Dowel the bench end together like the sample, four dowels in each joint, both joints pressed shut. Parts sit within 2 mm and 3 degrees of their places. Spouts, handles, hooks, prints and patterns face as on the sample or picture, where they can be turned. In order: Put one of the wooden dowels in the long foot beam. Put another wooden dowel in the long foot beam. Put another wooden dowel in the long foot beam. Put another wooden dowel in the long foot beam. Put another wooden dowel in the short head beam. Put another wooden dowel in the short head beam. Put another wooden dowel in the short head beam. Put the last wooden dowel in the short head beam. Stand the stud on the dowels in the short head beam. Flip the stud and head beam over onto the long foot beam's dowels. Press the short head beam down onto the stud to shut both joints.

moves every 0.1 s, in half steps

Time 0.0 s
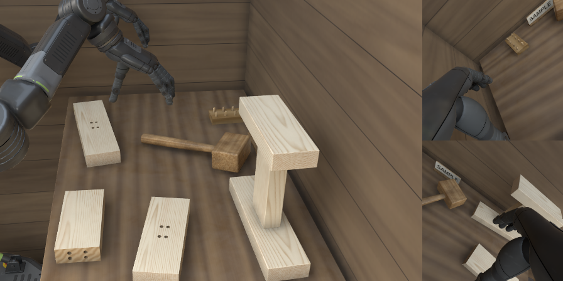C530 R462619503500600500599500514096t515488623i521606624m504606625r487607622l472604602e410606435 L435634627500600500401500486096t515512623i521394624m504394625r487393622l472396602e369650625

R498498499 L498498499
B502498496
B506491484
B512482469
B517474454
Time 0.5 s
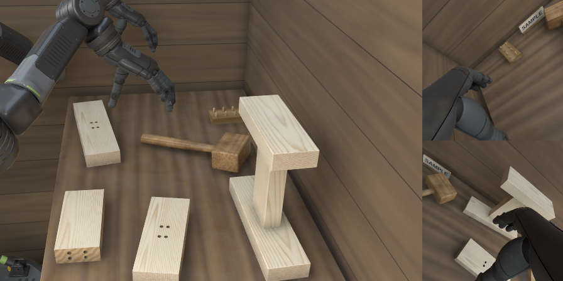C530 R464618490500600499600500508096t515488623i521606624m504606625r487607622l472604602e408606427 L445634616500600499400500492096t515512623i521394624m504394625r487393622l472396602e377650619

B521467443
B524461434
B525460431
B525459429
B524461432
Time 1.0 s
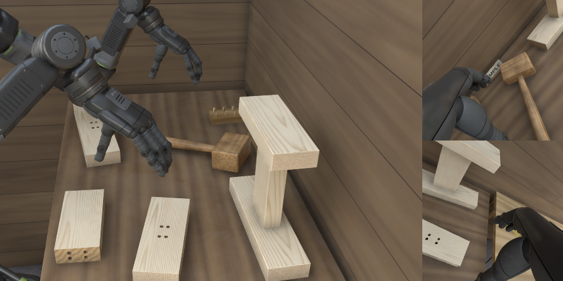C530 R466619440500600500599500485096t515488623i521606624m504606625r487607622l472604602e395606390 L476635567500600500401500515096t515512623i521394624m504394625r487393622l472396602e411650584

B522465438
B519471449
B515477460
B509486476
B503495490
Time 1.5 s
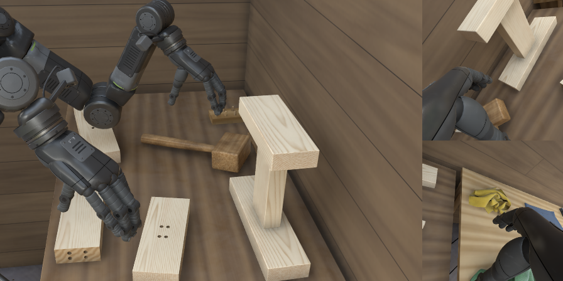C530 R459619401500600501595500467096t515488623i521606624m504606625r487607622l472604602e381606366 L491634525500600501406500533096t515512623i521394624m504394625r487393622l472396602e431650554

hold
hold
hold
hold
hold
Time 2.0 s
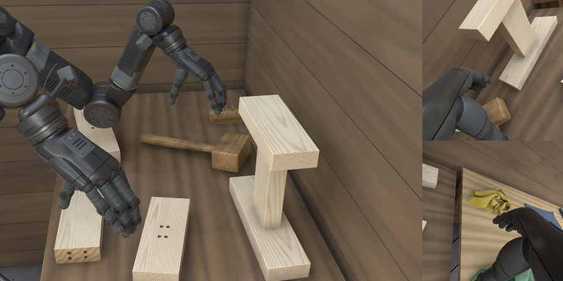C530 R459619403500600500595500467096t515488623i521606624m504606625r487607622l472604602e381606366 L491634526500600500405500533096t515512623i521394624m504394625r487393622l472396602e431650554

hold
hold
hold
Lm500502500
Li498500500m500519499r500511501l500502501
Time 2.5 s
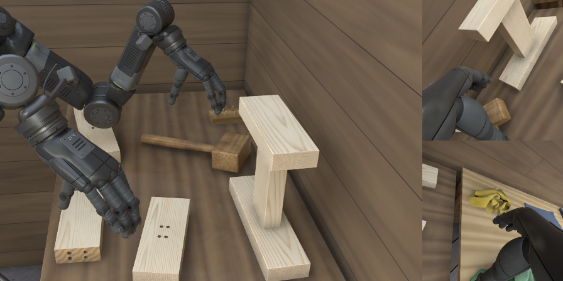C530 R459619403500600500595500467096t515488623i521606624m504606625r487607622l472604602e381606366 L491634526500600500405500533096t515512623i521394624m504394625r487393622l472396602e431650554

Li496500500m500544485r500542494l502524507
Li495500500m502555462r502564467l506554496
Lm502542456r503552448l507561468
Li498500500m502518468r502524456l504538454
Ll502512463
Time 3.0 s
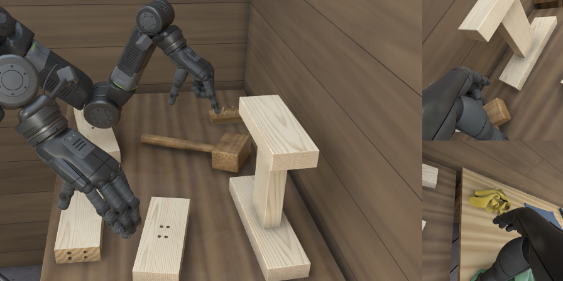C530 R459619403500600500595500467096t515488623i521606624m504606625r487607622l472604602e381606366 L491634526500600500405500533071t515512623i516396624m506456580r490460572l478462570e431650554

Lm500501494r500500495l500500483
Li500501500m500500496r500499495
L500500506t500494501i500506501
L501502513500498500500t500489501i500511501m500500498e496500520
L505508535500496500500t500488501i500515501r500500499e489498547
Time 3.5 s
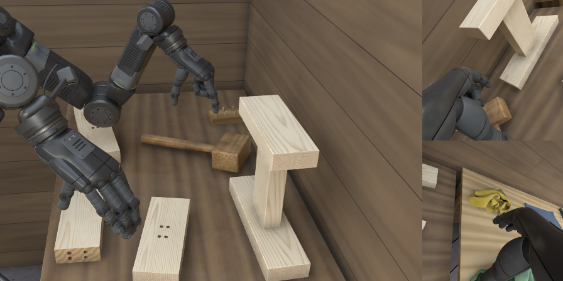C530 R459619403500600500595500467096t515488623i521606624m504606625r487607622l472604602e381606366 L491635527500600500405500532063t515507624i516401625m506456575r490459566l478461560e430650555

L511514557501492498500t500487500i500514500e480494574
L513520573499490497500t500487500i500513500e470492592
L514522580499490497500t499487500i499513500e465490589
L514522580499492497500t500487500i500513500e466496566
L515522578499490497500t500489500i500512500
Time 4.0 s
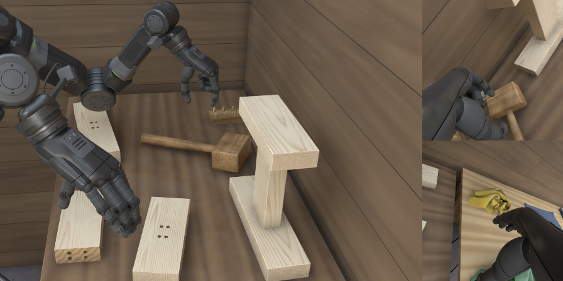C530 R459619403500600500595500467096t515488623i521606624m504606625r487607622l472604602e381606366 L495640546502600500403502525029t515485624i515425625m506456574r490460566l478461560e423648574

L515522578499490497500t500490500i500512500
L515522578499490497500t500491500i500511500
L514520580501490498500t500491500i500505500
L512522579501490498500t500490500i500505500
L514522580502490496500t500497499i500505499r500500499l501499499
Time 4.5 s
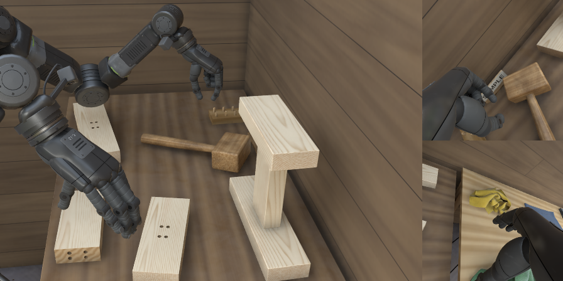C530 R459619403500600500595500467096t515488623i521606624m504606625r487607622l472604602e381606366 L498646564503600499401503517011t515472624i516436625m506456574r490460566l478461560e416649581

L514522575502490496500t500499500i500502500r500501500
L514520575501490498500
L515520578499490497500t500495499i500503499m500500499r500500499
L515522578499490497500t500498500i499500500m500500501r500499500
L513522577502490496500t500498500i500502500m500500501
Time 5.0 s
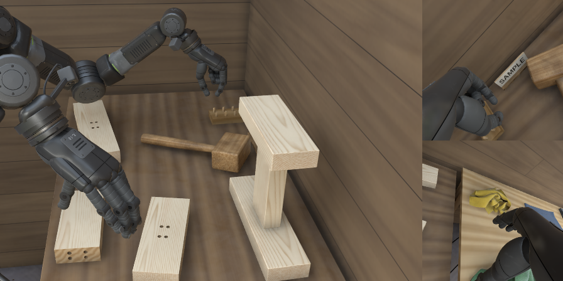C530 R459619403500600500595500467096t515488623i521606624m504606625r487607622l472604602e381606366 L503653586505600499400505508005t515469624i516440625m506457574r490460566l479460559e412648586

L513528577502490496500t501496499i501505499m500500498r500500498l500500499
L513542577501490498500t500499500i500501500m500500499r500501500l500501500
L513554568501492498500i500497500m500500501r500500501
L510560558501492498500m500500501r500500501l500500501
L506560537m500500501
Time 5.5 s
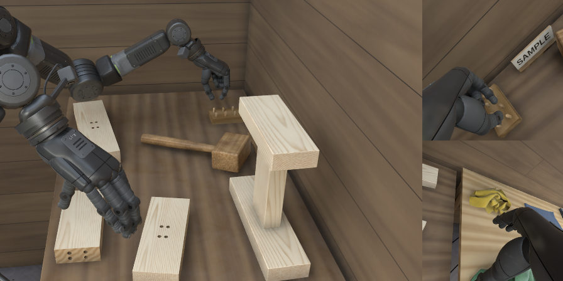C530 R459619403500600500595500467096t515488623i521606624m504606625r487607622l472604602e381606366 L506665603506600499400506500005t515468624i516439625m506456574r490460566l479461559e410648588

L501556518
L499542502
L496528498
L496514498
hold
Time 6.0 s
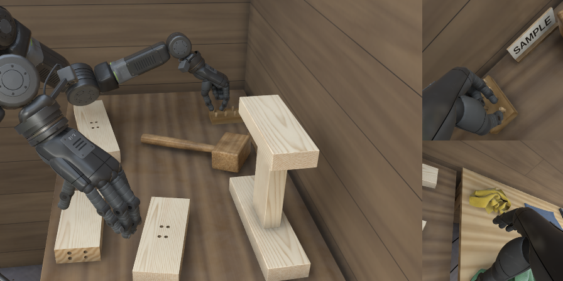C530 R459619403500600500595500467096t515488623i521606624m504606625r487607622l472604602e381606366 L506674604506600500400506500005t515468624i516438625m506456575r490460566l478461559e408651587

L499498497
hold
hold
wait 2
L498494499
L496492498
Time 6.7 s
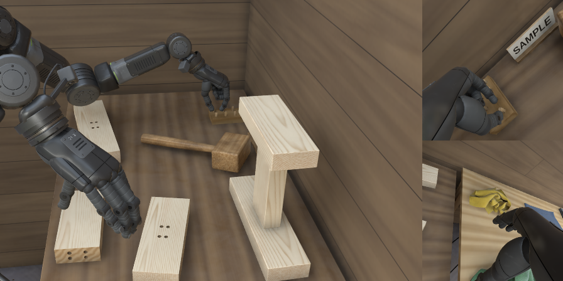C530 R459619403500600500595500467096t515488623i521606624m504606625r487607622l472604602e381606366 L506674604507600500400507500005t515468624i516438625m506456575r490460566l478461559e408651587

hold
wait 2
L498500499
L498504499
L497512497
L497518497t500498500i499501500
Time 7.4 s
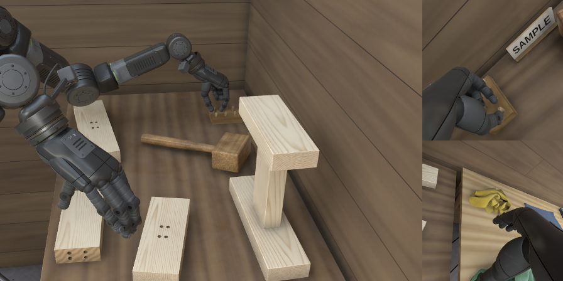C530 R459619403500600500595500467096t515488623i521606624m504606625r487607622l472604602e381606366 L506675604507600500400507500005t515468624i516438625m506456575r490460566l478461559e407651587

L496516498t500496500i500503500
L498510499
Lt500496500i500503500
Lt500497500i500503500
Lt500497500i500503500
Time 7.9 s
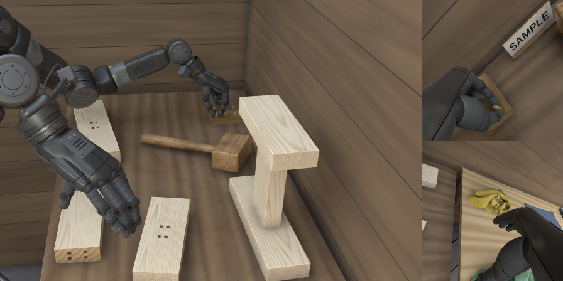C530 R459619403500600500595500467096t515488623i521606624m504606625r487607622l472604602e381606366 L506678604507600500400507500000t515463624i516442625m506456575r490460566l478461559e407652586

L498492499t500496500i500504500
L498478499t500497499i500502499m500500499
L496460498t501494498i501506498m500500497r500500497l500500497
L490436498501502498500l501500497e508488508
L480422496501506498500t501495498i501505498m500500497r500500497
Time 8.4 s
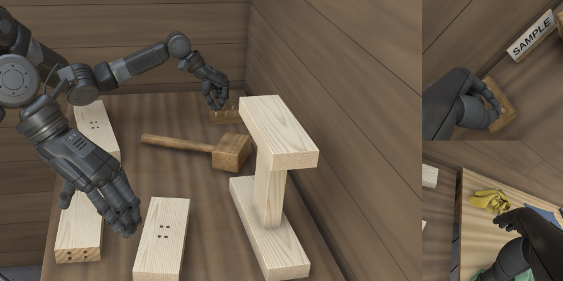C530 R459619403500600500595500467096t515488623i521606624m504606625r487607622l472604602e381606366 L506673604507600500400507500000t516459623i516446624m506456573r490460565l478461558e408651587

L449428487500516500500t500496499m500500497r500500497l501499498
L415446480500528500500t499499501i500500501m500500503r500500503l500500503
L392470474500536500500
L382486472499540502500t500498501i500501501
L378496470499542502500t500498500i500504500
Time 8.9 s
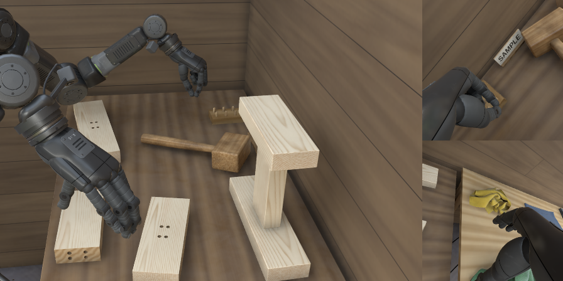C530 R459619403500600500595500467096t515488623i521606624m504606625r487607622l472604602e381606366 L486660599507600499403508523000t515459624i516446625m506456574r490460566l479461559e395653592

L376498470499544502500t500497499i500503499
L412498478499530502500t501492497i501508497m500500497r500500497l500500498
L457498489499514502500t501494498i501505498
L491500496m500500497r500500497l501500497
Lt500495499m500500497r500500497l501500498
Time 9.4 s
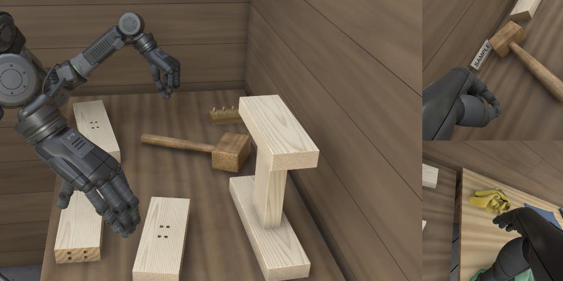C530 R458619403500600500595500467096t515488623i521606624m504606625r487607622l472604602e381606366 L468660594507600497410507543000t515458624i516447625m506456572r490460563l479461557e384657591

L500498500500500500500m500500497r500500498
L503496503501496498500t500499499i500501499m500500499r500499500
L511498511501488498500t500506499i499495500m500500503r500500502l500500502
L523500527500476500500t500510500i499492500m500500505l500500503
L535502541499466502500i499492500m500501504r500500502l500500502
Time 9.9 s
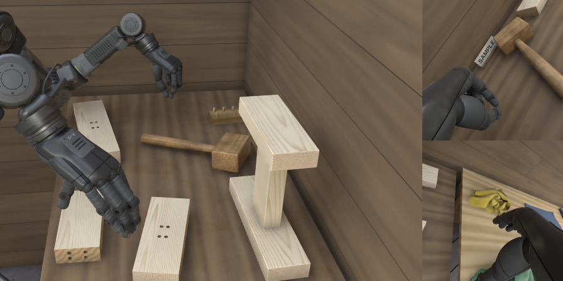C530 R459619403500600500595500467096t515488623i521606624m504606625r487607622l472604602e381606366 L470660596507600498408508538000t515460624i516445625m506456571r490460563l479461557e385657591

L543504548500460500500m500500502r500500502l500500502
L546504550500458500500
L546504550500458500500
L546502552501458498500r500500501
L541504547503460499500
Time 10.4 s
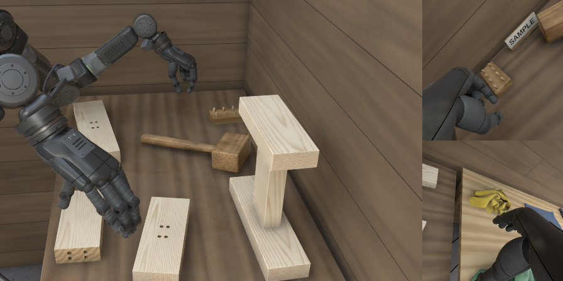C530 R459619403500600500595500467096t515488623i521606624m504606625r487607622l472604602e381606366 L481662608507600499400507505005t515468625i515438625m506456574r490460565l479461560e392654592

L537502541503464499500
L525500528500476500500
L512498514500488500500
L503498503
hold
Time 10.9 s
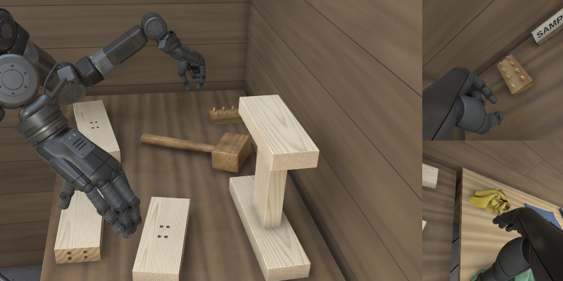C530 R459619403500600500595500467096t515488623i521606624m504606625r487607622l472604602e381606366 L488663616506600501402507483006t515468625i515438625m506456574r490460566l479461560e396653592

hold
hold
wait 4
L508502490500502500500
L523508481500506500500
L549526462500512500500
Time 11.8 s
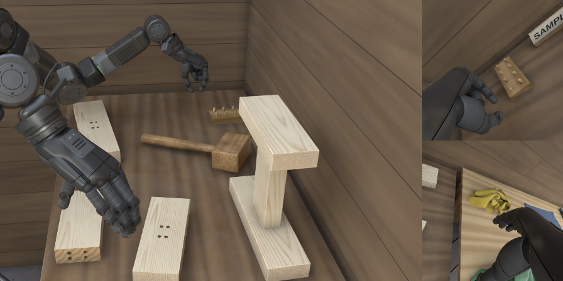C530 R459619403500600500595500467096t515488623i521606624m504606625r487607622l472604602e381606366 L491664614506600501401507486006t515468625i515438625m506456574r490460566l479461560e397653592

L569542449501518498500
L573548444501520498500
L567542450501520498500
L542524468
L517508485
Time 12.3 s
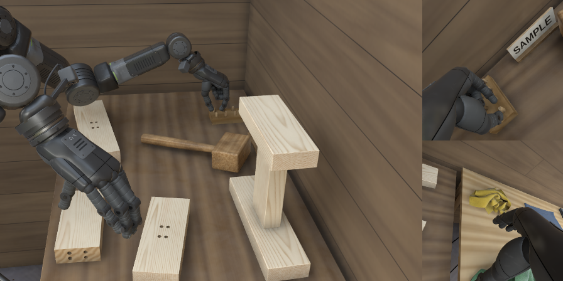C530 R459619403500600500595500467096t515488623i521606624m504606625r487607622l472604602e381606366 L506674604506600500400506499006t515468625i515438625m506456574r490460566l479461560e407651587

hold
hold
hold
hold
L498500499500502500500
L496502498
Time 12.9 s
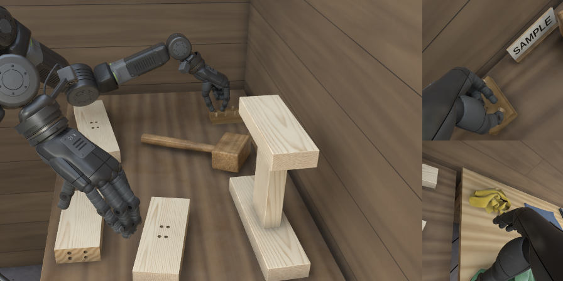C530 R459619403500600500595500467096t515488623i521606624m504606625r487607622l472604602e381606366 L506674604507600500400507499006t515468625i515438625m506456574r490460566l479461560e407651587

L496510498500500500500
L496514498t500497500i500501501
L498514499t500494500i500503501
L498508499i500504500
Lt500495500i501507500
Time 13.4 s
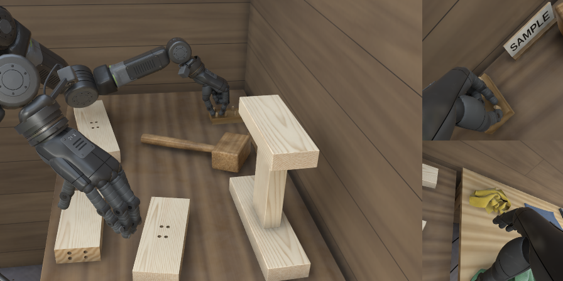C530 R459619403500600500595500467096t515488623i521606624m504606625r487607622l472604602e381606366 L506678604507600500400507500000t515463625i516440626m506456574r490460566l479461560e407652586

Lt500495500i501506500
Lt500499499i500503499
Lt501494498i501506497m500500499r500500499l500500499
Lt501492497i501508497m500500497r500500497l500500497
L498494499l501500497
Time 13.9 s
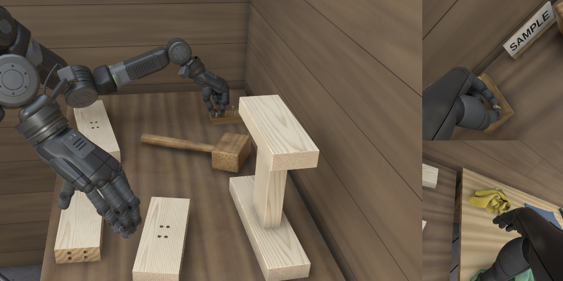C530 R459619403500600500595500467096t515488623i521606624m504606625r487607622l472604602e381606366 L506678604507600500400507500000t515462625i516444626m506456573r490460565l479461559e407652586

L498488499m500500497r500500497
L498472499m500500497r500500497l501499498
L498448499m500500497l500500498
L484430496500504500500m500500497r500500497l500500498
L463424491500512500500m500500497l500500498e491492516
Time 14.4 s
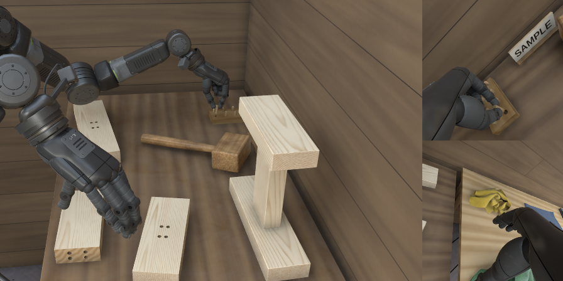C530 R459619403500600500595500467096t515488623i521606624m504606625r487607622l472604602e381606366 L505670603507600500400507500000t515462624i516444626m506456569r491460561l479460555e408650588

L433438483500522500500
L405458478500532500500m500500497r499499498l500499498
L384478471500540500500
L378492470499542502500
L376498470499542502500
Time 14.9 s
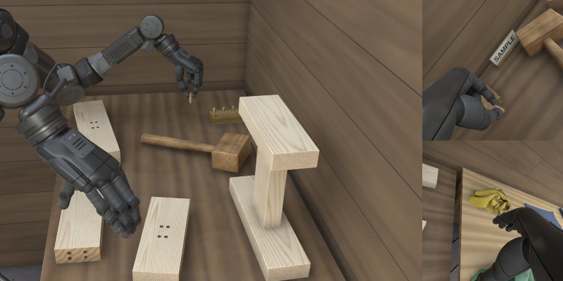C530 R459619403500600500595500467096t515488623i521606624m504606625r487607622l472604602e381606366 L483661597507600499404507527000t515462624i516444626m506456565r490460558l478459553e393654592

L378498470499542502500r500498499
L378500470499542502500
L378500470499542502500e419512501
L376500470499542502500e399494518
L376498470499544502500e391480526
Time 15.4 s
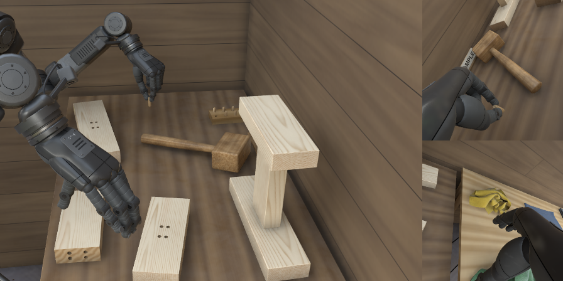C530 R459619403500600500595500467096t515488623i521606624m504606625r487607622l472604602e381606366 L453661590506600497419507558000t515462624i516444626m506456565r490458557l478459552e372658592

L379500469499542502500e389470523
L379500469499542502500e389464516
L384500471497540501500e396462511
L394498473497538501500e403456509
L420504479499528502500e426466501
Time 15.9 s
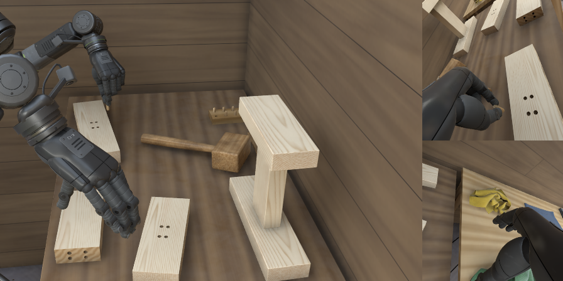C530 R458619403500600500595500467096t515488623i521606624m504606625r487607622l472604602e381606366 L425661582505600495444507582000t515462624i516444626m506456565r490458557l478459552e346650595

L453512487499516502500
L483522495
L496528498499502502500
L500524500
L501514498
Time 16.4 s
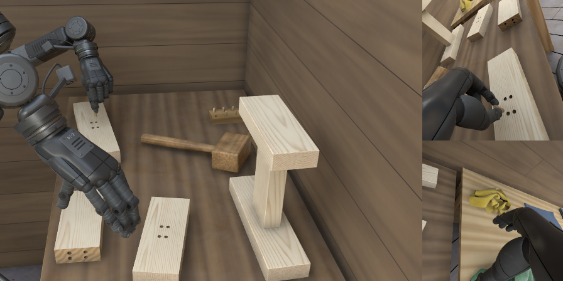C530 R458619403500600500595500467096t515488623i521606624m504606625r487607622l472604602e381606366 L419665581504600494450507586000t515462624i516444626m506456565r490458557l478459552e339649593

hold
hold
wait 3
L503498499
hold
hold
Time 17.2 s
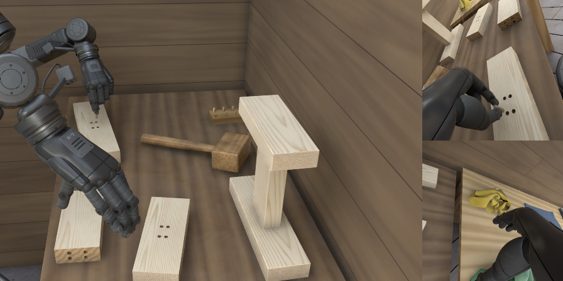C530 R458619403500600500595500467096t515488623i521606624m504606625r487607622l472604602e381606366 L419666580503600494450507586000t515462624i516444626m506456565r490458557l478459552e339649593

hold
L498502499
L497506501
L497512501
L498518499
L499516497
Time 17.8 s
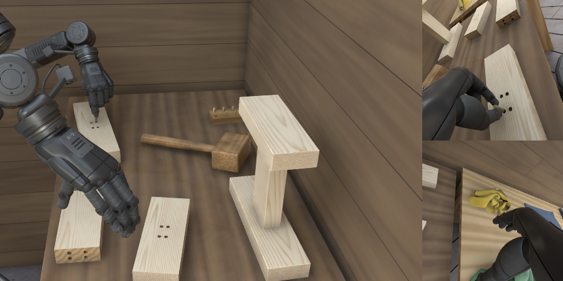C530 R458619403500600500595500467096t515488623i521606624m504606625r487607622l472604602e381606366 L418670581503600494450507586000t515462624i516444626m506456565r490458557l478459552e338650592

L501510498
hold
hold
hold
L501502498
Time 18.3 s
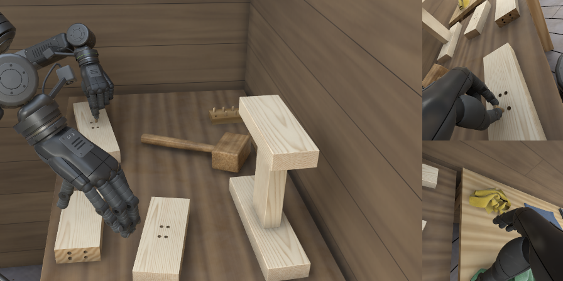C530 R458619403500600500595500467096t515488623i521606624m504606625r487607622l472604602e381606366 L418670581503600494450507586000t515462624i516444626m506456565r490458557l478459552e338650591

L501506498
L501506498
Lt502494498i501505498
Lt500498499i500502499
L501496498t500501500i500499500
L499490497t500501500i500498500
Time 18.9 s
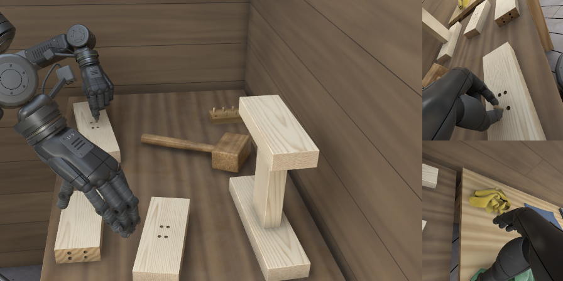C530 R458619403500600500595500467096t515488623i521606624m504606625r487607622l472604602e381606366 L418671581503600494450507586000t515464625i516443626m506456565r490458557l478459552e338650591

L501480498t500502500i500498500
L506468500500498500500t500502500i499497500
L517462505500494500500t500504500i499495500m500500501r500501501l500500501
L548472514500484500500m500499503r500500502l501502503
L581484525500472500500i500498500m500500504r500501506
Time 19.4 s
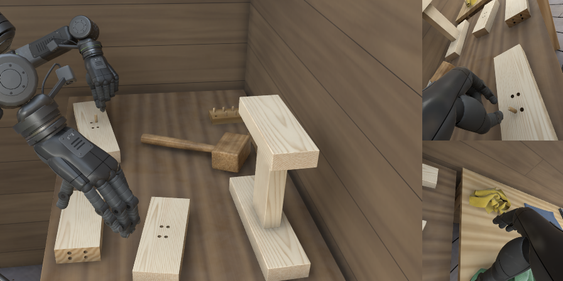C530 R458619403500600500595500467096t515488623i521606624m504606625r487607622l472604602e381606366 L424665583504600494444507582006t515468625i515438625m507455567r490458559l479460554e342649594

L605494533500464500500m500500504l500501505
L615498535500460500500m500500504
L619498537501460498500m500500502r500500502
L619498537501458498500m500500502r500500502l501500502
L615498537501458498500m500500502
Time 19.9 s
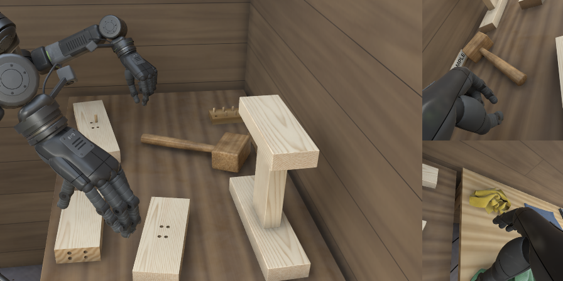C530 R458619403500600500595500467096t515488623i521606624m504606625r487607622l472604602e381606366 L450664592505600495422507562006t515468625i516438626m507456571r490459564l478461559e361647602

L617498536501458498500r500500502
L617498536503458499500m500500502r500501501
L617498536503460499500
L615498537501460498500
L615498535501458498500m500501501
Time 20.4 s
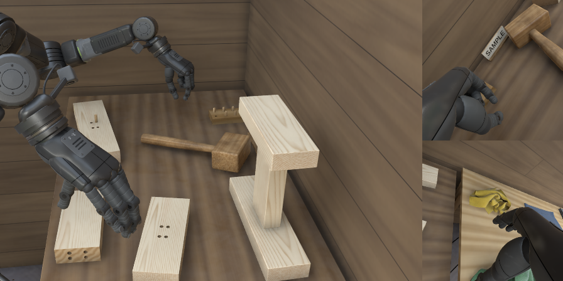C530 R459619403500600500595500467096t515488623i521606624m504606625r487607622l472604602e381606366 L482664603506600497404506528006t515468625i516438626m507456574r490460566l479461560e381641606

L617500536501458498500
L611504536503460499500
L592518530503466497500
L565532521502476496500
L535542510501486498500
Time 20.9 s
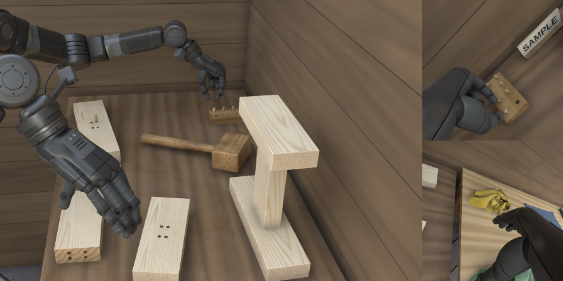C530 R459619403500600500595500467096t515488623i521606624m504606625r487607622l472604602e381606366 L504669611507600500400507501005t515468625i516438626m507457574r490460566l479461560e400634605

L512542503
L500528500
L498510499
hold
L497498497
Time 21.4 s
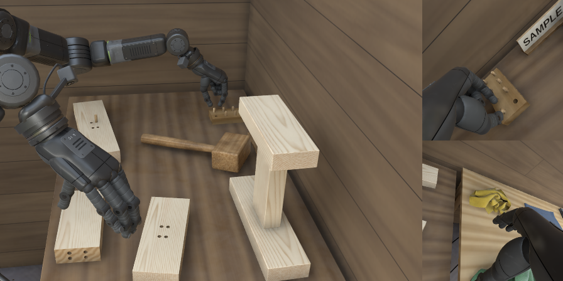C530 R459619403500600500595500467096t515488623i521606624m504606625r487607622l472604602e381606366 L505674611507600500400507499005t515468625i516438626m507457574r490460566l479461560e401636603

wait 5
L496496500
hold
L496496498
hold
hold
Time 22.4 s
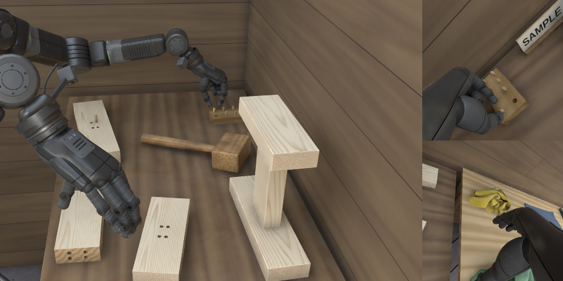C530 R459619403500600500595500467096t515488623i521606624m504606625r487607622l472604602e381606366 L505674611507600500400507500005t515468625i516438626m507457574r490460566l479461560e401636604

hold
L498500499
L497504501
L497512501
L496516500t500497500i500503500
L496514498t500494500i500505500
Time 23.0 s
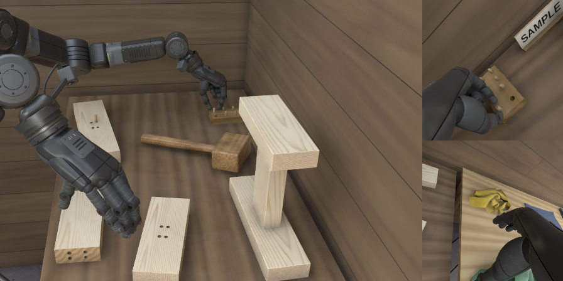C530 R459619403500600500595500467096t515488623i521606624m504606625r487607622l472604602e381606366 L504677611507600500400507499003t515467625i516440626m507457574r490460566l479461560e400637603

L498508499i500506500
Lt500495500i501506500
L498500499
Lt501495498i501505498m500500499
Lt501492497i501508497m500500497r500500497l500500498
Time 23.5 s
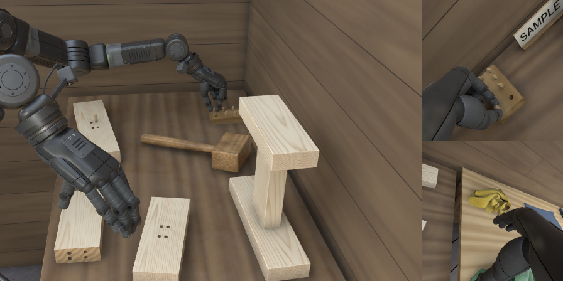C530 R459619403500600500595500467096t515488623i521606624m504606625r487607622l472604602e381606366 L504678611507600500400507500000t515463625i516444626m507457574r490460566l479461560e400638603

Li501507497
Lt501491497i502509497m500500497r500500497l501500497
L498496499m500500497r500500497l501499497
L498492499t501492498m500500497r500500497
L499482497
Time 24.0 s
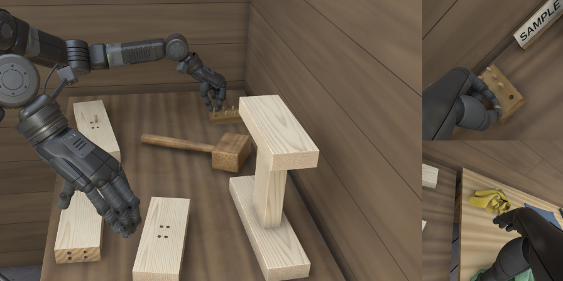C530 R459619403500600500595500467096t515488623i521606624m504606625r487607622l472604602e381606366 L504678611506600500400506500000t515462624i517444626m507457569r490460561l479460555e400638603

L499458497m500500497r500499497l500500498
L494436498501502498500
L475424492500508500500
L451430484500516500500i500508497m500499498r499499499l500499499
L420448473500526500500
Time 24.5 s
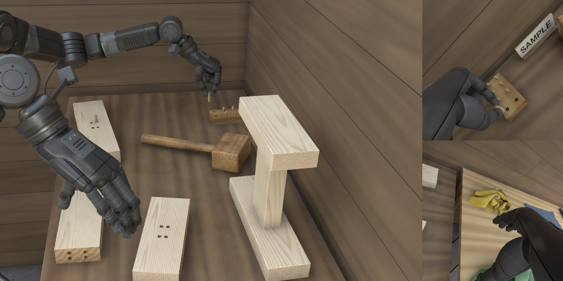C530 R459619403500600500595500467096t515488623i521606624m504606625r487607622l472604602e381606366 L498663609507600500400507507000t515462625i516444626m507456566r490459558l479460553e397633607

L395470465498534499500
L384486462499538502500
L381494463499540502500
L382498461499540502500
L380500460499540502500
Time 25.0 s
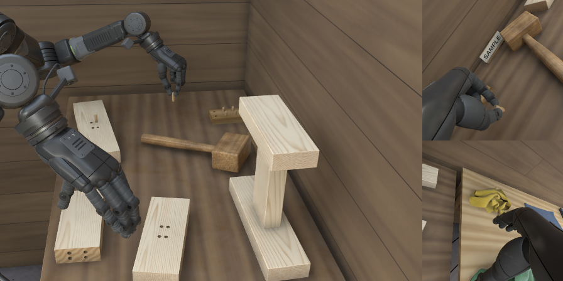C530 R459619403500600500595500467096t515488623i521606624m504606625r487607622l472604602e381606366 L470661599507600498408507538000t515463625i516444626m507456565r490459558l478459553e377642606

L380498460499540502500
L380498460499542502500
L381500459499542502500
L383500459499540502500
L383500459497540501500
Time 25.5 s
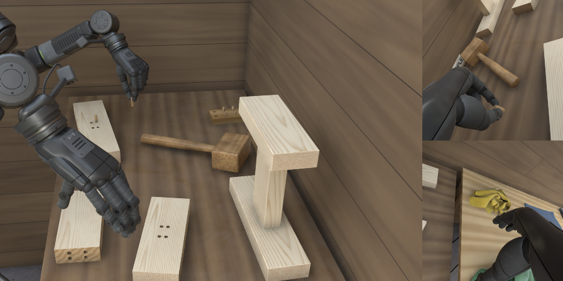C530 R458619403500600500595500467096t515488623i521606624m504606625r487607622l472604602e381606366 L441661589505600496426507567000t515463625i516444625m507456565r490459558l478459553e357648601

L383500459497540501500
L384500460499540502500
L392500463499536502500
L419502470499528502500e439486481
L449508481499518502500e448476494
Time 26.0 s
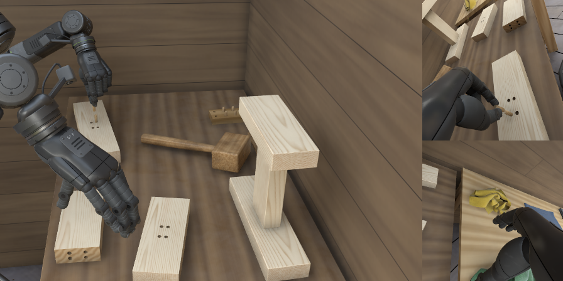C530 R458619403500600500595500468096t515488623i521606624m504606625r487607622l472604602e381606366 L418661581504600495447507584000t515463625i516444625m507456565r490459558l478459553e339648593

L478520491e467482497
L493532497e482498492
L501526498
L501514498
L501504498
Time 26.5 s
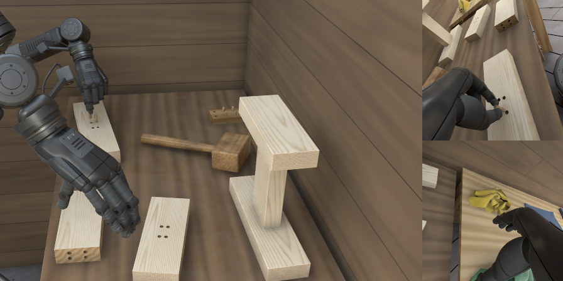C530 R458619403500600500595500467096t515488623i521606624m504606625r487607622l472604602e381606366 L415666580503600494450507586000t515463625i516444625m507456565r490459558l478459553e334646592

hold
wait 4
L503500499
hold
hold
Lt502491497i501508498m500500499r500499499l500500499
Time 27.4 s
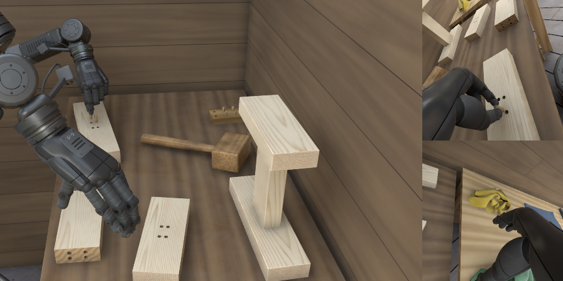C530 R458619403500600500595500467096t515488623i521606624m504606625r487607622l472604602e381606366 L415667580503600494450507586000t515463625i516444626m507456565r490459558l478459553e335647592

hold
hold
L503500499
L503506499
L501512498502500501500
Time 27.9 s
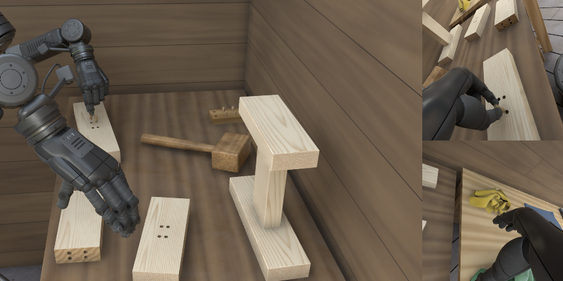C530 R458619403500600500595500467096t515488623i521606624m504606625r487607622l472604602e381606366 L416667580503600494450506586000t516462624i516444626m507456564r490458557l478459552e335647592

L501518498
L501516498
L501510498
hold
L501500498
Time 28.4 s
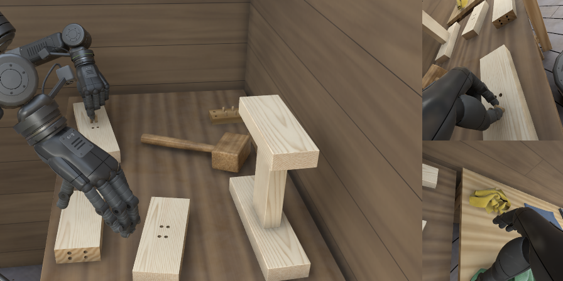C530 R458619403500600500595500467096t515488623i521606624m504606625r487607622l472604602e381606366 L415670580503600495449506586000t516462624i516444626m507456564r490458557l478459552e334647591

hold
hold
L501504498
L501506498
L501506498
Lt500494498i501506498
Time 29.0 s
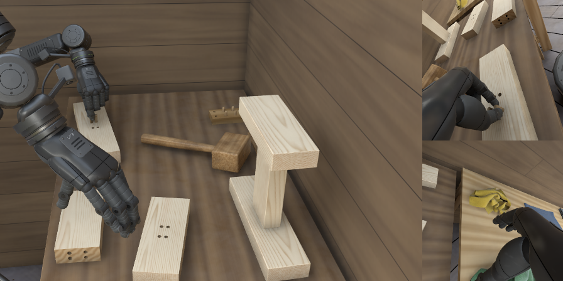C530 R458619403500600500595500467096t515488623i521606624m504606625r487607622l472604602e381606366 L415671580503600495450506586000t516462624i516444626m507456564r490458557l478459552e334648591

Lt500498499i500502499
L501498498t500501500i500499500
L500490500t500501500i500498500
L502480501t501501500i500498500
L506468500500498500500t500502500i499497500
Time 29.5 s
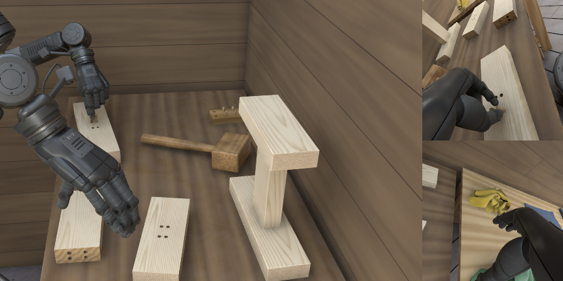C530 R458619403500600500595500467096t515488623i521606624m504606625r487607622l472604602e381606366 L416669580503600495449506586000t516464624i516443626m507456564r490458557l478459552e334647591

L519462501500496500500t500505500i499494500m500500502r500501501l500500501
L550470510500486500500t499503500i499496500m500502504r500500502
L584484518500474500500m500503505r500502506l501501505
L607496523500468500500m500502504
L617498527500464500500m500500502r500500504l500500503
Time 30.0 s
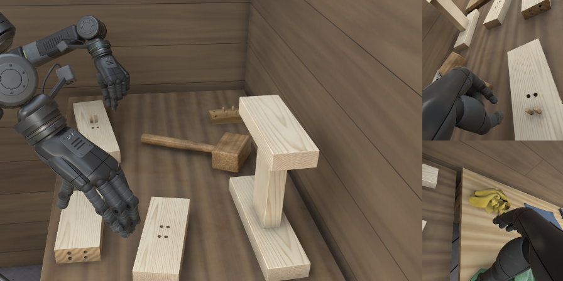C530 R458619403500600500595500467096t515488623i521606624m504606625r487607622l472604602e381606366 L433664584503600495435506576005t515468624i515438626m507458569r490460563l479460557e346646598

L618498528501464498500m500500502r500500502l500500502
L621498527501462498500m499500502r500500502l500500502
L619498526501462498500m499500502r500500502
L621498527501462498500m500500502r500500502
L618498528501464498500m500499502
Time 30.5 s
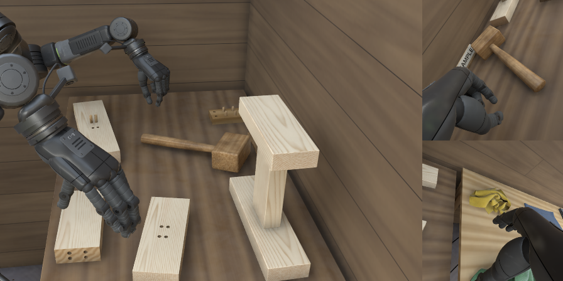C530 R458619403500600500595500467096t515488623i521606624m504606625r487607622l472604602e381606366 L463664592505600496415506552005t515468624i515438626m506458572r490459566l478460559e367644605

L618498528501464498500l501501501
L619498526501462498500
L619498526502462496500m500499501
L619498526502462496500
L619498526501464498500
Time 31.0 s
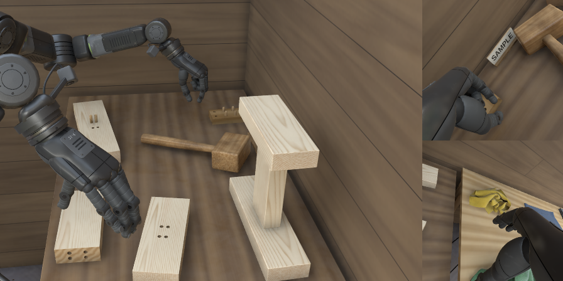C530 R459619403500600500595500467096t515488623i521606624m504606625r487607622l472604602e381606366 L492665599506600498403506523005t515468624i515438626m506457574r490460566l479461560e388636608

L618500528501464498500
L610506527502464496500
L585522520502472496500
L554538512501482498500
L523544503
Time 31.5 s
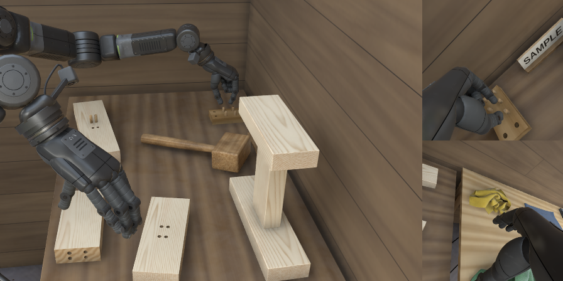C530 R459619403500600500595500467096t515488623i521606624m504606625r487607622l472604602e381606366 L513670605506600499400506500005t515468624i515438626m506457574r490460566l479461560e408631603

L505536498
L498518499
hold
L499498497
L499498497
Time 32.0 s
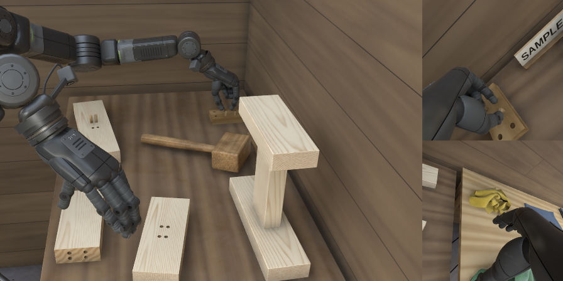C530 R459619403500600500595500467096t515488623i521606624m504606625r487607622l472604602e381606366 L514674605507600500400507500005t515468624i515438626m506457574r490460566l479461560e409633601

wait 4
L496494498
L496494500
hold
hold
hold
L496500498
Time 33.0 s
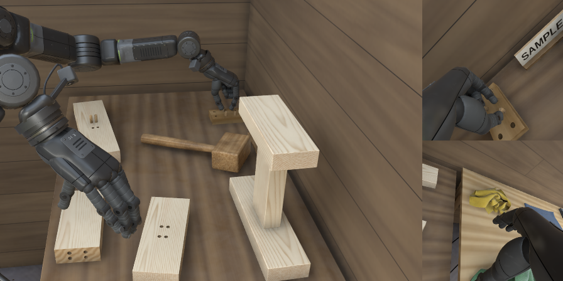C530 R459619403500600500595500467096t515488623i521606624m504606625r487607622l472604602e381606366 L514674605507600500400507500005t515468624i515438626m506457574r490460566l479461560e409633601

L496504498
L496512498
L498518499t500497500i501505500
L498518499t500495500i501507500
L498510499t500495500i501507500
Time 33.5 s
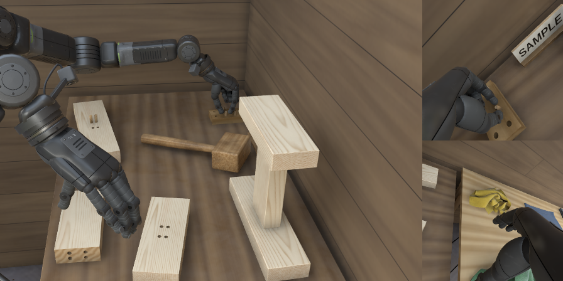C530 R459619403500600500595500467096t515488623i521606624m504606625r487607622l472604602e381606366 L513677605507600500400507500001t515466625i516442626m506457574r490460566l479461560e409634600

Lt500495500i501507499
Lt500499500i500504499
Lt501494498i501507497m500500499r500500499l500500499
Lt501492497i501509497m500500497r500500497l500500497
Lt501491497l501500497
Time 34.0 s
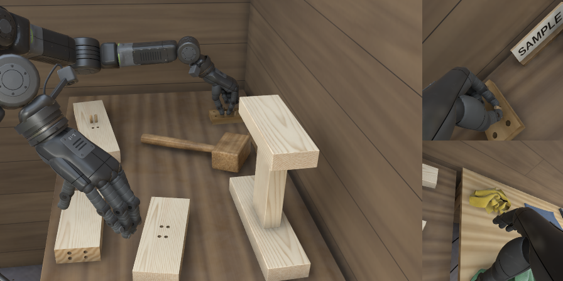C530 R459619403500600500595500467096t515488623i521606624m504606625r487607622l472604602e381606366 L513678606507600500400507500000t515464625i516445626m506457573r490460565l479461558e409635600

Lm500500497r500500497
Lm500500497r500500497l501499497
L498492499i502509497m500500497
L498482499m500500497r500500497
L498458499m500500497r500500497l500500498
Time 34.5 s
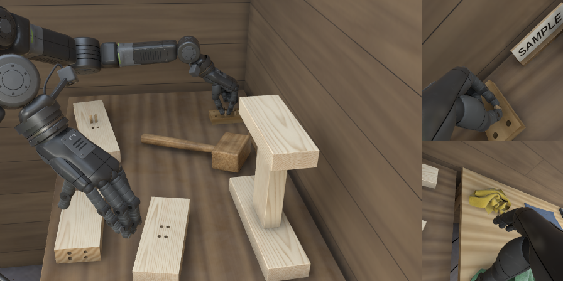C530 R459619403500600500595500467096t515488623i521606624m504606625r487607622l472604602e381606366 L513677606507600500400507500000t515463624i517445626m506457568r490460561l479460554e409634600

L493438497e496470520
L475424492501506498500m500499498r500499498l500499499e480462533
L451428484500516500500e460470538
L420446473500526500500e438494535
L399470466499532502500e422518526
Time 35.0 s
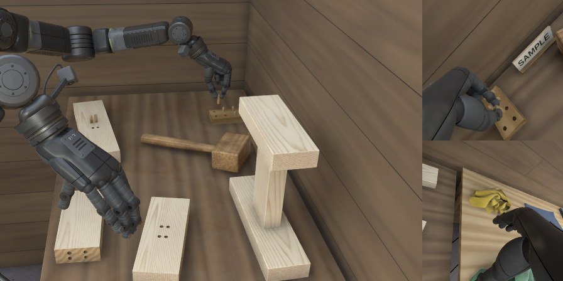C530 R459619403500600500595500467096t515488623i521606624m504606625r487607622l472604602e380606366 L505662602507600499401507509000t515463624i517445626m506456565r490459558l479459553e401628607

L385486463500536500500m500500499r499499499l500500499
L382494461500538500500
L379498462499540502500
L381498463499538502500
L381500463499538502500
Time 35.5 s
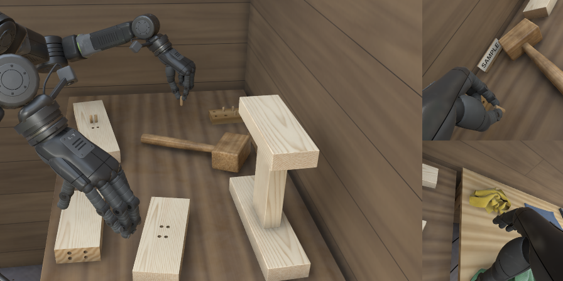C530 R459619403500600500595500467096t515488623i521606624m504606625r487607622l472604602e381606366 L477660593507600498408508540000t515463624i517445626m506456564r490458557l478459552e380638608

L379500462499538502500
L380500460499540502500
L382500461499538502500
L382500461499538502500
L382500461499538502500
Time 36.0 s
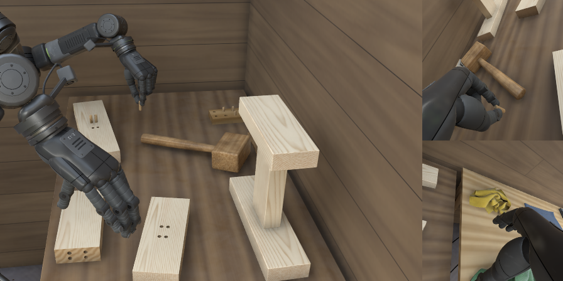C530 R458619403500600500595500468096t515488623i521606624m504606625r487607622l472604602e381606366 L448660583506600496426507567000t515463624i517445626m506456564r490458557l478459552e359645603

L382498461499540502500
L384500462499538502500
L403500468499532502500
L428504474499524502500
L460516486499514502500t502492498r500499500
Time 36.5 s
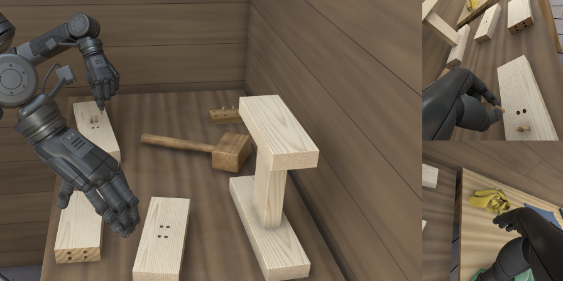C530 R458619403500600500595500467096t515488623i521606624m504606625r487607622l472604602e381606366 L423661574504600495448507585000t515463624i517445626m506456564r490458557l478459552e343647596

L485528494
L498528499
L500520500
L501510498
hold
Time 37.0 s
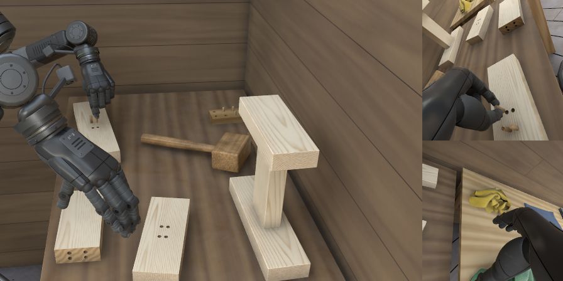C530 R458619403500600500595500467096t515488623i521606624m504606625r487607622l472604602e381606366 L421666573503600494450507586000t516463625i517445626m506456564r490457557l478459552e340648594

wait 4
L503500499
hold
hold
hold
L501502498
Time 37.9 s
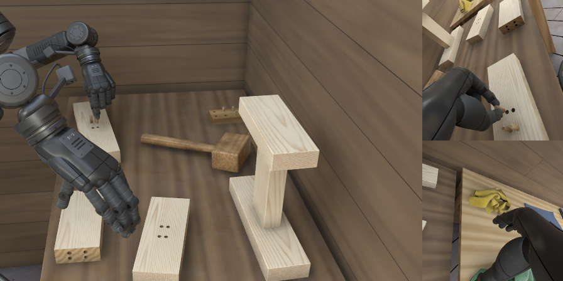C530 R458619403500600500595500467096t515488623i521606624m504606625r487607622l472604602e381606366 L421667573503600494450507586000t516463625i517445626m506456564r490457557l478459552e340648594

L503506497
L503514497
L501518498
L498516499
L498510499
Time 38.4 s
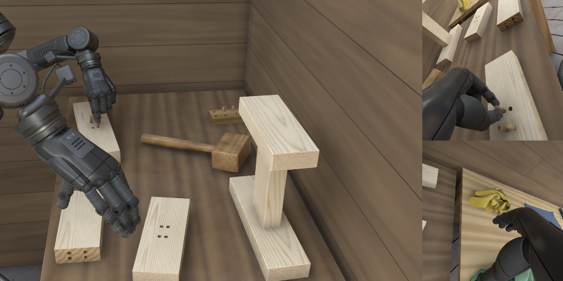C530 R458619403500600500595500467096t515488623i521606624m504606625r487607622l472604602e381606366 L422670573503600494450507586000t516463625i517445626m506456564r490457557l478459552e339649592

L501504498
hold
hold
L501502498
L501506498
L501506498
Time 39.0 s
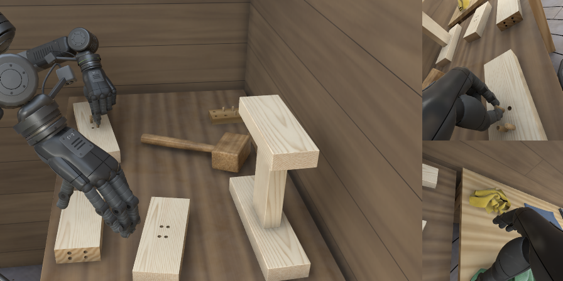C530 R458619403500600500595500467096t515488623i521606624m504606625r487607622l472604602e381606366 L422671573503600494450507586000t516463625i517445626m506456564r490457557l478459552e339649592

L500504500t502494498i500506498
Lt501498499i500502499
L501498498t500501500i500499500
L501490498t500501500
L503480499t500502500i500498500
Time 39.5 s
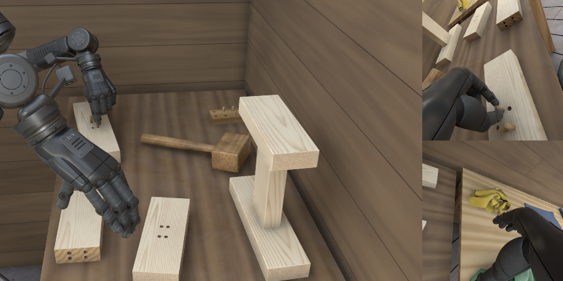C530 R458619403500600500595500467096t515488623i521606624m504606625r487607622l472604602e381606366 L422671573503600494450507586000t515465625i517444626m506456564r490457557l478459552e339649592

L506468502500498500500t500502500i500497500
L517460507500494500500t500504500i499494500m500500502r500501501l500500501
L547470518500484500500t500502500m500499503r500500503l500500503
L578484531500474500500m500499504r500502506l500501503
L600496540500468500500m500499504l501503504
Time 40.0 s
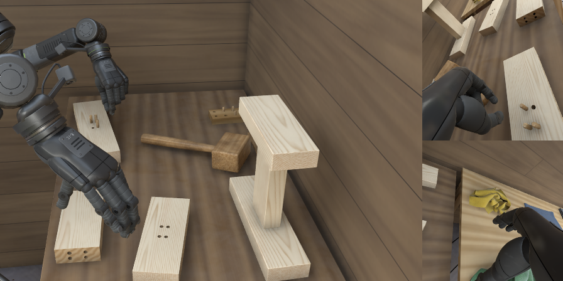C530 R458619403500600500595500467096t515488623i521606624m504606625r487607622l472604602e381606366 L430664577504600494441507581006t515468625i516438626m507455567r490458561l478460554e347648597

L611498545500464500500m500502505r500500503l501502503
L613498545501462498500m500502504r500500502l501501503
L615498546501462498500m500501504r500500502
L613498545501462498500
L613498545501462498500r500500501l500499501
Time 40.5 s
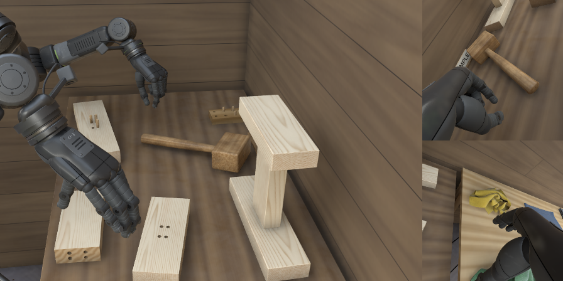C530 R458619403500600500595500467096t515488623i521606624m504606625r487607622l472604602e381606366 L460664590505600495417507556006t515468625i516438626m507456574r490459565l479462558e366645604

L611498545503462499500r500500501
L613498545503462499500l500499501
L613496545501462498500
L613498545501462498500
L614498544501462498500
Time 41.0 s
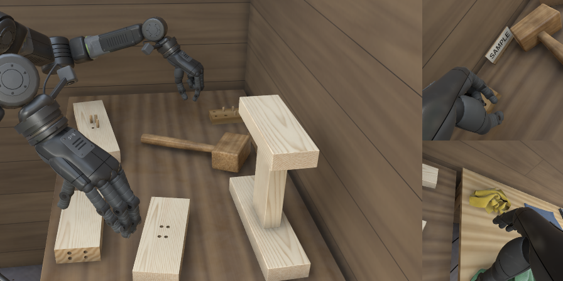C530 R459619403500600500595500467096t515488623i521606624m504606625r487607622l472604602e381606366 L489665602506600497404506527006t515468625i516438626m507456574r490459566l478461559e386638607

L611500545501462498500
L607502545503464497500
L598510541503466497500
L569528527501476498500
L538542514501486498500
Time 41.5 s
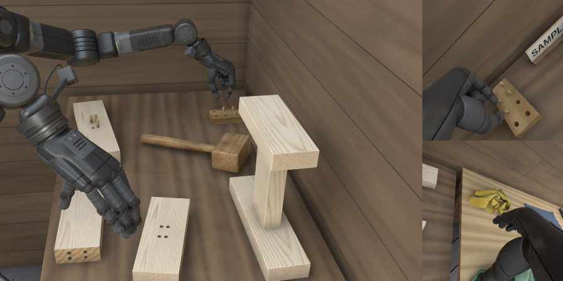C530 R459619403500600500595500467096t515488623i521606624m504606625r487607622l472604602e381606366 L511668612506600499400506501006t515468625i516438626m507456574r490459566l478461559e407630604

L514542504
L503528499
hold
L496504498
hold
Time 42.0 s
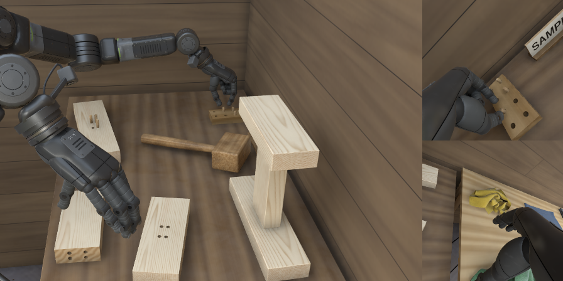C530 R459619403500600500595500467096t515488623i521606624m504606625r487607622l472604602e380606366 L512674613507600500400507500006t515468625i516438626m507456574r490459566l478461559e408633601

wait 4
L496494498
hold
L496494498
hold
hold
L498500499
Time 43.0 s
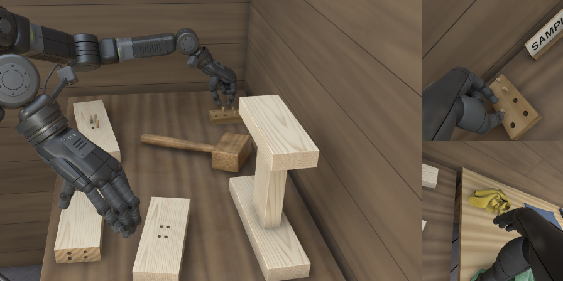C530 R459619403500600500595500467096t515488623i521606624m504606625r487607622l472604602e381606366 L512674613507600500400507500006t515468625i516438626m507456574r490459566l478461559e408633602

L496504498
L496512498
L498518499t500497500i500504500
L498518499t499494500i500507500
L498510499
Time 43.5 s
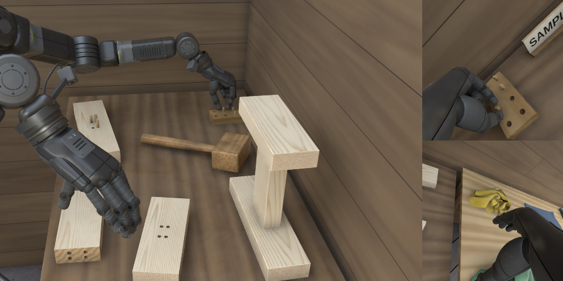C530 R459619403500600500595500467096t515488623i521606624m504606625r487607622l472604602e381606366 L512677613507600500400507500002t515466625i516441626m507456574r490459566l478461559e408634601

Lt500495500i501507500
Lt501498499i501504499
Lt501494498i502508497m500500499r500500499l501500499
Lt501492497i502509496m500500497r500500497l501500497
Lt501491497i501508497
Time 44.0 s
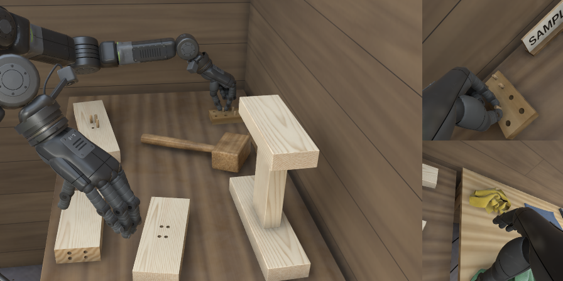C530 R459619403500600500595500467096t515488623i521606624m504606625r487607622l472604602e381606366 L512678613507600500400507500000t515464625i517445626m507456573r490459565l479461558e408634601

L498494499m500500497r500500497
L498488499m500500497r500500497l500500498
L498470499m500500497l500500498
L496448498
L485430494500504500500i501509497m500500497r500500497l500499498
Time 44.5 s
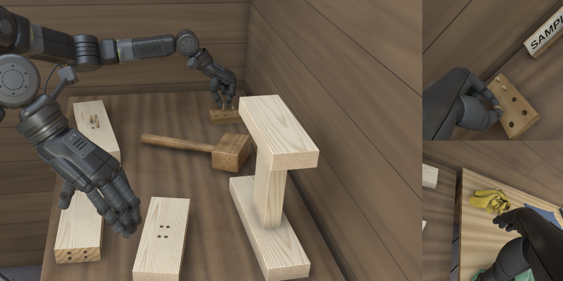C530 R459619403500600500595500467096t515488623i521606624m504606625r487607622l472604602e381606366 L512673613507600500400507500000t515463624i516445626m507456568r490460561l479460555e408633602

L465424485500510500500
L435438473500520500500e448494530
L408458461500528500500m500500498r500499499l500499499e426518526
L389480454500534500500
L383492453499536502500
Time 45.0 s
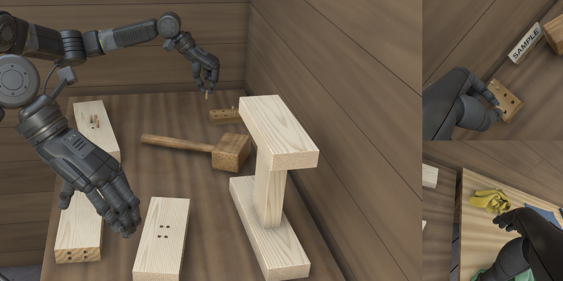C530 R459619403500600500595500467096t515488623i521606624m504606625r487607622l472604602e380606366 L498661607507600500401507515000t515463624i516445626m507456565r490459558l478459553e394633608

L382496455499538502500r500499499
L384498456499538502500
L383500453499536502500
L384500451499536502500
L384500451499538502500
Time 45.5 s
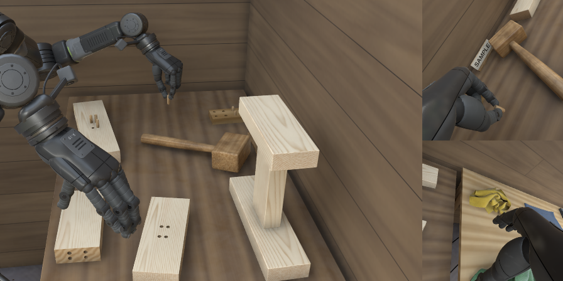C530 R459619403500600500595500467096t515488623i521606624m504606625r487607622l472604602e381606366 L470660595507600498410507544000t515463624i516445626m507456565r490458558l478459553e373643605

L386500452499538502500
L385500454499538502500
L383500453497536501500
L384500451497536501500
L386500450499536502500
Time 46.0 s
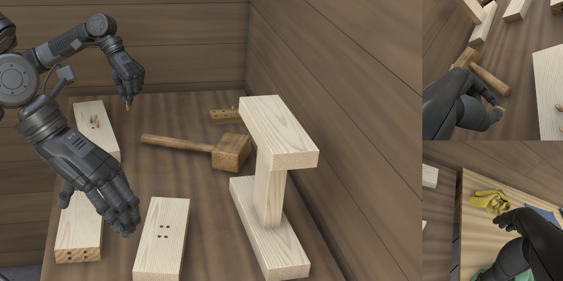C530 R458619403500600500595500467096t515488623i521606624m504606625r487607622l472604602e381606366 L439661582506600495431507572000t515463624i516445626m507456565r490458558l478459553e354649599

L392498452499536502500
L400498458499532502500
L426506469499526502500
L458516480
L484524491497506501500
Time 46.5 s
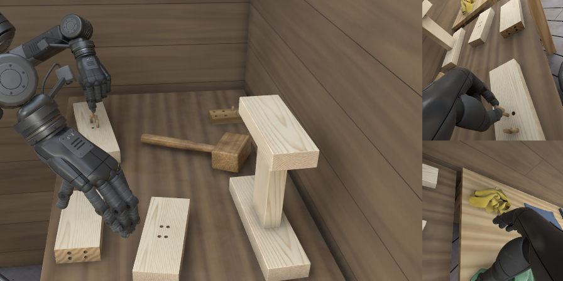C530 R458619403500600500595500467096t515488623i521606624m504606625r487607622l472604602e381606366 L418662572504600495449506586000t515463624i516445626m507456565r490458558l478459553e339649592

L497528497
L501524498
hold
L500502500
hold
hold
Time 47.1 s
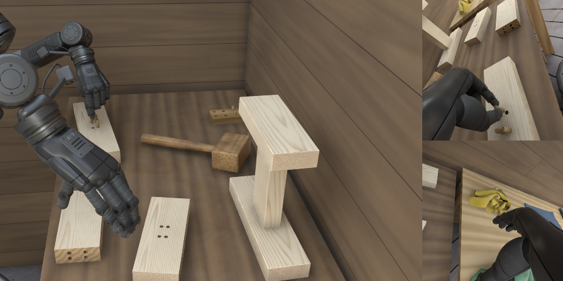C530 R458619403500600500595500467096t515488623i521606624m504606625r487607622l472604602e381606366 L418666572504600494450507586000t515463624i516445626m507456565r490458558l478459553e338651590

hold
hold
L501500498
L503500499
L503500499
L503500499
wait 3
L501500498
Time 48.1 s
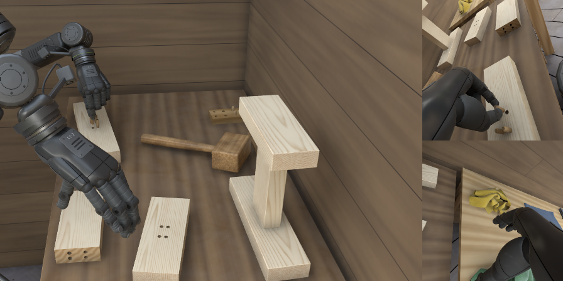C530 R458619403500600500595500467096t515488623i521606624m504606625r487607622l472604602e381606366 L418667572504600494450507586000t515463624i516445626m507456565r490458558l478459553e338651590

L501504498
L500512500
L500518500
L500516500
L501510498
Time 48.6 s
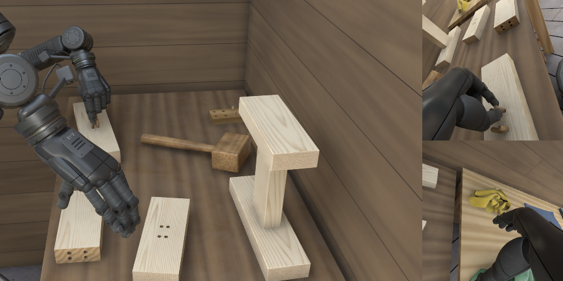C530 R458619403500600500595500467096t515488623i521606624m504606625r487607622l472604602e381606366 L418670572504600494450507586000t515463624i516445626m507456565r490458558l478459553e337652589

hold
hold
hold
L500502500
L500506500
L500506500
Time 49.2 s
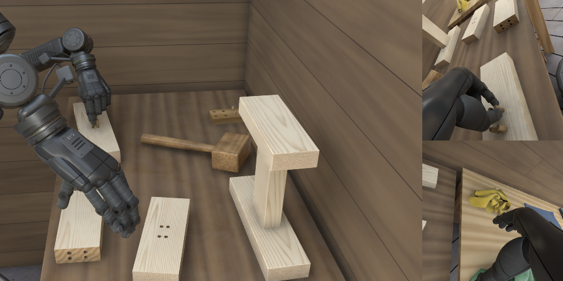C530 R458619403500600500595500467096t515488623i521606624m504606625r487607622l472604602e381606366 L418671572504600494450507586000t515463624i516445626m507456565r490458558l478459553e337652588

L500504500t501494498i501506498
L500500500t500498500i500502500
L501496498t500501500i500499500
L501490498t500502500i500499500
L501482498t500502500i500498500
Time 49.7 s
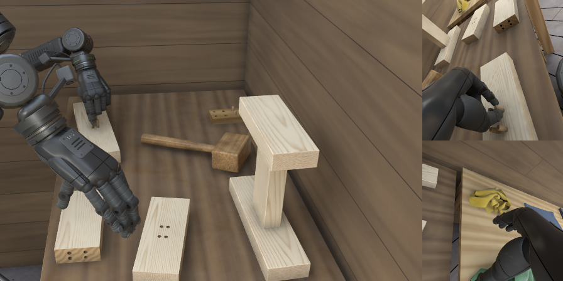C530 R458619403500600500595500467096t515488623i521606624m504606625r487607622l472604602e381606366 L418671572504600494450507586000t515464624i516443626m507456565r490458558l478459553e337652588

L506470500500498500500t500502500
L517462505500494500500t500503500i499495500m500500502r500500501l500500501
L548470514500486500500i499496499r500501504
L581484525500476500500m500503504l501503503
L606496532500468500500m500502505l501502504
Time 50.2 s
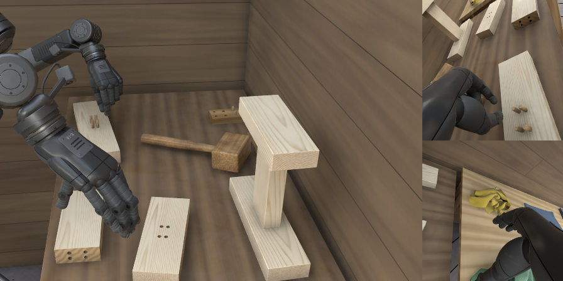C530 R458619403500600500595500467096t515488623i521606624m504606625r487607622l472604602e381606366 L429664576504600494440507580004t515468624i515439625m507457568r490459561l479460555e345650594

L615498535500464500500i500499500r500500502l500501502
L615498535500464500500r500500502l500500502
L617498536503464499500m500500502r500500502l500500502
L617498536503464499500r500500502
L617498536501464498500m499499502r500500502l500500502
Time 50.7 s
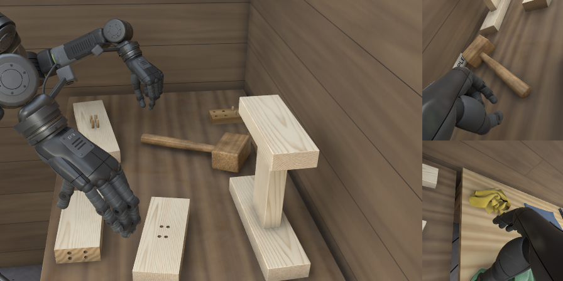C530 R458619403500600500595500467096t515488623i521606624m504606625r487607622l472604602e381606366 L458664586505600496419506558004t515468624i516438625m507458572r490459564l478461558e365648602

L617498536501464498500
L617498536501464498500r500500502
L618498534501464498500m500499501r500501501l501500501
L616498534501464498500m500499501
L618498534501462498500
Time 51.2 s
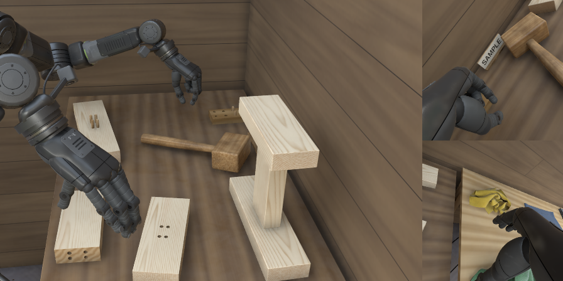C530 R459619403500600500595500467096t515488623i521606624m504606625r487607622l472604602e381606366 L487664595506600497405506531005t515468624i516438625m506457574r490460566l479461560e386641605

L617498536503462499500e592468489
L617498536503462499500
L615498535502464496500
L607506534502468496500
L594518529501472498500
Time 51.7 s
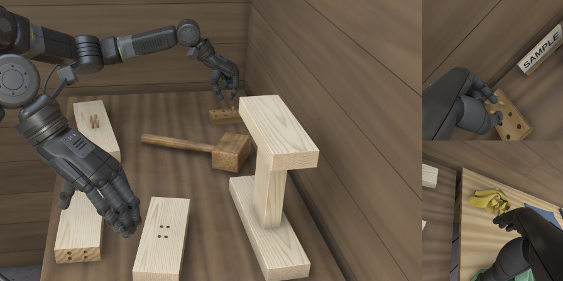C530 R459619403500600500595500467096t515488623i521606624m504606625r487607622l472604602e380606366 L515666605506600499400506501005t515468624i516438625m506456574r490460566l479461560e410634600

L558534516501480498500
L526544505
L506538500
L501522498
L499508497
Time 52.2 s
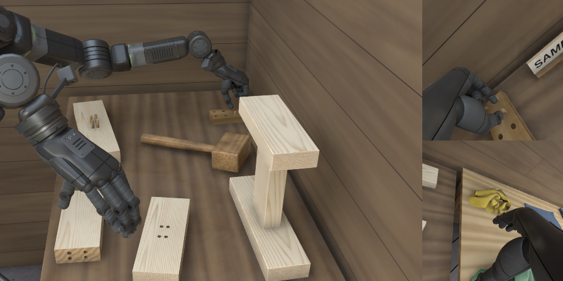C530 R459619403500600500595500467096t515488623i521606624m504606625r487607622l472604602e380606366 L521673607507600500400507495005t515468624i516438625m506456574r490460566l479461560e417635594

hold
hold
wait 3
L496494498
L494494498
hold
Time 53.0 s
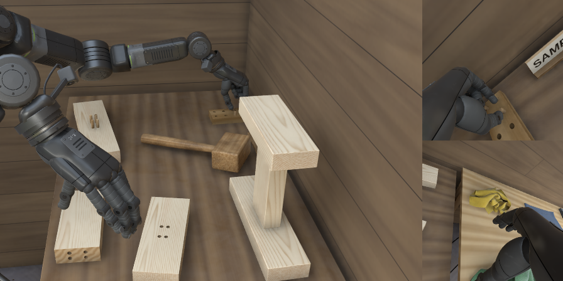C530 R459619403500600500595500467096t515488623i521606624m504606625r487607622l472604602e380606366 L521674607507600500400507495005t515468624i516438625m506456574r490460566l479461560e417635594

hold
hold
L498500499
L498504499
L498512499
L498518499t500498500i500502500
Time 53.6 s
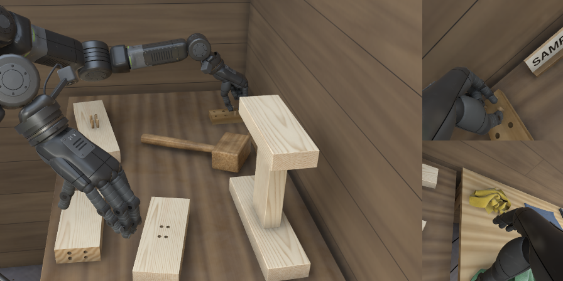C530 R459619403500600500595500467096t515488623i521606624m504606625r487607622l472604602e380606366 L521676607507600500400507495005t515468624i516438625m506456574r490460566l479461560e417635594

L498516499t500496500i500504500
L498510499t500496500i500505500
Lt500496500i500505500
Lt500496500i501505500
Lt500496500i501505500
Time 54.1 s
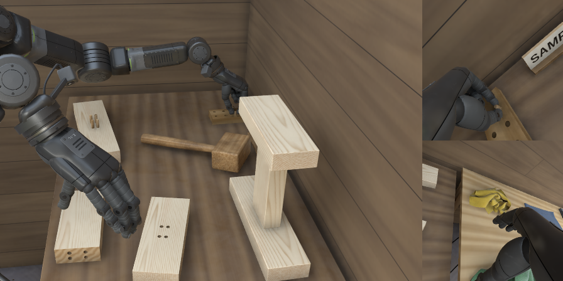C530 R459619403500600500595500467096t515488623i521606624m504606625r487607622l472604602e380606366 L521678607507600500400507495000t515463625i516443626m506456574r490460566l479461560e417636593

L498498499t501497499i501504499l500500499
Lt501493497i501507497m500500497r500500497l500500497
hold
Lt501491497i501509497m500500497r500500497
L498498499m500500497r500500497l501499498
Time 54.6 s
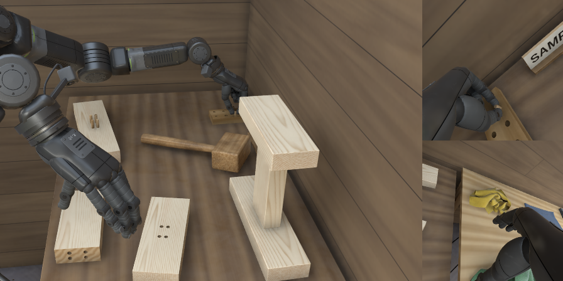C530 R459619403500600500595500467096t515488623i521606624m504606625r487607622l472604602e380606366 L521678607507600500400507495000t515463624i516445626m506456571r490460563l479461557e417636593

Lm500500497r500500497l501499498
hold
Lm500500497r500499497l500500498
hold
hold
L496492498t500492498m500500497r499499499l500499498
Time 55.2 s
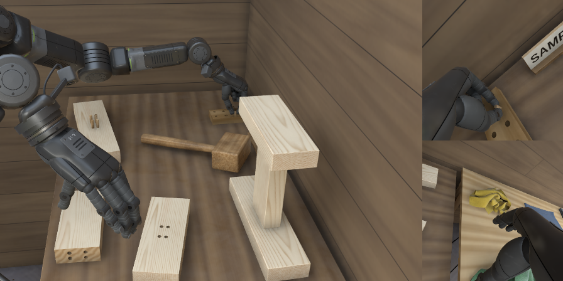C530 R459619403500600500595500467096t515488623i521606624m504606625r487607622l472604602e380606366 L521678607507600500400507495000t515463624i516445626m506456567r491459559l479460554e417636593

L497484497
L498460499
L498438495t501491498r500499499
L490424476500506500500
L482428451500514500500
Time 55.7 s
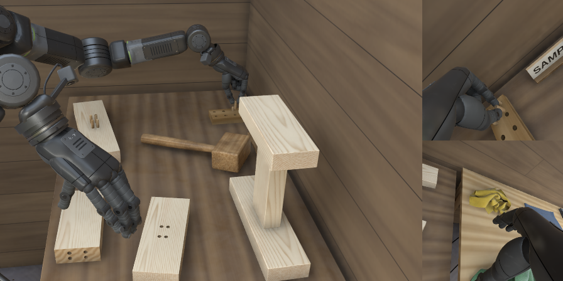C530 R459619403500600500595500467096t515488623i521606624m504606625r487607622l472604602e380606366 L520668606507600500400507496000t515463625i516445626m506456564r490458557l479459552e417634595

L472446421500524500500
L467468397500532500500
L462486384500536500500
L462494380499536502500
L459498381499536502500
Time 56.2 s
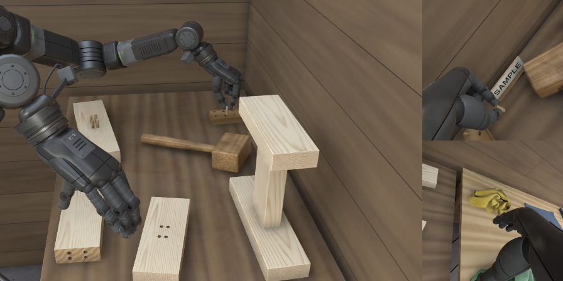C530 R459619403500600500595500467096t515488623i521606624m504606625r487607622l472604602e381606366 L512661578507600499403507525000t515463625i516445626m506456564r490458557l479459552e413636596

L461498382500536500500
L461500382498536499500
L463498382498536499500
L463496382499536502500
L461496382499536502500
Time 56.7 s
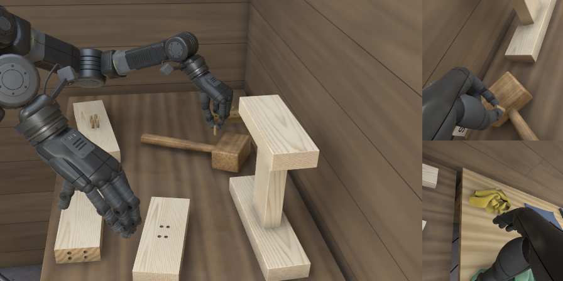C530 R459619403500600500595500467096t515488623i521606624m504606625r487607622l472604602e381606366 L504661549506600497415506553000t515463625i516445626m506456564r490458557l479459552e414640592

L463496382500536500500
L461498382498536499500
L462496380498536499500
L460498383499536502500
L461498386500534500500
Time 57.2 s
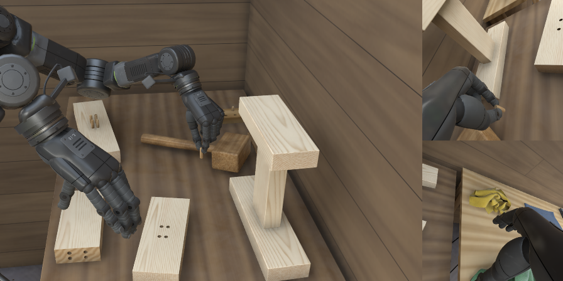C530 R459619403500600500595500467096t515488623i521606624m504606625r487607622l472604602e381606366 L495661519504600495436506576000t515463625i516445626m506456564r490458557l479459552e420644583

L462498384500534500500
L463498382498536499500
L463496382498536499500
L461498382500536500500
L462496384500534500500
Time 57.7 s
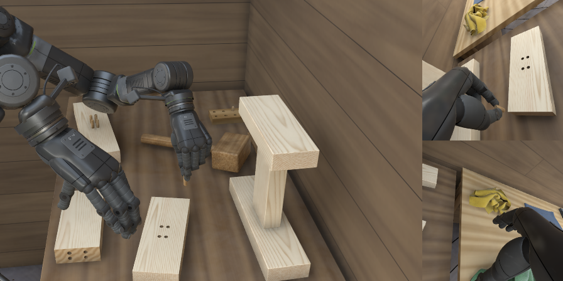C530 R459619403500600500595500467096t515488623i521606624m504606625r487607622l472604602e381606366 L487661490503600494462506592000t515463625i516445626m506456564r490458557l479459552e428647567

L464498385499534502500
L464498389497534501500
L468498406498530499500t502491497i501508497
L476500429498522499500
L486512462500512500500
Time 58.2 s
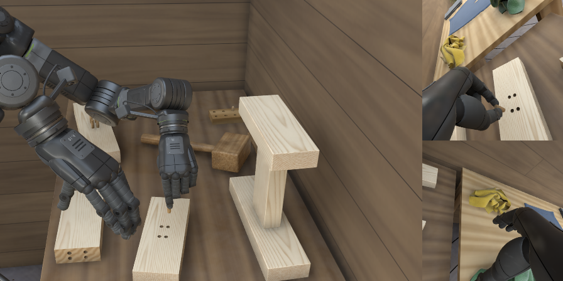C530 R459619403500600500595500467096t515488623i521606624m504606625r487607622l472604602e381606366 L480662466501600493485507599000t515462625i516444626m506456564r490458557l479459552e434646550

L493524486
L498526499
L499522502
L499512502
hold
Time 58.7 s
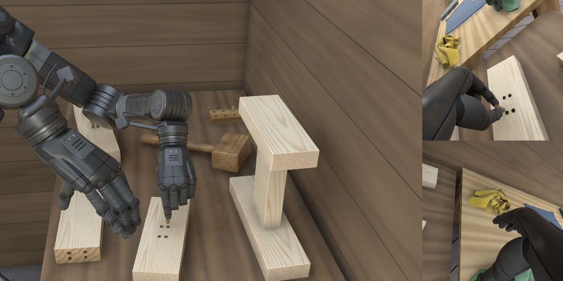C530 R459619403500600500595500467096t515488623i521606624m504606625r487607622l472604602e381606366 L479667465501600494486507599000t515462624i516444626m506456564r490458557l479459552e433648548

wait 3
L498496504
hold
hold
L499498502
hold
hold
L499500502
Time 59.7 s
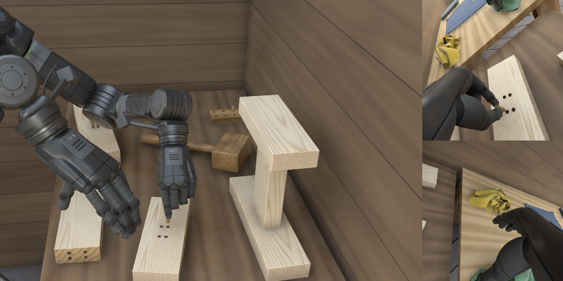C530 R459619403500600500595500467096t515488623i521606624m504606625r487607622l472604602e381606366 L480667466501600493486507599000t515462624i516444626m506456564r490458557l479459552e433648549

L500506500
L500514500
L497518501
L499514502
L499508502
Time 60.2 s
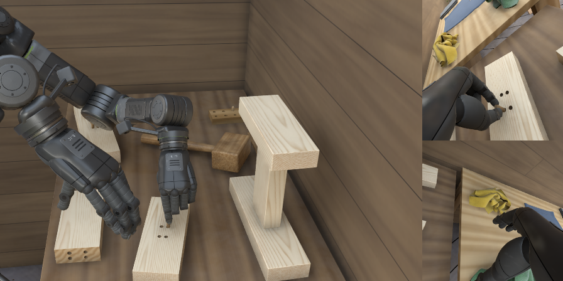C530 R459619403500600500595500467096t515488623i521606624m504606625r487607622l472604602e381606366 L480670466501600494486506599000t515462624i516444626m506456564r490458557l479459552e432649549

hold
L497502501
hold
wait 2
L499502502
L499506502
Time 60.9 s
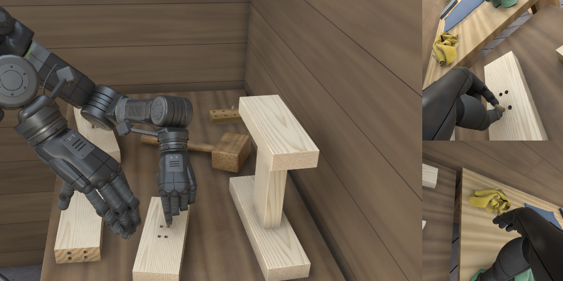C530 R459619403500600500595500467096t515488623i521606624m504606625r487607622l472604602e380606366 L480671466501600493486507599000t516462624i516444626m506456564r490458557l479459552e432649549

hold
L499504502t500494498i501506498
Lt500498499i500502499
L497498501t500501500i500499500
L497490501t500502500i500499500
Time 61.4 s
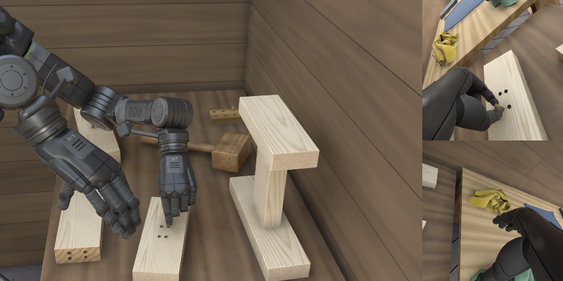C530 R459619403500600500595500467096t515488623i521606624m504606625r487607622l472604602e381606366 L480672466501600493486507599000t515463624i516443626m506456564r490458557l479459552e432650549

L499478502t500502500i500498500
L501466507t501502500i500498500e506494496
L504460517498496499500t500504500i499496500m500500502r500500501l500500501
L515470547500486500500r500500502l500501502
L529482581500474500500m500501507r500502506l500502505
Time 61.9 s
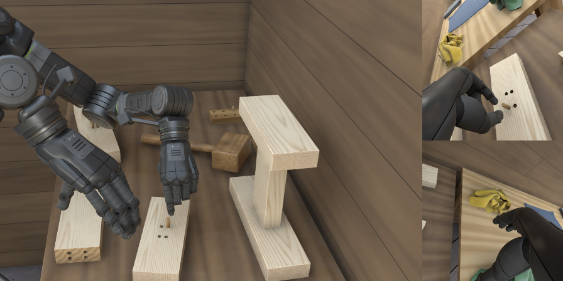C530 R459619403500600500595500467096t515488623i521606624m504606625r487607622l472604602e381606366 L481665469501600493482507598004t515467624i515440626m506456566r490458558l478459553e433648551

L536494606500468500500
L539498614500466500500m500499504r500500504l500500503
L538498616500466500500m500500502r500500502l501500502
L539498614500466500500m500500502r500500502
L539498614500466500500m500500502l500500502
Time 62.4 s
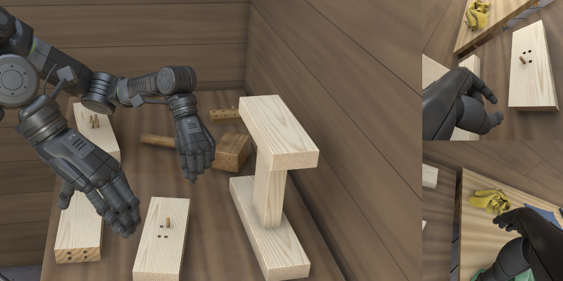C530 R459619403500600500595500467096t515488623i521606624m504606625r487607622l472604602e381606366 L490664497503600493455507589005t515468624i515438626m506457572r490460564l479461558e426648569

L541498615500466500500m500500502r500500502
L540498617503466499500l500500501
L540498617503466499500
L539498614500466500500
L539496614500464500500
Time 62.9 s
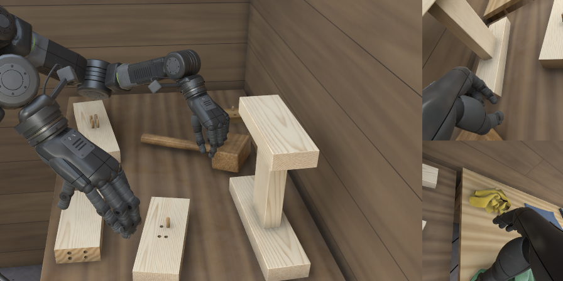C530 R459619403500600500595500467096t515488623i521606624m504606625r487607622l472604602e381606366 L500665526505600495431507572005t515468624i515438626m506457574r490460566l479461559e420644583

L539496614500464500500
L539496614501466498500
L540498617501466498500
L539498614503466499500
L537498613502466501500
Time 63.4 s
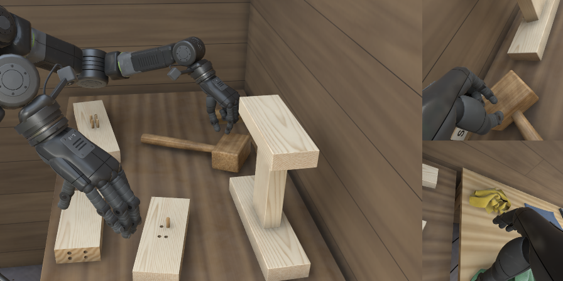C530 R459619403500600500595500467096t515488623i521606624m504606625r487607622l472604602e381606366 L510664556506600496413507548005t515468624i515438626m506457574r490460566l479461559e416639591

L538496611500466500500
L539496614501464498500
L540496612503464499500
L540496612503466499500
L541496615500466500500
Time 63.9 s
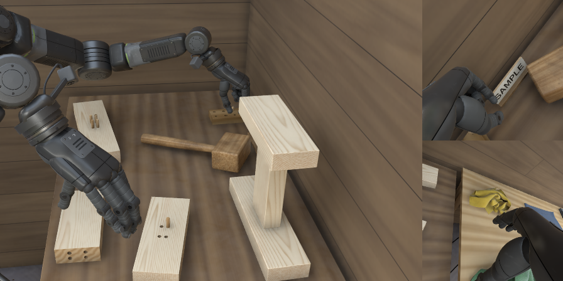C530 R459619403500600500595500467096t515488623i521606624m504606625r487607622l472604602e381606366 L520664584507600499402507520005t515468624i515438626m506457574r490460566l479461559e418634594

L538498611500466500500
L537502609503466499500
L528520583503474499500
L518536555503482499500
L509542525
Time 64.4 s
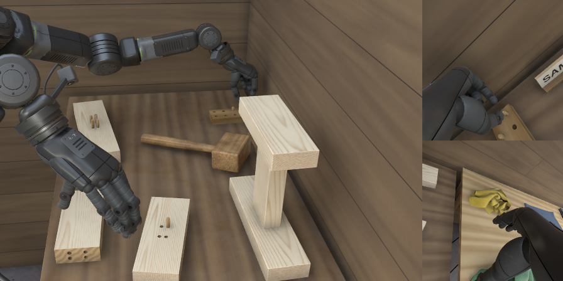C530 R459619403500600500595500467096t515488623i521606624m504606625r487607622l472604602e380606366 L528669608506600500400506496005t515468624i515438626m506457574r490460566l479461559e425629590

L503534508
L498520499
L496506498
hold
hold
hold
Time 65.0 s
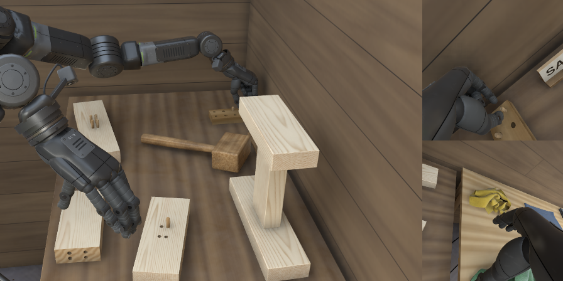C530 R459619403500600500595500467096t515488623i521606624m504606625r487607622l472604602e380606366 L528674609507600501400507495005t515468624i515438626m506457574r490460566l479461559e426630589

hold
L498496495
hold
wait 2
L496500498
L496504498
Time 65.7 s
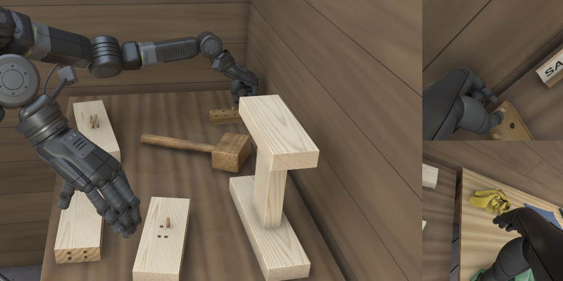C530 R459619403500600500595500467096t515488623i521606624m504606625r487607622l472604602e380606366 L528674609507600501400507495005t515468624i515438626m506457574r490460566l479461559e426630589

L496512498
L498518499t500497500i501504500
L498516499t500495500i501506500
L499508497i501506500
Lt500495500i501507500
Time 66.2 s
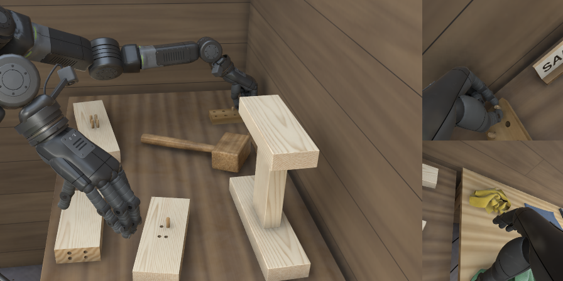C530 R459619403500600500595500467096t515488623i521606624m504606625r487607622l472604602e380606366 L528678609507600501400507495000t515465624i516443626m506457574r490460566l479461559e426631588

L496500498t499499500
Lt500496499i501506498m500500499r500500499
Lt501493497i501508496m500500497r500500497l501500497
hold
L498494499t501491497i501509497m500500497r500500497
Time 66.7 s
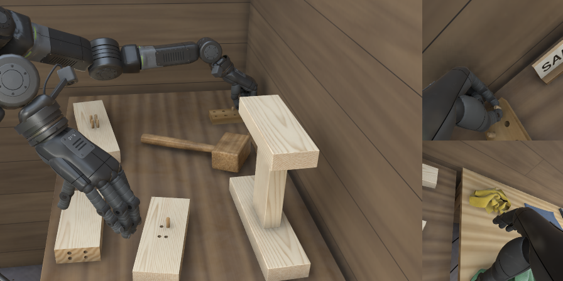C530 R459619403500600500595500467096t515488623i521606624m504606625r487607622l472604602e381606366 L528678608507600501400507495000t515464624i516445625m506457572r490460564l479461557e426632588

L498488499m500500497r500500497l500500498
L498470499t501491498m500500497r500500497l500500498
L498446499
L493430486500502500500m500500497r500500497l500499498
L484424465500510500500
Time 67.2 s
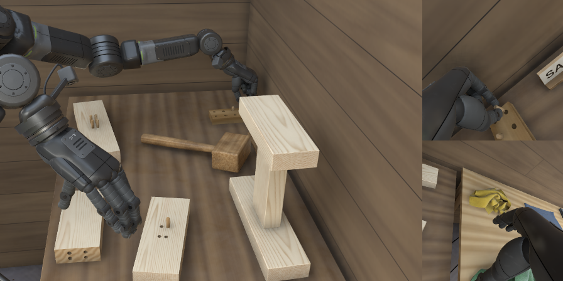C530 R459619403500600500595500467096t515488623i521606624m504606625r487607622l472604602e380606366 L528670608507600501400507495000t515463624i516445626m506457568r490460560l479461555e425630590

L472438436500518500500
L464458411498526499500i502510497m500499498r500499499l500499499
L457478391498532499500
L453492385500536500500
L453496385499536502500r499499499l500500499
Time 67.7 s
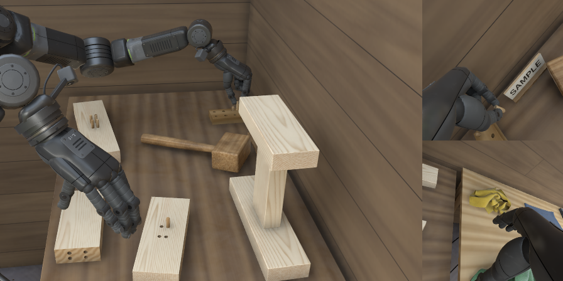C530 R459619403500600500595500467096t515488623i521606624m504606625r487607622l472604602e380606366 L520661586507600500402507518000t515463624i517445626m506456565r490459558l478459553e418633594

L454498383499536502500
L454498383497534501500
L452500382497534501500
L453498385499534502500
L454498383500536500500
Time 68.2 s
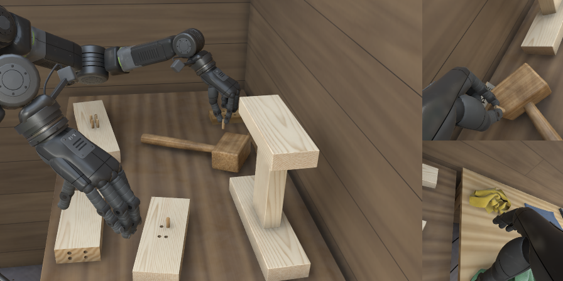C530 R459619403500600500595500467096t515488623i521606624m504606625r487607622l472604602e381606366 L510661560506600497410507543000t515463624i517445626m506456565r490458557l478459552e415639592

L455498386498536499500
L455498386498536499500
L455496386499534502500
L455496386500534500500
L454498383500534500500
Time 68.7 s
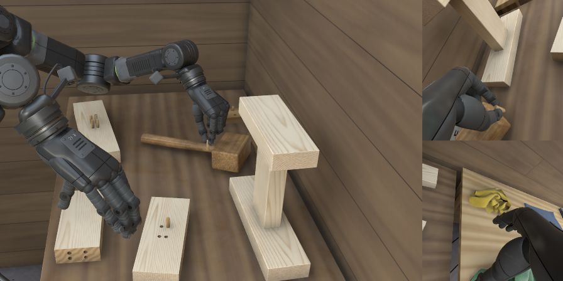C530 R459619403500600500595500467096t515488623i521606624m504606625r487607622l472604602e381606366 L500661531505600496427506568000t515463624i517445626m506456565r490458557l478459552e419643585

L454498383500534500500
L455496386497534501500
L453498385497534501500
L453498385500534500500
L455498386500534500500e526514427
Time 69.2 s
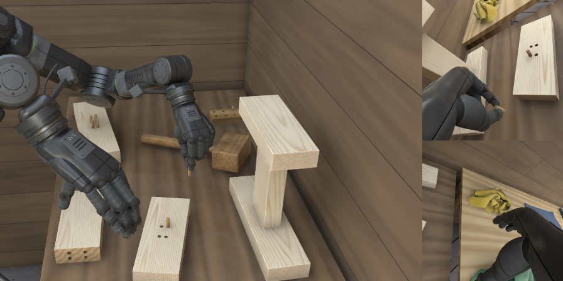C530 R459619403500600500595500467096t515488623i521606624m504606625r487607622l472604602e381606366 L488661499503600494452506588000t515463624i517445626m506456565r490458557l478459552e426646572

L454496387500534500500
L455498386498534499500
L457498391498534499500
L460498399499532502500
L468502421500524500500
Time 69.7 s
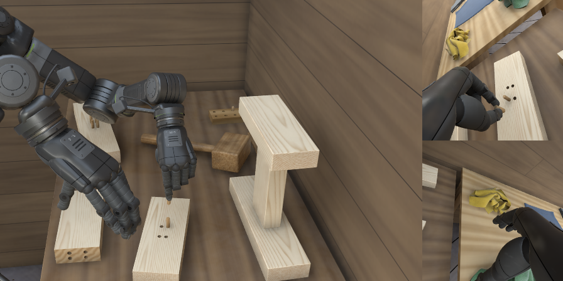C530 R459619403500600500595500467096t515488623i521606624m504606625r487607622l472604602e380606366 L478661471501600494479506598000t515463624i517445626m506456565r490458557l478459552e433648553

L480510455500514500500
L492518484t503491498i501509497r500499500
L496524498
L497524501
L499514502
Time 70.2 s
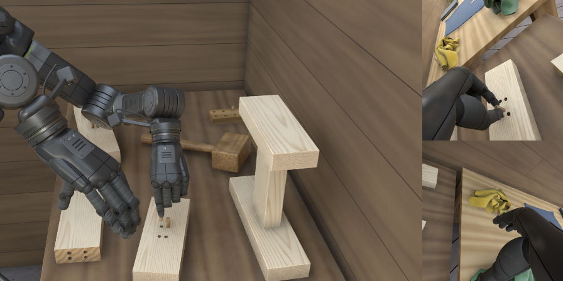C530 R459619403500600500595500467096t515488623i521606624m504606625r487607622l472604602e380606366 L476666465501600494486506599000t517463625i516445626m506456565r490458557l478459552e432649549

L499504502
hold
Lt500491497
hold
hold
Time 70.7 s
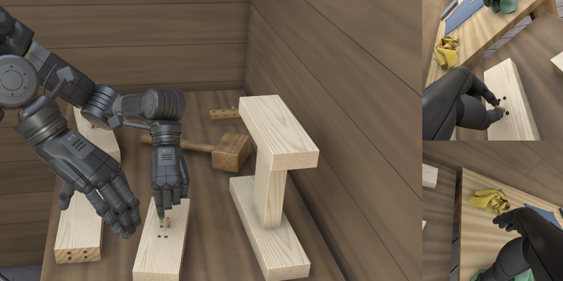C530 R459619403500600500595500467096t515488623i521606624m504606625r487607622l472604602e380606366 L476667465501600494485506599000t516463625i516445626m506456565r490457557l478459552e432649549

hold
hold
L498498504
hold
hold
L499498502
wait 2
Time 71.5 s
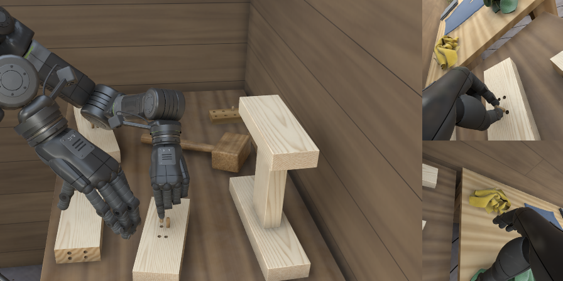C530 R459619403500600500595500467096t515488623i521606624m504606625r487607622l472604602e380606366 L476667466501600494485506599000t516463625i516445626m506456565r490457557l478459552e432649550

L500502500
L500506500
L499512502
L497516501
L497516501
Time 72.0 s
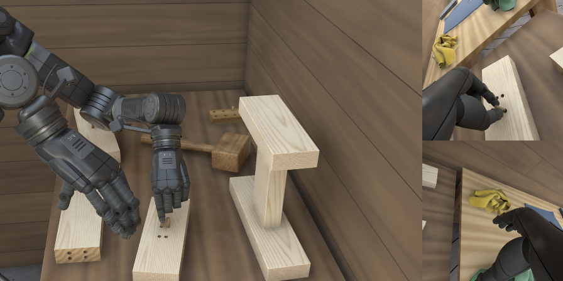C530 R459619403500600500595500467096t515488623i521606624m504606625r487607622l472604602e380606366 L476669466501600494485506599000t516463625i516445626m506456565r490457557l478459552e431650550

L497510501
hold
hold
L500504500
L500506500
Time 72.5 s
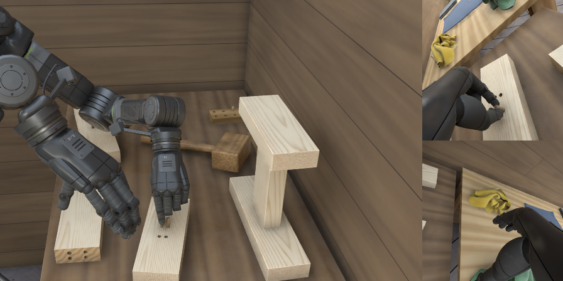C530 R459619403500600500595500467096t515488623i521606624m504606625r487607622l472604602e380606366 L476671466501600494485506599000t516463625i516445626m506456565r490457557l478459552e430651550

L499506502
L499504502t500493498i501507498
L499502502t500498499i500502499
L499498502t500501500i500499500
L499490502t500501500i500499500
L499480502t500502500i500498500
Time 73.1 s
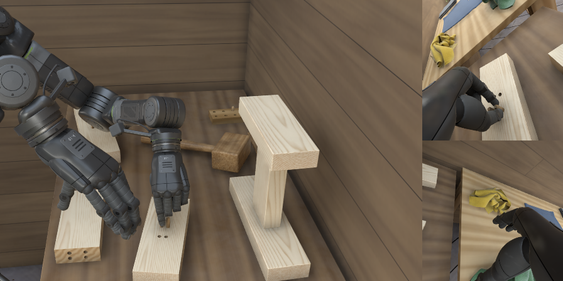C530 R459619403500600500595500467096t515488623i521606624m504606625r487607622l472604602e380606366 L476671466501600494485506599000t516465625i516443626m506456565r490457557l478459552e430651550

L501466507500498500500t500503500i500498500
L503460519500496500500t500505500i499493500m500500502r500501501l500500501
L514470549500486500500t499503500i499495500m500499503r500500503
L524484582500476500500t499501500i499497499m500499504r500502506l501502505
L531496606500470500500m500501506l501501505
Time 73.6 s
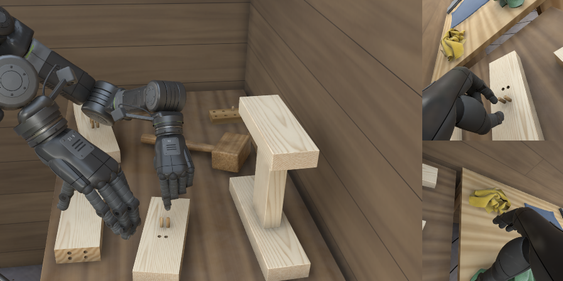C530 R459619402500600500595500467096t515488623i521606624m504606625r487607622l472604602e380606366 L479665474501600494477506597007t515469625i516438626m507455568r490458560l478460554e431649556

L532498615500468500500m500502505r500500503l500500503
L533498618500468500500m500501504r500500502l500500503
L535498619500466500500r500500502
L536498617500466500500m500500502e465494568
L534498616500466500500
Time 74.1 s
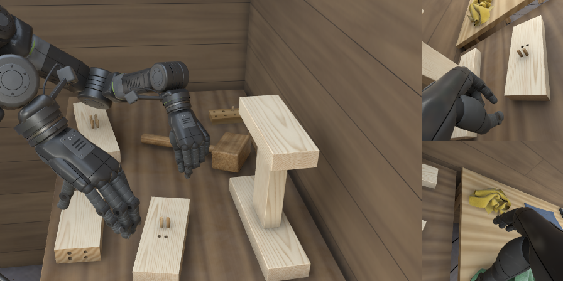C530 R459619403500600500595500467096t515488623i521606624m504606625r487607622l472604602e380606366 L486665501503600494453507588006t515468625i515438625m507456573r490459565l478461559e422647576

L533498618501466498500r500500501
L534498616503466499500
L536498617502466501500
L534496616500466500500
L535498619500466500500
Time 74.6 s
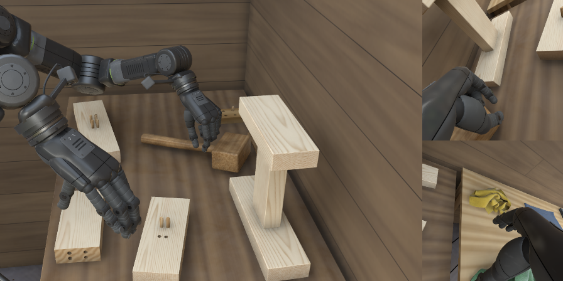C530 R459619403500600500595500467096t515488623i521606624m504606625r487607622l472604602e380606366 L496664533505600495427507568006t515468625i515438625m507457574r490459566l478461559e414643590

L534498616501468498500
L534498616503466499500
L534496614503466499500
L534496614500466500500
L534496614500466500500e495488513
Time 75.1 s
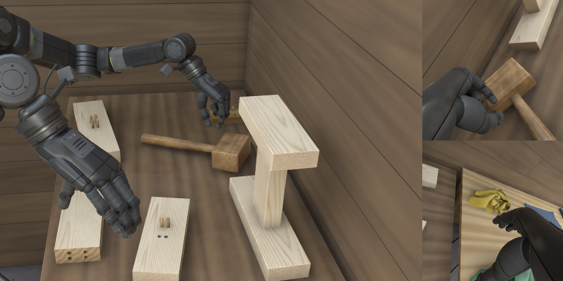C530 R459619403500600500595500467096t515488623i521606624m504606625r487607622l472604602e381606366 L504664563506600497411507545006t515468625i515438625m507457574r490459566l478461559e409638597

L534498616500466500500
L534498616503466499500
L534496616503468499500
L534496616501466498500
L533496613501466498500
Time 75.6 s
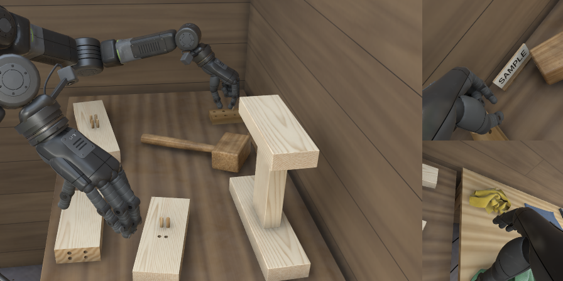C530 R459619403500600500595500467096t515488623i521606624m504606625r487607622l472604602e381606366 L513665592506600498402507517006t515468625i515438625m507457574r490459566l478461559e410634599

L533500613503466499500
L528510599502472501500
L522524577500478500500
L514538545501486498500
L506542518
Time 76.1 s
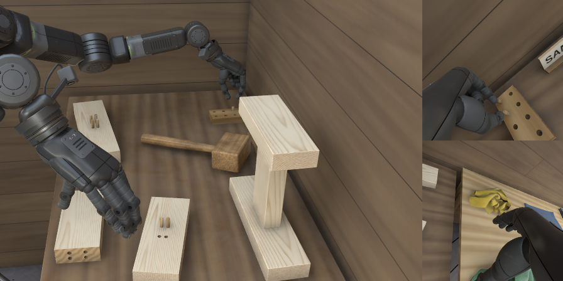C530 R459619403500600500595500467096t515488623i521606624m504606625r487607622l472604602e380606366 L519669614507600499400506495006t515468625i515438625m507457574r490459566l478461559e417631597

L499530502
L497514497
hold
hold
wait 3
L497496497
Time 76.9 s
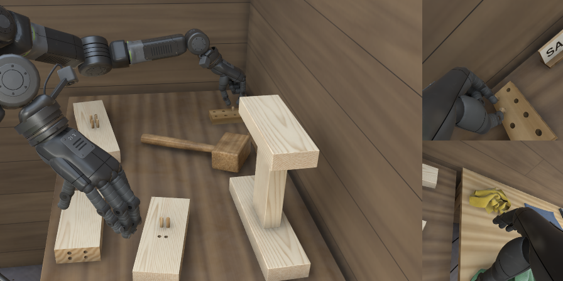C530 R459619403500600500595500467096t515488623i521606624m504606625r487607622l472604602e380606366 L519674615507600500400507495006t515468625i515438625m507457574r490459566l478461559e417633596

hold
hold
hold
L496498498
L496504498
L498512499
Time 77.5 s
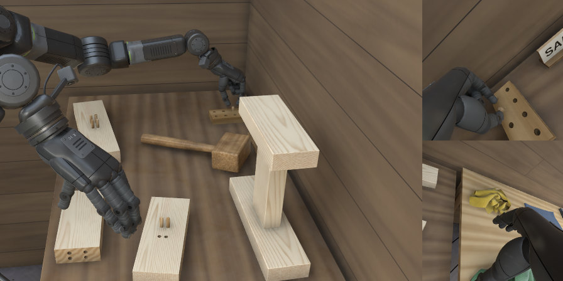C530 R459619403500600500595500467096t515488623i521606624m504606625r487607622l472604602e380606366 L519674614507600500400507495006t515468625i515438625m507457574r490459566l478461559e416633596

L498518499t500496500i500502500
L498516499t500494499i501505500
L498510499t500494499
Lt500495500i501505500
Li500505500
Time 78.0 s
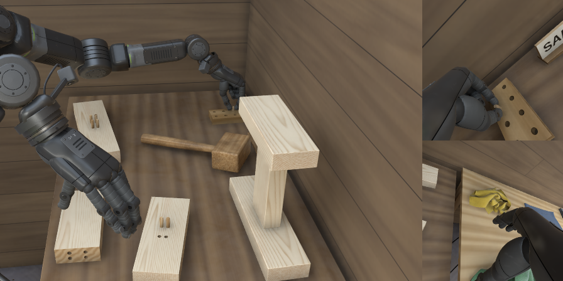C530 R459619403500600500595500467096t515488623i521606624m504606625r487607622l472604602e380606366 L519678614507600500400507495000t515463625i516442626m507457574r490459566l478461559e417634595

Lt500498499i500504499
Lt501494497i501507497m500500497r500500497l501500498
hold
Lt501491498i501508498m500500497r500500497l501499497
Lm500500497r500500497
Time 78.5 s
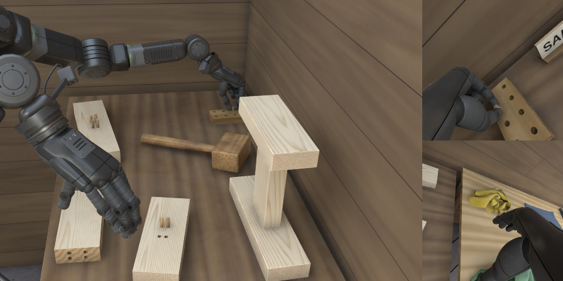C530 R459619403500600500595500467096t515488623i521606624m504606625r487607622l472604602e381606366 L519678614507600500400507495000t515462624i516444626m507457571r490459563l479460557e417634595

L496494498m500500497l500500498
L496490498m500500497r500500497l500500498
L498476499
L498452499m500500497r500499497l500499498
L496432490500502500500
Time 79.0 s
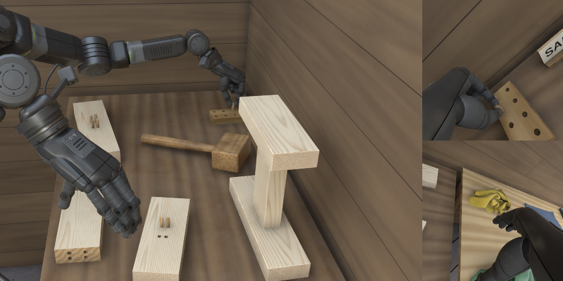C530 R459619403500600500595500467096t515488623i521606624m504606625r487607622l472604602e380606366 L519672614507600500400507495000t515462625i516444626m507456567r490459559l478459554e416633596

L489424469500508500500
L482432440500516500500m500499498r500499499l500499499
L474454413500524500500
L468474391500530500500
L465490381499532502500
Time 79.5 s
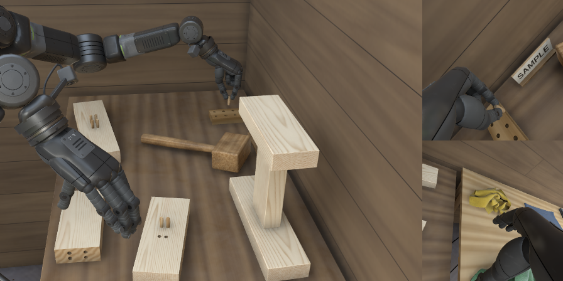C530 R459619403500600500595500467096t515488623i521606624m504606625r487607622l472604602e380606366 L514661595507600500401507513000t515462625i516444626m507455565r490458558l478458552e412632599

L466496379499532502500
L465498381499532502500
L465498381498532499500
L465496381498532499500
L465498381498532499500
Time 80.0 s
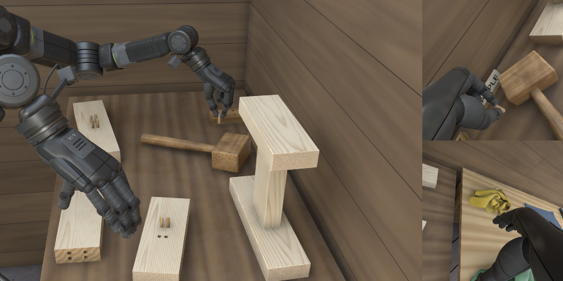C530 R459619403500600500595500467096t515488623i521606624m504606625r487607622l472604602e381606366 L507661568507600498407507536000t515462625i516444626m507455564r490458558l478458552e410637597

L465496381500534500500
L466498379499534502500
L465496381499532502500
L465496381498532499500
L465496381498532499500
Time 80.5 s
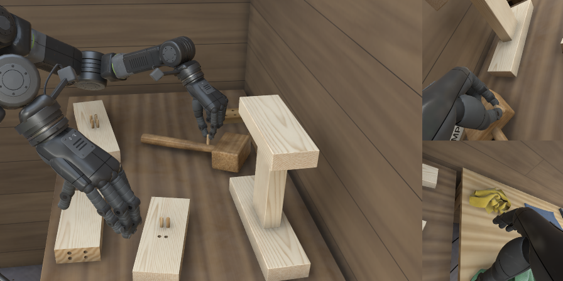C530 R459619403500600500595500467096t515488623i521606624m504606625r487607622l472604602e381606366 L499661536505600496423507563000t515462625i516444626m507455564r490458558l478458552e415641590

L465498381500532500500
L465498381500532500500
L464498383500532500500
L466498384497532501500
L465498381497532501500
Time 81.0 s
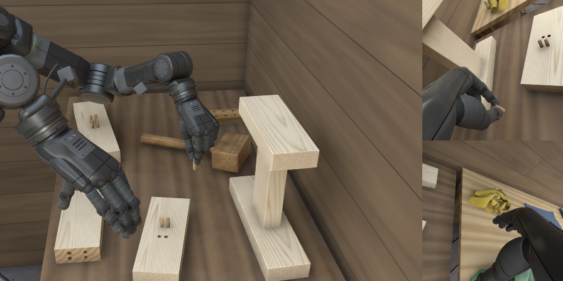C530 R459619403500600500595500467096t515488623i521606624m504606625r487607622l472604602e381606366 L491661506504600495443506582000t515462625i516444626m507455564r490458558l478458552e423645577

L467498382498532499500
L467496382500532500500
L466496384500532500500
L464498383500532500500
L465498381498532499500
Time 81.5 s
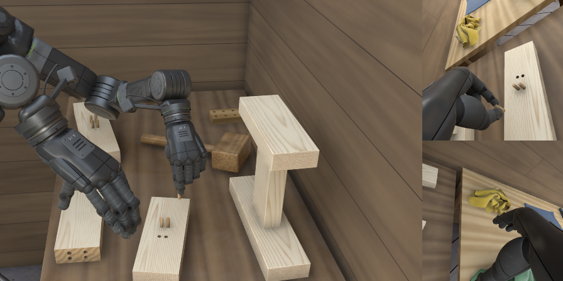C530 R459619403500600500595500467096t515488623i521606624m504606625r487607622l472604602e381606366 L484661476502600494468506595000t515462625i516444626m507455564r490458558l478458552e432647558

L467498388498530499500
L471498403498528499500
L477502425500522500500
L487512460
L495522485
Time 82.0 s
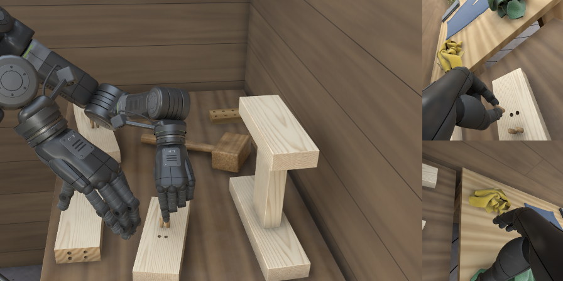C530 R459619402500600500595500467096t515488623i521606624m504606625r487607622l472604602e381606366 L479663457501600494485506599000t515462625i516444626m507455564r490458558l478458552e436645542

L498526499498500499500
L499520502
L498510504
hold
hold
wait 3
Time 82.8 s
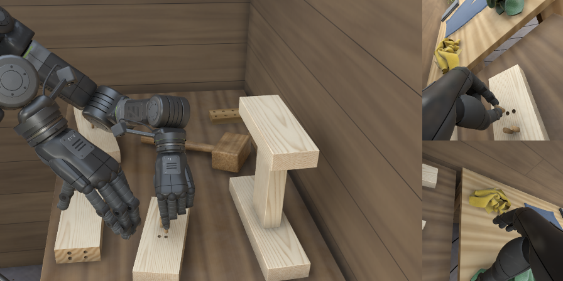C530 R459619403500600500595500467096t515488623i521606624m504606625r487607622l472604602e381606366 L479666457501600493485507599000t515462625i516444626m507455564r490458558l478458552e435647543

L498500504
hold
hold
hold
L499500502
L499504502
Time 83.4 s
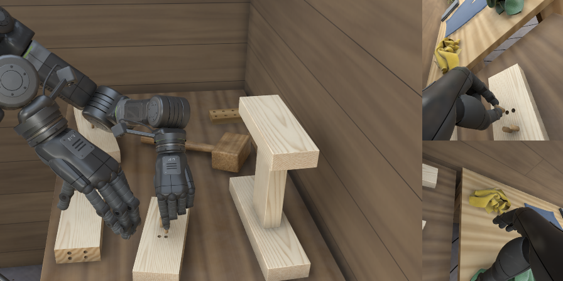C530 R459619403500600500595500467096t515488623i521606624m504606625r487607622l472604602e381606366 L479667457501600493486507599000t515462625i516444626m507455564r490458558l478458552e435647543

L499512502
L499518502
L497516501
L497510501
hold
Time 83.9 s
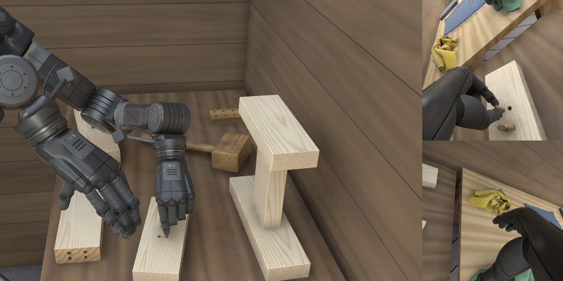C530 R459619403500600500595500467096t515488623i521606624m504606625r487607622l472604602e381606366 L479670457501600493485507599000t515462625i516444626m507455564r490458558l478458552e433649543

hold
L500500500
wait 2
L497502501
L497506501
L499506502
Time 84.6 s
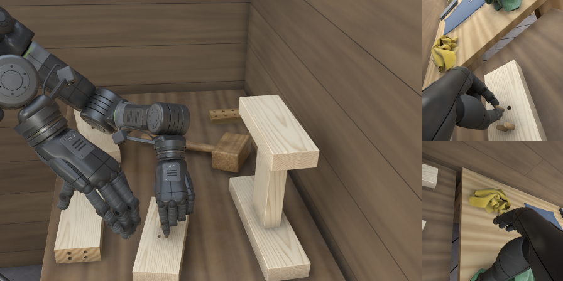C530 R459619403500600500595500467096t515488623i521606624m504606625r487607622l472604602e381606366 L479671457501600493485507599000t515463625i516444626m507455564r490458558l478458552e433649543

Lt500494498i501506498
Lt500498499i500502499
L498498499t500501500i500499500
L499490502t500501500i500498500
L499480502t500502500i500498500
L501468507500498500500t500502500i499497500
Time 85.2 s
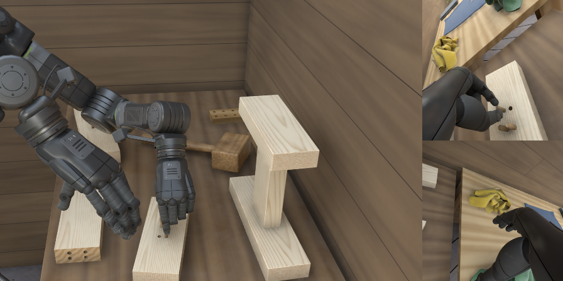C530 R459619403500600500595500467096t515488623i521606624m504606625r487607622l472604602e381606366 L479669457501600493485507599001t515465625i516443626m507455564r490458558l478458552e434648543

L503460519500496500500t500505500i499494500m500500502r500500501l500501501
L514468549500488500500t500503500i499496500m500501505r500500503l501502503
L524484582500478500500m500500504r500500504l500501502
L533496607500472500500m499501506r500500504l501502503
L536498617500468500500m499500505r500500503l501502503e476508579
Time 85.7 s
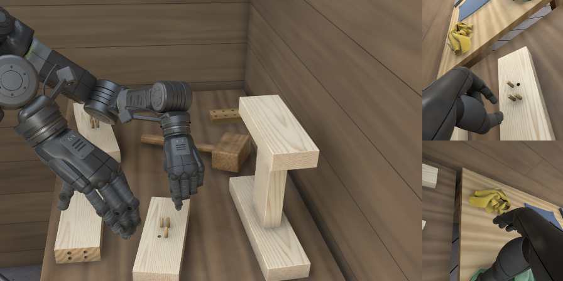C530 R459619403500600500595500467096t515488623i521606624m504606625r487607622l472604602e380606366 L484664475502600494470507595006t515468625i515438626m506456571r490458562l479461556e433647554

L535498619500468500500m500501504e473504575
L536498617500468500500m500500502r500500502l500500502
L536496617500470500500m500500501
L534498614500470500500r500501501l500500501
L536498617500468500500m500500501r500501501l500500501
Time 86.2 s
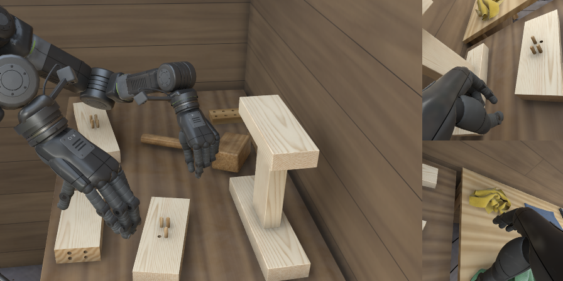C530 R459619403500600500595500467096t515488623i521606624m504606625r487607622l472604602e380606366 L493664504504600494445507583006t515468625i515438626m506457574r490459565l479462558e425647572

L536498615500468500500
L536498617502468501500r500501501l500499501
L536498617502470501500
L534498616503470499500
L534498616501468498500
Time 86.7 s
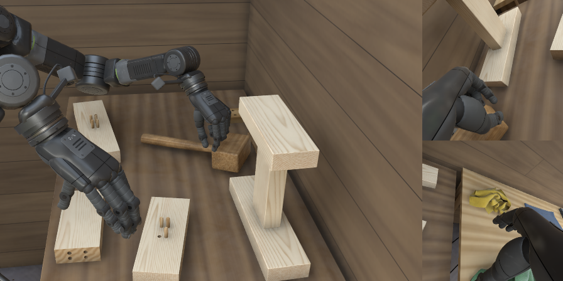C530 R459619403500600500595500467096t515488623i521606624m504606625r487607622l472604602e380606366 L501664530505600495427507568006t515468625i515438626m506457574r490460566l478461560e418643586

L536498617500468500500
L534498614500468500500
L535498612500470500500
L534498614503470499500
L536496617503468499500
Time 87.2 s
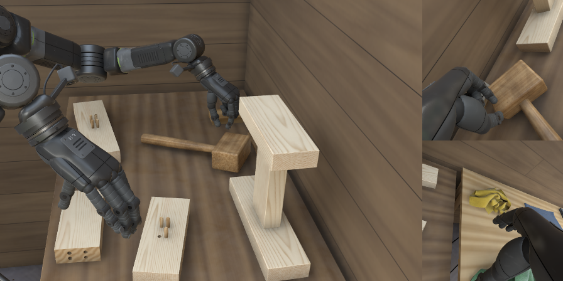C530 R459619403500600500595500467096t515488623i521606624m504606625r487607622l472604602e380606366 L511665563506600497410507543006t515468625i515438626m506457574r490460566l478461560e414638594

L534496616503468499500
L534496614500468500500
L536496615500468500500
L536496615501468498500
L534496614503468499500
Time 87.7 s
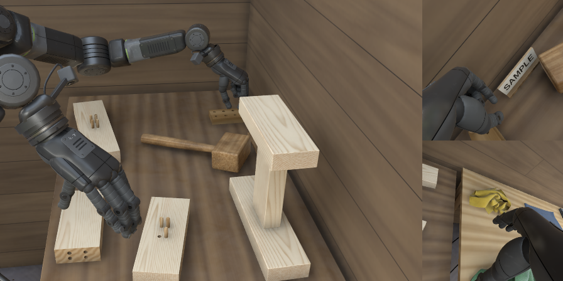C530 R459619403500600500595500467096t515488623i521606624m504606625r487607622l472604602e380606366 L519665592507600498402507517006t515468625i515438626m506457574r490460566l478461560e416633596

L534498614503468499500
L534500610503470499500
L529514592503474499500
L522530568503480499500
L511540537
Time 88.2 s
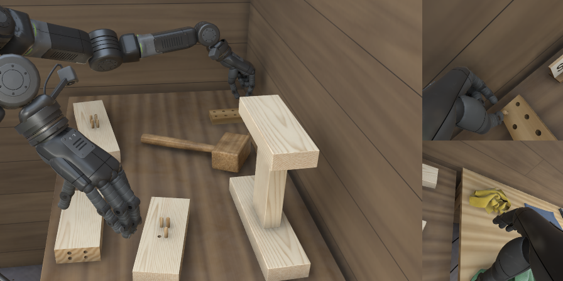C530 R459619403500600500595500467096t515488623i521606624m504606625r487607622l472604602e380606366 L526668614507600500400507496006t515468625i515438626m506457574r490460566l478461560e425627592

L504538512
L498526499
L497510497500500500500
hold
hold
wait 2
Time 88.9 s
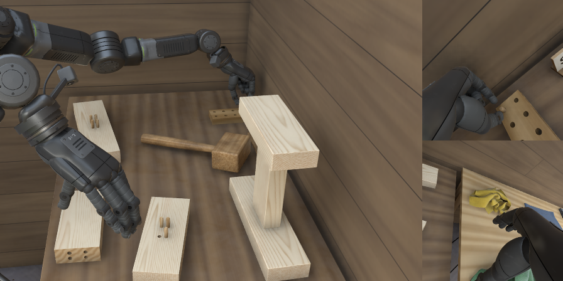C530 R459619403500600500595500467096t515488623i521606624m504606625r487607622l472604602e380606366 L527674616507600500400507495006t515468625i515438626m506457574r490460566l478461560e426627590

hold
L497496497
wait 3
L496498498
L497502497
L499512497
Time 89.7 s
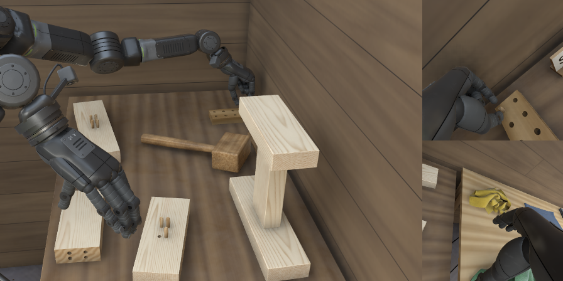C530 R459619403500600500595500467096t515488623i521606624m504606625r487607622l472604602e380606366 L526674616506600500400506495006t515468625i515438626m506457574r490460566l478461560e426628590

L499518497t500496500i500504500
L499516497t500494500i501506500
L496510498t500494500i501507500
Lt500494500i501507500
Lt500498499i500503499
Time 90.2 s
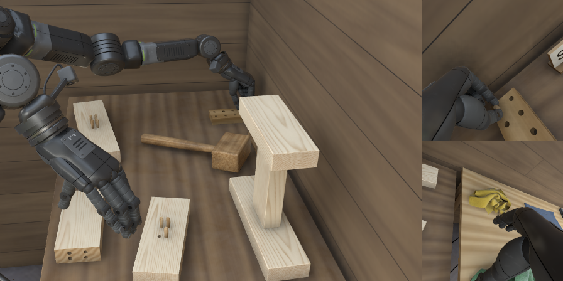C530 R459619403500600500595500467096t515488623i521606624m504606625r487607622l472604602e380606366 L527678616507600500400507495000t515464625i516443626m506457574r490460566l478461560e427628589

Lt500494498i501507497m500500498r500500499l500500499
Lt501492497i502509496m500500497r500500497l501500497
Lt501491497m500500497
L498494499m500500497r500500497
L498488499m500500497r500500497l500500498
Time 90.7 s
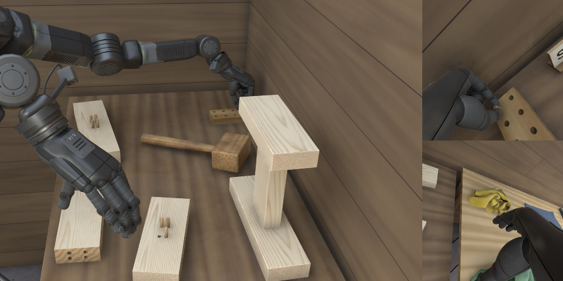C530 R459619403500600500595500467096t515488623i521606624m504606625r487607622l472604602e380606366 L526678616506600500400506495000t515462624i517444626m506457571r490460563l479461557e427628589

L498470499t501493498i501507498m500500497l500500498
L499448497t500495499i500506499m500500497r500499497l500500498
L493432486501504498500t501495499l500499499
L487424464500508500500r499499499
L474438437500516500500i501506498
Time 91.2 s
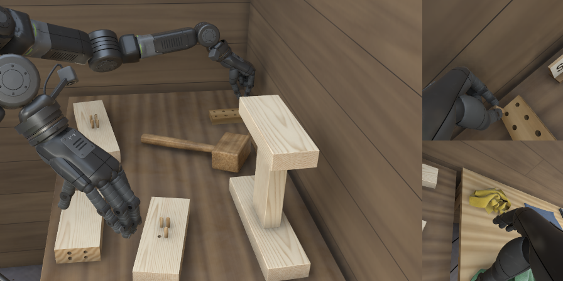C530 R459619403500600500595500467096t515488623i521606624m504606625r487607622l472604602e380606366 L526666613507600501400507497000t515463625i516444626m506456567r490459559l479460554e424627592

L465456407500524500500
L458478389500530500500
L458490383497532501500t501493498m500500501r500500501
L458496383497532501500t501492498i501507498
L458498383497532501500t501491497i501507497m500499499r500499499l500500499
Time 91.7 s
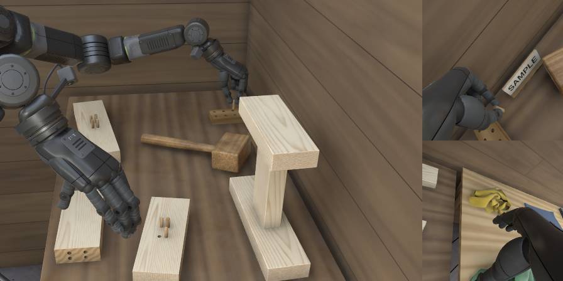C530 R459619403500600500595500467096t515488623i521606624m504606625r487607622l472604602e380606366 L517661587507600499402507521000t515463625i516444626m506456568r490459560l478460554e416632597

L459498381498532499500i501508497m500499498
L458498383500532500500r500499498l500499498
L458498383499532502500m500500498
L457498385499532502500
L457498385498532499500t501494498i501507498
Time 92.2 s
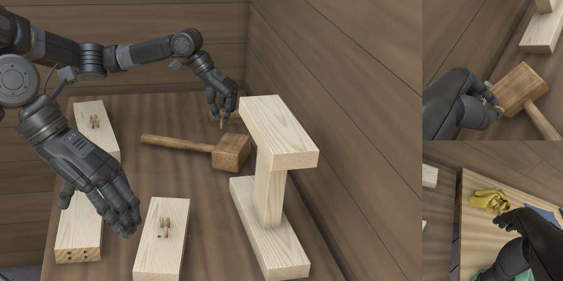C530 R459619403500600500595500467096t515488623i521606624m504606625r487607622l472604602e380606366 L508661558506600497412506547000t515462624i516444626m506455565r490458558l478459553e414637594

L459498385498532499500t501495498i501506498m500500501l501501501
L458498383498532499500r500500501
L458496383499532502500m500501502r500501502l501501502
L458496383499532502500t501494499
L458496383500532500500
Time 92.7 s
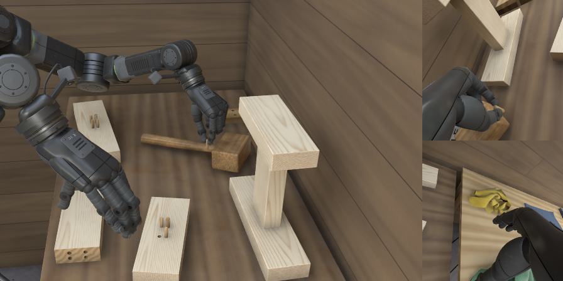C530 R459619403500600500595500467096t515488623i521606624m504606625r487607622l472604602e381606366 L498661529505600496428506569000t515463624i516445626m506456567r490459560l479460554e419642586

L458498383498532499500
L457498385500532500500
L459498385500530500500
L459496385500530500500
L458498383498532499500
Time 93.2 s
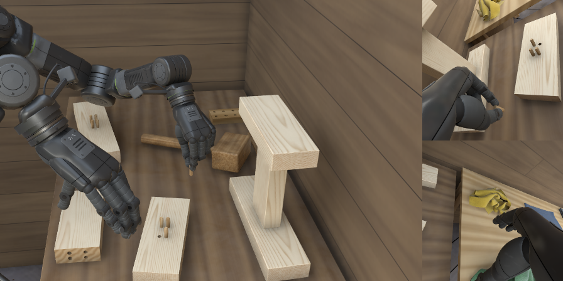C530 R459619403500600500595500467096t515488623i521606624m504606625r487607622l472604602e381606366 L489661499503600495449506586000t515463625i516444626m506456567r490459560l479460555e426646573

L459496385498532499500
L457498385499532502500
L457496385499532502500
L459498385498530499500
L461498391498528499500
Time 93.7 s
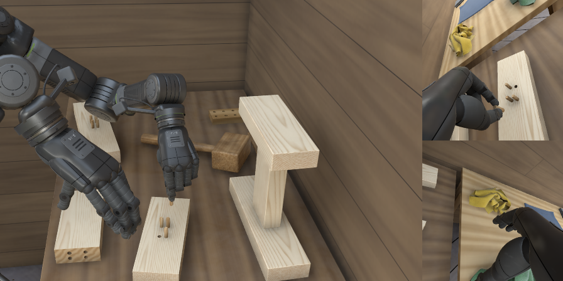C530 R459619403500600500595500467096t515488623i521606624m504606625r487607622l472604602e381606366 L480661470501600494474506596000t515463625i516444626m506456567r490459560l479460555e433647553

L468500415500524500500
L479506448500516500500
L490516476
L496526494
L499526502
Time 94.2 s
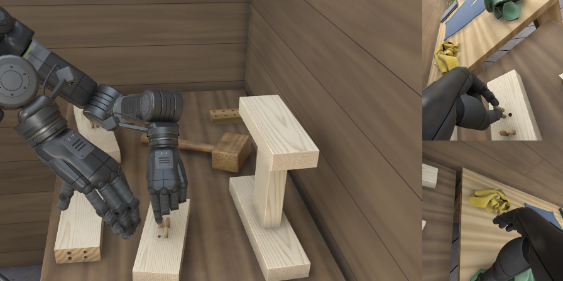C530 R459619403500600500595500467096t515488623i521606624m504606625r487607622l472604602e380606366 L475664457501600494486506599000t515463625i516444626m506456567r490459560l479460555e435647544

L498516504
L499504502
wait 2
L499498502
hold
L500500504
hold
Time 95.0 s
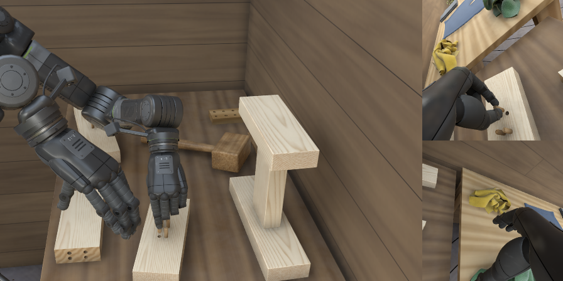C530 R459619403500600500595500467096t515488623i521606624m504606625r487607622l472604602e380606366 L475667457501600494486507599000t515463625i516444626m506456567r490459560l479460555e434648544

hold
hold
L497500503
L497504503503500499500
L497512503
L497518501
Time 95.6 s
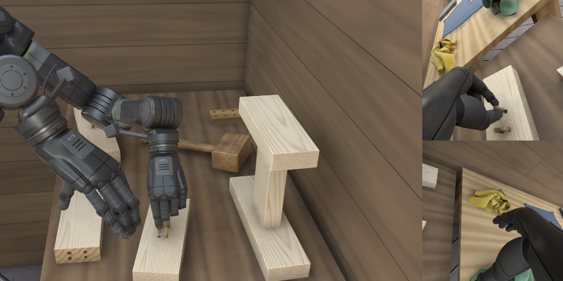C530 R459619403500600500595500467096t515488623i521606624m504606625r487607622l472604602e380606366 L475668458501600495486505599000t515463625i516444626m506456567r490459560l479460555e433648544

L497516501
L499510502
hold
hold
hold
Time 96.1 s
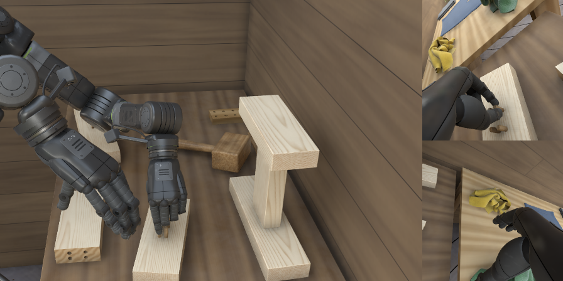C530 R459619403500600500595500467096t515488623i521606624m504606625r487607622l472604602e380606366 L475670458501600495486505599000t515463625i516444626m506456567r490459560l479460555e433649545

L499502502
L499506502
hold
L499504502t501496499i501504499m500500501
L499500502t500499500i500501500
L499496502t500501500i500499500m500500499
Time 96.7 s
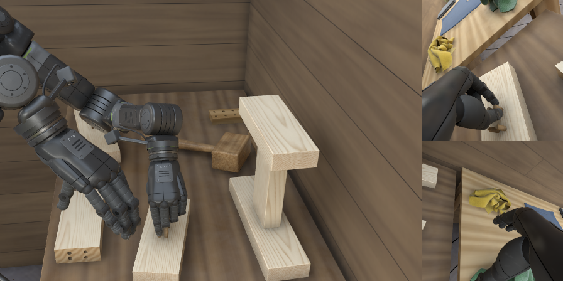C530 R459619403500600500595500467096t515488623i521606624m504606625r487607622l472604602e380606366 L475671458501600495486505599000t515463625i516443626m506456568r490459560l479460555e432649545

L497486501t500501500i500499500m500500499
L497470501t500502500i500498500
L497444501500502500500t500503500i500498500
L497426503500504500500t500505500i499495500m500500502r500500502l500500501
L487432505502512501500i499496499m500499503l500501502
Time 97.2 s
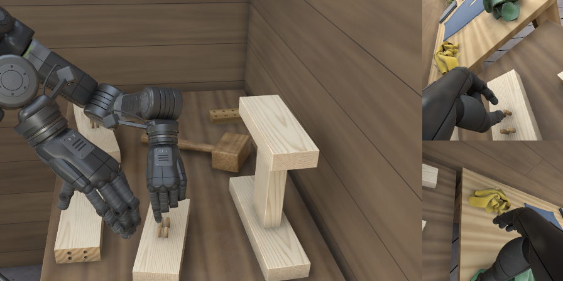C530 R459619403500600500595500467096t515488623i521606624m504606625r487607622l472604602e380606366 L475660458501600495487505599004t515467625i516440626m507456568r490459561l479460555e435646544

L477456508504522502500t500502499i499498499m500499504r500500503l500501504
L468482510503534503500m500499503l501501503
L462496512503540503500r500500502
L459502515503542503500m500500502r500500502l500500501
L459504515504542502500l500500501
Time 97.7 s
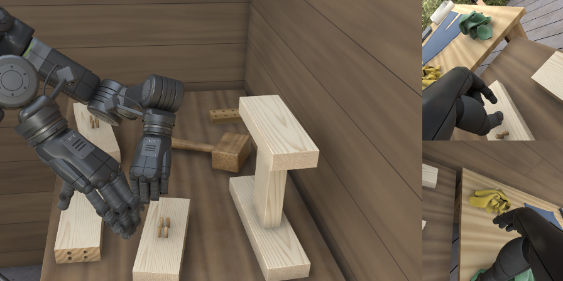C530 R459619403500600500595500467096t515488623i521606624m504606625r487607622l472604602e380606366 L467657460498600498514503599006t515468624i515439625m507455572r490459564l479461559e438643543

L459504515504542502500
L460504513505542504500m500501501r500501501
L460504513505542504500
L460502513503542503500m500501501
L460502513503542503500
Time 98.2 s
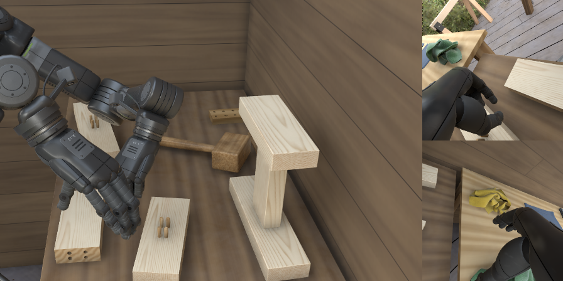C530 R459619403500600500595500467096t515488623i521606624m504606625r487607622l472604602e380606366 L456659464496600502551500586006t515468624i515439625m507457574r490460566l479461559e438642542

L460502513504542502500
L460504513504542502500e510484496
L458504513503542503500e516474503
L460504513505540504500e521466507
L459504515505540504500e522464505
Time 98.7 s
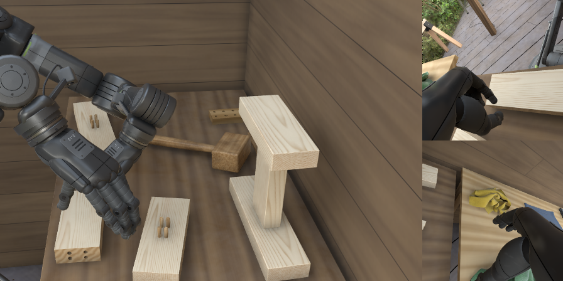C530 R459619403500600500595500467096t515488623i521606624m504606625r487607622l472604602e380606366 L446660467496600507579499562006t515468624i515439625m507457574r490460566l479461559e441637542

L459502515504542502500e521462502
L460502513503542503500e515470495
L460502513503542503500e515470491
L460508513505540504500e515468491
L460528513504540502500e511476489
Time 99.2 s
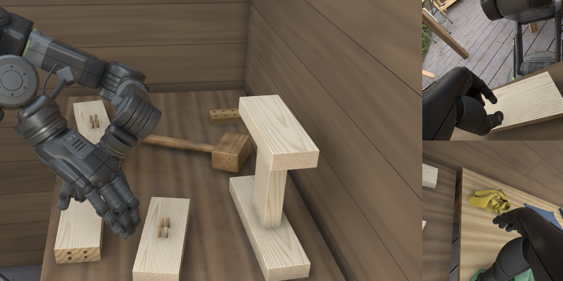C530 R459619403500600500595500467096t515488623i521606624m504606625r487607622l472604602e381606366 L437662470497599512595499530006t515468624i515439625m507457574r490460566l479461559e446629541

L462546512504536502500e501500487
L472542510502526501500
L484522506501516503500
L494506504
L497500503
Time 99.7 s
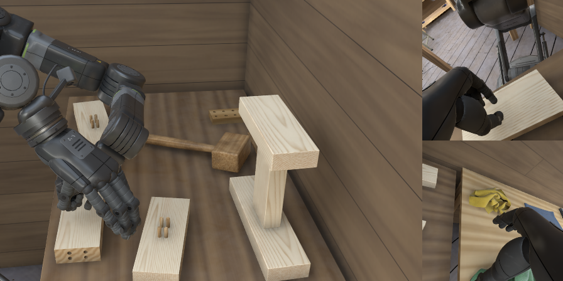C530 R459619403500600500595500467096t515488623i521606624m504606625r487607622l472604602e381606366 L432669471498599514599501513006t515468624i515439625m507457574r490460566l479461559e445630539

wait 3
Lt500501501i500498501m499500501
Lt499510503i500487503m499501510r500501505l500500501
Lt499525503i500473503m498488533r499498527l501502514
Lt500536499i503466499m498458547r496472551l499490538
Lt501534496i503472496m498444539r497441549l494458547
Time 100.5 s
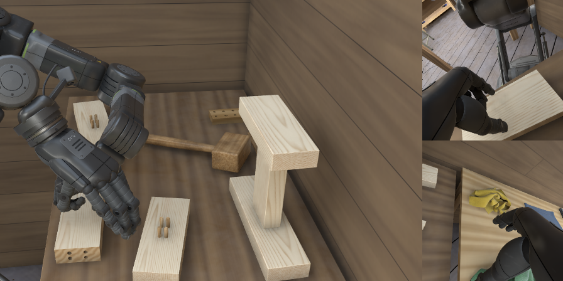C530 R459619403500600500595500467096t515488623i521606624m504606625r487607622l472604602e381606366 L432669471497599514599501514034t514485627i515418629m505453597r490462583l479464568e445630539

Li505482496m500455518r499441528l492438529
Lm500476502r500459505l494448507
Lt500503499m500487500r501483498l499472494
Li501497499m500492500r500492499l500489495
L499504502l500495497
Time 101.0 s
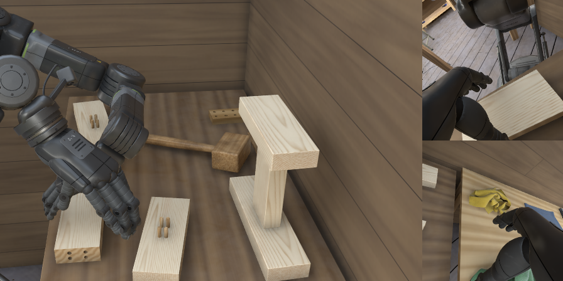C530 R459619403500600500595500467096t515488623i521606624m504606625r487607622l472604602e381606366 L432669471498599514599501514096t515512623i521395624m504395626r488395622l472398603e445630539

L499512502
L498528504
L498548504
L498552504
L499540502
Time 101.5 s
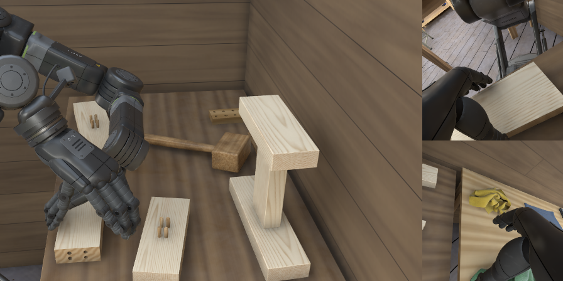C530 R459619403500600500595500467096t515488623i521606624m504606625r487607622l472604602e381606366 L432678472497599514599501514096t515512623i521395624m504394625r488393622l473399604e444634539

L497522501
hold
hold
hold
Lt500490501i500505501m500505500r500505500l500505503
hold
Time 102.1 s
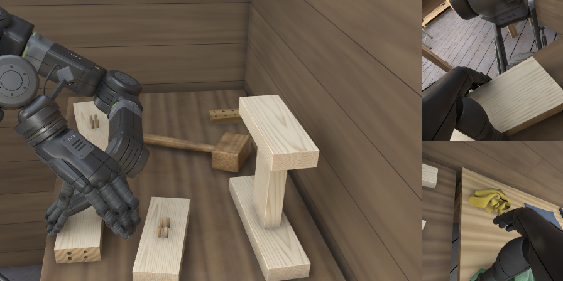C530 R459619403500600500595500467096t515488623i521606624m504606625r487607622l472604602e381606366 L432681472497599514599501514096t515510623i521395625m504395625r488394622l473400605e443635539

Li500499500m500505500
Lt500498501i500497499m500505500r500504500l500503501
Lm500505500r500504500l500498499
Lm500505500r500504500
Lm500505500r500504500l500497499
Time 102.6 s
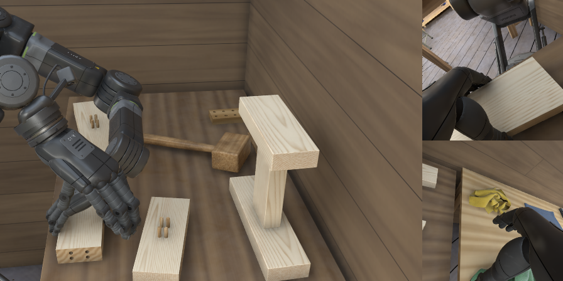C530 R459619403500600500595500467096t515488623i521606624m504606625r487607622l472604602e381606366 L432681472497599514599501514092t516507624i521396625m504403625r488402622l472402605e443635539

Lt499498500m500505500r500504500l500497499
Lt500484502i500507502m500503500r500502500
Lt501469502i500515504m500507500l500501500
Lt502456499i500521504m500511500r500505500l499500500
Ll500499500
Li499520503m500512499r500506500l499500500
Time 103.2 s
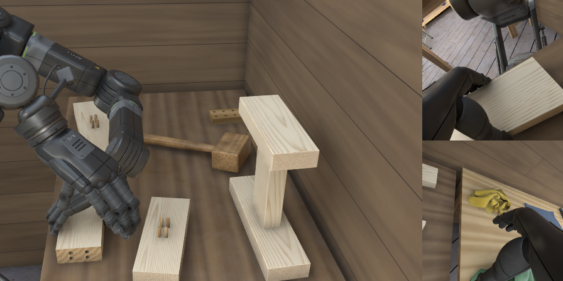C530 R459619403500600500595500467096t515488623i521606624m504606625r487607622l472604602e381606366 L432680472497599514599501514087t516504625i521399626m504405625r488405622l472399604e443635539

Lt501458497r500506500l500499500
Ll500503501
Lt501457498l500503501
hold
Lm500509500r500503500
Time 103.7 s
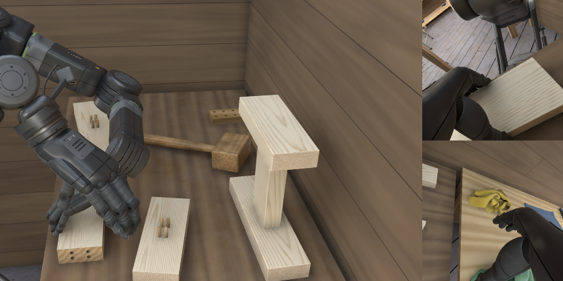C530 R459619403500600500595500467096t515488623i521606624m504606625r487607622l472604602e381606366 L432680472497599514599501514087t516505624i520400626m504406625r487406621l473405607e443635539

L499492502i500518503l499499500
L499482502
L499456502
L499428502499498497500l500501501
L499406502494496493500e518458510
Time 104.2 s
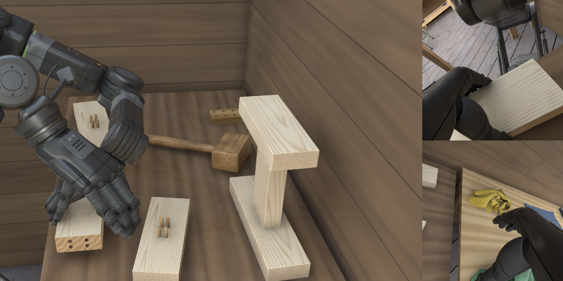C530 R459619403500600500595500467096t515488623i521606624m504606625r487607622l472604602e381606366 L432673472498599514599500514087t515505624i521400626m504406625r487406621l472404606e444632539

L499398502489490489500e518454519
L502394501484484482500l500499499e518452529
L506398500479480478500
L517398501476478475500
L527402498476478475500l500501501
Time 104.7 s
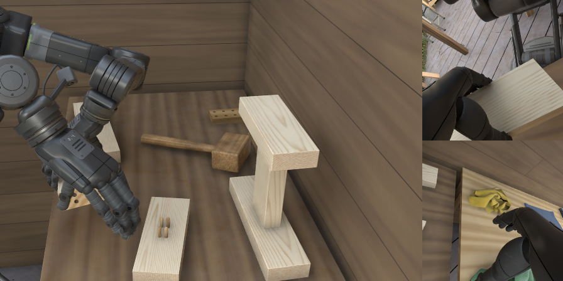C530 R459619403500600500595500467096t515488623i521606624m504606625r487607622l472604602e380606366 L435646471515599498594486530087t515505624i521400626m504406626r487406621l472403606e448621547

L532420496476478475500
L535440493476478475500
L535466493476476475500
L535484493475476472500
L535496493475478472500
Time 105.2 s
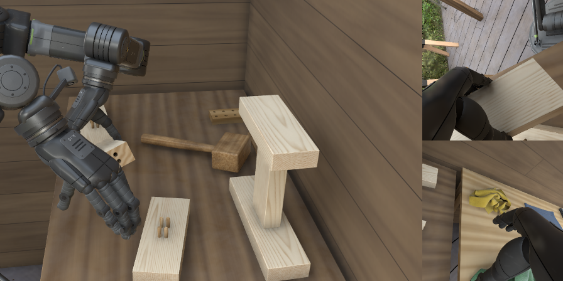C530 R459619403500600500595500467096t515488623i521606624m504606625r487607622l472604602e380606366 L445636469539591484581474552087t515505624i521400626m504406626r487406621l472404606e449616555

L535500493474478474500
L535500493476478475500
L534500492476478475500
L534500492474478474500
L534500492475478472500i499517503r501504501l500502501
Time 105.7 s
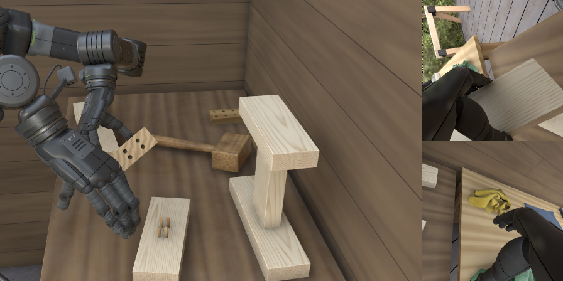C530 R459619403500600500595500467096t515488623i521606624m504606625r487607622l472604602e380606366 L454636466559577477565471570087t515505624i521400626m504406626r487406621l472404606e445620563

L536500491475476472500
L534500491474476474500
L534500491474478474500t501456498r500505500
L534500491477478473500
L536502491477478473500
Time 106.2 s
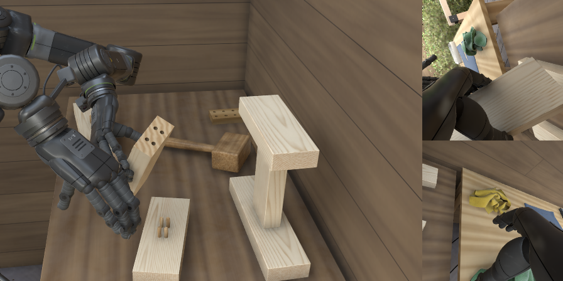C530 R459619403500600500595500467096t515488623i521606624m504606625r487607622l472604602e380606366 L466636464581554478540476588087t517505624i520400626m504406626r488406622l472404607e441627567

L537502489475478472500
L535502489475478472500
L533502488475476472500
L528508490475476472500
L520514493477478473500t499456498m501510500
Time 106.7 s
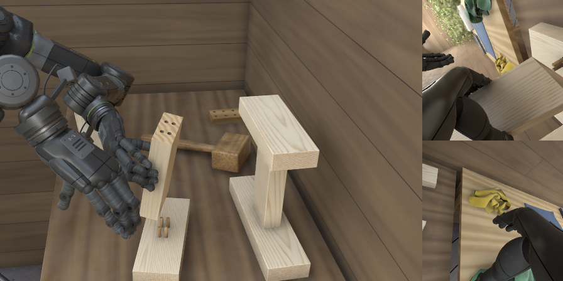C530 R459619403500600500595500467096t515488623i521606624m504606625r487607622l472604602e380606366 L475637462595529486517489598087t517505624i520400626m504406626r488406622l472405607e434640565

L510524496477478473500
L503530499480480476500
L497530501487488484500
L497520501493494491500
Lt498456498i500516503
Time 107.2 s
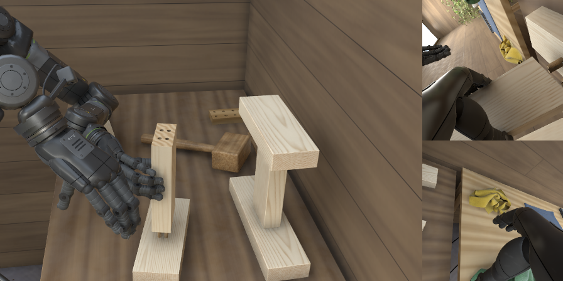C530 R459619403500600500595500467096t515488623i521606624m504606625r487607622l472604602e380606366 L476644461599515495505500600087t517505624i521400626m505406626r488406622l472405607e423654562

hold
L499496502
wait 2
L497498501501502498500
L496500500
L494502500502502496500
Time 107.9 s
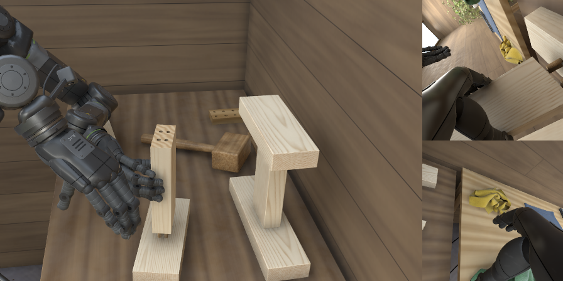C530 R459619403500600500595500467096t515488623i521606624m504606625r487607622l472604602e380606366 L476644461599514494506499600087t516505624i521400626m505406626r488406622l472405607e423654563

L494502500503502497500t497456498
L496502500
L497504501
L497508501
L497510501
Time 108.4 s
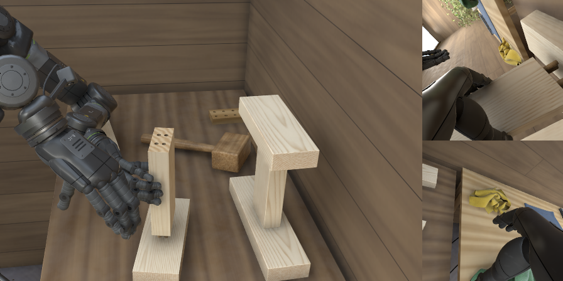C530 R459619403500600500595500467096t515488623i521606624m504606625r487607622l472604602e380606366 L475646461599513494507498600087t516505624i521400626m505406626r488406622l472404607e422655563

L497512501
L499514502
L498518504
L498522504
L499524502502500501500t501456498i501515503m501510499r501506501l501501500
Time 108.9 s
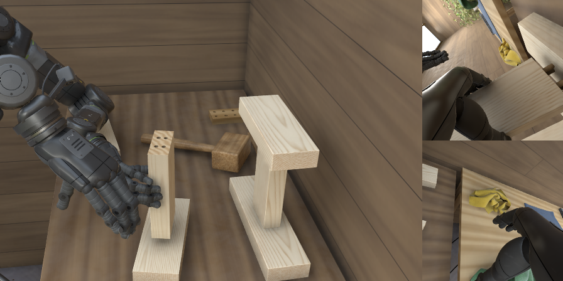C530 R458619403500600500595500467096t515488623i521606624m504606625r487607622l472604602e380606366 L475648461599512493507499600086t512505624i519400626m504406626r487406622l472404607e420656563

L499524502
L499522502t505456498r501507501
Lr501506501l500499499
L499520502t507455498i501514503
hold
Lt508455498m500510499r501505500l499498499
hold
Lt510456498l498499500
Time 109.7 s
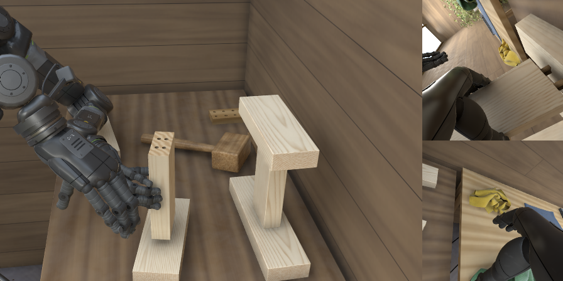C530 R458619403500600500595500467096t515488623i521606624m504606625r487607622l472604602e381606366 L475649461599511493508499600086t511504624i519400626m503406626r487405622l472404607e419657564

L500514500
L500508500
L500502500t511455498i502514503r500506501l500501500e508494501
L500496500
L500494500t504477502i501507502m500505500r500503500
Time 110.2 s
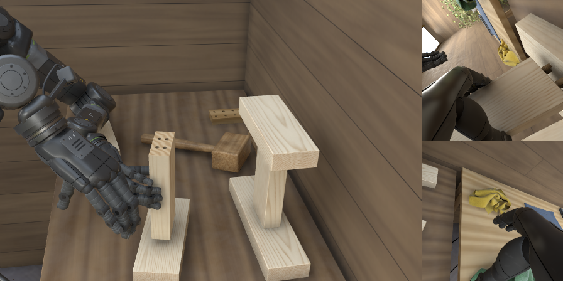C530 R459619403500600500595500467096t515488623i521606624m504606625r487607622l472604602e381606366 L475648461599512493507498600086t515504624i520400626m504405626r488405622l471404607e421655564

Lt498500500i499500500m499500500r500500499l499499500
L498498499t497501500i498500500m499499500r500499500l499497499
Lt497501500i499499500m499498500r500498500l500498499
Lt498501500m500498500r500497500l500498499
Lt498501500m500497500r500497500l500497499
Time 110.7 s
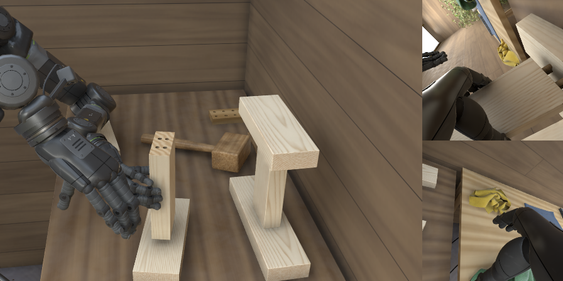C530 R459619403500600500595500467096t515488623i521606624m504606625r487607622l472604602e381606366 L475648461599512493507498600092t513508624i519398625m503403626r488403622l471404607e421655564

Lt500505499i500498500m500491500r500491500l500493497
Lt501505499i501497499m501491500r500491500l500493496
Lt502503499i501496499l501495497
Lt502500500
Li501499500l500498499
hold
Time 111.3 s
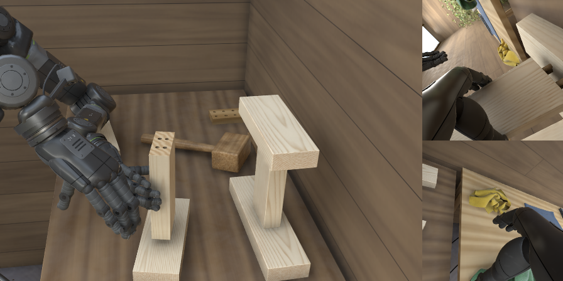C530 R459619403500600500595500467096t515488623i521606624m504606625r487607622l472604602e381606366 L475648461599512493507498600096t515513623i521395624m504394626r488393622l472396603e421655564

hold
hold
Le513488505
Le529470508
Le541456511
Le544450510
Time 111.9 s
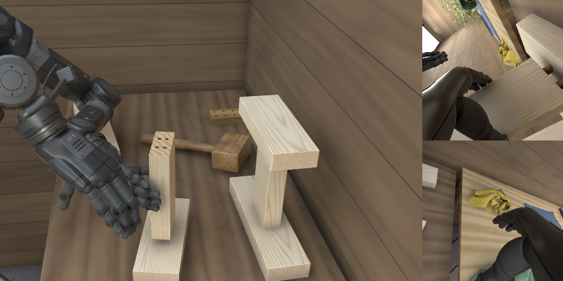C530 R459619403500600500595500467096t515488623i521606624m504606625r487607622l472604602e381606366 L475648461599512493507498600096t515513623i521395624m504394626r488393622l472396602e426650565

Le541452506
Le529464503
hold
hold
hold
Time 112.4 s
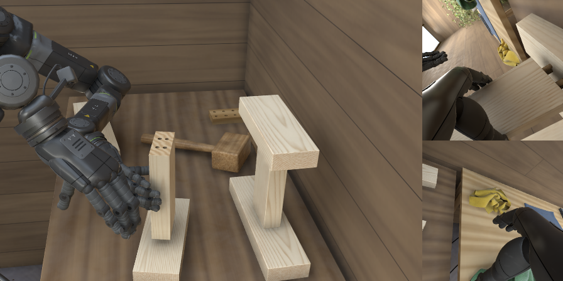C530 R459619403500600500595500467096t515488623i521606624m504606625r487607622l472604602e381606366 L475648461599512493507498600096t515513623i521395624m504394626r488393622l472396602e432644566

L499506502
L499520502499500502500
L500542504499498502500
L500554504497498501500
L498550504497498501500
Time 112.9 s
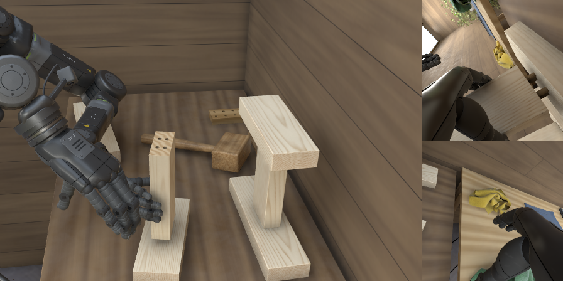C530 R459619403500600500595500467096t515488623i521606624m504606625r487607622l472604602e381606366 L475657462599513494506499600096t515513623i521395624m504394626r488393622l472396602e429647566

L499532502
L500514500
L500504500499500502500
hold
Lt500492502i500502501m500503500r500502500l500502501
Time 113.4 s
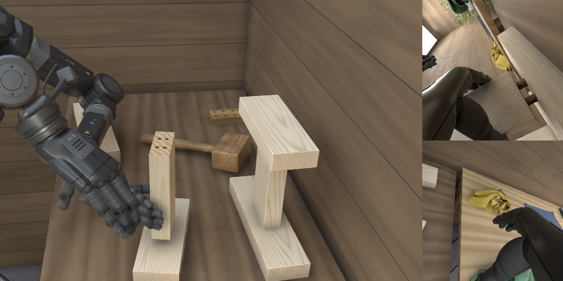C530 R459619403500600500595500467096t515488623i521606624m504606625r487607622l472604602e381606366 L476660461599514495506500600096t515512623i521395624m504394626r488394622l472396602e427649566

Lt500489502i500504501m500505500r500505500l500503502
Li500504501
Lt500498500i500499500m500504500r500504500
L498498504t500500501m500504500r500504500l500503502
Lm500504500l500503502
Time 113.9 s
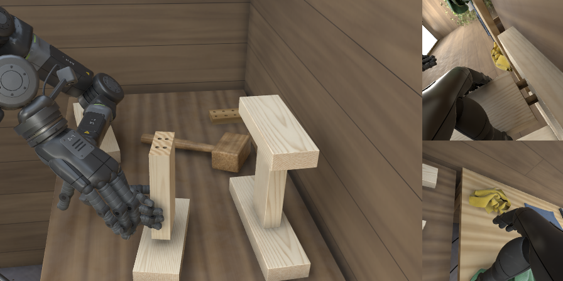C530 R459619403500600500595500467096t515488623i521606624m504606625r487607622l472604602e381606366 L475660461599514494506500600094t515507624i521396625m504401626r488401622l472400605e427649566

Lt500499500m500504500r500504500l500503502
Lt500499500m500504500r500504500l500503502
Lt500494502i500504502m500501500r500502500l500501500
Lt500478503i500512503m500505500r500502500
Lt501462502i499519504m500509500r500504500l500501501
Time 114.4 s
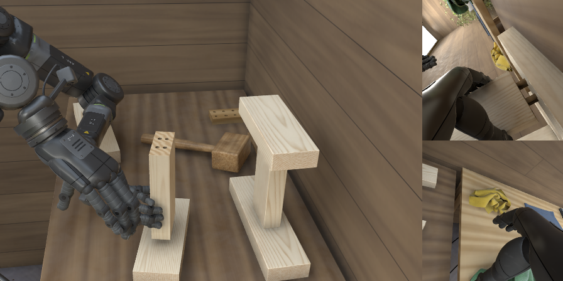C530 R459619403500600500595500467096t515488623i521606624m504606625r487607622l472604602e381606366 L475660462599514495506500600088t515505625i521400626m504403625r488403622l472402606e427649566

Lt501458500i499518503m500511499r500505500
Lt501459498i499519503m500513499r500506501l500504502
Lt501461498i500521503r500507501l500502501
hold
Li500519503l500503501
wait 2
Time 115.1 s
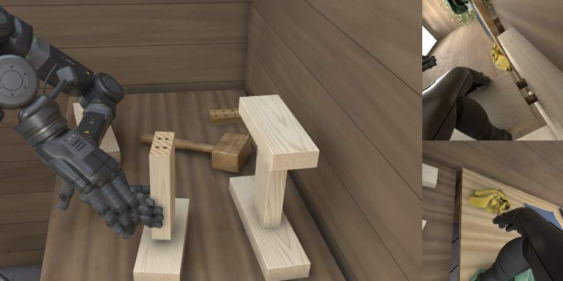C530 R459619403500600500595500467096t515488623i521606624m504606625r487607622l472604602e381606366 L475660462599514495506499600085t515502625i521401626m504403625r487403622l472402606e427649566

L500492500l500500501
L500486500t500461499l500503501
L500466500l500499500e515484500
L499444502l500504502
L497424501t496461499
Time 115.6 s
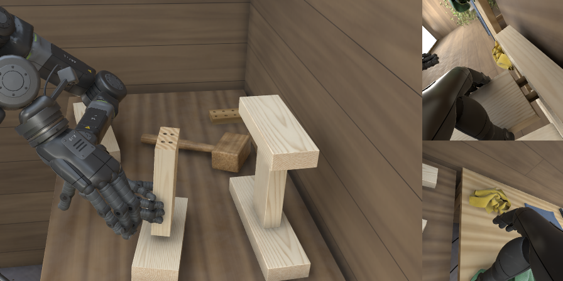C530 R459619403500600500595500467096t515488623i521606624m504606625r487607622l472604602e381606366 L476656462599515494506500600085t519502625i521400626m504404625r488404622l472404606e429647566

L497414501
L498412499t493461498r501505500
L498420499
L500438500
L499456502
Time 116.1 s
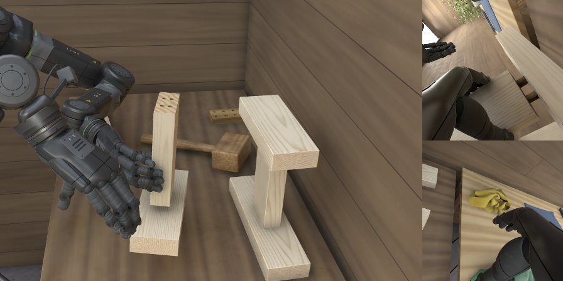C530 R459619403500600500595500467096t515488623i521606624m504606625r487607622l472604602e381606366 L476637461599514495506500600085t518502625i521400626m504404625r488404622l472404607e435639565

L497476501t492461498r501506500e510486496
L497486501e507490499
hold
hold
hold
Lt491461498i500518503m501513500r500507501l500502501
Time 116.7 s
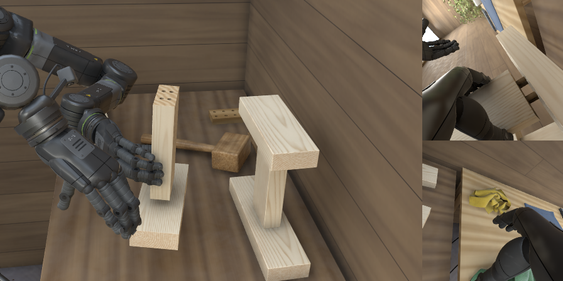C530 R459619403500600500595500467096t515488623i521606624m504606625r487607622l472604602e380606366 L476635461599514495506500600085t517502625i521400626m504404625r488404622l472404606e436638564

B500499504
B499497512
B498495522
B497494531
B496492539
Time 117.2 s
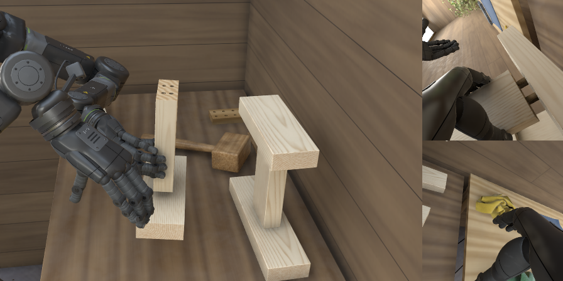C530 R463619410500600500597500475096t515488623i521606624m504606625r487607622l472604602e386606367 L476635469599514502498500600085t516502625i522400626m505404626r488403622l473403606e430638568

B496490547
B495489553
B495487560
B494486566
Lr501507501l500502501 B494485572
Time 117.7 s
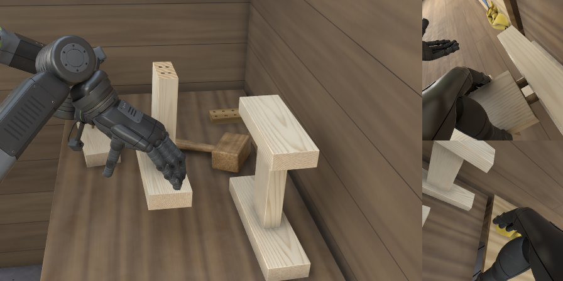C530 R473619432500600500600500497096t515488623i521606624m504606625r487607622l472604602e407606373 L472635493596515524476500597085t516502625i522400626m505404626r488403622l473403606e407638579

B494484575
B494483579
B493482581
L498494499 B493482582
B494482582
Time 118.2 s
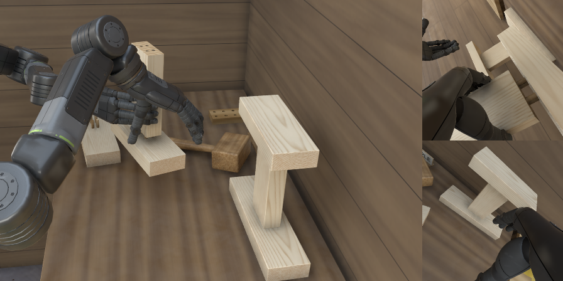C530 R478619461500600500597500524096t515488623i521606624m504606625r487607622l472604602e432606388 L461635520586515549451500587085t515502625i522400626m505403626r489403622l473403606e372638585

B494483581
B493483578
B493484577
B494485572
Lt494462498m499513500r500506501l499501501 B495486567
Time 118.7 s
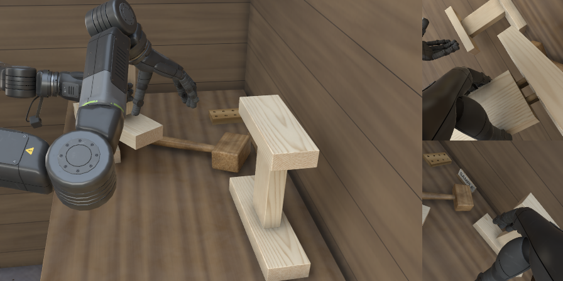C530 R474619496500600500585500553096t515488623i521606624m504606625r487607622l472604602e452606410 L439635547566514573426500567085t515502625i522400626m505404626r489403622l473403606e337637581

B495486561
B495488556
B496489551
B496491543
B497493534
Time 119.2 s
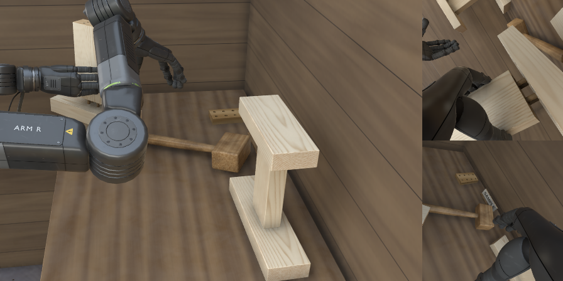C530 R466619516500600500573500568096t515488623i521606624m504606625r487607622l472604602e462606428 L422635558551515585414500552085t515502625i522401626m505404626r489403622l473403606e314637573

B498495525
B499497516
Lt495461499i498517503r500505500l499502501 B499498507
hold
hold
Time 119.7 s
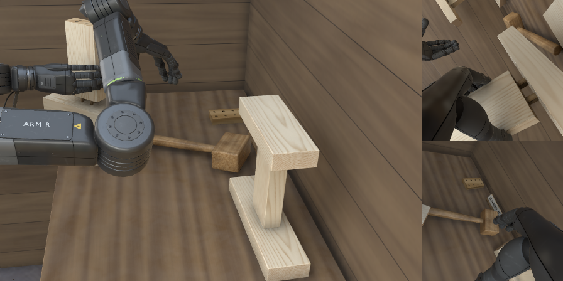C530 R464619520500600500570500571096t515488623i521606624m504606625r487607622l472604602e464606433 L419635561548515587412500548086t515503625i521399626m505404626r488403622l472403606e309638570

hold
Lr501506501l500501500
hold
hold
R496498498499500502500 L498480499503502503500
R494500500500502504500 L498462499507502509500
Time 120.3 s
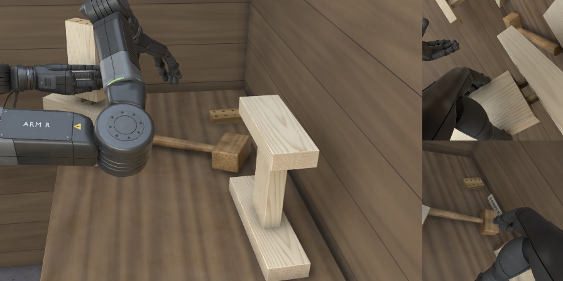C530 R464619520499600500570501571096t515488623i521606624m504606625r487607622l472604602e464606433 L419634561548515587413499549086t516503625i521400626m505404626r489404623l473404606e309637570

R490500502501504509500 L498438499512504518500
R489504506500506515500 L500430500516508529500
R486506507501508518500 L501446503520510535500
R486506507500508520500 L502474505522510535500
R484506506500508520500 L504492506522508535500
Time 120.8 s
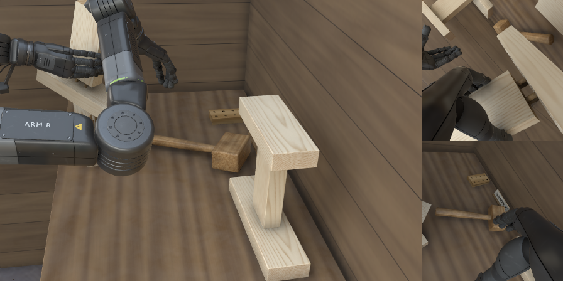C530 R461621521487599500573509567096t515488623i521606624m504606625r487607622l472604602e463607436 L419623561550514585419472552086t516503625i521400626m505404626r489404623l473404606e315622576

R484504506500508520500 L508494508525508534500
R485506505503508519500 L510494508525510534500t495461498i500518503r500505500l499499500
R487506505503508519500 L511496509525510534500
R484506506501508518500 L513494510525510532500
R484506506501506518500 L514494508525510532500
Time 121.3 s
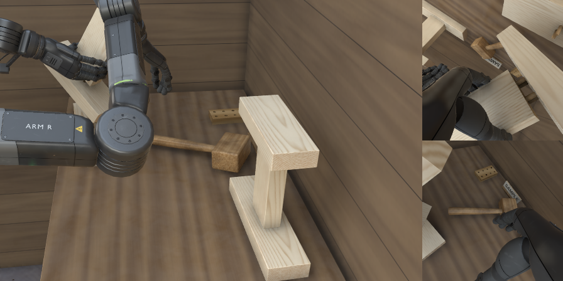C530 R457623523471596502575521562096t515488623i521606624m504606625r487607622l472604602e462609438 L423623564553512584437440549085t516501625i522399626m504403626r488403622l472402606e321611578

R488504504500506515500 L513494510525508532500
R492502503500504511500 L514496508525510532500
L511496509528510531500m500515499r501507501e528460496
R496498498501500503500 L509496510528510531500e528460495
L506494511528508531500e526464494
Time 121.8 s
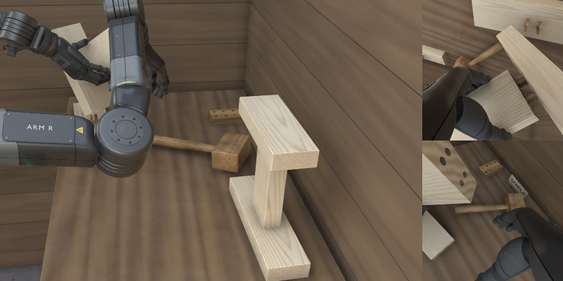C530 R456624524463593503575528560096t515488623i521606624m504606625r487607622l472604602e462610439 L426623567557509582461415536085t516501625i521398626m504402626r488402622l472402606e328601577

L505496509529510529500e528468490
L501496507531510530500
L500496506531510530500
L499494508531510528500
L497496507531510528500
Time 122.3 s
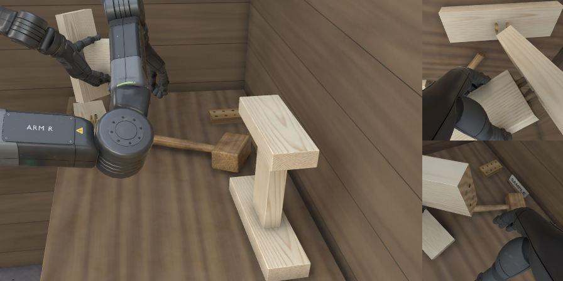C530 R455624524463593503575528560096t515488623i521606624m504606625r487607622l472604602e462610438 L427623569562505578487402516085t516500625i521398625m504402626r488402622l472402606e334594575

L495496507531510528500
L495496507531510528500
L494494508532510527500
L494496508533510525500
L492496510535510525500
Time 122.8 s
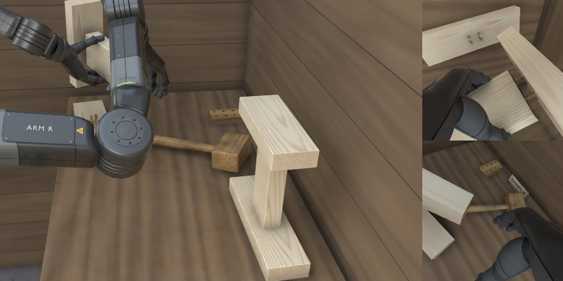C530 R456624524463593503575528560096t515488623i521606624m504606625r487607622l472604602e462610438 L427623571568500573511401489085t515500625i521398625m504402626r488402622l472402605e337589573

L491496507535510525500
L487494505535510525500
L484496506535510525500t497465498
L482496507536510524500
L480496507536508524500
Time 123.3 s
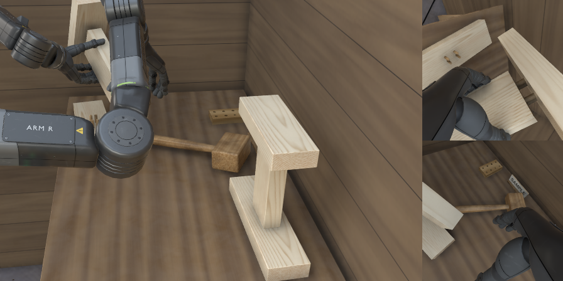C530 R456624524463593503575528560096t515488623i521606624m504606625r487607622l472604602e462610438 L425623572575496566528412463085t513500625i521399626m503402626r488402622l472401605e339585572

L479496504536510522500
L478494506536510522500
L478496506536510522500t500464499m502516499l499502501
L478494506535510519500
L480496507537510520500t502464499r500508501
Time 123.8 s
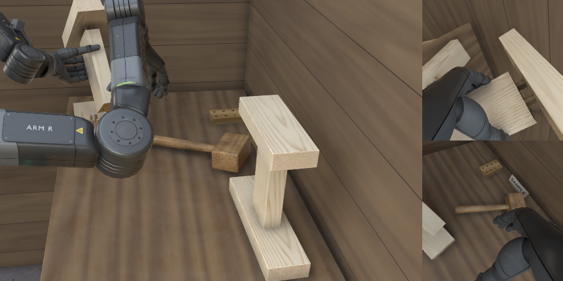C530 R455624524463593503575528560096t515488623i521606624m504606625r487607622l472604602e462610438 L420623574582492557540437434085t512501625i521400626m504402626r488402622l471401605e339581571

L480494507538510518500
L482496507538510518500
L484496506538510518500t503464499e505482493
L488496508538510518500e508482490
L491500505537510515500t504464499i499517503
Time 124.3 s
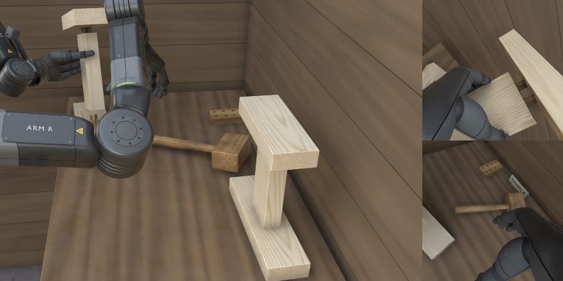C530 R455624524463593503575528560096t515488623i521606624m504606625r487607622l472604602e462611438 L417623575588490546541468415085t512501625i521400626m504403626r487402622l471401605e340577570

L493510506538510514500e506512500
L494522504538510514500t505463499m501515500e501538509
L497530503531508513500e496552514
L497526501525506508500e495548511
L496522498e494540510
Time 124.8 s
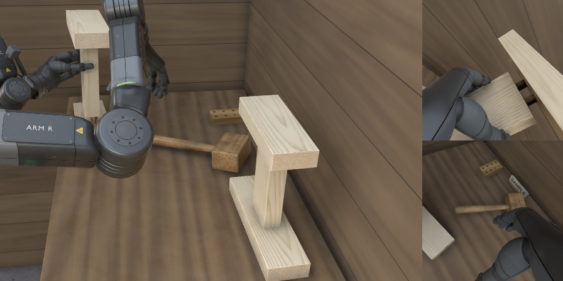C530 R456624524463593504575528560096t515488623i521606624m504606625r487607622l472604602e462611438 L416628576592490537536496407085t513502625i520400626m504403626r487403623l471402606e340585572

L496508498e492522508
Lt506463499r501506501l499502501e497514503
L498496499500500500500
hold
hold
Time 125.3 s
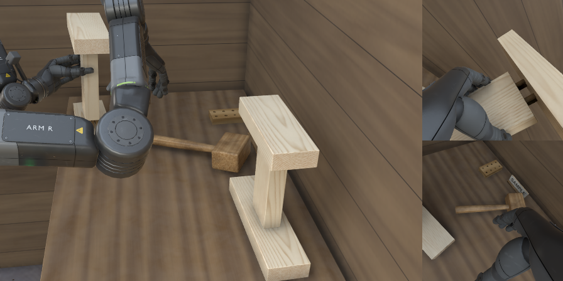C530 R455623524463593504575528560096t515488623i521606624m504606625r487607622l472604602e462610438 L416631576593490535535500406085t515502625i520400626m504403626r487403623l470402606e339588572

hold
hold
R496496498 L499494497
hold
hold
R496496498 L497494497t504463499i500516503m500514499r501505500l501501500
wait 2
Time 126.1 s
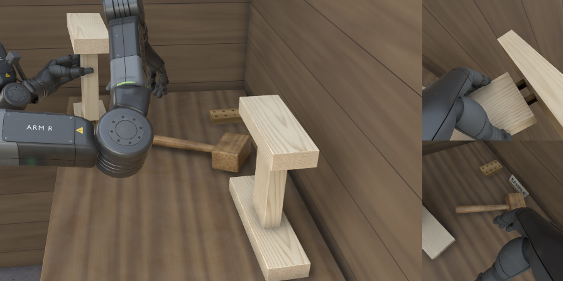C530 R455623524463593503575528560096t515488623i521606624m504606625r487607622l472604602e462610439 L416631576593490535535500406085t515502625i520400626m503404626r487404623l471403606e340587572

L499498497504500495500e502514501
L500502496508498492500e504530500
L500506496506498492500t502462499r501505500
L499504497505498493500e499528502
hold
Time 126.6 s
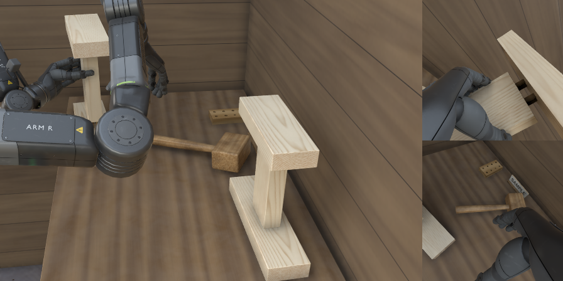C530 R455623524463593503575528560096t515488623i521606624m504606625r487607622l472604602e462610438 L416632575592484536537502407085t514502625i520400626m503404626r487404622l471404606e340593572

hold
Li501516503r500506501
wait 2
Rt505503501i500503499
Rt534524502i501513494m500508499r500503499
Rt557554489i503522488m500522494r499512496l498504497
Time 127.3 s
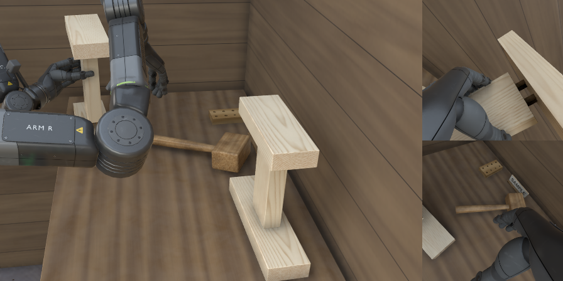C530 R455623524463593503575528560096t525493625i521610623m504608625r487607621l472604602e462610439 L416632575592484536537502407085t514503625i520400626m503404626r487404623l471404606e340594573

Rt553580469i505532477m500535486r497525488l494507495
Rt516589453i505526479m500532484r496528484l491513489
Rt486567461i503514487m501522486r497520486l490516486
Rt477536479i501504495m501513489r498510491l493511489
Ri500503496r499506493l497506493
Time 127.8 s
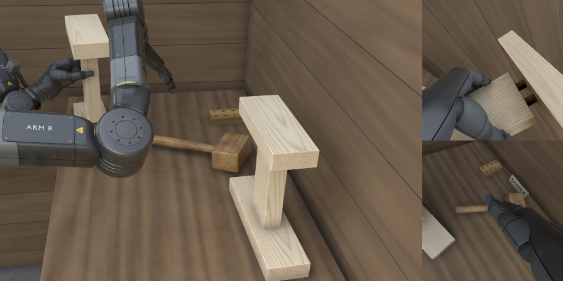C530 R455623524463593503575528560030t563599576i526639602m505650606r483639604l462618591e462610439 L416632575592484536537502407085t514503625i520400626m503404626r487404623l471404606e340594573

Rt492504498i500504496r499506493l499503496
R497492497t496502499l499505494
R497482497i500503496 L496496498501500498500e495514502
R496464498504494495500i500503496 Le489518506
R496446500508486490500i500501498 L496498500501500498500
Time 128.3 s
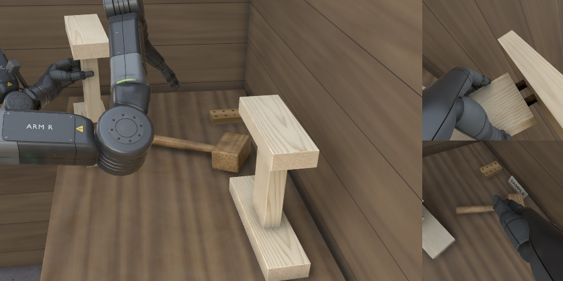C530 R455620524463593504574527561030t555604575i526644597m505653603r483645597l461621588e462609439 L416632575592484536537502407085t514503625i520400626m503404626r487404623l471404606e339596573

R491446507514478486500 L496500498501500498500e492518503
R481464520518474484500i500499501l500499500 L498500499e490520504
R466484540520470483500 L498502499e490526502
R453494560521468481500 L498506499e493524501
R445498574521468481500l499504495 L498510499e493524501
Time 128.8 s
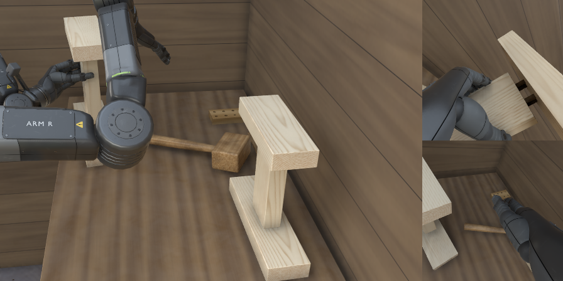C530 R451613530473596510562509578030t555604575i526644597m505653603r483645597l461619590e462608442 L416634575592483536537503407085t514503625i520400626m503404626r487404623l471404606e336601574

R441498579521468481500l499504495 L498512499e493524501
R440496581523470481500 L498512499e494524500
R441498579523470481500 L497514497i501515503m502513500r500505500l498500500e494526500
R441498579523470481500 L499514497e494524500
R443500580520468483500 Le491524501
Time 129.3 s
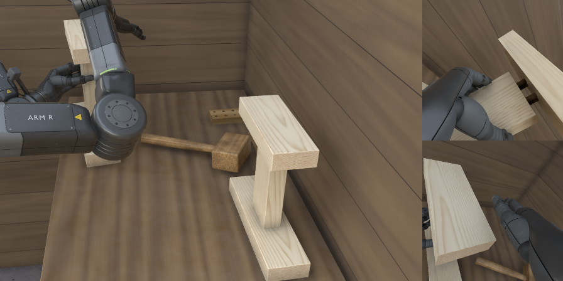C530 R435613552486596524536483592029t555604575i526643597m505653603r483645597l461620589e457611454 L416636575591482536538503407085t517502625i522400626m505404626r488404622l472404606e334606574

R444498581521468481500 L499510497t498462499i499516503r500506501l498499500
R445500579521470481500
R443500578523470481500
R443498580523468481500 Lt497462498r500505500l500499500
R448500573520470483500e477492540
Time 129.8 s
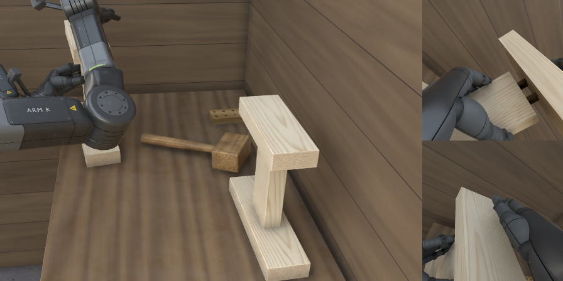C530 R423613571492593536509464593029t555604575i526643597m505653603r483645597l461620589e450612466 L416636575591482536537503407085t518502625i523400626m505404627r488404623l470402606e334607575

R455502561520472484500e487476525 Lt496462498l502502501
R470506540516480487500e497474512 L497508497r500506501l502503501
R485510520511488494500e502482501
R496510505e503494497
Lt495462498l500499500
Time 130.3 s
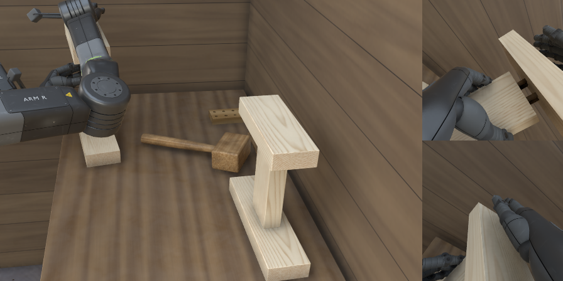C530 R414615583494588547488453587029t555604575i526643597m505653603r483645597l461620589e448608469 L416636575591482536537503407085t517502625i523400626m505404627r488404623l472403606e334607575

R501500498500500500500 Ll500501500
Ll499499500
hold
Lm500514499l500502501
Lr501506500l501500500
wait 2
Lt495462498i498515502l500502501
R501498498
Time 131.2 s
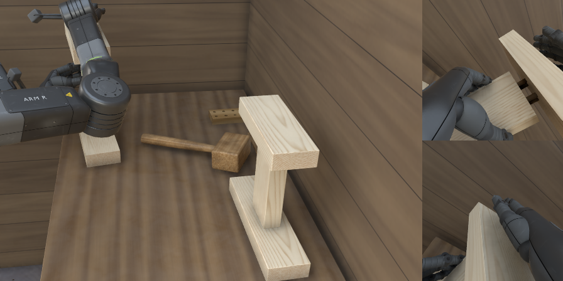C530 R415616583494588547488453587029t555604575i526643597m505653603r483645597l461621588e448608469 L416636575591482536537502407084t517502625i522401626m505404626r489404622l472402606e334607575

hold
Lt494462498r500508501
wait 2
R499504497 Ll501502501
R499510497e504494495
R501522498e508490492
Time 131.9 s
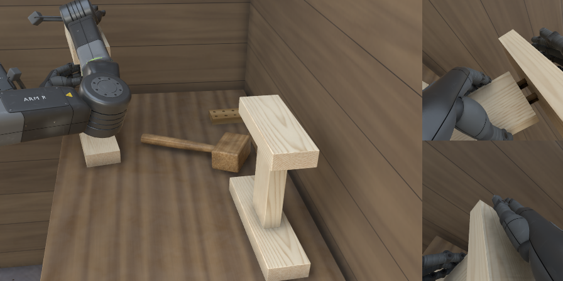C530 R415617583494588547488453587029t555604575i526643597m505653603r483645597l461621588e448608469 L416636575592482536537502407084t517502625i522402626m505404626r488404622l472403606e333607575

R501530498e506500492
R501538498 L497512497
R499538497 L497516497
R500538500 L497520497t493462498r501507501l501502501
R500540500t499501500 L496522498
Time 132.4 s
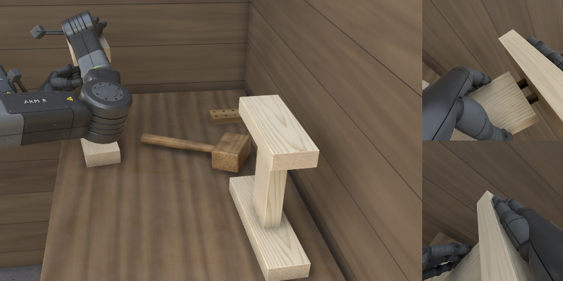C530 R415625583493588547488452587029t555604574i526643597m505653602r483645597l461621588e449610467 L416638575592482536537503407084t516502625i522402626m505403626r489404622l473403606e334608574

R501546498 L498522499e499520497
R501556498t500501500m500501499 L496520498e494526498
R502556501r500499502 L496520498e492526499
R504552502t501499501m500500499r500499502 Le492522499
R504546502t498500501m500500499 L496512498
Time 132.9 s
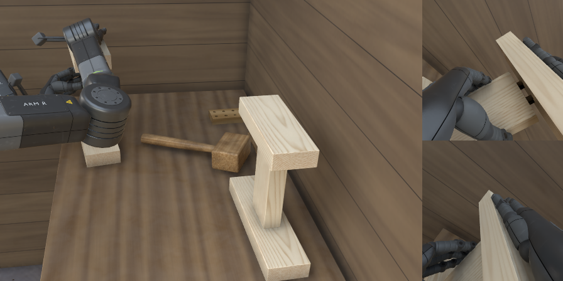C530 R415629582493589546487454588031t557604573i526644596m504655600r482646596l461621588e449612467 L416640575592482536537502407084t516501625i522401626m505403626r489403623l473403606e332612574

R504544502t498500502i501499502l500499500
Ri501498502m500498502
hold
Ri501500500l499504495
Rt502498502i500498502m500499502
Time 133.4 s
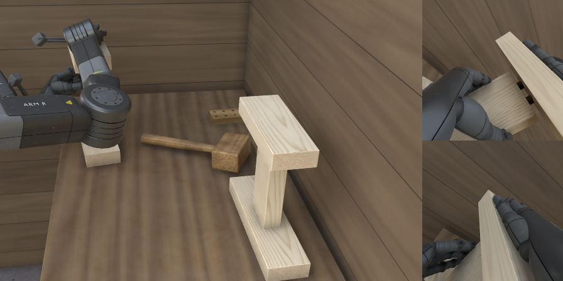C530 R415630582493589546488454588030t554605574i527645595m504654600r483646596l461619590e449613467 L416640575592482536537502407084t516501625i522401626m505403626r489403623l473403606e332612574

hold
R504544502
R504554502i500498503m500498503
R502564501t503498501
R502574501t503497501i500497503m500497503
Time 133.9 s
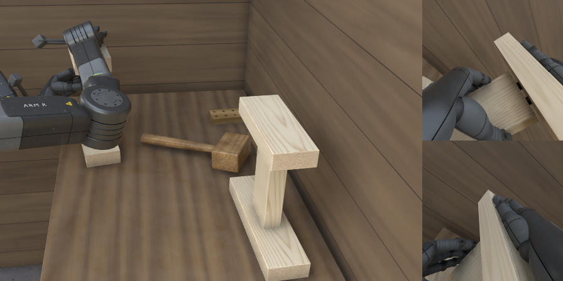C530 R415631582493589546488454588030t554605574i527644596m505655601r483646596l461621588e449613467 L416640575592482536537502407084t515501625i521401626m505403626r488403623l473403606e332612574

R502576501i500498502m500496504r499498502
R504572502t505497502i499498502 L498506499500500500500
R501500503500500500500t504497502i499497503m499497503r499497503 L501498503
R501500503t505497502i498497504r499496504
hold
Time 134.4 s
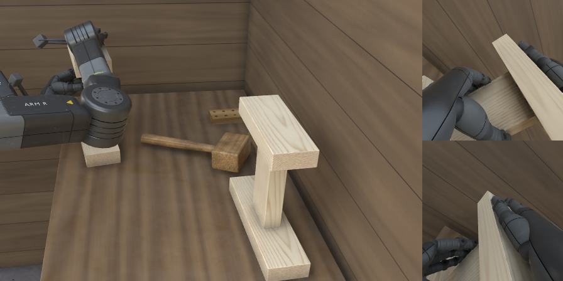C530 R415632583492589545488455588030t556602576i527643597m504653602r482644598l461621588e449613467 L416641575592483536537502407084t514502625i521402626m504404626r488404623l473403606e332613574

Rt501500499i499498502m499498502
Rt500501499m499498502r500497503
R499504497 L498500499t497471500i500509502m500511500r500505501
R500498496t499501499m500498502 L498498499t499490501i500503501m500504500r500502500l500501500
R500490496t500501499 L498496499t500501500i500499500m500499500r500499500l500499500
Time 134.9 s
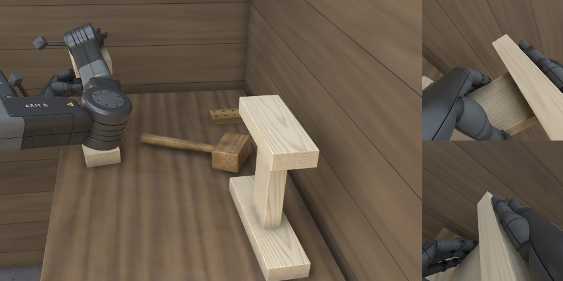C530 R415632583493588546488453588028t555604574i526642598m504652603r482643599l461621588e449614467 L416641576592483536537502407086t514503625i521401626m504403626r488403623l473403606e332612574

R500474496m500499501 Lt500501500
R499458493i500501499m500501499 L497496497t500501500i500499500m501498500r500497500l500497499
R502448475t499500501i501502498m501502498r500503498 L482498492i500498499m500497500r500497500l500497499
R503444456m501502498r500503497 L465498485t501504499i500497499m500493500r500494500l500495497
R507444438l500499500 L443500476t501506499i500496499r500494500l499495497e459518511
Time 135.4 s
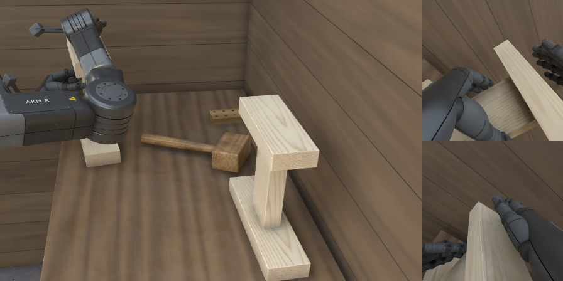C530 R415623579493589546488454588029t556604574i527643597m504653603r482644599l460621588e451609464 L413640575592482536537502407091t514506624i521400626m504399626r488399623l473400604e330612575

R505446431 L428500470t501506498m500495499r500495499e439534511
R506456435t501500500r500501499 L429502472t501503499r499497499e436538508
R504464450l499504495 L444498479m500498499l500500501e455524505
R503480471t501500500 L469498487
Rt498501500 Li500499500r500499500l499500500
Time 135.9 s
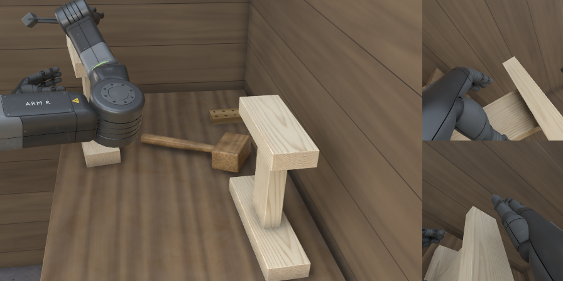C530 R417613565493589546488454588029t557603575i527643597m505653602r482645597l461620589e457605455 L398640569592483536537502407096t515512623i521395624m504394625r487394622l473397603e318618577

Rt499500500 Lt500501500l500499500
Rt498501500
Rt500500499 L499500497
Rt501500500
hold
hold
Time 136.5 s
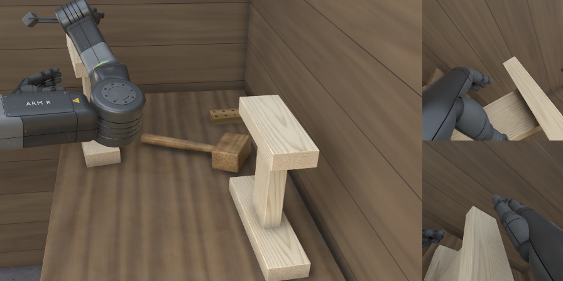C530 R417613566493589546488454588029t556604574i527643597m505653602r482645597l461621588e457604455 L398640569592482536537502407096t515513623i521395625m504394625r487393622l472396602e318618577

hold
L501500498
hold
hold
hold
hold
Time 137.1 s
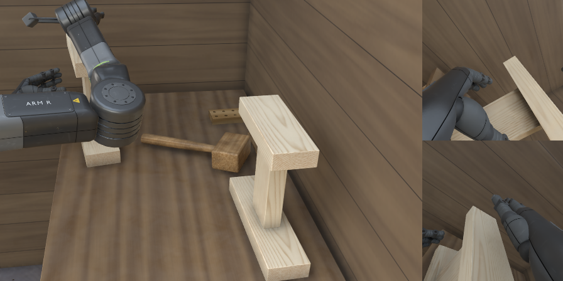C530 R417613566493589546488454588029t556604574i527643597m505653602r482645597l461621588e457604455 L399641569592482536537502407096t515513623i521395625m504394625r487393622l472396602e319618577

hold
hold
hold
hold
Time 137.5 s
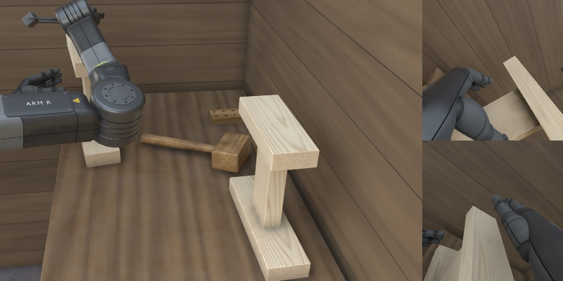C530 R417613566493589546488454588029t556604574i527643597m505653602r482645597l461621588e457605455 L399641569592482536537502407096t515513623i521395625m504394625r487393622l472396602e319618577

hold
hold
hold
hold
hold
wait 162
done
